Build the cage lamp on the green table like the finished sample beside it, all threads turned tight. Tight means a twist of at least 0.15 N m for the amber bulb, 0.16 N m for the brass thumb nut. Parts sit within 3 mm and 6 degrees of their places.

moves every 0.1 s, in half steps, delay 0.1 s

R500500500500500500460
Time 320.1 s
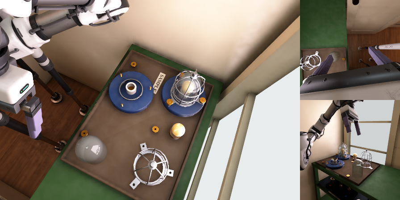C567 R444580273473590466406482528110e483583360

R513506502501492496460
R533516504503478489460
R552524506507464483500
R565530506509454482471
R572532508507450483500
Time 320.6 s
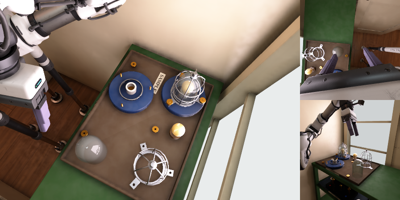C567 R454584274490594466401491505070e480580366

R575534509505448484500
R573534512506446487500
R571534512509446495500
R569534511509446501500
R569534511507446502500
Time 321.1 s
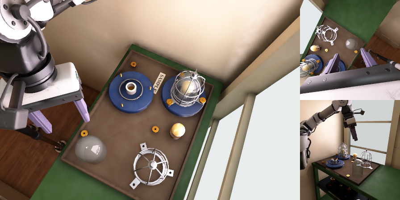C567 R472593277512596474409500458066e474575374

R568532513507446502500
R568532513506448504500
R567532512506448506500e499490496
R567534512506446506500
R564534510506446504500
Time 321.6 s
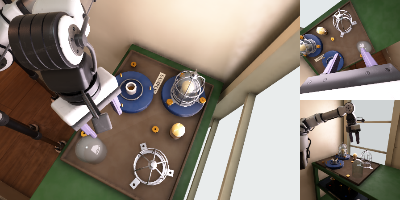C567 R490602280517598487439500421066e472571374

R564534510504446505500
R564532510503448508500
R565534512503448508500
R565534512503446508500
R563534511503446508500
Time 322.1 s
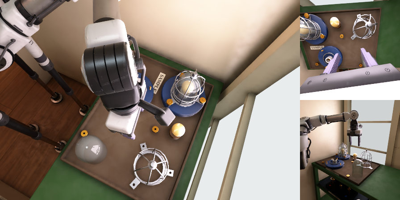C567 R507611283514599497483500401066e474569370

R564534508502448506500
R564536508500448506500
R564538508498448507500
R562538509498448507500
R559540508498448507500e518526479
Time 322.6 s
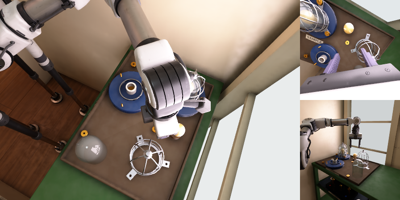C567 R524621286507600502530500405066e478572364

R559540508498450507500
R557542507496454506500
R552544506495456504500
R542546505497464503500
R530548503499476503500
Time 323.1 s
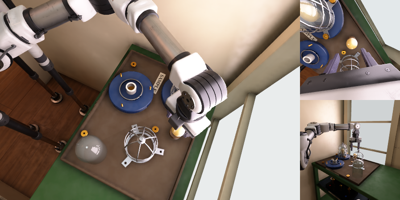C567 R537632287500600500566500425066e482579359

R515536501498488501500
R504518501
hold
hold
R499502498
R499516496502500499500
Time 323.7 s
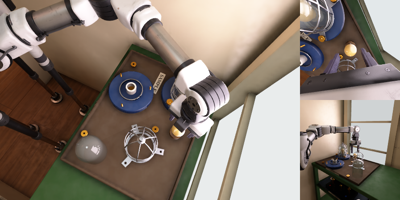C567 R539637288500600500570500428066e483581359

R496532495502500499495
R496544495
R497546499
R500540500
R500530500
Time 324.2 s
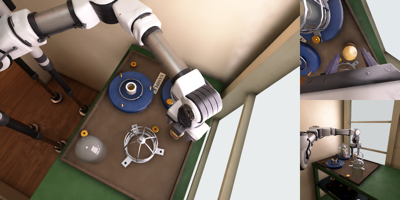C567 R539646287500600501570500428061e484586359

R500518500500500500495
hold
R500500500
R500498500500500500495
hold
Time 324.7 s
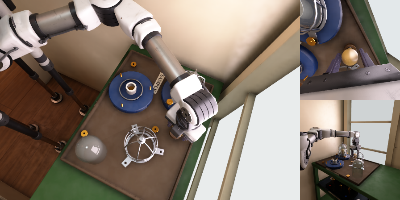C567 R539649287500600501570500428051e484587359

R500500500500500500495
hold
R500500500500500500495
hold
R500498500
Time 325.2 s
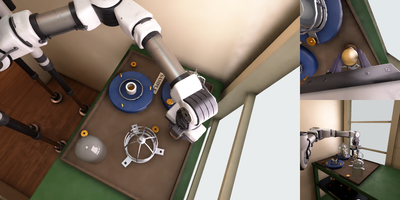C567 R539649287500600501570500428044e484587359

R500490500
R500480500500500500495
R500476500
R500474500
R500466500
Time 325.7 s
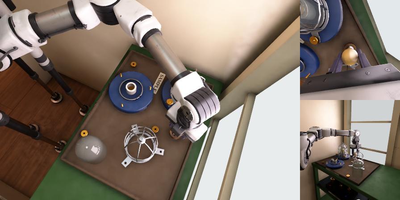C567 R539645287500600500570500428043e484584359

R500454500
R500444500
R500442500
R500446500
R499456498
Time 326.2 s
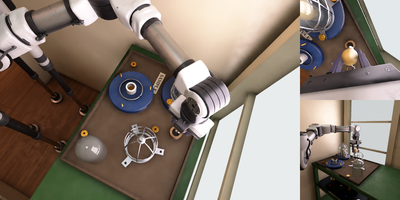C567 R539632287500600500570500428043e483578358

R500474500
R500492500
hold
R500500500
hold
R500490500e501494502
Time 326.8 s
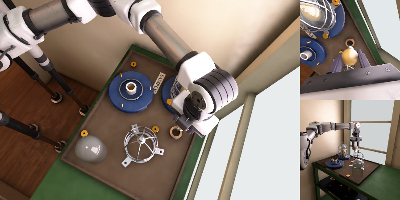C567 R539628287500600500570500428043e482577357

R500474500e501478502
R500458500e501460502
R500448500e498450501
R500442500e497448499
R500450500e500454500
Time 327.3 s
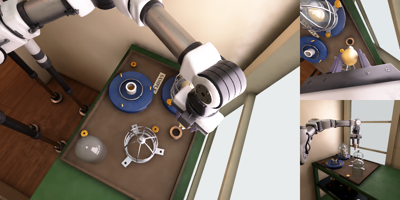C567 R539618287500600500570500428043e482567357

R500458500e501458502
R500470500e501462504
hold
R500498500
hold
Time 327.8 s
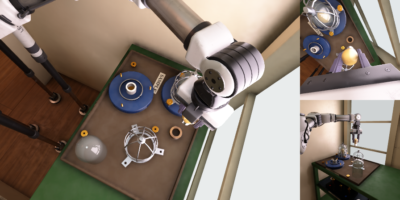C567 R539610287500600500570500428043e482560357

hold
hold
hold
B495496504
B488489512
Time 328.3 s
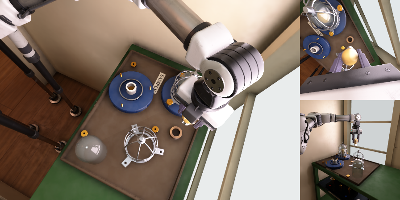C567 R539610287500600500570500428043e482560357

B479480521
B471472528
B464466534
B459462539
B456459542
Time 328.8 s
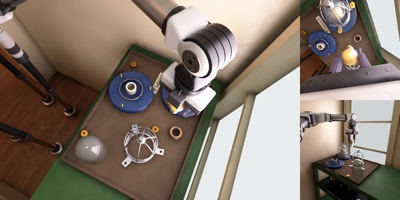C567 R527610299500600500576500435043e461560365

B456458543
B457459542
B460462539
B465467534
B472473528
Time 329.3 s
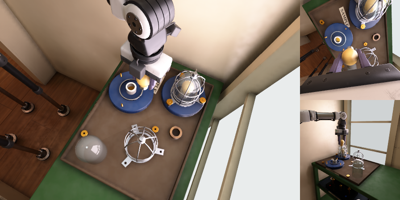C567 R505610316500600500585500447043e431560371

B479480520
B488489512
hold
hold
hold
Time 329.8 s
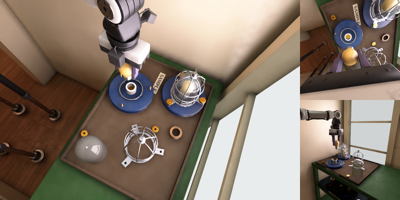C567 R497610321500600501588500452043e423560372

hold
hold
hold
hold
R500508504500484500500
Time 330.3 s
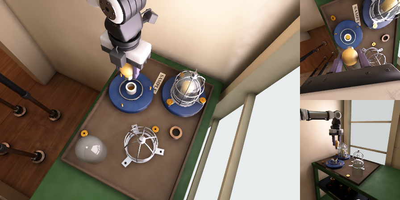C567 R497610321500600501588500452043e423560372

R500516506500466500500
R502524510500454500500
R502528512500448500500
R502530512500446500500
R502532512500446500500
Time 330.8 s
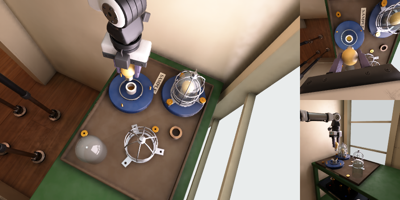C567 R497616323500600500599500485043e422560374

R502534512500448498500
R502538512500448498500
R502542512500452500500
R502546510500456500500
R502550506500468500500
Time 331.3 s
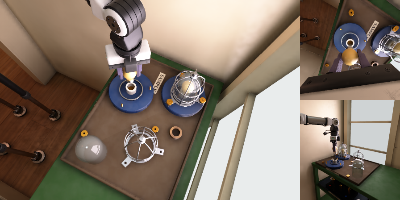C567 R498625326501600500595499530043e422563376

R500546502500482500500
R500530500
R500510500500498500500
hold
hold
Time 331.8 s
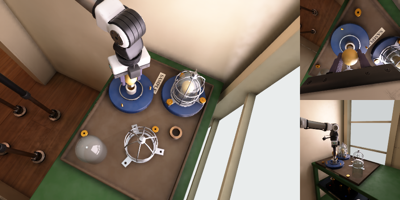C567 R498633327501600500591499541043e422566376

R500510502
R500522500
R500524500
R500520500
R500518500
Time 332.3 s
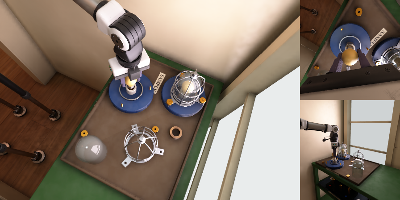C567 R498637327500600501591499541043e423568376

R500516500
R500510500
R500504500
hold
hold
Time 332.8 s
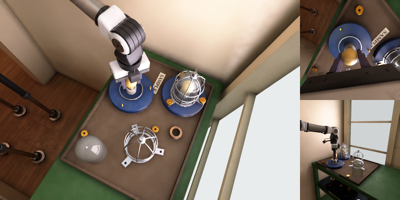C567 R498640327500600500591499541043e423569376

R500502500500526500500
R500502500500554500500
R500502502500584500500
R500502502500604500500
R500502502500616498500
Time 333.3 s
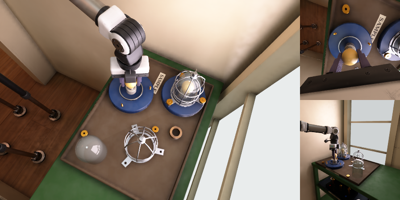C567 R498640327500600500599500488043e423571377

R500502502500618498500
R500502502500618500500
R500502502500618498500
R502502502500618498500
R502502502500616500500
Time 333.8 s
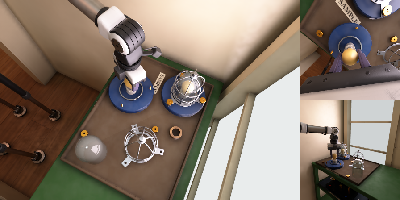C567 R498640327501600501539500408043e423574377

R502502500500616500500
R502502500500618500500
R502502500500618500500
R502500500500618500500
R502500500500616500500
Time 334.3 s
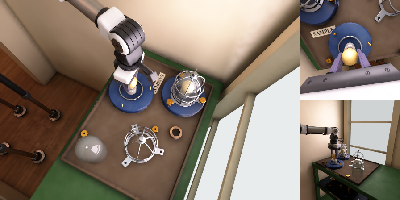C567 R498640327501600501439501420043e423576378

R502500500500616500500
R502500500500618500500
R502500500500618500500
R502500498500618500500
R502500498500618500500
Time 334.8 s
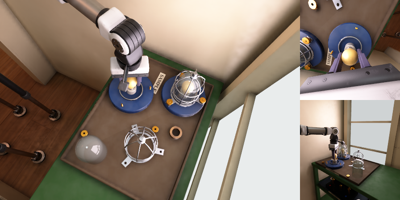C567 R498640327500600501401500513043e423578378

R502500498500618500500
R502500498500618500500
R500500498500618498500
R500500498500616498500
R500500498500616500500
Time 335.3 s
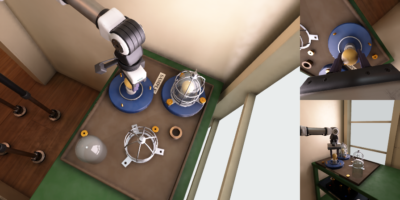C567 R498640327501600501462500592043e423580378

R500500498500614500500
R500500498500598500500
R500500500500574500510
R500500500500544500500
R500500500500514500500
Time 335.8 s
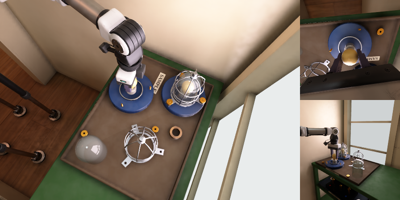C567 R498641327501600500535499594043e423581378

R500500500500480500500
R500500500500448500500
R500500500500418500500
R500500500500396500500
R500500500500386500500e500502500
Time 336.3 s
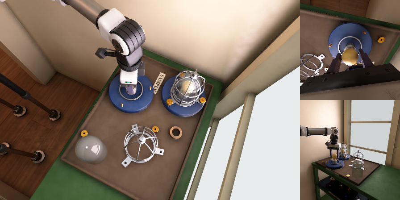C567 R498641327501600500484500599053e423580378

R500500500500384500500
R500500500498382500500
R500500500498382500500
R498500502500384500500
R500500500500384500500
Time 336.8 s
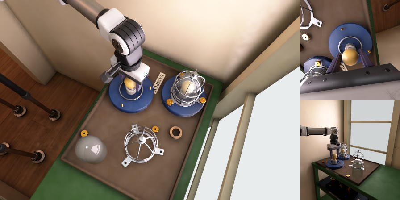C567 R498641327501600500407501536053e423579378

R500500500500384500500
R500500500498384500500
R500500500498384500500
R500500500500382500500
R500500500500382500500
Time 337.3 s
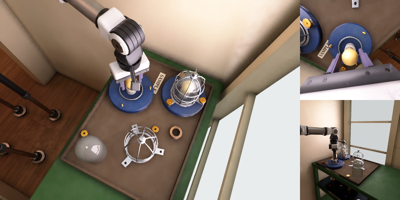C567 R498641327501600500422501437053e423577378

R500500500500384500500
R500500500500384500500e502498498
R500500500500384500500
R500500500498384500500
R500500500500384500500
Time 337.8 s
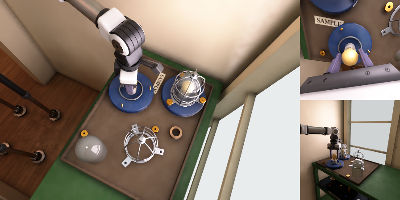C567 R498641327501600501515500401053e423575378

R500500500500382500500
R500500500500382500500
R500500500500384500500
R500500500500384500500
R500500500500384500500
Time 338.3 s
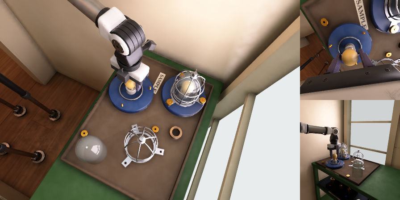C567 R498641327501600501593500463053e423572377

R500500500500386500500
R500500500500404500500e500496498
R500500500500428500495
R500500500500458500500
R500500500500482500500
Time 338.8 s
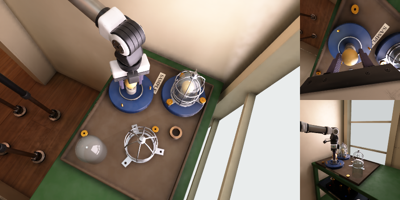C567 R498641327501600501593499536053e423570376

hold
R500500500500500500495
R500500500500500500500
R500500500500500500495
hold
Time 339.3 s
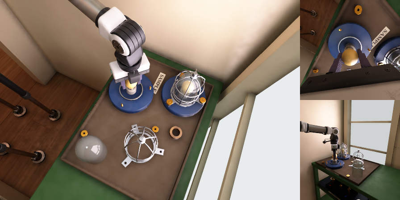C567 R498641327500600501592499538044e423570376

R500500500500500500495
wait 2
R500500500500526500500
R500500500500554500500
R500500500500584500500
R500500500500604500500
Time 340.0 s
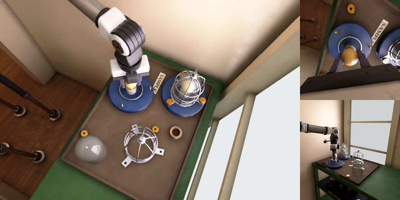C567 R498641327501600501600499505043e423571377

R500500500500614500500
R500500500500616500500
R502500500500616500500
R502500500500616500500
R502500500500616500500
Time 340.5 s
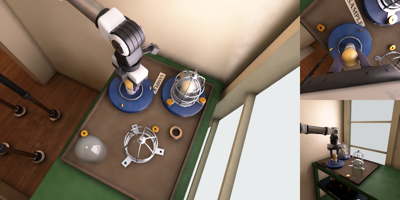C567 R498641327501600501556500417043e423574377

R502500500500618500500
R502500500500618500500
R502498500500616500500
R502498500500616500500
R502498500500616498500
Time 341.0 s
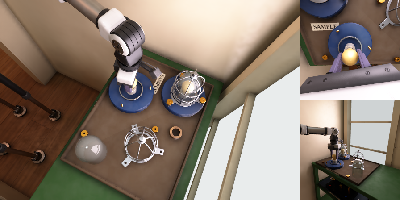C567 R498641327500600501456501410043e423577378

R502498500500618498500
R502498500500618500500
R502498500500616500500
R502498500500616498500
R502498500500616498500
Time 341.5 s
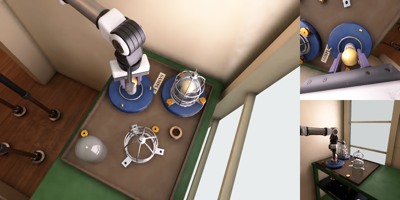C567 R498641327500600500400500493043e423579378

R502498500500618500500
R502498498500618498500
R500498500500616498500
R500498500500616500500
R500498500500616500500
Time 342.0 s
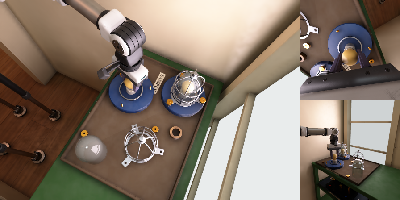C567 R498641327500600500444500583043e423580378

R500498500500618498500
R500498500500614498500
R500498500500596500500
R500498500500572500510
R500498500500542500509
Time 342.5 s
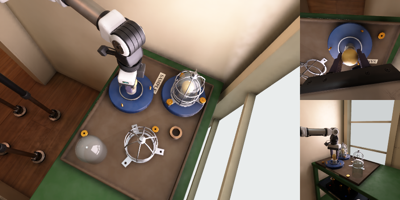C567 R498641327500600501529499596043e423581378

hold
R500498500500480500500
R500500500500448500500
R500500500500418500500
R500500500500396500500
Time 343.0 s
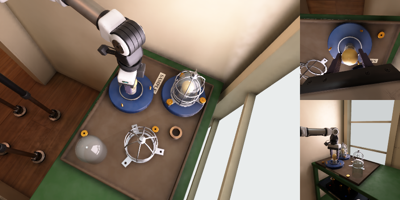C567 R498641327501600501504499600052e423581378

R500500500500386500500
R500500500500384500500
R500500500500384500500e500500500
R500500500498384500500
R500500500498382500500
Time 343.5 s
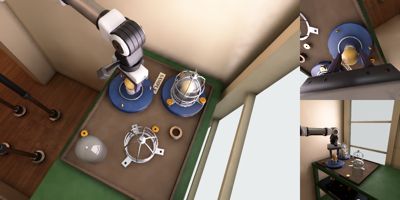C567 R498641327501600500416500555052e423580378

R500500500500382500500
R500500500500384500500
R500500498500384500500
R500500500500384500500
R500500500500384500500
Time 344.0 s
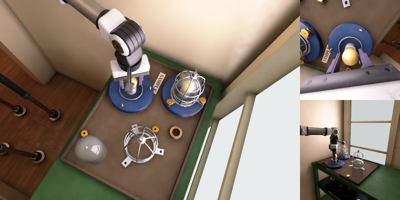C567 R498641327501600501411501455052e423578378

R500500500500384500500e500498500
R500500500500384500500
R500500500500382500500
R500500500500382500500
R500500500500384498500
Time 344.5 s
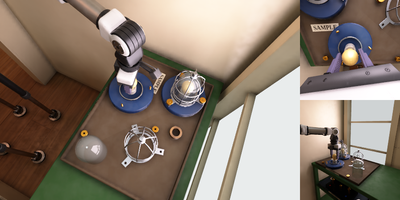C567 R498641327501600501494501400052e423576378

R500500500500384498500
R498500500500384500500
R500500500498384500500
R500500500500384500500
R500500500500382500500
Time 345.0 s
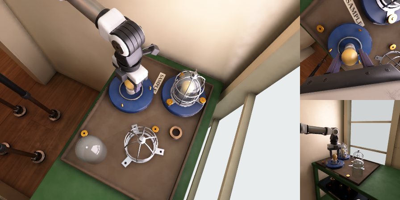C567 R498641327501600501583500444052e423573377

R500500500500382500500e500496498
R500500502500386500500
R500500502500404500500
R500498500500428500495
R500500498500458500500
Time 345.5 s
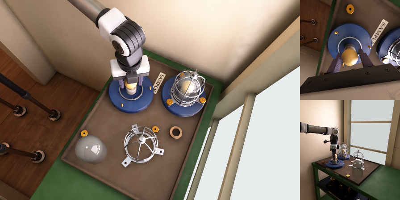C567 R498641327501600501595499531052e423571377

R500502498500482500500
R500500500
R500500500500500500495
hold
R500500500500500500495
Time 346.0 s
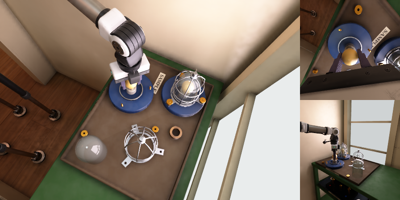C567 R498641327501600501592499538044e423571376

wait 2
R500500500500526500504
R500500500500556500500
R500500500500586500500
R500500500500606500500
R500500500500616500500
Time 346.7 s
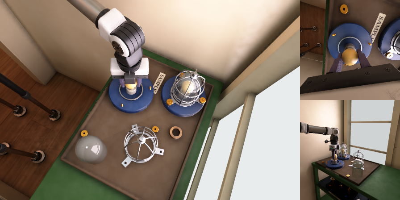C567 R498641327501600501599499484043e423573377

R500500500500620500500
R500500500500620500500
R502500500500620500500
R502500500500620500500
R502500500500620500500
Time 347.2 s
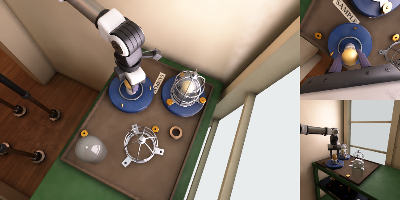C567 R498641327501600501533500406043e423576378

R502500500500620500500
R502500500500618500500
R502500500500618500500
R502500500500620500500
R502500500500620498500
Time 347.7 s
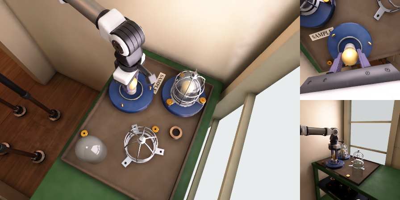C567 R498642327500600500434500425043e423578378

R502500500500620498500
R502500500500620498500
R502498500502620498500
R502498500502620498500
R502498498500620498500
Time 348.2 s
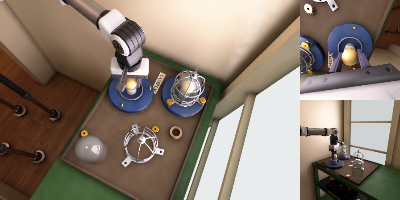C567 R498642327500600500403500523043e423580378

R500498498500620498500
R500498498500618498500
R500498500500618498500
R500498500500616500500
R500498500500600500500
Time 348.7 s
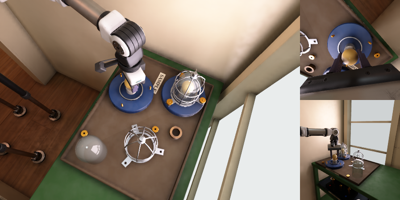C567 R498642327500600501470499596045e423581378

R500498500500578500504
R500498500500548500500
hold
hold
hold
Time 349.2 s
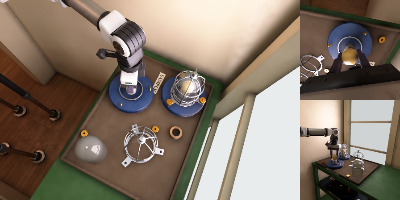C567 R498642327500600501505499600043e424581378

R498498500500502500504
hold
hold
R500498500500502500512
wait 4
R498500500500502500500
hold
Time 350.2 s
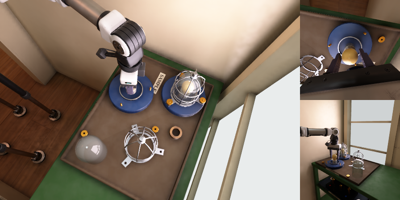C567 R498642327500600501506499600055e424581378

hold
hold
R500474498500498500500
R496448496498494502500
R486436486498482508500
R475442481500468516540
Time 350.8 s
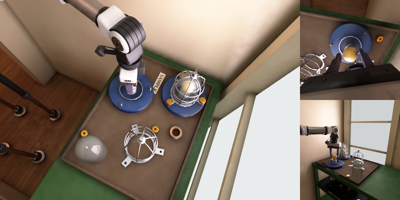C567 R497635326499600500503500600055e423577378

R469454471499458520540
R465466467497452522540
R463476465493448524540
R463482463491446524540
R463486461489446524528
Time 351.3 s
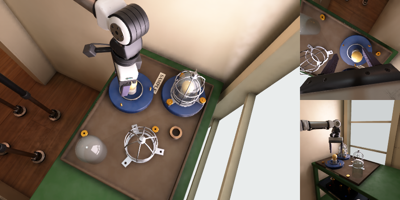C567 R489625318482598492463501593089e425574374

R463490459487448522500
R465492459485448520500
R465494459483446520500
R467494459480446519500
R469496457480446515500
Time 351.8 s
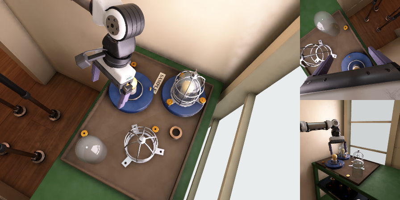C567 R480623307473591468424500565110e422579380

R471498457478446513500
R471498455476448513500
R473500455476448509500
R475502453476448507500
R477506451476450505500
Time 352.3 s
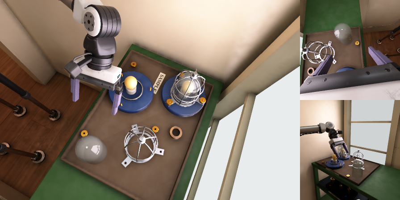C567 R472622296487580441403501523110e411586392

R481510450478456503500
R487518454484468500500
R493522462490480500500
R497516476494490500500
hold
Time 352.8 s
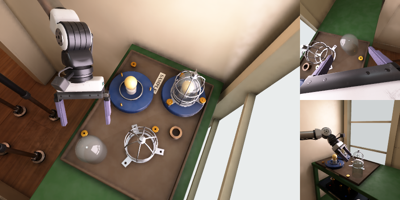C567 R469626284506570429400501493110e407590395

hold
hold
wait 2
R502500502
hold
hold
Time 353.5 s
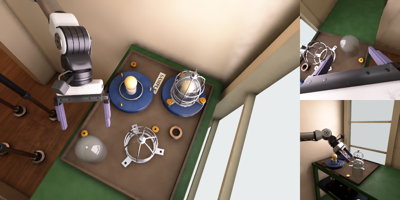C567 R469627284506570429400501492110e407590395

hold
R501520480
R503538460
R505550446
R505552446500500500494
R503550448
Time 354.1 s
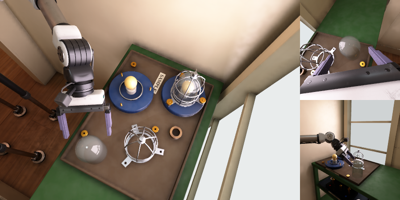C567 R470634276506570429400501492110e413593390

R503546452
R503538460500500500494
R503530470500500500494
R502516482500500500495
hold
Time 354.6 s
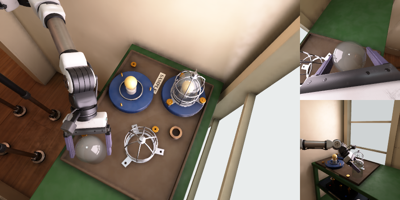C567 R470644265506570428400501493095e419597383

hold
R500500502500500500494
hold
R500500500500500500494
R500500500
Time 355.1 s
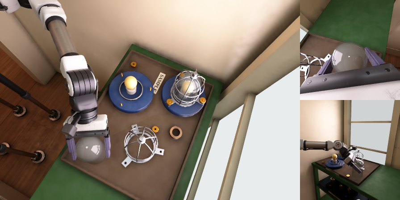C567 R470645265506570429400501493084e419597383

R500500500500500500494
hold
R500500500500500500494
hold
R500498500
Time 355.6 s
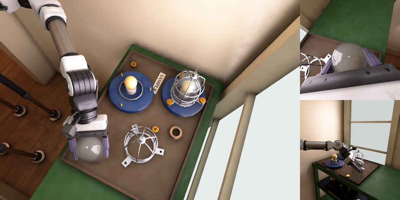C567 R470645265506570429400501493079e419597383

R500482500
R500462500
R500450500
R500452500
R500470500
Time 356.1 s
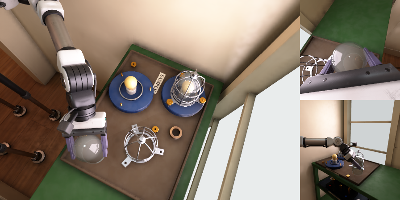C567 R470636265506570429400501493079e419592384

R500488500
hold
hold
R510484516502490500500
R521468533502482500500
R531460553504472500500
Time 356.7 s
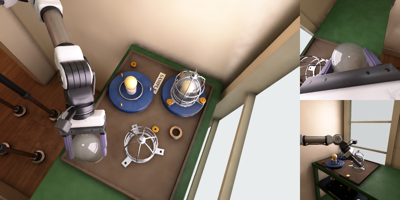C567 R472633267509570429401501488079e417588386

R538464565504464500500
R544466571504460502500
R544468573504458502500
R544468575504458502500
R542470575504458502500
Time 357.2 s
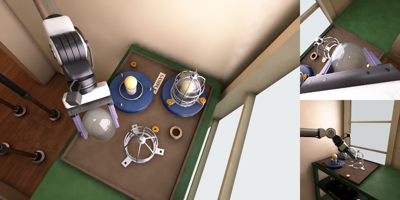C567 R482624284530573438410501456079e408574393

R544470575504460502500
R542472575504460502500
R542472577504458502500
R542472577504458504500
R542470577504458504500
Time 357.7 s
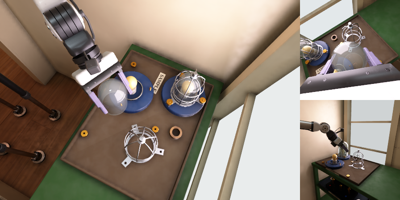C567 R493616304549575456432501427079e401560395

R542474577502458504500e488484502
R540484575502460504500e494506506
R536502571502462504500e500510504
R523538547502474502500e506510500
R513570524502488500500
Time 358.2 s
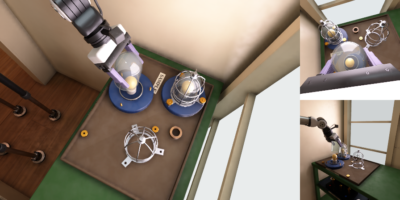C567 R503613323558578476462500408079e400559395

R504586506
R500582502500500500500
R498568498
R498550498
R498528498
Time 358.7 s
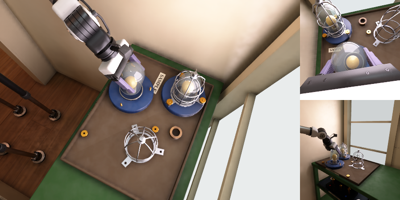C567 R504633325559578478464501407079e403569396

hold
hold
hold
hold
R500500502
R502504502
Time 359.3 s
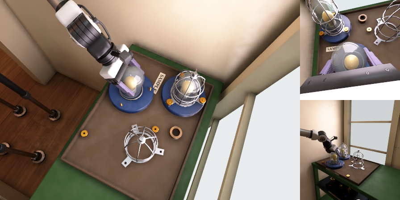C567 R504635325559578478464501407079e403569396

R502508502
R502508500
R502504500
R504502498500500498500
R504500498
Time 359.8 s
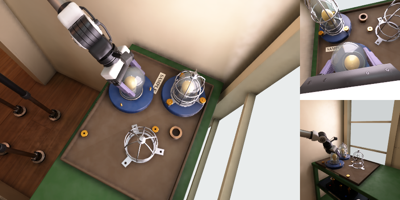C567 R505637325559577478464501407079e404571396

R502500498498500496500
R500498500498500492500
R498500502496500488500
R496502504496500488500
R494504502496500488500
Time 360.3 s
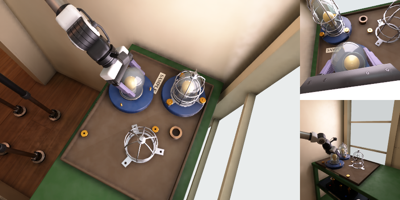C567 R505637325564573476464501407079e402574398

R494504502496500492500
R496504502498500494500
R496504502
R496506500e500502500
Re502496498
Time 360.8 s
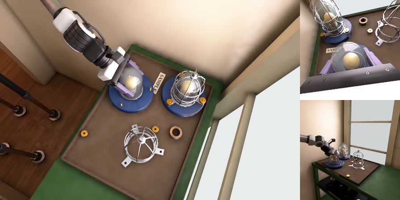C567 R504639325568569475465501406079e399577400

hold
hold
R500504500500500502515
hold
hold
hold
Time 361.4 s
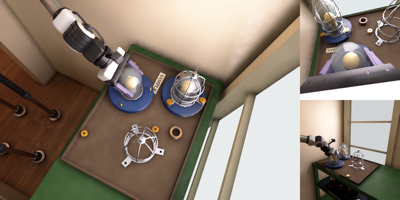C567 R504639325568569475465501406094e399577400

hold
R500498500
hold
hold
hold
R496470500498500500516
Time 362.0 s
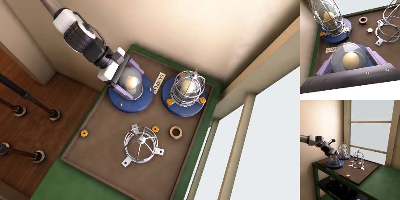C567 R504639325568569475465501406094e399577400

R494438502
R490412502
R488402494500500500494e480428495
R487402470500498498494
R486412440498496494500
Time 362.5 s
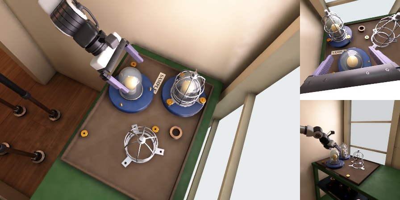C567 R501618323568569475465501406110e396562399

R484442406498496492500
R481470386498494490500
R481488374496494488494
R483498374496494488500e576510440
R491504380496494488500e580514430
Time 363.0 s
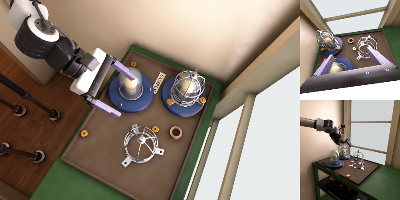C567 R496609295575561476470500405103e410561388

R501510392496494490500e576518426
R518520420498496492494
R529526451
R521518479500500498494
hold
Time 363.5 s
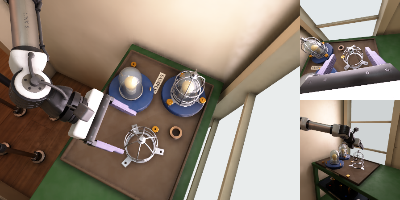C567 R500613276579557478473500404085e424566374

R500500500500500500494
hold
R500500500500500500494
hold
R500500500500500500494
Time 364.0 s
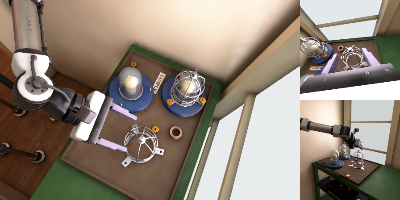C567 R500613276580556478473500404073e424566374

hold
R500500500500500500494
hold
R500500502500500500494
hold
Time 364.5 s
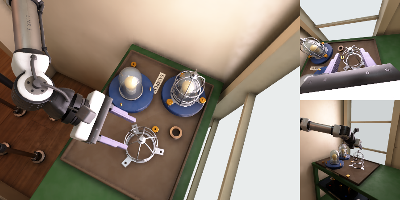C567 R500613276580556478473500404055e424566374

R500500500500500500494
R504502498500500500489
R522516493
R540530489500500500483
R546536489
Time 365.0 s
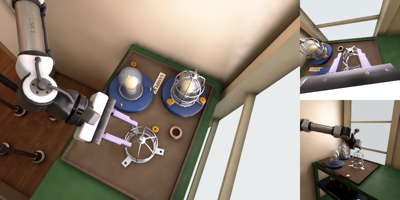C567 R504616275579557478473500404030e426569372

R540530489
R524516493e510510488
Re504496492
hold
R498500500500500500473
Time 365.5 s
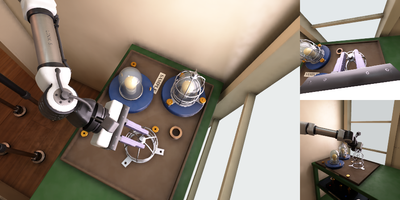C567 R510620274580556478473501404027e428571369

hold
hold
hold
hold
hold
R500498500
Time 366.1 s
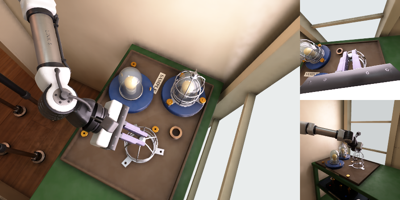C567 R510621274580556478473501404013e428571369

R500482500
R500464500
R500456500
R500458500
R500474500
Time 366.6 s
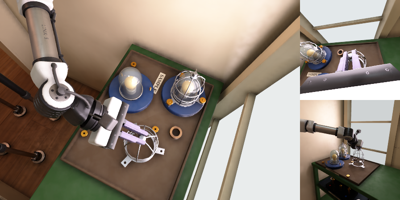C567 R510614274579557478473500404013e427567369

hold
hold
hold
R500472504
R498440508
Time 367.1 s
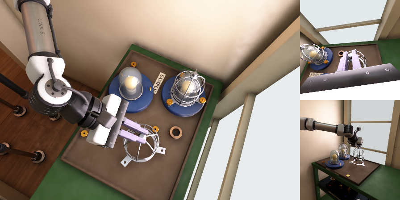C567 R510610274579557478473500404013e427566369

R496406514500498500500
R494390518500496498500e480464511
R495384532500494498500e476470519
R493392548500492500500e479492527
R488410574500488500500e469496541
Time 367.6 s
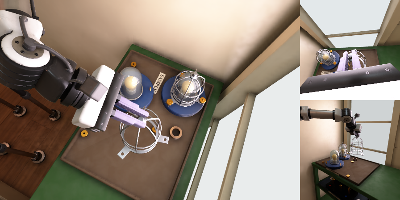C567 R508583281580557481477501403013e421557373

R482436596500484498500
R481462613500480498500
R479482617500478500500
R479494617500480500500
R479502617500480500500
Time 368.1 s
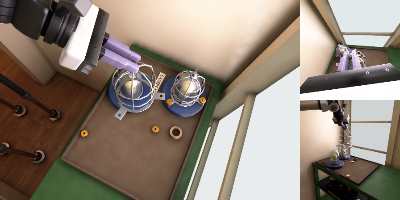C567 R503574309582556495493500400013e407556388

R483516604500482500500
R486534582500486500500
R491558546500492500500
R496574518
R500582502
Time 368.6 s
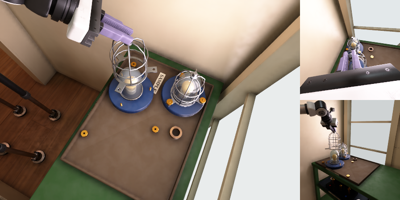C567 R500585327583556503504500400013e398563398

R500584500e504536508
R500580498e504520502
R500574500e502516502
R500564500e504522502
R498550500e504522502
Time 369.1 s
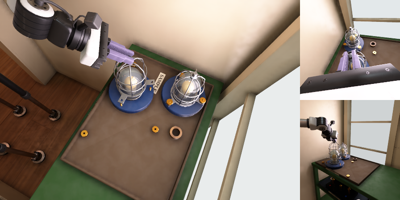C567 R500605327583556503504500400013e399570399

R498528500
hold
R500500500
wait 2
R500502500
R500506502500498500500
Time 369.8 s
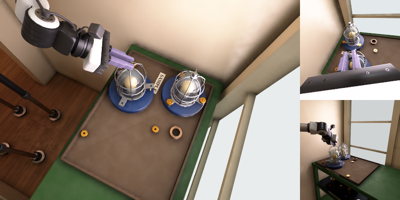C567 R500609327583556503504500400013e400572399

R500508500
R500506500
R500508500
R498510500
R498516500
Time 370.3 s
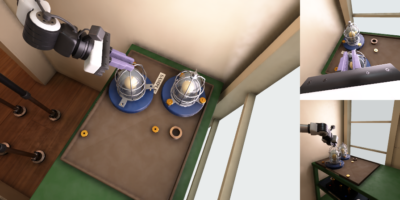C567 R500610327583556504504501400013e400573399

R498524500
R498532500
R498540500
hold
hold
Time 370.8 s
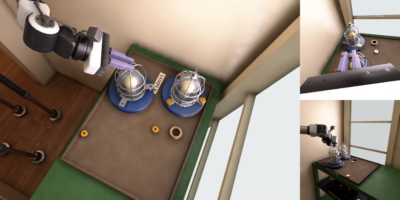C567 R500610327585552504504501400013e400575399

R498534502498500516500
R498526502499500522500
R496524500
hold
hold
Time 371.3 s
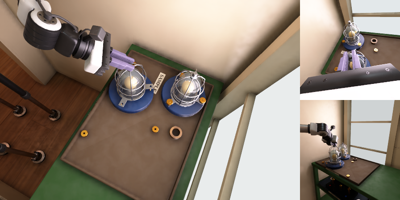C567 R500610327582557503504501400013e400573399

R496520502
R494518502
hold
R496522500
R498526500
R498530500
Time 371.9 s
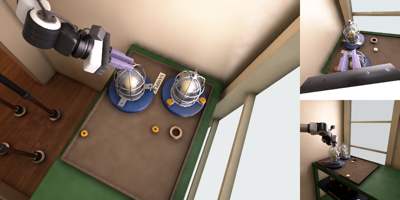C567 R500610327582558504504501400013e400573399

R498538500
R498546500
R498556500
R498562500
R498564500
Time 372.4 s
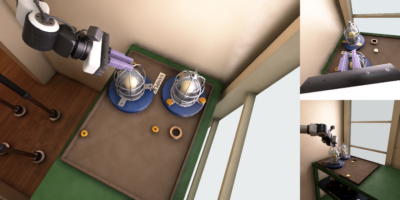C567 R500610327584554504504501400013e400575399

hold
hold
R500556500499500522500e508494494
R502548500499500526500
R502546500
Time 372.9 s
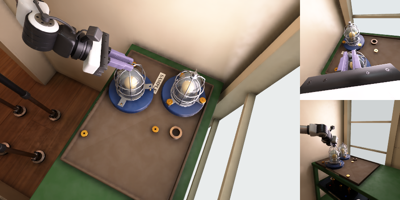C567 R500610327582557503504500400013e400573399

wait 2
R502542500500500512500
R504538500500500510500
R504540500
R504544500
R504548500
R504552500
R504560500
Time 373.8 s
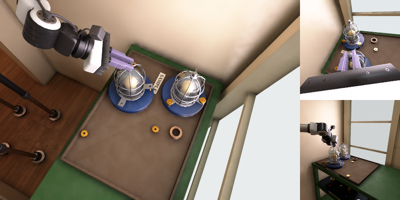C567 R500610327582557503504501400013e400573399

R504568500
R504576500
R504584500
R508510500500500502500
hold
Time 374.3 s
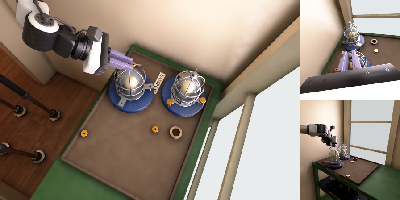C567 R500610327584554504504501400013e400575399

hold
hold
R500510500
R500508500
R496500500498500506500
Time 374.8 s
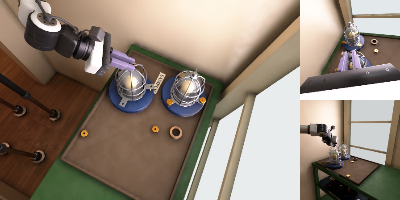C567 R501610327584555503504501400013e400574399

R494494500498498508500
hold
R498496500
hold
hold
R500500500500504500500
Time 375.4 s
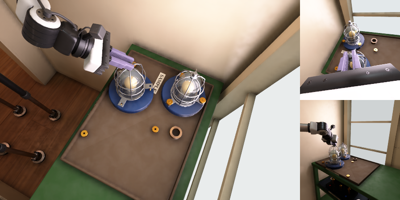C567 R500609327581558504504500400013e400573399

R502500502502508500500
R502502502502508500500
R502502502500506500500
R500502500500504500500
hold
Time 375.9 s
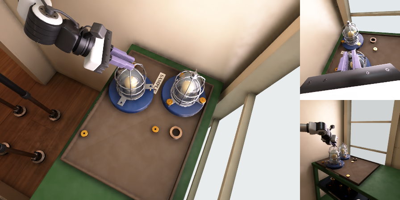C567 R501610327581558500499501400013e398573400

hold
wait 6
R500502498
hold
R498504500
R498506500
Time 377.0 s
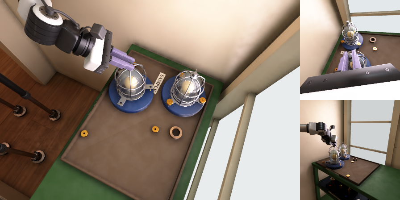C567 R501610327581558500499501400013e398573400

R500510500e498504504
R500514500e500506502
R500518500e500506502
R500520500e500510502
R500518500498500500500e500512502
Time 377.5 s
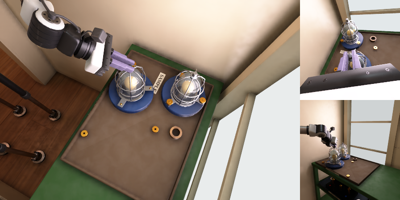C567 R500614327582558500498501400013e399575400

R500512500
hold
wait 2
R500504502500500502514
hold
hold
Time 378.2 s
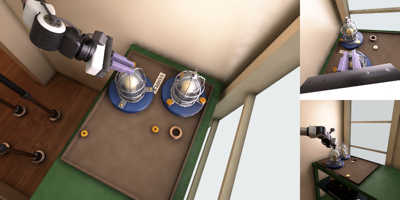C567 R500615327582558499498501400013e399576400

hold
hold
R500500500500500500500
hold
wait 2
R494472498500500500517
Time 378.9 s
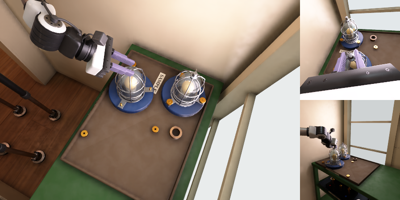C567 R500616327582558499498501400027e399576400

R490444492500500500509
R497424470500496502500
R511426444500492502500e547444455
R528450415500488504500e578452428
R537480397500486504500e596470408
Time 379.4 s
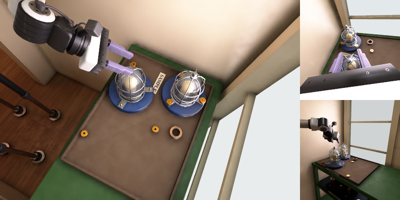C567 R501601319581559502502501400036e407565392

R541508389500486504500e601490393
R537532393500486504500e589506396
R530568413498488502500e572528412
R522596437498492502500
R517616464500494502500
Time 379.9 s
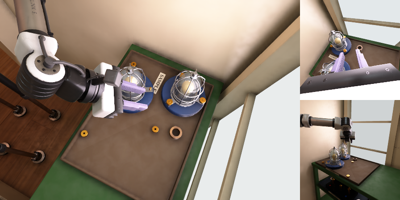C567 R510609293578562511514500401036e428569368

R511624478
R514620488
R516606492
R520584497
R520560499e508530486
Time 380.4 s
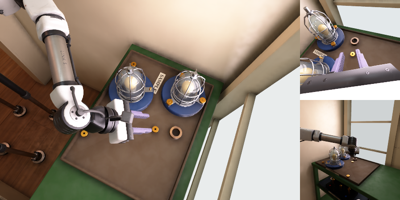C567 R514638289577562513516501401036e433585362

R512532502
R504510500
hold
R500500500500498500500
R500500500
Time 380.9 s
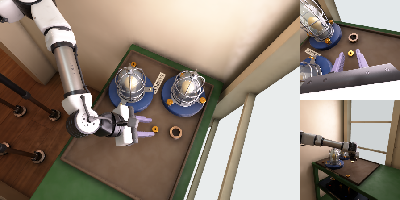C567 R516644289577562513516500401036e434587361

hold
hold
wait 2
R502498502
hold
hold
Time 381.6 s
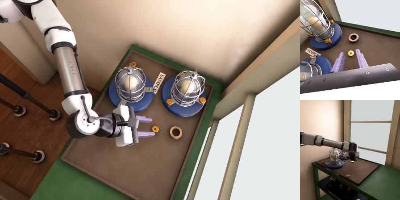C567 R517644289577562513517500401036e434587361

hold
R510524502
R522546503498500500497
R526554503
R524544503
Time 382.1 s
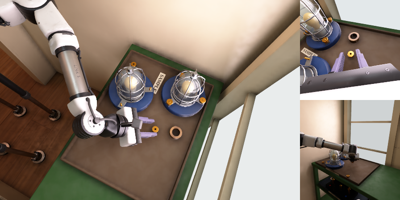C567 R520652289577562513517500401033e434591360

R514524502
R504508500
hold
R500500500500500500491
hold
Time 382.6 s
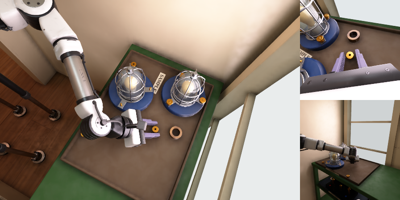C567 R522655290577562513517500401024e434593359

R500500500500500500491
hold
R500496500
R500482500
R500466500500502500492
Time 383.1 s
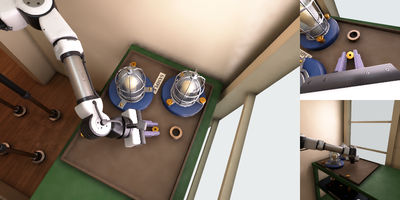C567 R522653290577562513517500401022e434593359

R500458500
R500460502
R500474500e502478498
hold
hold
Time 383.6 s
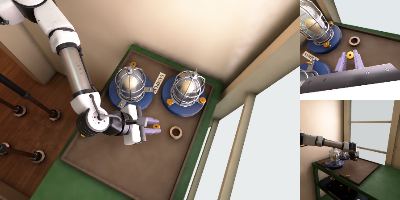C567 R522646290577562512516500401022e434588360

hold
R486484508500492500500
R468468517502484500500
R447462527502474500500
R431468534500466500500
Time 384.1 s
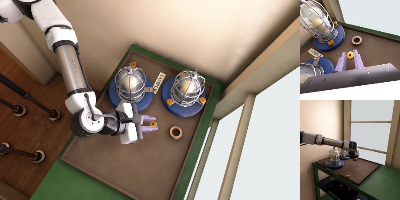C567 R516641293576562520526500403022e434585361

R425470538500462500500
R423474538500460500500e498486504
R421478540500460500500e500468496
R421486540500460502500e500446490
R425502538502462502500e502444482
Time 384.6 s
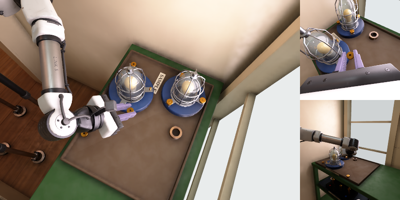C567 R496635303565562544556499417022e433578362

R435516534502466502500e502452482
R457534523500478500500e503466478
R478542513500488500500e505480478
R494530506e504492488
R500512502e502498494
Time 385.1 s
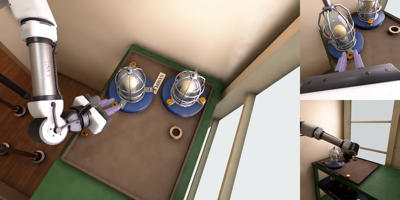C567 R486642308557562554570499428022e434570357

hold
hold
R508502508
R516504516
R521506519
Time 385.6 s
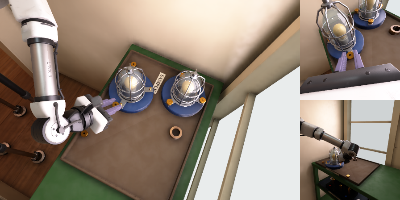C567 R488642309556562554570500428022e433570358

R520506515
R512506510
R504506504
R500506500
R500504500
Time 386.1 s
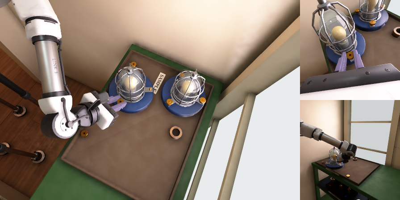C567 R491644312557562554570499428022e433571359

R500506500
R500506500
R500508500
R500508500
hold
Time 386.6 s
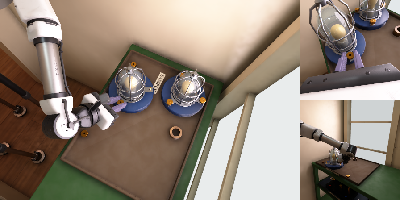C567 R491646312557562554570499428022e433572359

hold
hold
R500504500
R500508500
R500510500
R500508500500504502500
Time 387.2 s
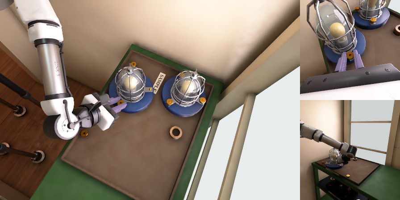C567 R491647312557562554570499428022e434573359

R502504498500524502500
R502500498500544500500
R502500498500554500500
R502500498500552500510
R500500498500534500506
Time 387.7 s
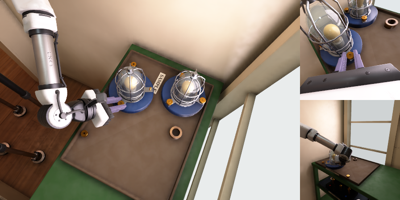C567 R491647311570562535544500410022e427568369

R500500498500510500500
R500500500500472502500e521508467
R500500504500436500500
R498500504500404500500e557546400
R494504504502386502500e557524366
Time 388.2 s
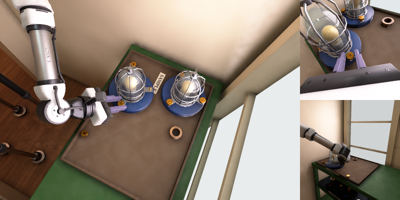C567 R491647312563562547560499420028e433572359

R492502504502378502500e544494351
R492496500502378500500e530496359
R492494496500392500500e517510392
R494498496500414500491e510526426
R498500498500450500500
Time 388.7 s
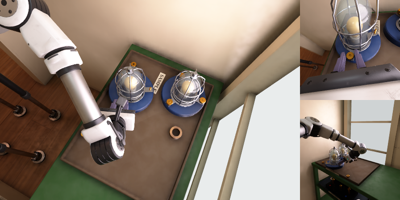C567 R489648312493563577600500509028e441575329

R500500500500486500500
R502500502500528498500
R504500502500564498491
R506500502500594500500
R506500502500612500500e474432581
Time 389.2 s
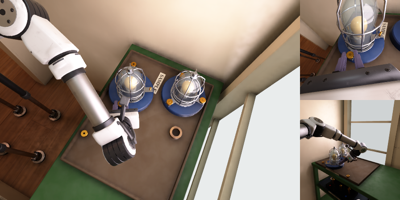C567 R490648312506563578600499493022e439568334

R506500500500620500500e467460615
R506500498500618502500e458490643
R504500498500604502500e451492629
R502500496502584500510e451502611
R502498498502550500506e466510573
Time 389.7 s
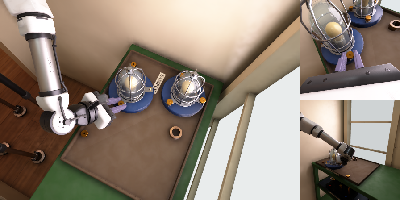C567 R491648311569562537547499412022e428562365

R502498500500514502500
R502498502500470502500
R500500504500434500500
R498502504500404500500
R496502504500386502500e555550381
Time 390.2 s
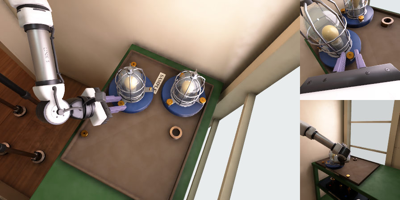C567 R491648311563562546560499420028e433570358

R492502504502376502500e544522363
R492498502502378502500e531504363
R494496498500392500500e517506390
R496498496500414498491
R496500498500450500500
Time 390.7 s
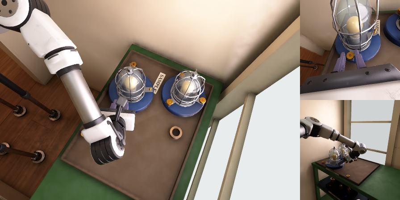C567 R490648312493563577600500509028e441575329

R498502502500486500500
R502500502500528500500
R504500502500564500500
R506500502500594500491
R506500500500612500500
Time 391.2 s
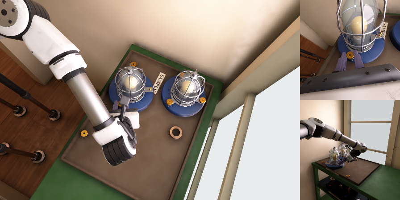C567 R490648312506563578600499493022e439568334

R506502500500620502500e467458613
R504502498500620502500e458496647
R504500496500604502500e451498635
R502500496500584502510e449490607
R500500498502548502506
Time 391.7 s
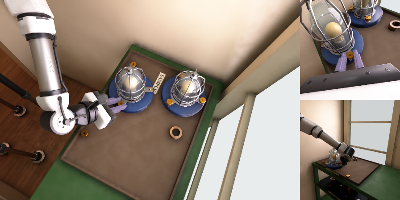C567 R491648311569562537547499412022e428561365

R500500498502518500500
hold
hold
hold
R502500502500500502500
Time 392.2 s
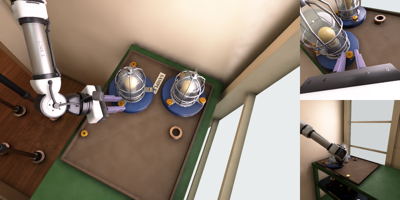C567 R491648310574562527534500406028e426561367

hold
hold
hold
R500500502500468498500
R500500504500432498500
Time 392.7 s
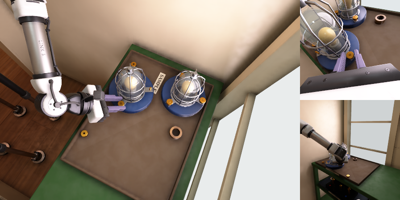C567 R491648311573562528535500407028e428562365

R498500502500402500500
R496502504500386500500e553564393
R492502504500378502500e543532373
R490500502500380502500e529508371
R492496498500394500500e519512391
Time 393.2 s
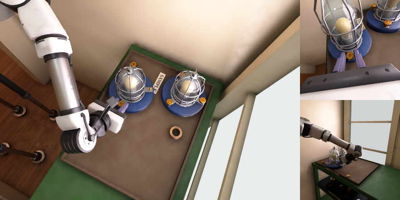C567 R490648312521563575596500473028e440573337

R494498498500414498491e512522422
R498500500500448500500
R500500500500484500500
R502500500500528500500
R504498502500566498500
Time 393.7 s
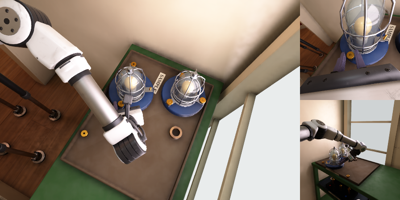C567 R489648312483563576598500522022e441575328

R506498502500596500492
R506500502500612500500e474432581
R506500500500620502500e467466623
R506500498500618502500e458492647
R504498498502604500504e451496635
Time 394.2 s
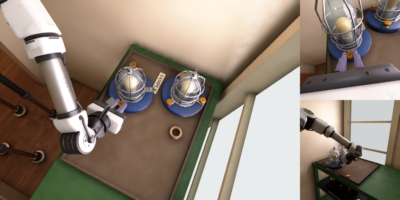C567 R491648311551563559576499435021e434563353

R502498496502584500510e449498615
R502498498502550500508
R502498500500514500500
R502500500500472500500
R500500502500436502500
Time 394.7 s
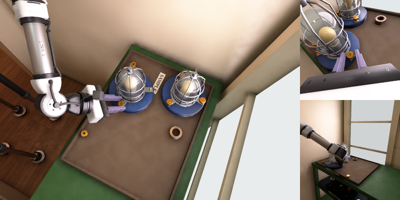C567 R491648311573562529537499407029e428563366

R500502504500404502500
R496502506500386500500e555554383
R492502504502378502500e543522367
R492498502502378500500e529508369
R492496500502392500500e517514392
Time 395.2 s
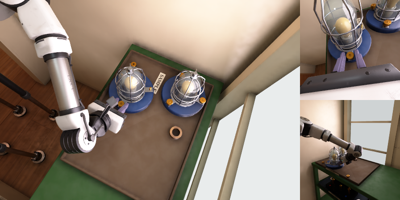C567 R490648312521563575596500473029e440573337

R494500498500414500491e510528426
R498500498500450500500
R500500500500486500500
R502500502500528500500
R502500502500564500491
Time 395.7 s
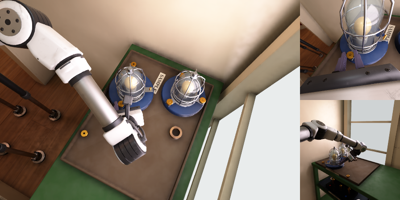C567 R489648312484563576598500521022e441575328

R506500502500594500500
R506500502500612500500e474428583
R506500500500622500500e467456617
R506500498500620502500e458488643
R504500496500604502500e451492633
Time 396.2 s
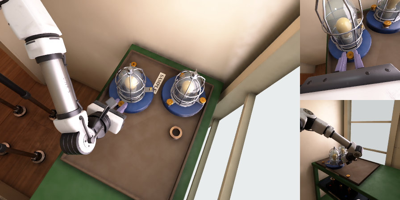C567 R491648311552562559576499435021e434562352

R502500496500584502510e449502615
R500500498502550502507e466510573
R500498500502514500500
R500498502500470500500
R500500502500434500500
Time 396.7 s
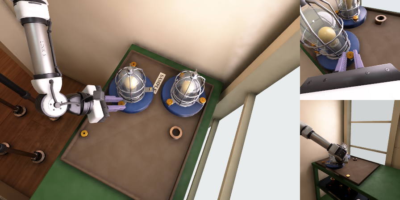C567 R491648311573562529537500407028e428564366

R500502504500404502500
R496502504500386502500e553548385
R492502504500378502500e543518365
R492498502502380500500e529502367
R494496500502394500500e517508390
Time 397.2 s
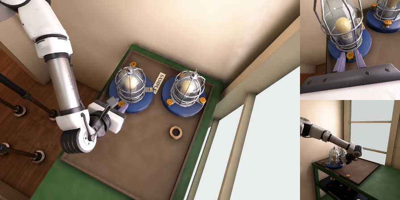C567 R490648312521563575596500473028e440573337

R496498498500414500491
R498500498500448500500
R498500500500484500500
R502500502500528498500
R504500502500564500500
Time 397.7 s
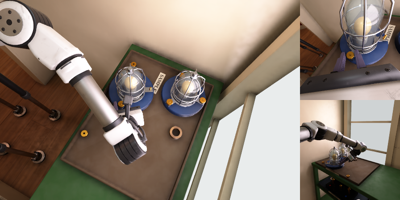C567 R489648312484563576598499522023e441576328

R506500502500596500491
R506500500500614500500
R506502500500620502500e467454613
R504502498500618502500e458496649
R504500496500604502500
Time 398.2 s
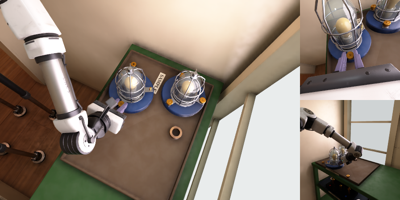C567 R491648311552562559576499435022e434563353

R502500496500584502510e449490607
R500500498500548502506
R500500500500518500500
hold
hold
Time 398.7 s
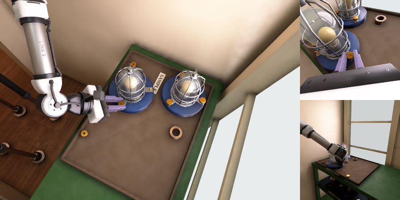C567 R491648311574562526534500406026e426561367

R500498500
hold
hold
hold
R502500502500468502500
R502502504500432502500
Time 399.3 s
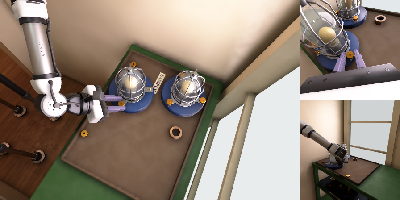C567 R491648311573562528536500407028e428562365

R500502502500404500500
R496502504500386500500e553564393
R492500504502378502500e543532371
R490500502502380502500e531512367
R494498498500394500500e519516391
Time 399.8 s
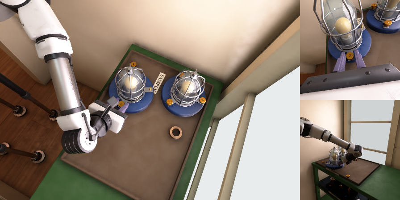C567 R491648312521563575596500473028e440573337

R496498498500414498491e510524424
R498500500500450500500
R500498500500486500500
R502500502500528500500
R504500502500564498491
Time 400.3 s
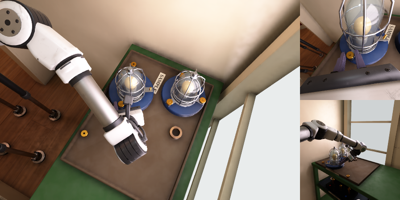C567 R490648312483563576598500522023e441575328

R506500502500594498500
R508500500500612500500e474428581
R508502500500620502491e467460621
R506500498500618502500e460490641
R504500496500604502500e451496635
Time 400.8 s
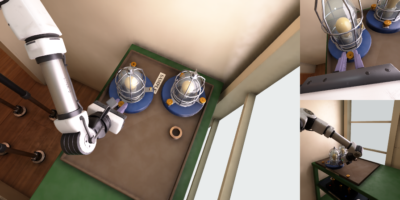C567 R491648311551562559576499435022e434563352

R502500496500584500510e449500615
R502498498500550500506
R500498500500514502500
R500498502500470502500
R500500502500434500500
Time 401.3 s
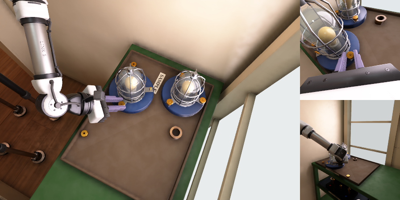C567 R491648311573562529537500407028e428563366

R500502504500404500500
R496504506500386502500e553552387
R492502506502376502500e543522365
R492498500502378500500e531514367
R494496498502394500500e517518394
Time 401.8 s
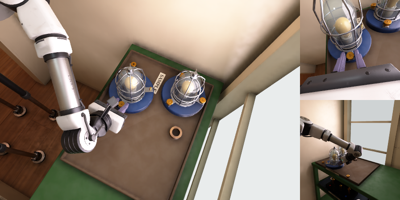C567 R491648312521563575596500473028e440573337

R494500498500414500491e510530426
R498500500500448500500
R500500500500484500500
R502500502500528498500
R504500502500566498500
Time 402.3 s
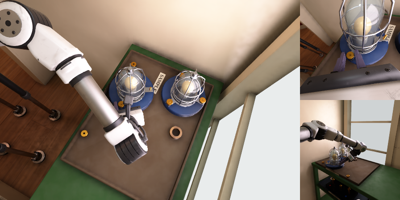C567 R490648312483563576598500522023e441575328

R506500502500596500491
R506500502500612502500e474428583
R506500500500620502500e467454617
R506500498500618502500e460490641
R504500496500604502500e451494633
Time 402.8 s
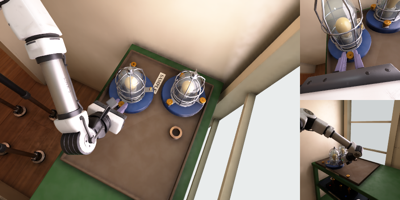C567 R491648311552562559576499435022e434562352

R502500496500584500510e449502617
R500500498500548500506e466508573
R500498500500512500500
R502498502500470502500
R502500504500436502500
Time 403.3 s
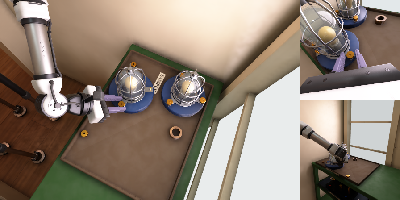C567 R491648311573562529538500407028e428564366

R500502504500404500500
R496502504502386500500e555552381
R492502504502378502500e543522367
R492498502502378500500e529506367
R492498500500392500500e517512392
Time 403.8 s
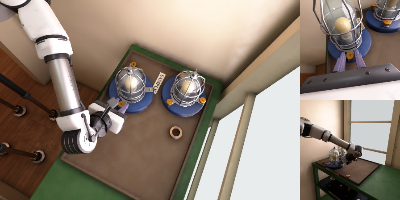C567 R491648312521563575596500473028e440573337

R494498498500414500491e510528426
R498500500500450500500
R500500500500486500500
R502500502500528500492
R504500502500564500500
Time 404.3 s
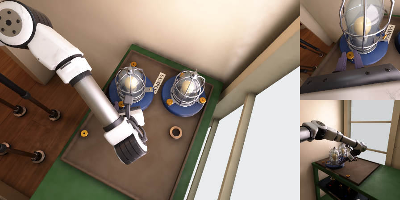C567 R490648312483563576598500521021e441576328

R506500502500594500492
R506500502500612500500e474424579
R506502500500620500504e467458619
R504502498500618500500e458492649
R504500498500604500500e451494633
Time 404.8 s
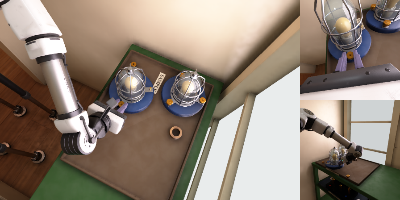C567 R491648311552562559576499435021e434563352

R502500498500582502510e451488605
R500500498500548502508
R502500498500520500500
R502500500
hold
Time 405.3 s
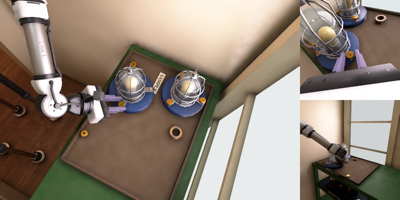C567 R492648310574562526534500406029e427561367

hold
hold
hold
R502500502500466500500
R502500502500432502500
R500502502500402502500
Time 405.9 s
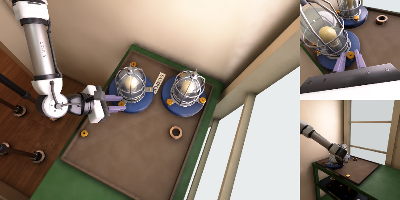C567 R492648311569562537548499412029e431565361

R496502504500386500500e551564395
R490502504502378500500e541534375
R490500500502380502500e529514369
R494496496500394500500e519516389
R496498498500414500491e508520422
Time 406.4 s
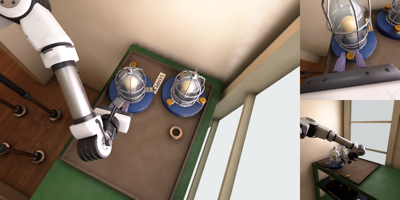C567 R490648312505563578600500494029e440575331

R498500500500448500500
R500500500500484498500
R502500500500528498491
R504500502500564500500
R506500502500594500500
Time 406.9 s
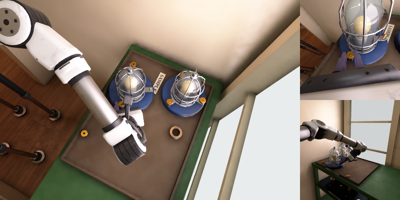C567 R490648312492563577599500511022e440572329

R506500502500614500500e474428585
R506502500500620502500e469464621
R506500498500618502500e460492643
R504500496500604502500e453498633
R502500496500584502510e451500613
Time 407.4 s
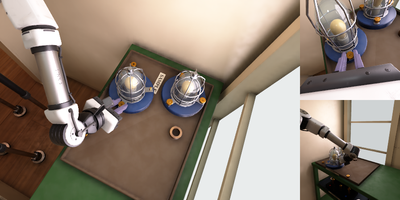C567 R492648311562562548562500421022e431562358

R502498498500548500506
R500498500500512500500
R500498502500470502500
R500500502500434502500
R500502504500404500500
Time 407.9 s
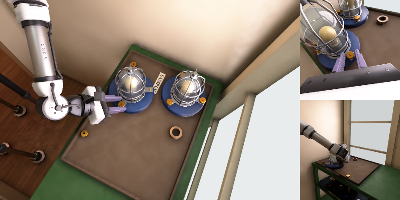C567 R492648311569562538548500412028e431566361

R496504506500386500500e553556385
R492504504500378502500e541524369
R492498500502380502500e529514369
R494496498502394500500e517518392
R494498498500414500491e510526424
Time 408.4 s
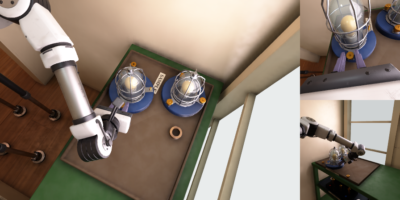C567 R490648312505563578600500494028e440574331

R498500500500448498500
R500500502500484500500
R502500502500528500500
R504500502500566500491
R506500502500596500500
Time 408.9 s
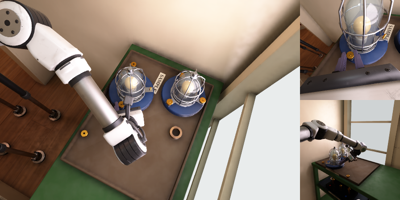C567 R490648311491563577599500511022e440572329

R506500502500612500500e476432583
R506500500500620500500e469458617
R506500498500618502500e460488641
R504500496500604502500e453492629
R502500496500582502510e451502615
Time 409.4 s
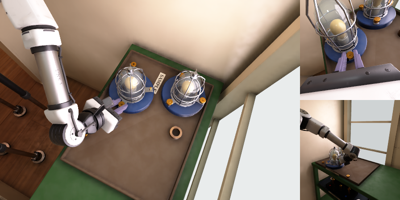C567 R492648311562562548562500421022e431562358

R500500498500548500506
R500500500500514500500
R502498502500470502500
R502500502500434502500
R500502504500404500500
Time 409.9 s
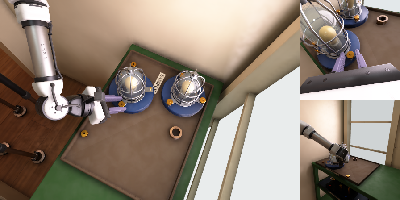C567 R492648311568562538548500412028e431566361

R496502506500386500500e551554389
R492502504500378502500e541526371
R490498500502380502500e529510367
R492498498502394500500e517514390
R496498498500414500491e510530426
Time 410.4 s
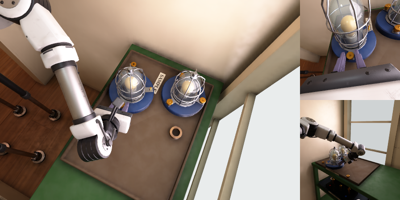C567 R490648312505563578600500494028e440574331

R498500500500448500500
R500500502500484500500
R502500502500528498500
R504498502500566498500
R506498502500596500491
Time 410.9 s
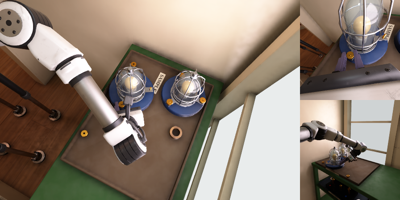C567 R490648311492563577599499511022e440573330

R506500500500612502500
R506500500500620502500e469456613
R504500498500618502500e460496649
R504500496500602500500
R502500496500582502510e451488607
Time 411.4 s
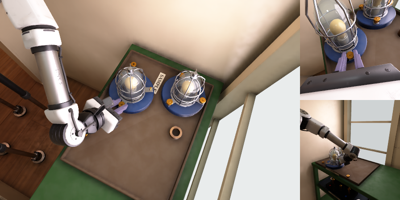C567 R492648311562562548562499421022e431563358

R500498496502550502507
hold
R502498500500502500500
hold
hold
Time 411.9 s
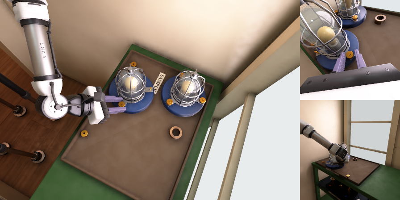C567 R492648310574562527535500406029e427561366

hold
hold
hold
R500500504500468500500
R500500506500432500500
R500502502500402500500
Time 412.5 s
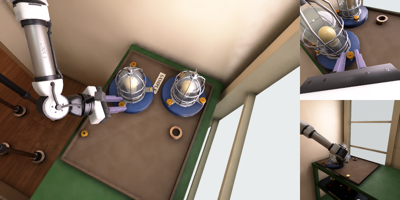C567 R492648311569562538548499412029e431565361

R496502502500386502500e553564389
R490502502502378502500e541534373
R490500502502380502500e529512367
R494498498502394500500e515514392
R496496496500414498491e510526422
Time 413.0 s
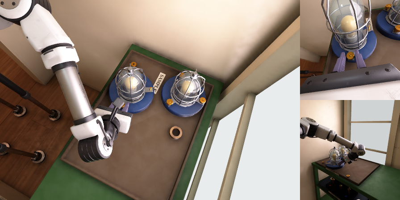C567 R490649312504563578600500495029e441574331

R496500498500448498500
R500500500500484500500
R502500502500528500500
R504500502500564500500
R506500502500596500492
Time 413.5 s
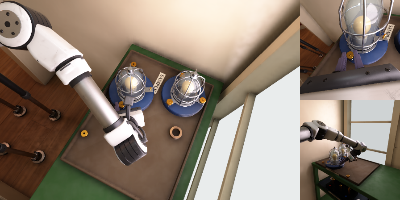C567 R490648311491563577599499512022e440573329

R506500502500612500500e476426579
R506502500500620502500e469456617
R506500498500618502500e462490641
R504500496500604502504e454498637
R502500496500584502510e451500615
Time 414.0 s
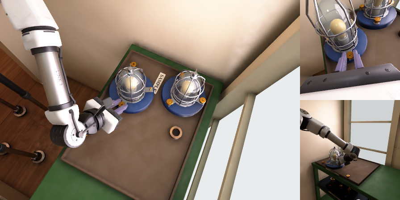C567 R492648311562562549562500422021e432563358

R502500498500550502508
R500500500500514500500
R502500500500470500500
R502500504500434500500
R500500504500404502500
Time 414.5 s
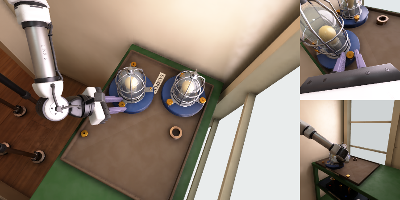C567 R492648310569562538549500413029e431566360

R496502506500386502500e551554387
R492502504500378502500e541522367
R492500500502380500500e527510369
R492496498502394500500e515516394
R494498498500414500491e510532426
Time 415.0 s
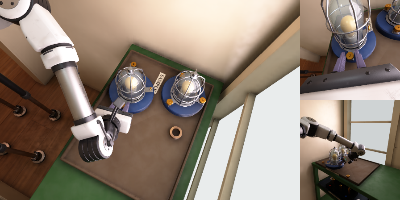C567 R491649311504563578600500495029e441574331

R498500500500448498500
R500500500500484500500
R502500502500528500492
R504500502500566500500
R506500502500596500491
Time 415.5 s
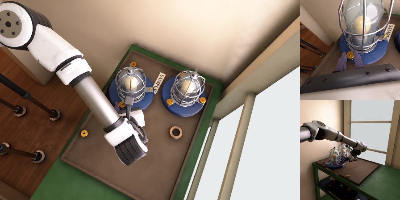C567 R490649311491563577599500512022e440573329

R506500502500612500500e476426581
R506500500500618500500e469454615
R506500498500618502500e462490639
R504500496500604502500e453492631
R502500496500584502510e451502617
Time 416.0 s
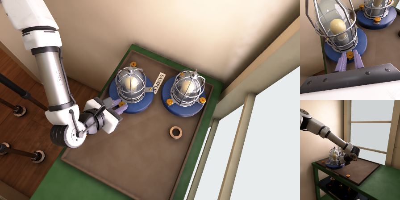C567 R492648311562562549562500422022e432562358

R500500498500548500507
R500500500500514500500
R500498502500470502500
R500498504500434502500
R500500504500404500500
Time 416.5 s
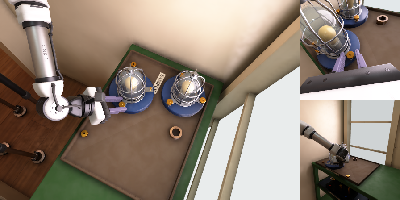C567 R492648310569562538548500413029e431566361

R496504504500384500500e553558383
R492504504500376502500e543528365
R492500500502378502500e527510367
R494496498502394500500e515512390
R494498496500414500491
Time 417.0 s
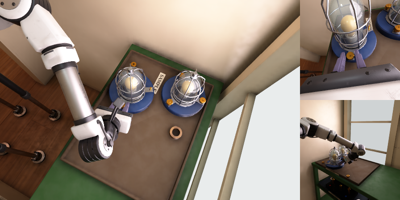C567 R491649311504563578600500495029e441575330

R498498500500450500500
R500500502500486500500
R502500502500528498500
R504500502500564498500
R506500502500594500491
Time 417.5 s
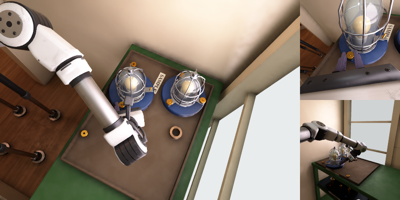C567 R490649311491563577599499512023e440574330

R506500500500612502500
R506502500500620502500e469452613
R504500496500620502500e460492649
R502500494498604502500
R500500494500584502510e451486607
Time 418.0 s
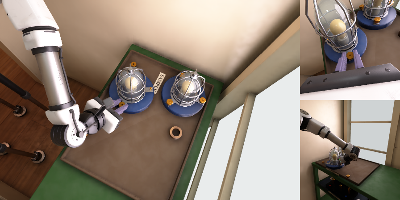C567 R492648311561562549563499422021e432563358

R498500496502552502507
hold
R502500500500504500500
R502500502500500500500
hold
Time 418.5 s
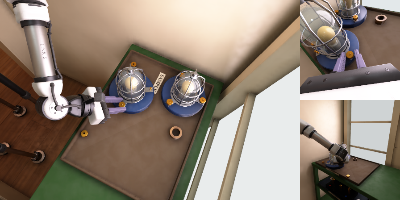C567 R492648310574562528535500407029e427561366

hold
R502500500
hold
hold
hold
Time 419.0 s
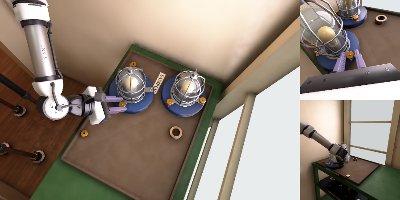C567 R492648310573562528536500407029e427561366

R500500502500468500500
R500500504500432500500
R498502500500402500500
R496502502500386500500e551564391
R492502504500378502500e541536373
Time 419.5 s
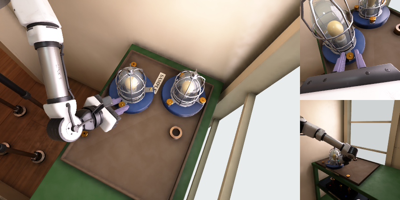C567 R492649311543563565584499445029e437572349

R490500502500380502500e527512371
R492498498500394500500e515516396
R496498496500414498491e510528422
R498500498500448500500
R500498500500486500500
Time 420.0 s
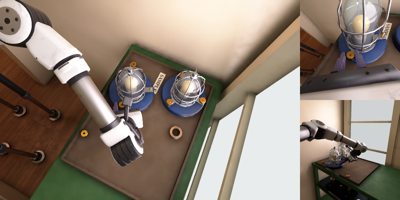C567 R490649311480563575597500526029e441578325

R502498502500534500500
R504498502500572500491
R504498502500592500500
R504498500500588500491
R502498498500556500500
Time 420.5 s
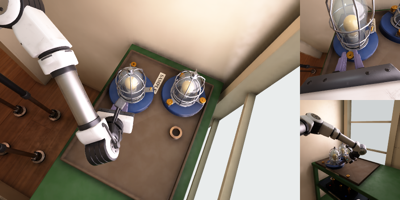C567 R491649311524563574595499470022e438565335

R500498498500524502500
hold
hold
R500500498500512500500e498498512
R500500498500524500500e497504528
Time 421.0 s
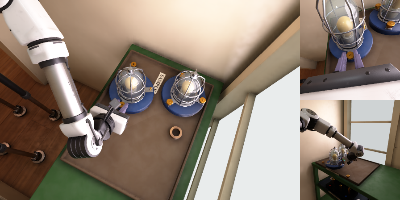C567 R491649311533563571591500458022e437563338

R502500498500528500500
R502500500500524500500e493500532
R502500500500516500500
hold
hold
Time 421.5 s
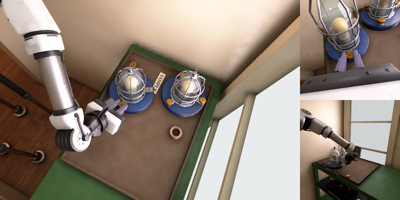C567 R491648311545562564582499443022e436563344

R502500500500524500500e493502532
R502500498500546500500e484504562
R502500498500554500500e478510579
R502500498500546500500e478508567
R502500498500528500500
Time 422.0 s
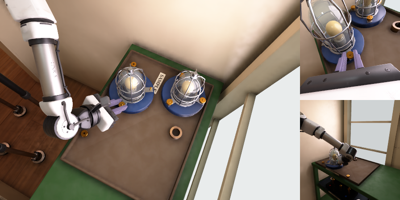C567 R492648311563562547560499420021e432564357

hold
hold
R500500498500516500500
R500500498500528500500
R502500498500532500500
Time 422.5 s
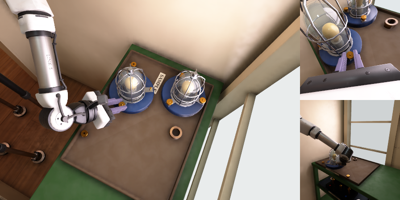C567 R492648310569562538548499413022e430563361

R502500498500528502500
hold
R500500498500508500500
hold
hold
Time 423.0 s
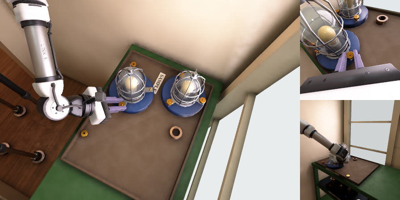C567 R492648310573562529537500407022e428561365

R500500500500500500510
R500498500500500500508
hold
R500500500
hold
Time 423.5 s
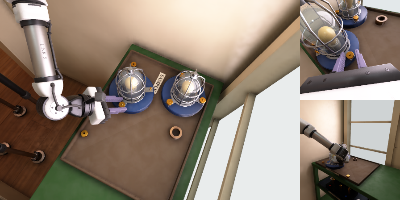C567 R492648310573562529537500407030e428561365

hold
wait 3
R500494500500482500503
R500488500500464500500
R498484498500450500500
R496478498500446500500
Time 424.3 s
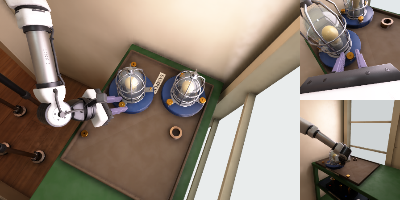C567 R492646310565562544556499417033e431563359

R494462494500452500500
R494440492500466500540e507480466
R496422494500484502540
R500412498498500504539
R502402502494512506500
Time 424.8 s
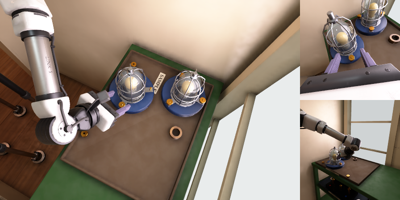C567 R491630309552564557574500433073e432558354

R506398504490520508500e461464557
R510410510488530514500e458490579
R514434514485538520500e460518589
R516456518483546524500e458524585
R515472520483550526500
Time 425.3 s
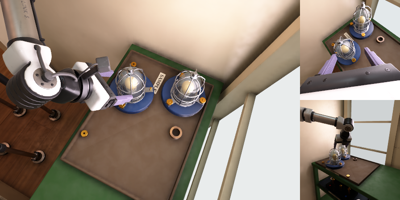C567 R493610311554577534553501415086e421555372

R513484520487550528500
R513492520489552530500
R513498520491552532500
R511500524495552534500
R509502524499552534500
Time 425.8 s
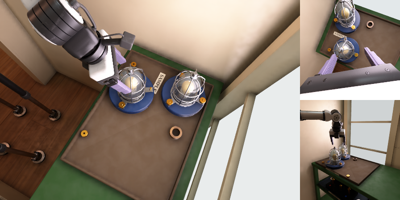C567 R496608317538592504509501400086e415562383

R507504526501552534500
R507502526503552534500
R507504528507552534500e527504469
R507518528511548530500e529502465
R507534524511542524500
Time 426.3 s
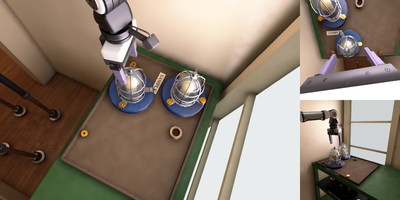C567 R498610324508600498464501407086e420565378

R504546516506526516500
R502548508
R500532502502502502500
R500512500
hold
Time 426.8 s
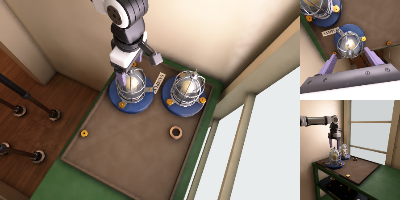C567 R498619326500600501453501412086e423569376

hold
R500520500
R498540500
R498550502
R500542502
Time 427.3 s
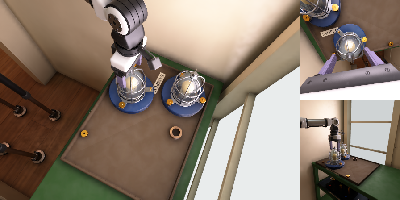C567 R498625326500600501453501412086e423572377

R500526500500496498500
R500510498500492498500
R500500500500484500500
R500498500500474500500
R500500500500462500500
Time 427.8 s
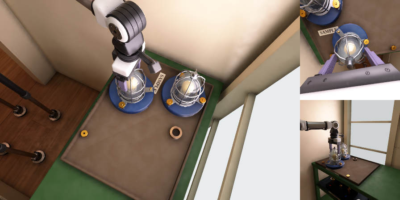C567 R498628326501600501464501407086e423573377

R500500500500452500500
R500500500500438500500
R500500500500428500500
R500500500500418500500
R500500502498416500500
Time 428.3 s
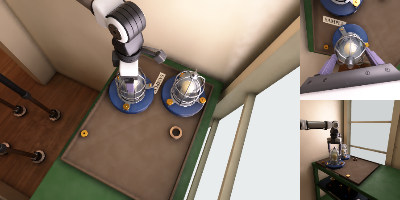C567 R498628326501600501516501401087e423571377

R500502502498414500500
R500502502500412502500
R500502500500412502500
R500502500500416502500
R498500500498430500500
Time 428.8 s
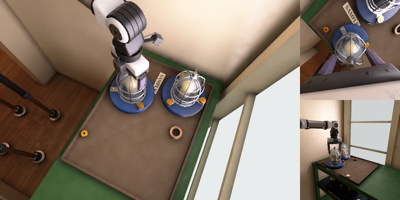C567 R499628326501600502576500435087e423569376

R498498500498448500500
R500490500498478500500
R500478500498506500500
R500460500500514500500
R500454500500510500500
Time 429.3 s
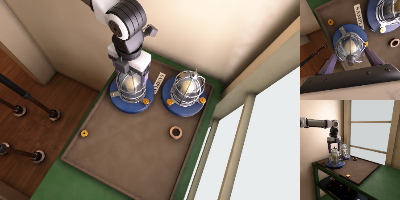C567 R498624327501600501584500446086e422566376

R500466498
hold
hold
hold
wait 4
R500476498
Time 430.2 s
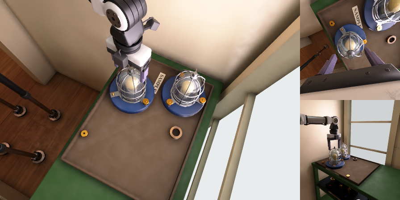C567 R498620326501600501583500445086e422564376

R496452496502504500491
R482454486506518496500e492478500
R465476477512532492500
R457504469516540488491
R453520465516544484500
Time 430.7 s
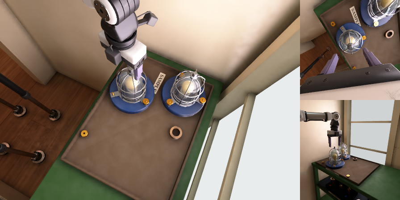C567 R494612323506600506574500432071e419559377

R451530465514544484491
R451532463512544482500
R453532461512544482491
R453530461509544480500
R453530461507544480491
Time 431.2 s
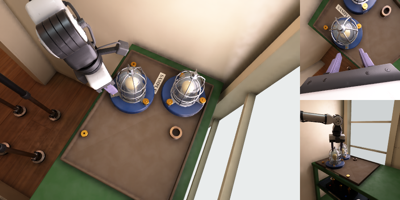C567 R481620313526596512541500409052e415558382

R451530459505544480500
R453530457505544480493
R453530457503544478500
R453532457501544478500
R453534457499544478500
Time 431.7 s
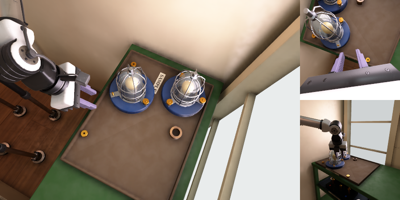C567 R469628302547588502503501400036e412560386

R455536455497544480500
R457538455495544480500
R461540455494540482500
R467542459494536484500
R481544466496526488500
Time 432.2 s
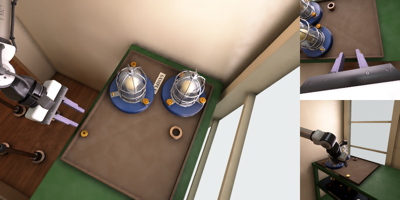C567 R458637291559578479465501406036e411570390

R493542478496516492500
R502526488
hold
R500500500
hold
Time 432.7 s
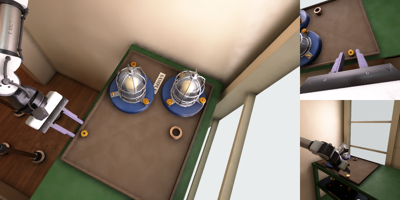C567 R457644287560575471456501410036e412576390

R502504500
R510524496
R518546492500500502497
R520554491e518536488
R518546494e516526486
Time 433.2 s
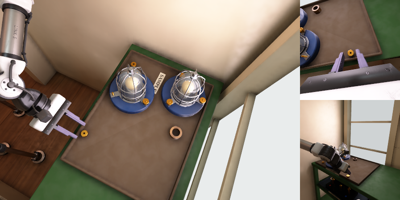C567 R459651286560575472456501410036e415582388

R510526496e510516490
hold
hold
R498500500500500500491
hold
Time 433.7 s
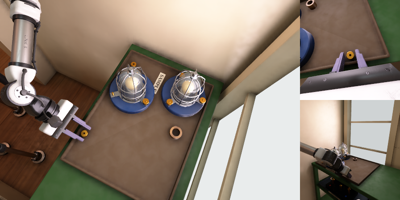C567 R461655285560575472456501410026e416584387

R500500500500500500491
hold
hold
R500500500
R500498500500500500493
R500482500
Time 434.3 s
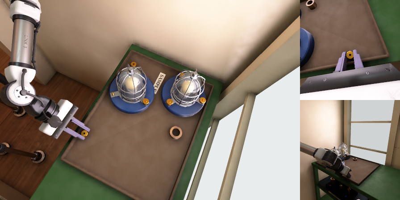C567 R461655285560575472456501410021e416584387

R500466500500500500504
R500458500
R500462500
R500476500
hold
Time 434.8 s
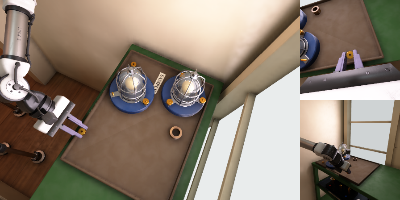C567 R461647285560575472456501410021e415578388

hold
R500500500
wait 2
R506484514500496500500
R515470532500490500500e478470517
R525464555500482500500e467462525
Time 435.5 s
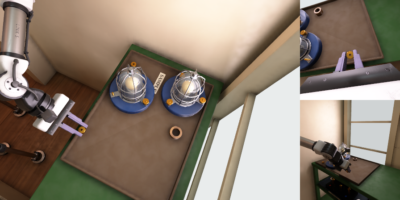C567 R462644288560575473459501409021e413575389

R532464571500476500500e459466529
R538468581500474500500e455474531
R538472583500472500500e457478529
R538476585502472498500e461482525
R538486585502472498500e466488519
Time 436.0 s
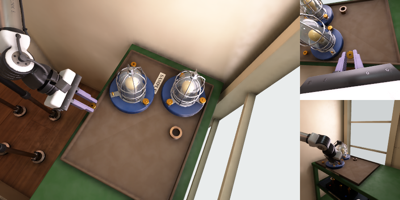C567 R471636308565575488481501402021e402568397

R534502575500476500500
R530520561500480500500
R519534540500488500500
R510540518500494500500
R504526504
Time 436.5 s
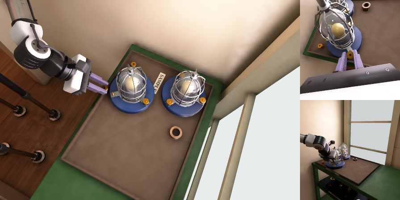C567 R478641322566575498496501400021e398572400

hold
R500500500
hold
R504500500
R520504499
R536508497e522502485
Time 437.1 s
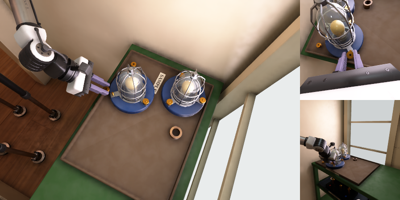C567 R479642322566575498496501400021e399573400

R530508499
R512506500
R500504500
R498506500
R500508500
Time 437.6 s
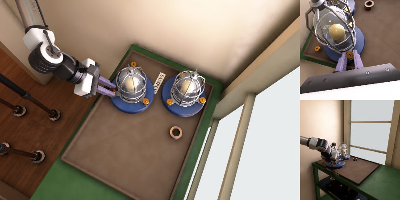C567 R483644321566575498496501400021e401574398

R500508500
R500506500
R500506500
hold
R500502500
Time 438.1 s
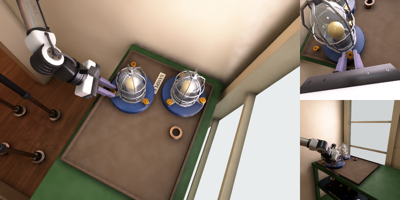C567 R483646321566575498496501400021e402576398

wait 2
R500504500
R500508500500498498500
R500510500
R500508500500504500500
R500504500500524500500
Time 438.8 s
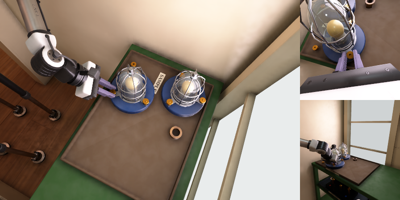C567 R483648321567574498497501400021e402577398

R500500498500544500500e463470521
R500500498500554500500
R498500498500552500510
R500500498500534500507
R500500500502510500500
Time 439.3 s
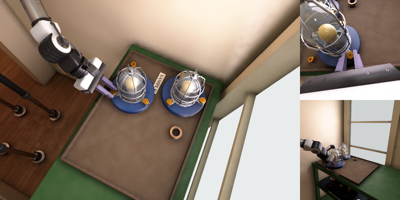C567 R483648321561575473459501409021e394568401

R500500500502472500500e514524498
R500500502500438500500
R502500502500408500500e569566468
R502500506500390500500
R500500504500380500500e618548407
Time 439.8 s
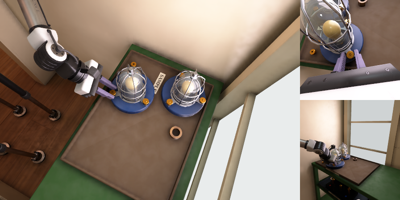C567 R483648322566575503504500400028e407580395

R498500506502378500500
R496498504502390500500e597498387
R494500502502410500491e573456398
R496496502502444500500e542446431
R498498500502480500500e517458466
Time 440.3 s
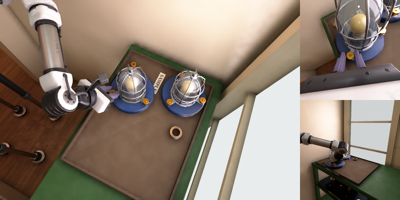C567 R482648323538575554582499443028e428578371

R500500500500524500500e490456504
R502500500500560500500
R502500500500592500492e434470584
R502500498500612502500
R502500496500618502500e393464603
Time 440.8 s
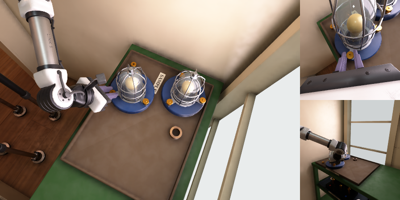C567 R483648322558574533550499414021e417569384

R500500496502618500500e392454583
R498500496502606500500e408464560
R496500496502592500510e431476540
R498500498502558500507
R498500500502524498500
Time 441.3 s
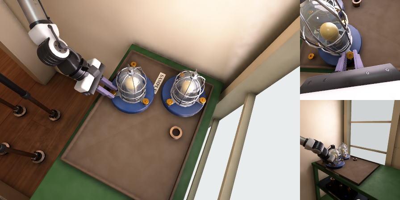C567 R483648321561575475461500408021e397561398

R500500500502482500500
R500500502500444500500
R502498504500412500500e559574478
R502498506502394500500
R500498504502384500500e614550413
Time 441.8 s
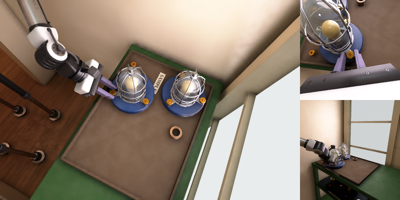C567 R483648322566575500500500400028e407573394

R498500504500378498500
R496500504502388498500e595540398
R494502502502404500491e574498402
R496498500502436500500e546468427
Re521468459
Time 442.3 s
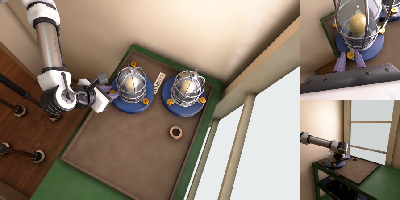C567 R482648323539575554581499442028e428578371

R500498502500516502491
R502498500500554500500
R504500500500586500492
R504500498500608500500e416448590
R502500498500618500500
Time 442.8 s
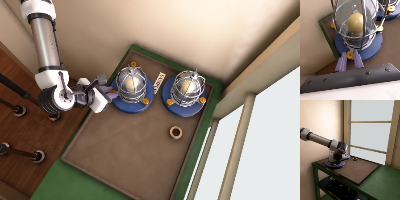C567 R483648322556575536554499416022e418569382

R500500496502620500500e390452587
R498500496502610500500e404464566
R496500496502594500510e425482548
R496500498502566498507e455494527
R498498500502532498500
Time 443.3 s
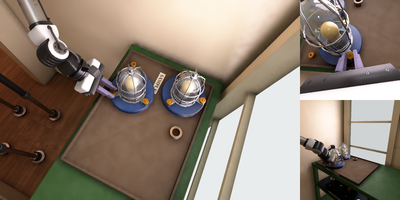C567 R483648321562575476464500407021e396562398

hold
R500498498502502500500
hold
hold
hold
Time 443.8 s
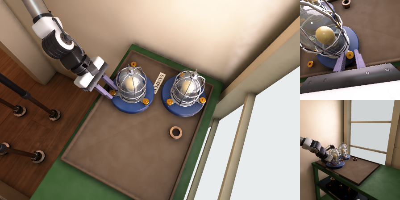C567 R483648321560575472456502410028e396561398

hold
R500502502500468500500
R500502504500434500500e530574501
R502500504498406500500
R502498504500390500500e600558435
R500500504500380500500
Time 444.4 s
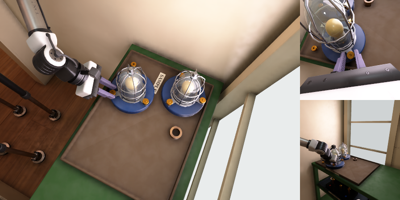C567 R483648322565575509514500401028e408575394

R498500504502380500500
R494500504502392500500e591534396
R492500502502410500491e568492408
R496498500502444500500e540464435
hold
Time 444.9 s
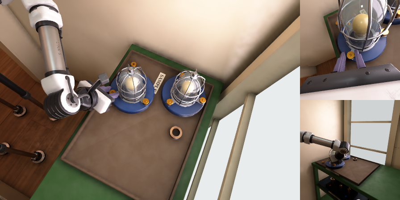C567 R482648322537575555583499445022e428578371

R500500502500524500492e488468510
R502500500500560500500
R504500500500592500492
R504500498500612500500
R502500498502620500500e391456603
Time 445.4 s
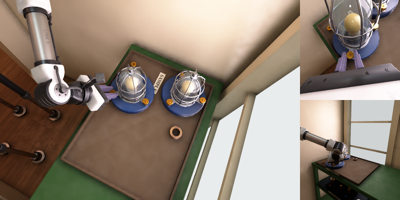C567 R483648322561575526541499409022e416569384

R500502496502618500500
R498502496502606500500e408464560
R496502496502592500510e433472538
R498500498502560498507
hold
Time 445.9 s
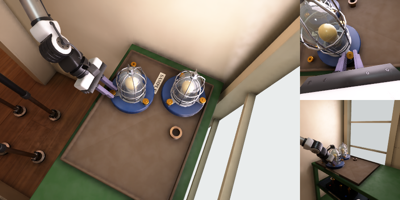C567 R483648321560575472459500409021e396561398

R498502500504482500500
R500500502502444500500e526562501
R502498504500414500500
R502498506500398500500e587560450
R500500504502386500500
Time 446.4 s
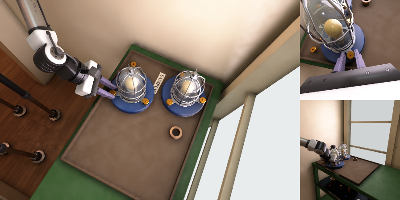C567 R483648322566575506509500400028e406573395

R498498504502380500500
R496500502502388500500e597540395
R494500502502404500491e575498400
R496500500502434500500e550478423
R500496500502468500500
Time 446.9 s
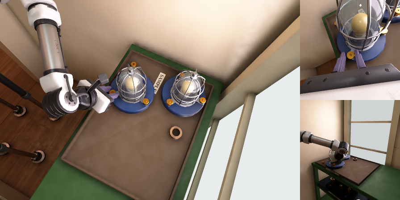C567 R482648323538575554582500443028e428578371

R500500500500510500500
R502500500500550500491
R504500500500584500500
R504502498500608500500e416454594
R502502496500618500492
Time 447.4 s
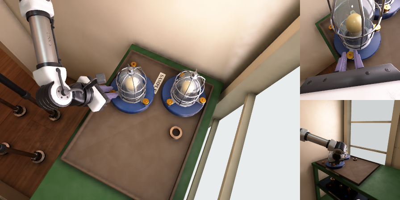C567 R483648322559575531547499412021e418571383

R500502496502620500500e388452591
R498502496502610502500
R496502496502596502504e423466544
R496500498502570500510e453478523
R498500500500536500508
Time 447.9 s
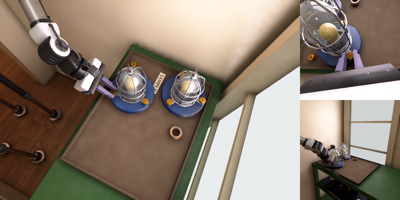C567 R483648321561575475461501408021e397562398

R498502500500494500500
R498500502502454500500
R500500502502422500500e548572489
R502498504500400500500
R502498504500386498500e608554423
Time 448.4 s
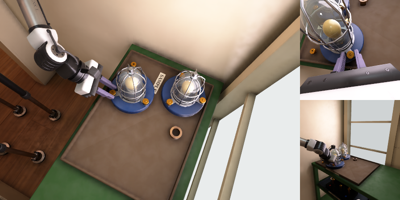C567 R483648322566575503504500400029e405573396

R500498504502378498500
R496500504502384500500
R494502502502400500500e581514398
R496500500502426500491e556474417
R498496500502462500500e529462449
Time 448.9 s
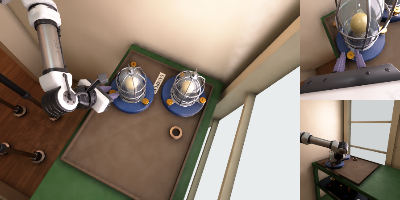C567 R482648323538575554582500442029e428579372

R498498500500502500500
R502500500500542500500e475470535
R502500500500576500492
R504500500500604500500
R502500496500618502500e399450601
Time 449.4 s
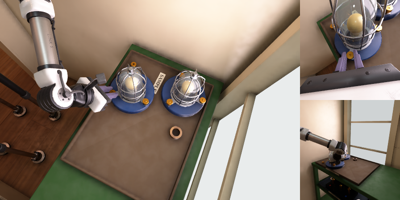C567 R483648322558575533551499414021e419570381

R502500496502620502500e390448591
R500500496502614500500
R498502496502600500500e415478556
R498500496500576500510e443494537
R498500498500542498507
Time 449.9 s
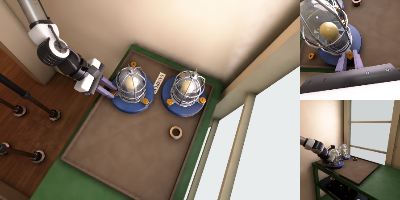C567 R483648321561575476463501407021e397562398

R498500500500516498500
hold
R500498500
hold
hold
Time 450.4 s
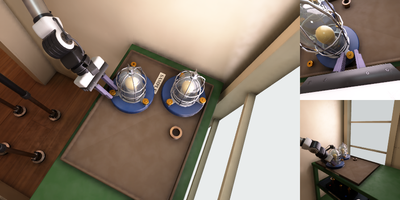C567 R483648321560575472456501410028e396562399

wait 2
R500502500502468500500e512542506
R500502502502434500500
R502500504500406500500e565572474
R502498506500392500500
R500498504500382500500e616548407
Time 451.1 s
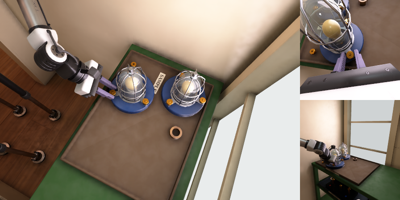C567 R483648322566575503504500400028e407575394

R498500504500380500500
R496500502502392500500e591530398
R494500502502410500491e570494406
R496496500502444500500e542468433
Re517466468
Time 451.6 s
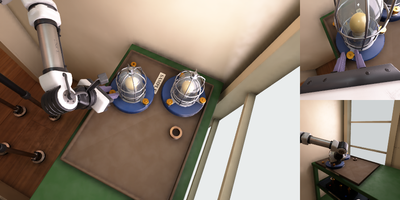C567 R482648323538575553582499442028e428578371

R500502502502522500500
R504500500500560500500
R504500500500592500491
R504502498500612500500e409450598
R502502496500620500500
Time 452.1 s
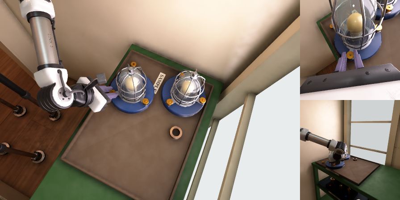C567 R483648322557575533550500414021e417569384

R500502496502620500500e390452583
R498502496502606500500e408464560
R496502496502590500510e433474538
R498500498502558500508e464482517
hold
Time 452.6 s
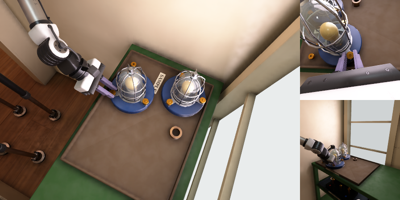C567 R483648321561575475461501408021e397561398

R498502500502482500500
R500500502502444500500e526562501
R502500504500414500500
R502498504500394500500e591560448
R500500504500382500500
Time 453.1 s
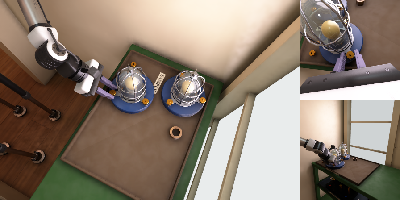C567 R483649322566575500499500400029e406574395

R498498504502378498500e615546395
R496500504502388500500
R494500502502406500491e574498402
R496500500502438500500e546474429
R500496500502472500500
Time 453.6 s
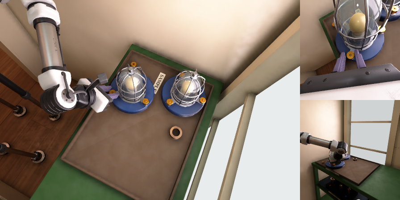C567 R482649323539575553580500441029e428578371

R500500500500514500500
R502500500500552500492
R504500500500586500500
R504500498500610500492e414450592
R502500496500620500500
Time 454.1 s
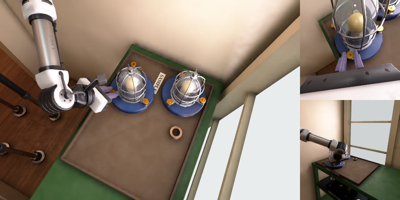C567 R483648322556575535554500416021e417571384

R500500496502620502500e390452587
R498500496502610500500
R496502496502596500510e427466540
R498500496502566500507e457482523
R498500498500532500500
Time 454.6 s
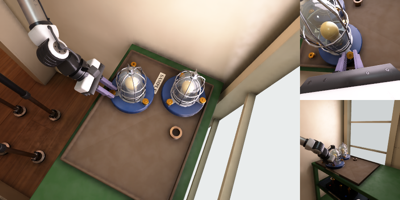C567 R483648321561575476463501407021e397562398

R498500500500490500500e500520506
R500500502502450500500e520554503
R502500502502418500500e552572487
R502500504500396498500
R502498506500384498500e610554419
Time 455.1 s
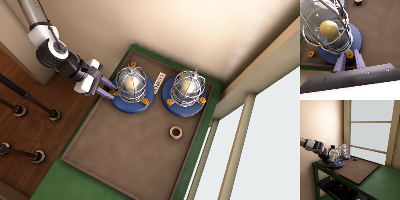C567 R483648322565576497495501400028e405574396

R498498506502378500500
R496498504502386500500
R494500500502402500500e579514400
R496500500502430500491e552474423
R498496500502464500500e527464453
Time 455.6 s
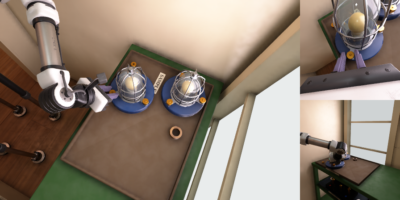C567 R482649323540575552579500439028e428579372

R500500502500506500500e498468496
R502500500500546500491
R504500500500580500500
R504500498500606500500
R504500496500618500492e399454601
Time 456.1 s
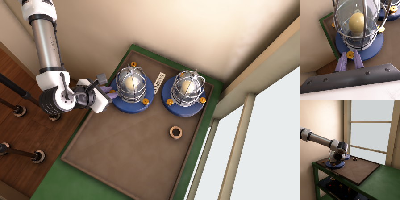C567 R483648322554575538557500418021e419570382

R502500496502620500500
R500500494502612500500
R498502496502600500504e419472550
R498500496500574500510e451474523
R498500498500540498508
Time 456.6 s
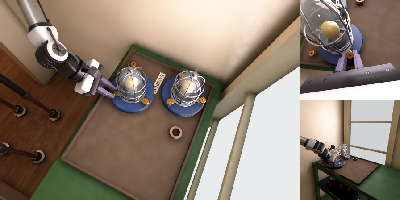C567 R483648321562575478465501406021e397561398

hold
hold
hold
hold
R502500500500468502500e512538506
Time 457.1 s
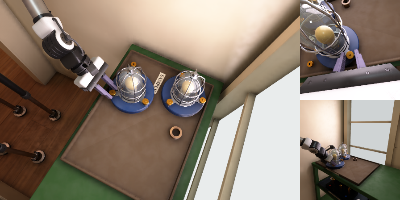C567 R483649321560575472456501410029e396560398

R502500502500434502500e534566497
R502500504500406500500
R502500506500392498500e595560442
R500498504500382498500
R498498504502380500500
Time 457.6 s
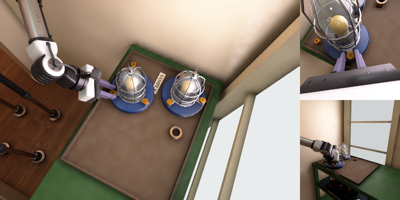C567 R483648322562575522534499406029e413576389

R494500504502392502500e590542402
R494500502502410500491e568508410
R496500500502444500500e540478437
R500498500502480500500
R500500502500524500500e486472516
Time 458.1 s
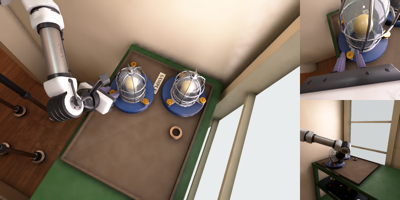C567 R482648323536575555584500445025e428578371

R502500500500560500491
R504500498500592500500
R504500496500612500500
R502500496500620500492e390454599
R500500494502618500500e394446577
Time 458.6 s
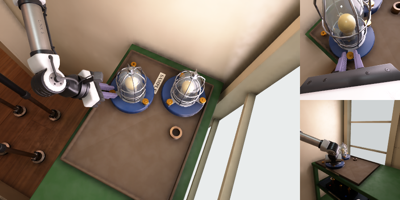C567 R483648322565575512519500402021e410568390

R498500496502606500500e409452554
R496500496502590500510e435466534
R496500498502558500507e464480517
hold
R498500500502482500500
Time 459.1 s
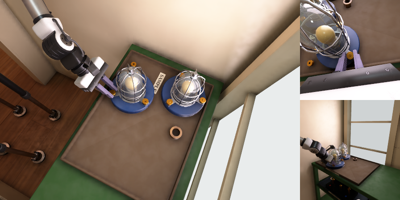C567 R483649321560575472456501410021e396561398

R498500502500444500500
R502500504500414500500e554574485
R504500504500394500500
R502498504502382500500e616550413
R498498504502378500500
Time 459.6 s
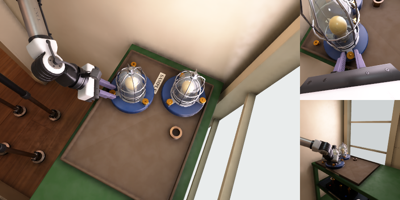C567 R483648322563576520530500405028e412577390

R496498504502388500500
R494502502502406500491e572514408
R496500500502438500500e546484431
R498498500502472500500e521470463
R500498500500514500491e494456502
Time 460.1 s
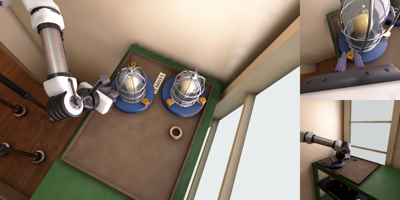C567 R482649323536575555584500446022e428579371

R502498500500554500500
R504500500500586500500
R504500498500608500500
R502500496500618500500
R500500494502620500500
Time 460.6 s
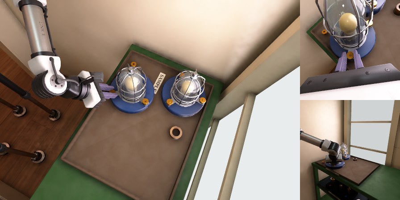C567 R483648322564575515524500403021e412568389

R498500494502610500500
R498500496502596500510e429462538
R498498498500566500507e458478519
R498498498500532498500
R500500500502490500500
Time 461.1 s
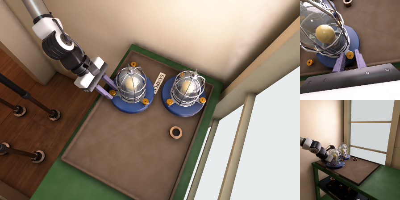C567 R483648321559575471455501411029e396562399

R500500502502450500500e520558503
R502500504500418500500e550572485
R502500504500396498500
R500500504500384500500e610554421
R498498504500378500500
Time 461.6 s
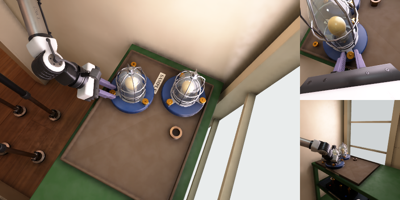C567 R483649322563575517526500403028e411577391

R498498504502386500500
R494500502502400500500e580510402
R496500502502430500491e554470419
R498498500502464500500e527462453
R500498500502506500500
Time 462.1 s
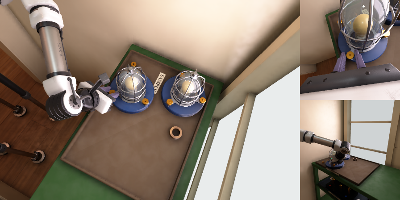C567 R482648323536575555584500445022e428578371

R502500500500546500492
R504500500500580500500
R504500498500604500492e420452590
R504500496500618500500
R502500496500620500500e388452591
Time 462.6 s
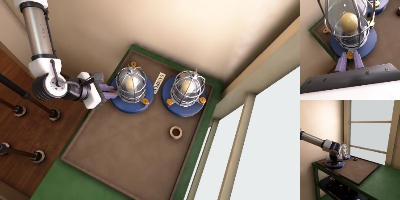C567 R483648322564575518528500404022e413568388

R500500496502612500500
R496500496502598500500e423468544
R498500496502572500510e453478525
R498500498502538498507
R498500500502514498500
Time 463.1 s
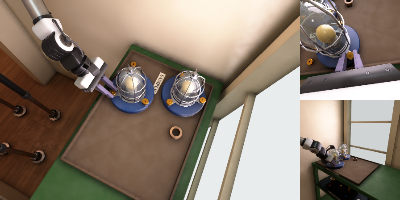C567 R483649321559575472456501410026e396561398

hold
R500498500500500500500
hold
hold
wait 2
R502502502500468500500e510538506
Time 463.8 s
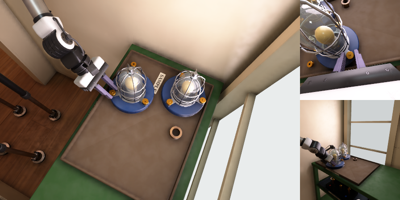C567 R483648321559575471455501411028e396560398

R502502504500434500500
R502500504500408500500e561576478
R502498504500394500500
R500498504500384500500e610550417
R498500504500380500500
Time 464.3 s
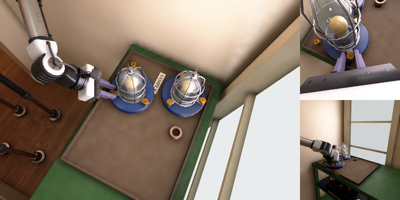C567 R483648322562576521532499405028e413577390

R496500504502390500500
R494500502502408500491e572510406
R496500500502442500500e544480433
R498498500502476500500e519468466
R500500502502518500500e492456504
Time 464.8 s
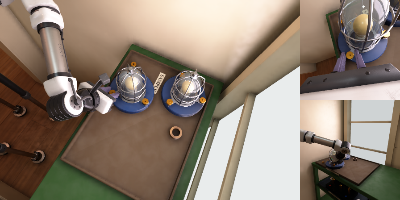C567 R482649323536575555584500445022e428578371

R502500500500556500492
R504500498500590500500
R504500498500610500492e409472604
R502500496500620500500
R500500494502618500500e390460587
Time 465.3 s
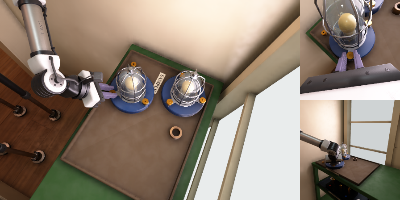C567 R483648322565575513521499402021e411569390

R498500496502608500500
R498500496502592500510e433460534
R498500498502562500507e462482519
R498500498500528500500
R498500500500488500500
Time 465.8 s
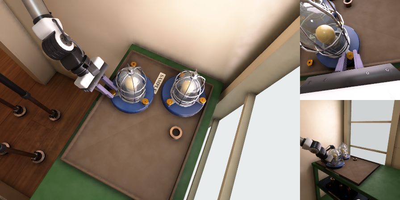C567 R483649321559575472456501410028e396562399

R500500502502448500500e520562505
R502500504502416500500e554572483
R504498504500396500500
R502498506500384498500e610554419
R498498506502378498500
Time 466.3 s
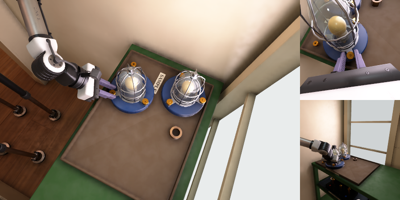C567 R483649322563575518527500404028e411577391

R496498504502386500500e599542397
R494502500502402502491e579508400
R496500500502434500500e550470425
R498498500502468498500e523464459
R500498502500510500500
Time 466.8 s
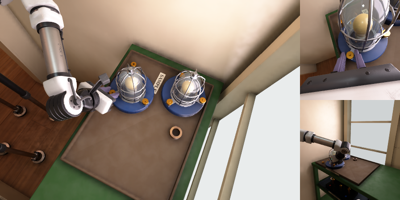C567 R482649323537575555584499445022e428578371

R502500500500550500492
R504500498500584500500e444458569
R502500496500608500500
R500500494500618502500e396450599
R498500494502620502500
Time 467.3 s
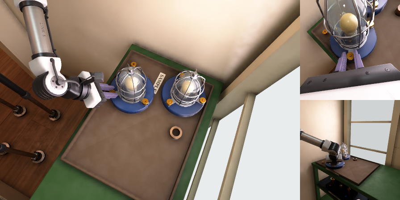C567 R483649322564575517526499403022e412568388

R496498494502612502500
R494498494502598500500e421474548
R498498496502570498510e453488527
R500498498500536498507
R502498498500496500500
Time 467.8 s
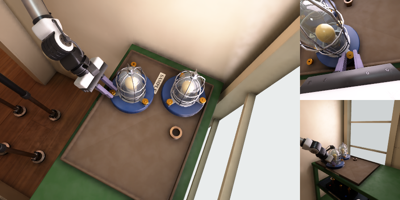C567 R482649321559575472456501410021e396562399

R502498500502456500500
R502500504502422500500e544580493
R502500506500398498500e579572460
R502500506500384498500
R500498504500378500500e617550399
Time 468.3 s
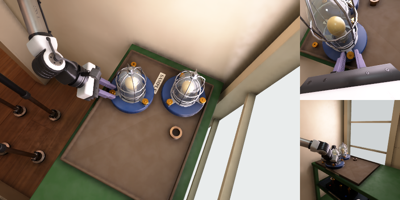C567 R483649322564575515523500403029e410578392

R496498504502384500500
R494500502502400500500e582512402
R494502502502426500491e556478419
R498498500502460500500e531462447
R500498500502500500500
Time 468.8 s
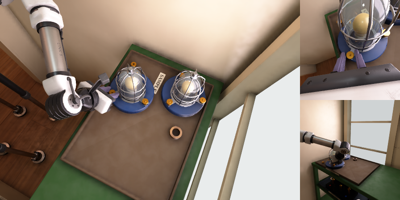C567 R482649323536575555584499445029e428578371

R502498500500542500500
R504500500500578500491
R504500498500604500500e420454592
R502500494500618500500
R500500494500620502500e388450593
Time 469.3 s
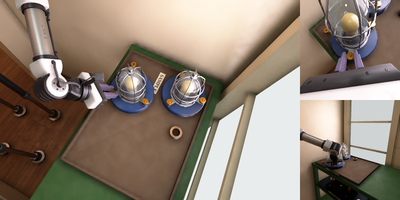C567 R483649322564575519530500405022e413569388

R496500494502614502500
R494500494502602500500e421454542
R496498496502578500506e449470525
R498498498500542500500
hold
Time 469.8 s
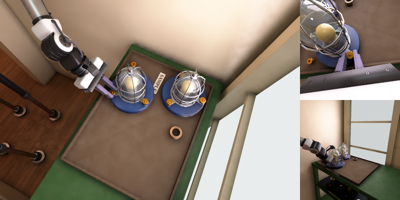C567 R483649321559575472456500410021e396561398

R502498498502504498500
hold
R500500502
hold
hold
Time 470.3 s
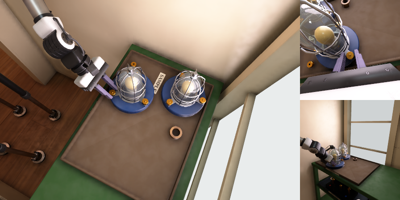C567 R483649321559575471455502411029e396561398

hold
R500502500500468502500e508538508
R500500502498434502500
R502500502498408500500e560578480
R502500506500394498500
R500500506502384498500e612550415
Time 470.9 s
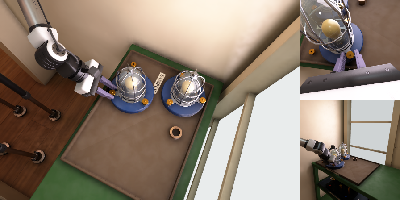C567 R483649322566575501501500400029e407575395

R498500506502380500500
R496498504502390500500
R494500500502408500491e572514408
R496500500502442500500e544484435
Re519472467
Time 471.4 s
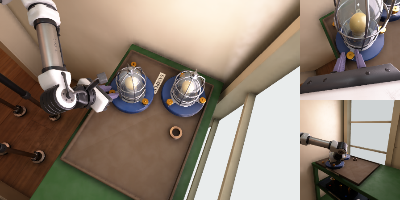C567 R482649323540575553580499441029e427581372

R500498500500524500500
R502500500498566500500
R502500498498588500491e436456576
R500498496500592500500
R498498496502566500500
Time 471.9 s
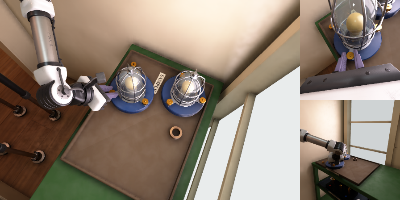C567 R483649323558575533551499414022e417571384

R498498498502530500500
hold
hold
hold
R500498498500526502500
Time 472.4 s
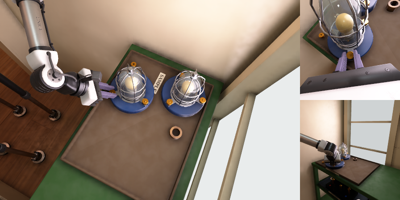C567 R483649322563575521532499405021e414570388

R500498496500550500500
R500498496500558500500e447474537
R498498498502550500500
R498498498502532500500
hold
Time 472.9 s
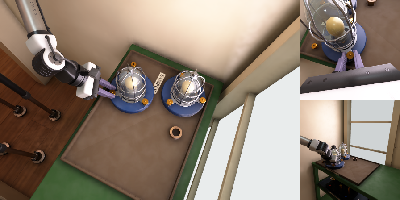C567 R483649322566575496494500400022e403566395

hold
hold
R500498500500502500510
R500498500500502500508
hold
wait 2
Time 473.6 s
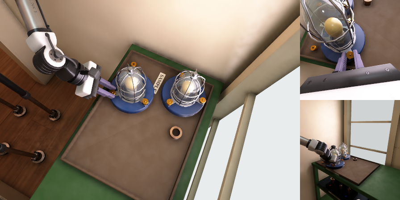C567 R483648322566575495493500400030e403566395

hold
hold
hold
R496480498500492500500
R492456498500484500503
R490432496e488470498
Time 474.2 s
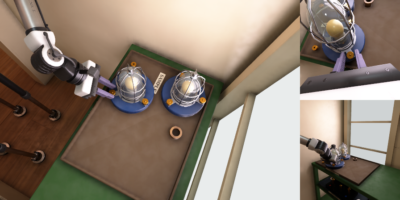C567 R482644321566575499498500400030e403563395

R490416496500496502540e476476509
R494404498500504504540e466488519
R502400498500512506540e467500521
R510404500502522512538e472500517
R516410500502530516500e480486507
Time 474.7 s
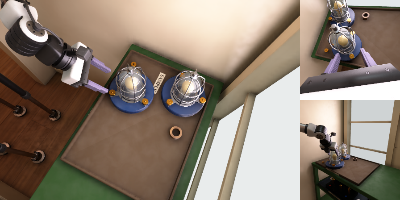C567 R481620321562578495492501400072e395560398

R520430501505540520500e492484498
R522452501507548524500
R526474501509554528500
R526486501511554528500
R524494505515556526500
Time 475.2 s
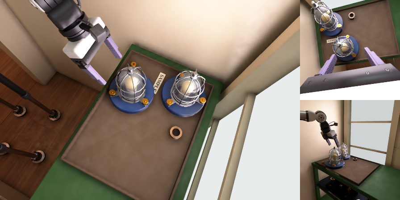C567 R487609322538591480452501412086e399560396

R524496507519556524500
R526500509521556521500
R526504509523554519500
R526504511524554517500
R528504513526554513500
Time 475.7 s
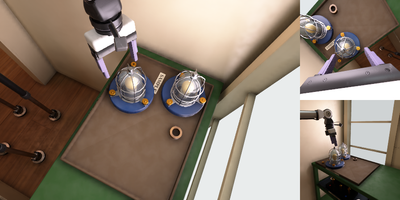C567 R494609324510599486416501446086e414561384

R528516513524550511500
R524532511522544509500
R516546508514528506500
R506550504506512500500
R502532502502502498500
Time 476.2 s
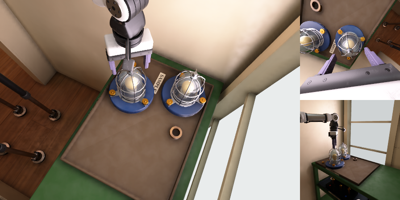C567 R499617326500600500403500475086e422564375

R500512500
hold
hold
R500520502
R498540502
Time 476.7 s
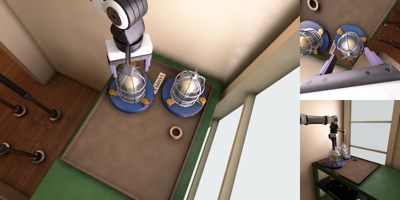C567 R499620326501600500403501475086e422565376

R498548502
R500542500
R500526500500496500500
R500510500500492500500
R500500500500484500500
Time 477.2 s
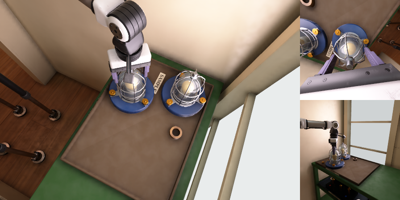C567 R498629327501600500404501472086e422569377

R500498500500474500500
R500498500500462500500
R500500500500452500500
R500500500500440500500
R500500500500430500500
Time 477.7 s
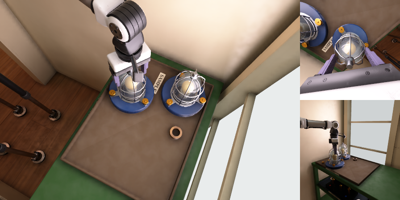C567 R498628327501600501420501440087e422568376

R500500500500422500500
R500500500500420500500
R500500500500418500500
R500500502500418500500
R502500502500416500500
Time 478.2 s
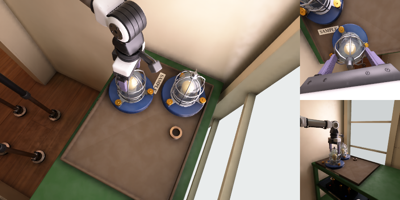C567 R498628327500600501474501403087e422565376

R502502500500416500500
R500502500500418500500
R500502500500418500500
R500502500500416500500
R500502500500416500500
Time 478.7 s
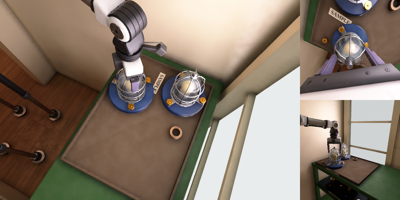C567 R498628326500600501542500409087e422562375

R500502502500420500500
R500502500500424500500
R502502500500434500500
R500500500500448500500
R500492500500478500500
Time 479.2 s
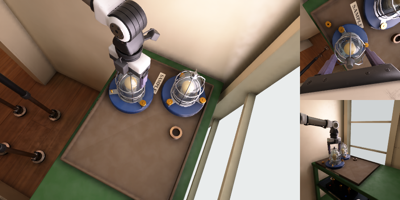C567 R498628327500600500584500446087e422559374

R500480500500506500500
R502460500500514500500
R500452500500510500500
R500466500
R500486500
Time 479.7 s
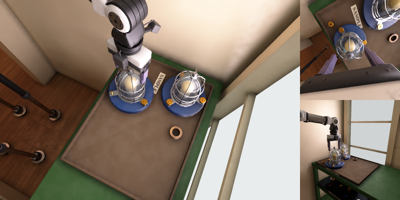C567 R498620327500600500580500440086e421556373

hold
hold
R500472500e496500504
R500446504502506498491e496502506
R497442522510520492500e484490514
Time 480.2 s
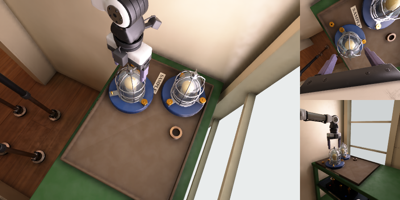C567 R498614327501600501580500440086e420556373

R493458538516536486500e475494529
R491476548519546479491e465502545
R491492554519550477500e455502553
R491498554517550474491e445498557
R491498552515552474500
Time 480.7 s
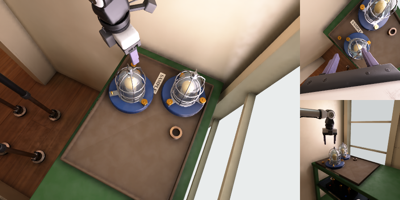C567 R496608339521597512551500414060e410555385

R491500550513552472491
R493502548509552472500
R493510546505552470491
R493518546503550470500
R491534544501548472494
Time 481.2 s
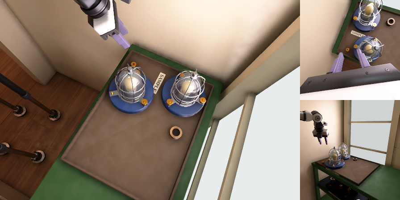C567 R494610352550586503506500400042e391561402

R491550538499546474500
R493576530497536478500
R497596522498526484500
R502606512498518488500
R508604506498514492500
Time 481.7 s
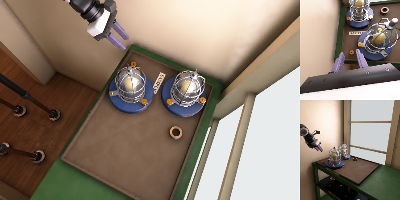C567 R493630359563576485476501403036e377582411

R512586502498508496500
R516564500
R510534498
hold
R500500500
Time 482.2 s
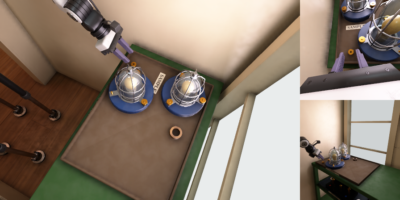C567 R496644359564575482473501404036e378592410

hold
R502504500
R512524498
R522546493502502500497
R524554491
R520548493
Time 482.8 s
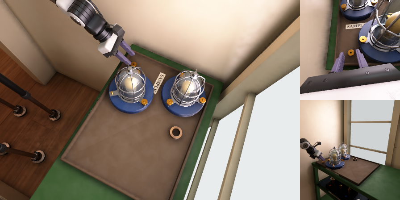C567 R499651358563575483472501404036e382596409

R510526498
hold
R500500500
R500500500500500500491
hold
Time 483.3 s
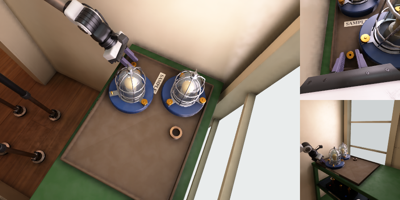C567 R501655357563575483472502404026e383598408

R500500500500500500491
hold
R500496500
R500482500
R500466500500500500492
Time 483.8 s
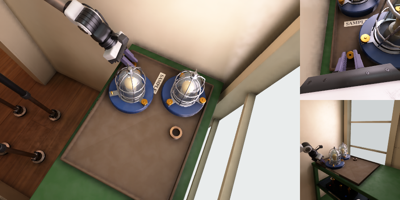C567 R501655358563575483472502404022e383597408

R500458500
R500460500
R500476500
hold
hold
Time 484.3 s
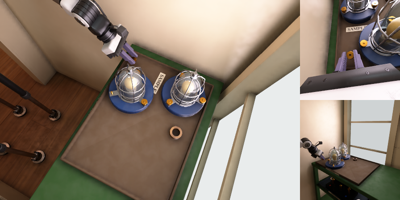C567 R501647358563575483472502404022e383593409

R500500500
R500494500
R498470498
R498442496e500460502
R494410492500498500500
R492388486
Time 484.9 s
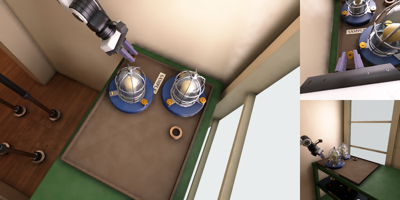C567 R500639357563575483472501404022e383586409

R485378480500496500500
R479382471500496500500
R465400451500492500500
R450426431500488500500
R440460414500486500500
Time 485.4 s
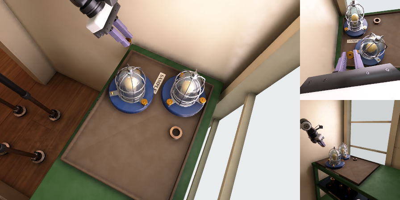C567 R494610348565575486478501403022e382569407

R436492408500486500500
R438530412498486500500
R444560421498486500500
R461592443500490502500
R477608465500494502500
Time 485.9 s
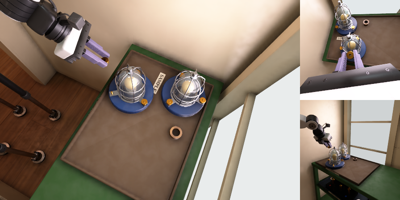C567 R479615326566575494490501401022e389567404

R488608482
R494596490
R498578496
R502560500e512536496
R502534500e508518496
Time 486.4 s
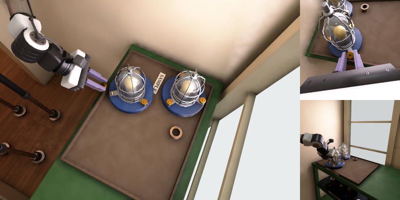C567 R477639323566575495492501400022e394581403

R500512500e500506502
hold
hold
R510502500
R522504497
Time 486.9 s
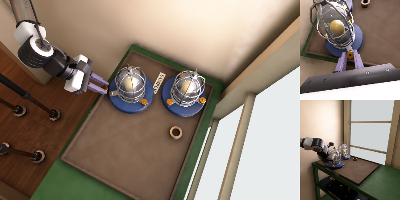C567 R477642323566575495491501400022e395582403

R528506497500498500500
R524506499
R514504500500500498500
R506504500
R500506500
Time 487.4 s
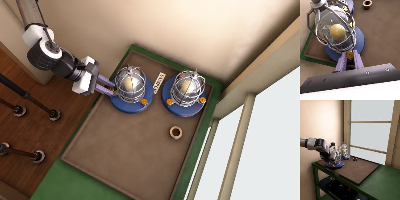C567 R482644322566575495492501400022e398583402

R500506500
R500506500
R500506500
R500508500
R500508500
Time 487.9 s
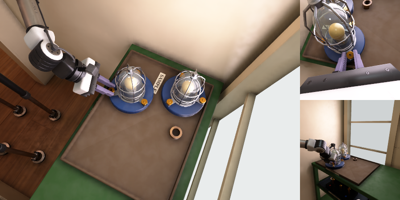C567 R482645322566575495492501400022e398585402

hold
hold
R500500500
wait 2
R500504500
R500510500
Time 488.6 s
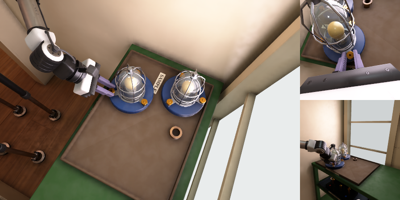C567 R482646322566575495492501400022e398585402

R500510500
R500508500500504500500e498492502
R500502500500522500500e480480511
R500502498500544502500
R498502498500554502500
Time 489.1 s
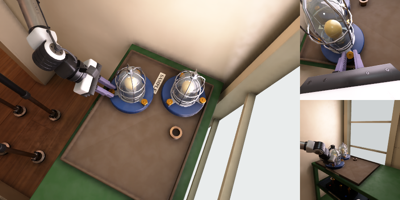C567 R482648322564575485477501403022e394583403

R498502498500552500510e476442507
R498500498500534500507
R500500500502510500500
R500502500502472500500
R500500502500438500500
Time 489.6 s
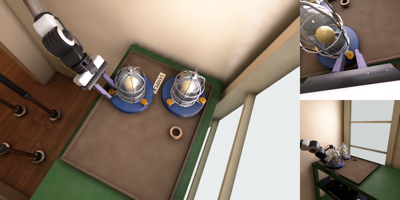C567 R482648322560575474460501408031e392577404

R502500504500408500500e567576466
R502500506500390500500
R500498504500380500500e624550405
R498500506502378500500e623528391
R496500504502390500500e609478387
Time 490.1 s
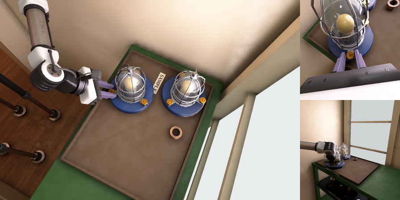C567 R482648323557576533550499414029e415592388

R494500502502410500491
R496496502502444500500
R498500500502480500500e523434463
R502498500502522500500e496402502
R502496500500560500500
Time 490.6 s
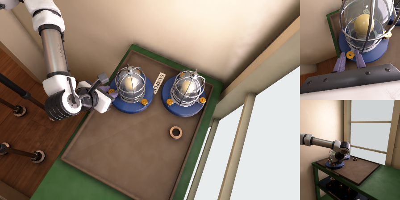C567 R482648323542574552578500438023e426579374

R502500498498592502491e430450580
R500500496500612502500e401466605
R500500496500618500500
R498500496500614500500
R496500496502604500500e413440546
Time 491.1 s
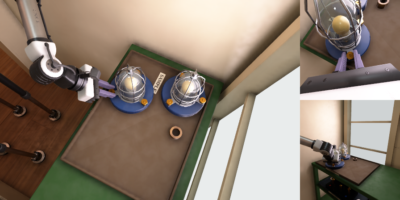C567 R483648322566575498496500400022e402570397

R496500496502592500510e442428517
R496500498502562500506e470448503
R496498500e486482502
R500498502502484500500e498536512
R500500502502448500500
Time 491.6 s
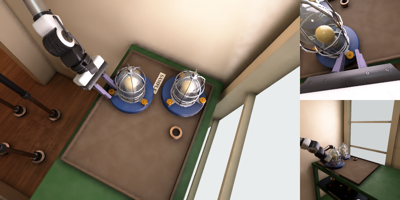C567 R482648322560575473457501410028e395563400

R502500502500418500500e548584491
R502498504500398500500
R502498504500388498500e610554423
R500500506502380498500
R498500504502386500500
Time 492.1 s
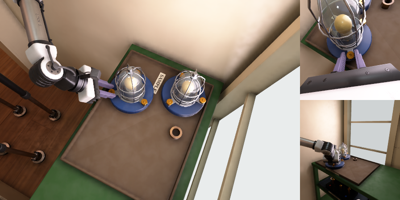C567 R482648323560575528543499410028e415580388

R494502502502400502500e585510398
R494500500502430500491e556470423
R498496500502464498500e529464453
R500498500500506500500
R502500500500546502500
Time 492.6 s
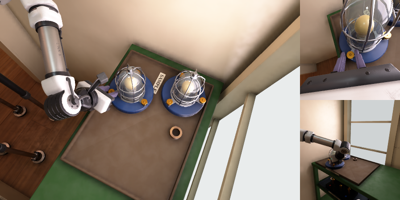C567 R481648323540575553580500440022e427578373

R502500500500580500492e444458567
R504502500500606500500
R504502498500618500491e393450599
R502502496500616502500
R498500496502608502500
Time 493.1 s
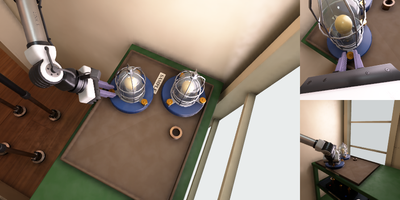C567 R482648322566575503505500400021e405567394

R496502496502598500500e425464540
R496500498502576500510e454464517
R496500500502542498508
hold
hold
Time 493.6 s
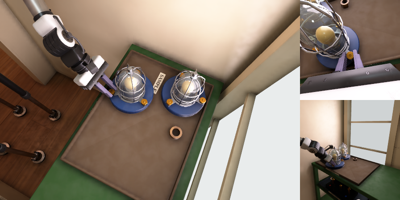C567 R482648322558575469452501412031e394560399

hold
hold
hold
hold
R502500500500470502500e510540506
R502500500500434502500e528574505
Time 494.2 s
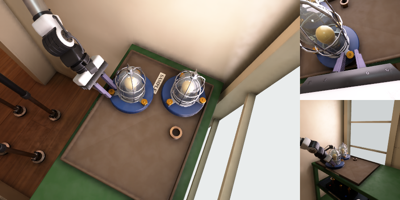C567 R482648322560575474459501409029e395563400

R502500502500408500500
R502498506500394498500e591564448
R500498506500386498500
R498498504502382500500
R496500504502390500500
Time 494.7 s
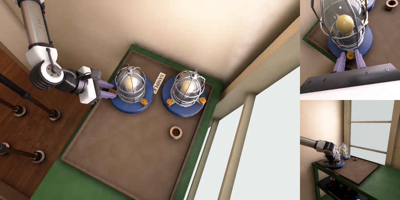C567 R482648323558575531548499412029e416580386

R496502502502408500491e576508406
R496500502502440500500e546480435
Re521464463
R500498500500518500500e492454504
R502502500500558500492
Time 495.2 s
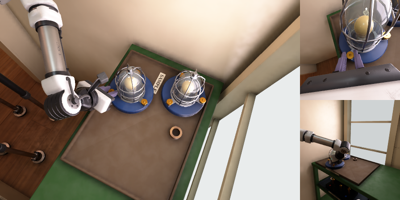C567 R482648323541575552579499438022e426576373

R504502498500590502500
R502502496500610502492
R502502496500618502500
R500502496502616500500
R498502496502604500504
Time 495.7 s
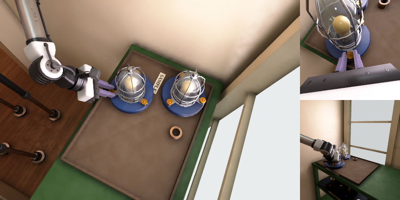C567 R482648322566575498497500400021e403567395

R496504496502590502500e439456526
R498502498502564500510e466466509
R498502498502532500508
R498502500502494500500
R500500500502454500500
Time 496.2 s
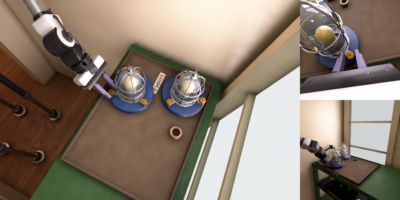C567 R482648322559575471455501411029e395561399

R502500504500422500500e540588497
R504498504500402500500
R502498506500390500500e602556433
R500498506502382500500
R498500504502384498500
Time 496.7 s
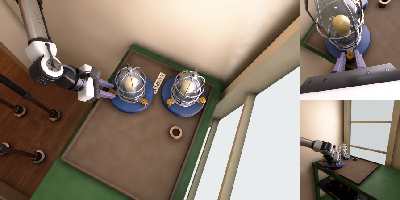C567 R482648323561576525538500408029e413579389

R496502502502396500500e589520400
R496500502502422500491e564478412
R496496500502458500500
R498498500500496500500
R502500500500538500492
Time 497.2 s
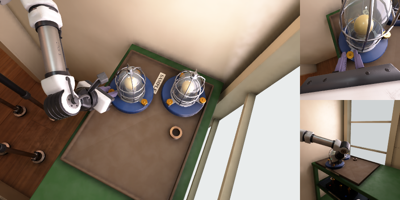C567 R481648323539575553581499441022e427579373

R504500500500574500500
R504500498500602500492e418454590
R504500498502616500500
R502502496502618500500e390452587
R500502496502612500500
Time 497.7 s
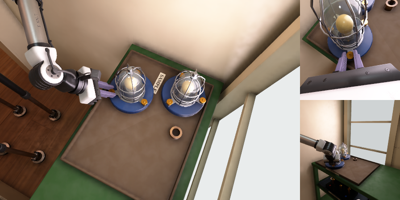C567 R482648322566575505508500400021e406569394

R498502496502600500500
R496502496502580500510e454448513
R498500498502548500507e478472505
R498500500502512500500
R498502500502470500500
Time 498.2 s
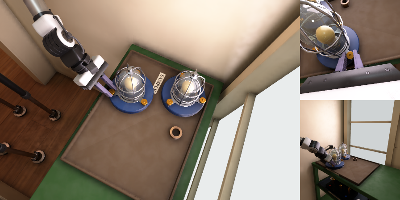C567 R482648322558575470454501411025e395561399

R500500502502434500500e526582507
R504498504500408500500
R504498506500394498500e593562446
R500500504502384498500
R498498504502382500500
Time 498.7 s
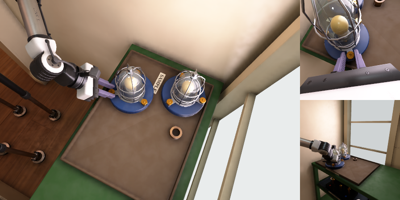C567 R482648323563575520531500405028e411579391

R496500502502392500500e597532397
R496500502502410500491e574486406
R496500500502444500500e544464435
Re517466470
R500498502500524500500
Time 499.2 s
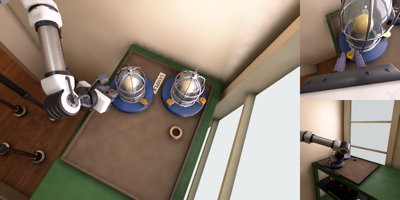C567 R481648323538575554582500442022e427578372

R502500500500560500492
R504500500500592500500
R504500498500612500492e404454596
R502500496500618500500
R500502496502614500500e394448575
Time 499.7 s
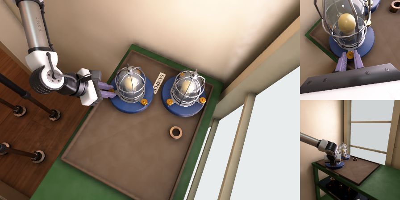C567 R482648322565575510516500401021e409568392

R498502496502604500500e413456550
R498502496502592500510e437462530
R498500498502562500507e466476513
R498500498500530500500
Re494502504
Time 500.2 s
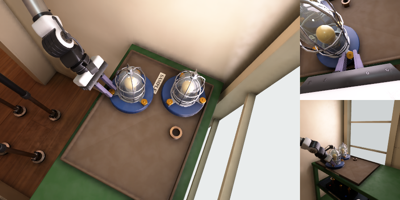C567 R482648322558575469452501412031e395560399

R500498500
hold
hold
hold
hold
R500502500502468500500
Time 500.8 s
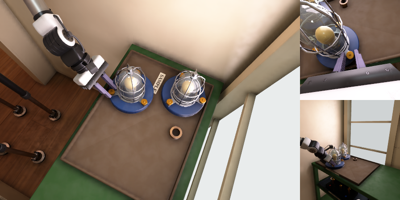C567 R482648322558575469452501412028e394560399

R500502502502434500500e526584507
R502500504500408498500
R504498506500394498500e591564450
R502498506500384498500
R500498506502380500500e617546397
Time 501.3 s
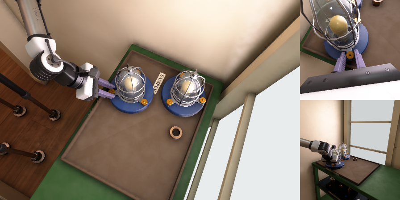C567 R482648323563575519529500404028e411579392

R496502504502390500500e599536395
R494500502502408500491e576496406
R494500500502440500500e546472435
Re521462465
R500502500500520500500
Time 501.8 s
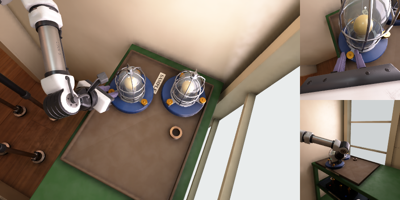C567 R481648323538575554582500442023e427579372

R502500500500558500491
R504500500500590500500
R504500498500610502500e408452592
R502500496500616502492
R500500496502616500500e392448577
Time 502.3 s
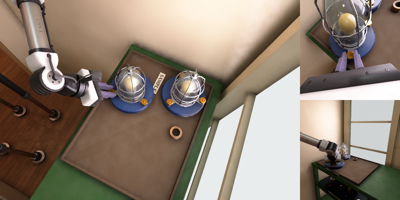C567 R482648322565575512518500402021e409569391

R500500496502606500500
R498502496502594500510e433464534
R498500498500566500507e460480517
R498500498500532498500
R500500500502490500500
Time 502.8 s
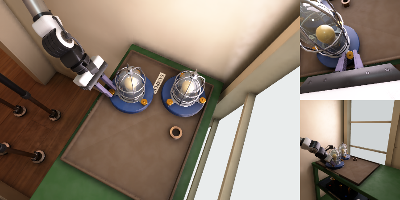C567 R482648322558575469452501412021e395560399

R500500500502450500500
R502500504500418500500e542590497
R502498504500400498500
R502498506502388498500e604556433
R500500506502382500500
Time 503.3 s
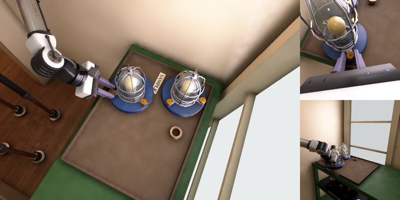C567 R482648323564575513520500402028e408578394

R498498504502386500500
R494500502502400500500e587512398
R494500500502426500491e560470418
R498498500502460500500e531462453
R500498500500500500500
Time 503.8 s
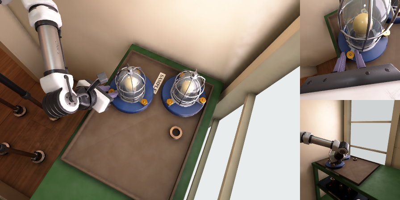C567 R481648323538575554581500442023e427579373

R502500500500542500491e475466531
R504500500500578500500
R504500498500604500500
R502500498500616500493e394454599
R502500496500618500500
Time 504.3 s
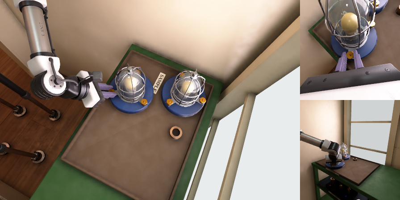C567 R482648323564575517526500404021e411569389

R500500496502610500500e402450563
R498502496502598500500e427452536
R498500496502578500510e454464517
R498500498500546498507e476486509
R500498498500508498500e490518512
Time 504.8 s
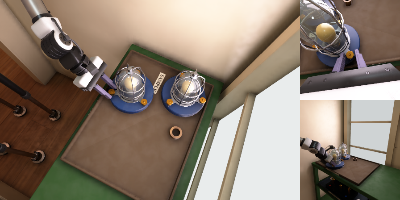C567 R482649322558575470453501412031e395560399

R500500502502466500500e504562516
R502500502500432500500e526584507
R504498504500406500500
R502498506500392500500e597562442
R500498504502382498500
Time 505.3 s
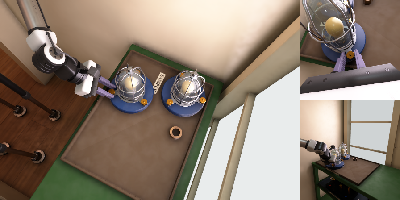C567 R482649323565576508512500401028e406577396

R498498504502380498500
R496500502502394500500e595530396
R494500502502414500491e572482406
R496498502502448500500e542464437
R500496502500482500500e515456472
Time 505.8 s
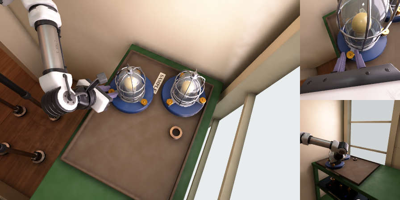C567 R481648323539575553581500441023e427580373

R500502502500526500491e486456512
R502502500500564500500
R504504500500596500500
R504502498500612500500e403472601
R504502496500618500500
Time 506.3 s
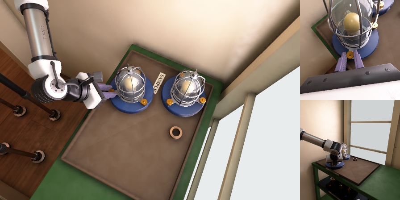C567 R482648323562575523534500406022e414570387

R502502496502614500500e394456575
R500502496502604500500e415450546
R498504496502590500510e443456523
R498502498502558500506e470476511
R500500498500526498500
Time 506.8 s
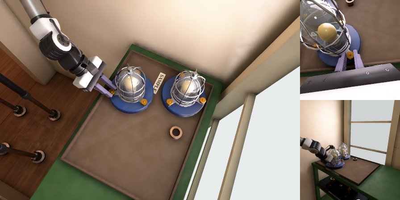C567 R482648322559575471455501411022e395560399

hold
R500500500
R500500500502502500500
hold
R500500500500500500500
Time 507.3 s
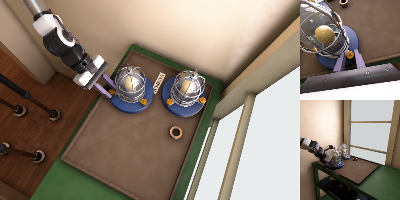C567 R482649322558575469451502413028e395560399

hold
hold
hold
R500502500500468500500e506544510
R500500502500434500500
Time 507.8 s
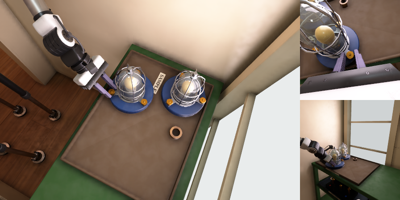C567 R482649322560575473458501409028e395563400

R504498502500408500500e558586485
R504498506500396500500
R500498504502386500500e612552419
R498500506502380500500
R496498502502390500500
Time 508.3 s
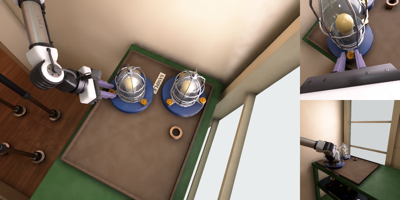C567 R482648323558576531548500412028e416580386

R494500502502406500491e576512408
R496500502502440500500e546480435
Re521466465
R500498500500520500500e492456504
R502498500500556500491
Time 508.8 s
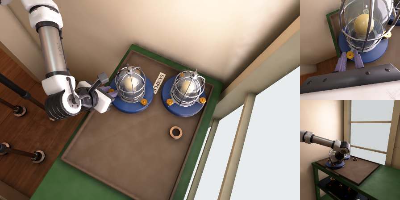C567 R481649323541575551578500438022e426577374

R504500500500590500500e436448570
R502500498500610500500e406466596
R502500496500618500500
R502500496502616500500
R500500496502604498500e411446550
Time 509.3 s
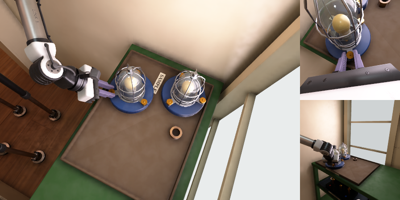C567 R482649322566575498497500400022e403568396

R498500496502590500500e439450526
R498498498502566500510e464468511
R498498498500534498506
R500500498500494498500
R500500500500454500500e512564512
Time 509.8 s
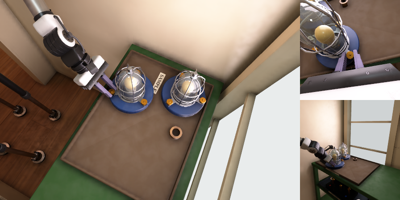C567 R482649322559575471455501411029e395563400

R502498504500422500500
R502498504500402500500e575572464
R502498506502390500500
R500498506502382498500
R498500504502384498500e609550397
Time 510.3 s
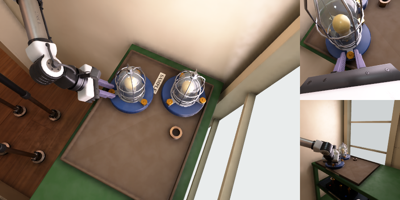C567 R482648323561575525538500408028e413580390

R496502502502398500500e589516400
R496500502502422502491e564478414
R496498502502456500500e535462445
R500496500500496500500
R502500500500540500500
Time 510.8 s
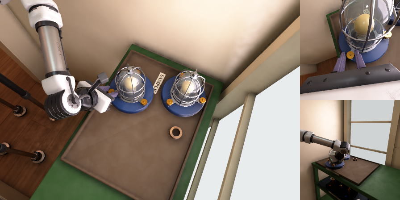C567 R481649323539575553580500441022e427578373

R502500500500574500491e450462561
R504500498500600500500
R502500496500614500500e398452597
R502500496500618500504
R500500496502612500500e398446567
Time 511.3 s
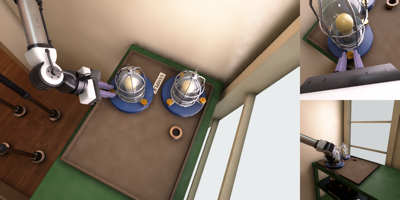C567 R482649323566575505508500400021e406567393

R498500496502600500500e421458542
R498500496502582500510e449464521
R498500498500548498508e474482509
R500496500500512498500e490508508
R500500502502470500500
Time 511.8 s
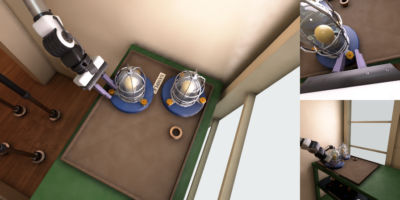C567 R482649322559575470453501412029e394561399

R502500502502434500500e528584505
R504500502500408500500
R502498504500394498500e593564446
R500498506500384498500
R498498506500380498500
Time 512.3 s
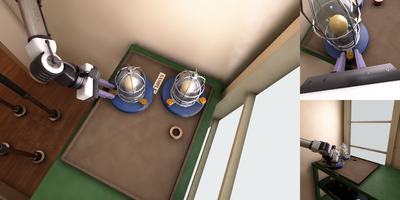C567 R482649323563575520530500405029e411579392

R496500502500390500500e597534397
R494500502502410502491e576484404
R496498502502444500500e546464433
R500496500502480500500e519468467
R502500500500522500500
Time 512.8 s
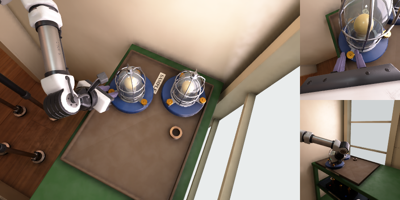C567 R481648323539575554581500442023e427578373

R502502500500560500491
R504502500500592500500e430458582
R504502498500612500500
R502502496500618500500e390450593
R500502496502616500500
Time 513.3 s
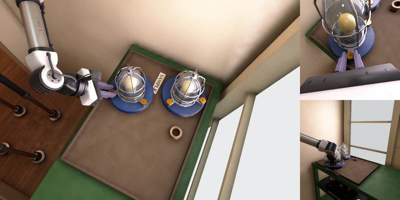C567 R482648323566575510516500401022e408569392

R498504496502604502500
R498504496502592502510e439464530
R498502498502562500507
R498500498500528498500e484492506
R498500500502508498500
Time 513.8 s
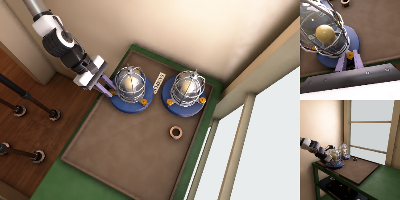C567 R482649322558575469452501412024e395560399

hold
hold
R502500498500500500500
hold
R500500500
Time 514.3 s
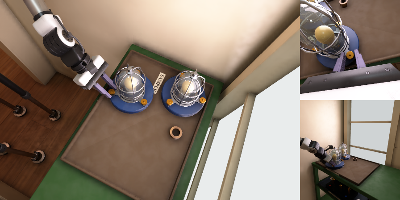C567 R482649322558575469451501413029e395560399

hold
hold
hold
R500502500500468500500
R502502502500434500500e524588509
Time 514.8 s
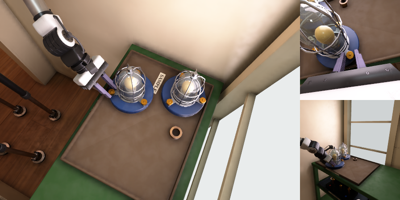C567 R482649322560575473458502409029e395564400

R504500504500408500500
R502498506500396500500e589564450
R500498504500384500500
R498498506502380498500
R496500504502390500500e599536397
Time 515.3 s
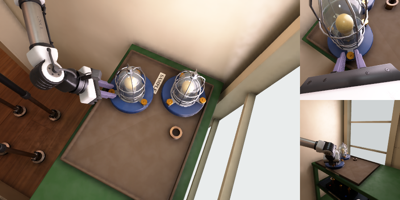C567 R482649323558575531548500412029e416582387

R494500502502408500491e578492404
R496500500502440500500e548468433
R498498500e521466465
R500500502500518500500e490470510
R502500500500556500500
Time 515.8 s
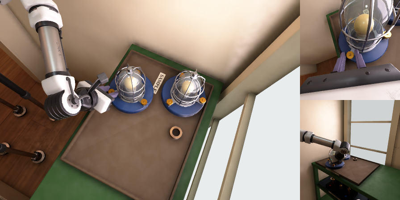C567 R481649323542575552578500438023e426578374

R504500498500590500491
R504500498500610500500
R502500496500618500500e388452597
R502500496500616500500
R500500496502606500500
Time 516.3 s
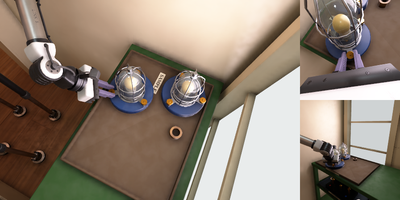C567 R482649322566575498497500400022e403567395

R498502496502594500510e437460530
R498500498502566500506e464470513
R500498498500532498500
R500500500500490500500
R500500502502450500500
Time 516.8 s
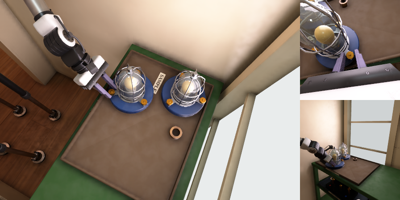C567 R482649322559575471455501411028e395562400

R502500502502418500500e542592497
R504498504500400498500
R502498506500388498500e604556431
R500498506500380500500
R498498504502384500500
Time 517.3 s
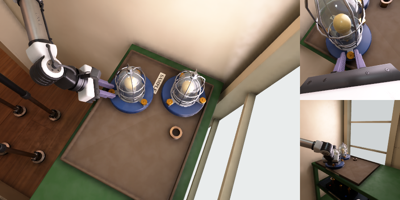C567 R482648323560575526540499408028e414581389

R494502502502400500500e587514400
R494500500502426500491e560476420
R498498500502460500500e533462449
R500500500502502500500e506456484
R502500500500544500500e475448527
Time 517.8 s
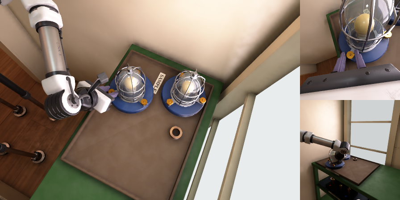C567 R481649323540575553580500440028e427577373

R502498500498578500500
R502500498500602500491e416470594
R502500496502614500500
R502500496500616500500
R500500496500610500500
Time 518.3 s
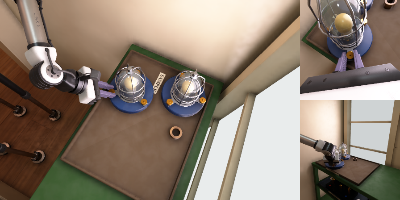C567 R482649323566575504505500400022e406568394

R498500496502598500500e427448534
R498500496502578500510e456456513
R498498498500544500506
R500498500500508498500
R500500502502466500500
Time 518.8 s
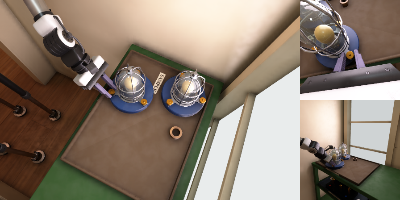C567 R482649322558575470453501412032e395560399

R502502502502432500500e530586505
R504498504500406500500
R504498506500392498500e593564448
R500498506500382498500
R498500504502380500500
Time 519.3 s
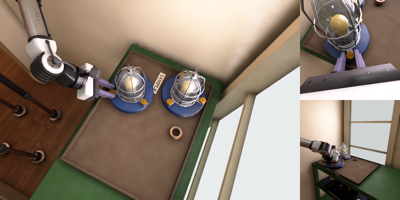C567 R482649323563575521532499405028e411579391

R496500502502392500500e595542400
R496500502502414500491e572500408
R496498500502448500500e542474439
R498496500502484500500e515462474
R500500500500526500493e486458514
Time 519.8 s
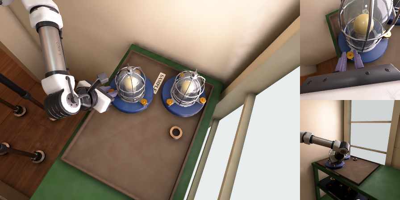C567 R481649323539575553581500441021e427579373

R502500500500564500500
R504502498500594500493e430448578
R504502498500614500500e399464603
R502502496502620502500
R498500494502616502500
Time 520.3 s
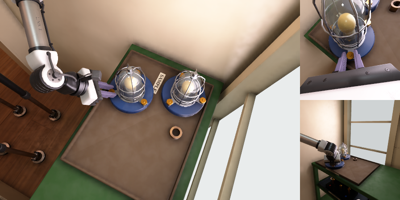C567 R483649323566575509514500401023e408569393

R496500494502604500500
R496500496502590500506e443452523
R498498498502560500500e470466509
R500498498500530498500
hold
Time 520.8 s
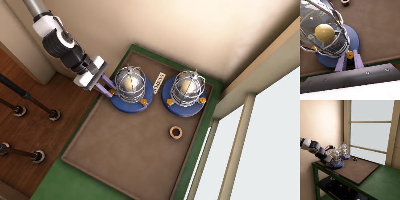C567 R482649322558575469452501412028e395561399

hold
hold
R500500500
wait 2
R500500500502468502500e506544510
R500500502502434502500e522578509
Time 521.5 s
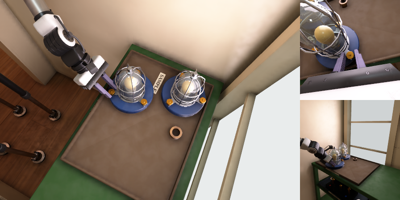C567 R482649322560576473458501409028e395564400

R502498504500408500500e554584487
R502498506500394498500
R500500506500384498500e610558421
R498500506502380498500
R496500504502390500500e599534397
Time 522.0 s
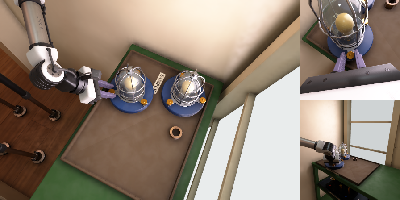C567 R482649323558575531547500412028e416582387

R494500502502408500491e578494406
R496498502502440500500e548468433
Re521464465
R500502500500524500500
R502500498500566500491
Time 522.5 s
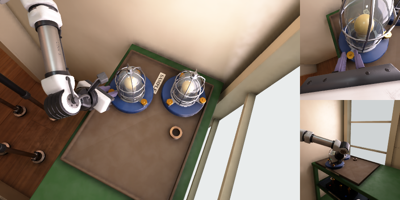C567 R481649323543575551577500436023e426577374

R502500498500590500500
R500500498500594502491e420460580
R498500498500566502500
R496500498502530502500
hold
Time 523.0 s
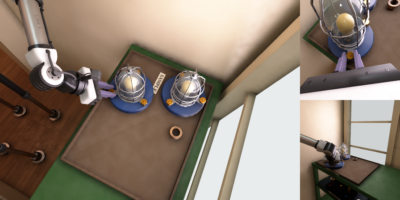C567 R482649323564575519528500404022e412570389

R498498498502504500500
hold
hold
R498498498500514500500
R498498498500526500500
R498498498500530500500
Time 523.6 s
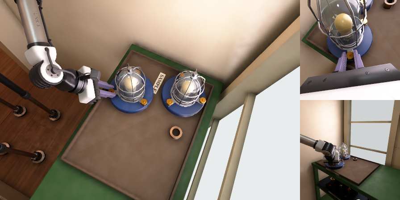C567 R482649323565575513520500402022e409569391

R500498498500526500500
R500498498502516500500
hold
R500498498500502500500
Re500492498
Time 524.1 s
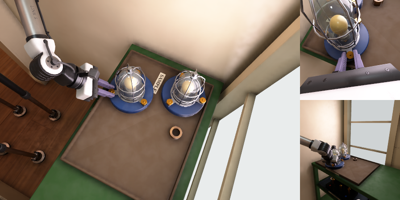C567 R482649323566575506508501400022e406568394

hold
hold
R500498498500524500500
R500498496500548500500
R500498496500556500500e455470523
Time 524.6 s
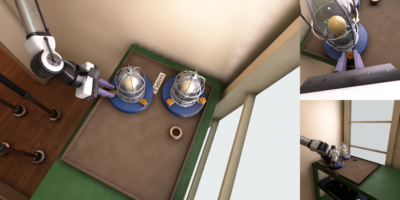C567 R482649323566575495492501400022e402566396

R500498498500548500500
R500498498500528498500e478490511
hold
hold
R498498498500502500500
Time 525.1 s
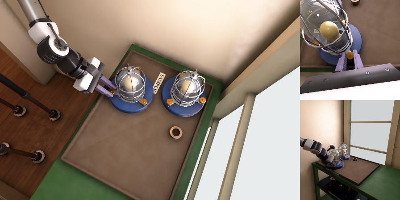C567 R482649322564575481471501404021e397563398

hold
R498498500500504500500
R498500498500514500500
R498500498500526500500e486486504
R498500498500532500500e484490506
R498500498500528500500e488492504
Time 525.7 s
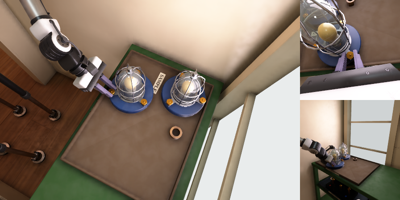C567 R482649322560575473458501409022e395561399

R498500498500518500500
Re498496500
hold
hold
R500500498500502500510
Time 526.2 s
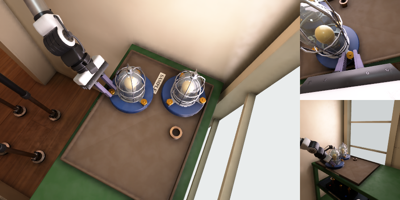C567 R482649322558575469451501413022e394561399

R500500498500502500508
hold
hold
R500500502
hold
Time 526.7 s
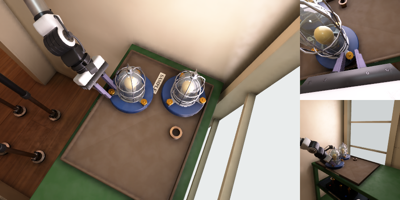C567 R482649322558575468450501413030e394560399

hold
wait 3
R500496500502484500503
R498490500502466500500
R498484500500454500500
R498480502498450500500e520532495
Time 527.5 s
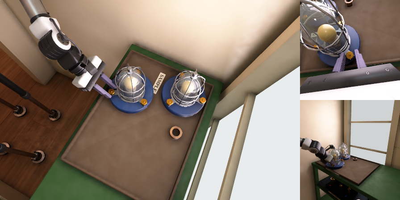C567 R481647322563575481469501405033e395567401

R496470502500452500500e524508489
R492456502500460500500e522488481
R488438498500474500500e506464488
R486424498500490500537e488448490
R486412496e474460503
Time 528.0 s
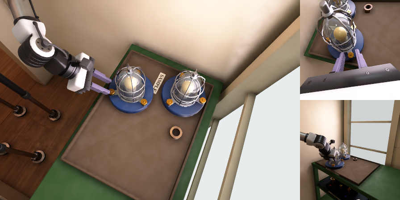C567 R479634322566575499498500400047e397562398

R484404496e470478509
R484400496e474492511
R484402496e478494511
R486420498e482488504
R490442498e486482500
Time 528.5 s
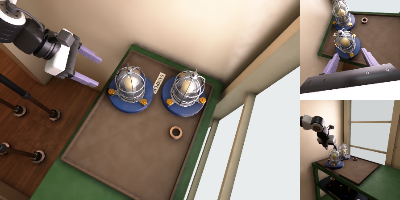C567 R475609321566575498497500400070e391558400

R494468500
hold
hold
R502502498
hold
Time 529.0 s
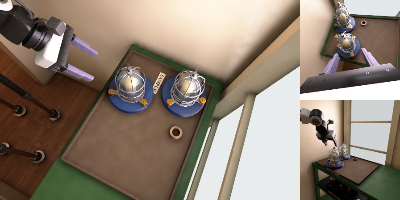C567 R474605321566575498497500400070e390557400

hold
hold
hold
hold
hold
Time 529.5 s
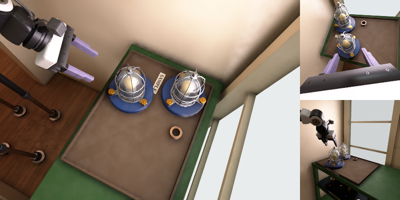C567 R474605321566575498497500400070e390557400

hold
hold
hold
hold
hold
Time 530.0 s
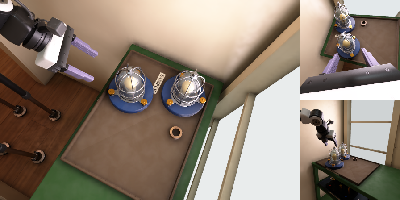C567 R474605321566575498497500400070e390557400

done
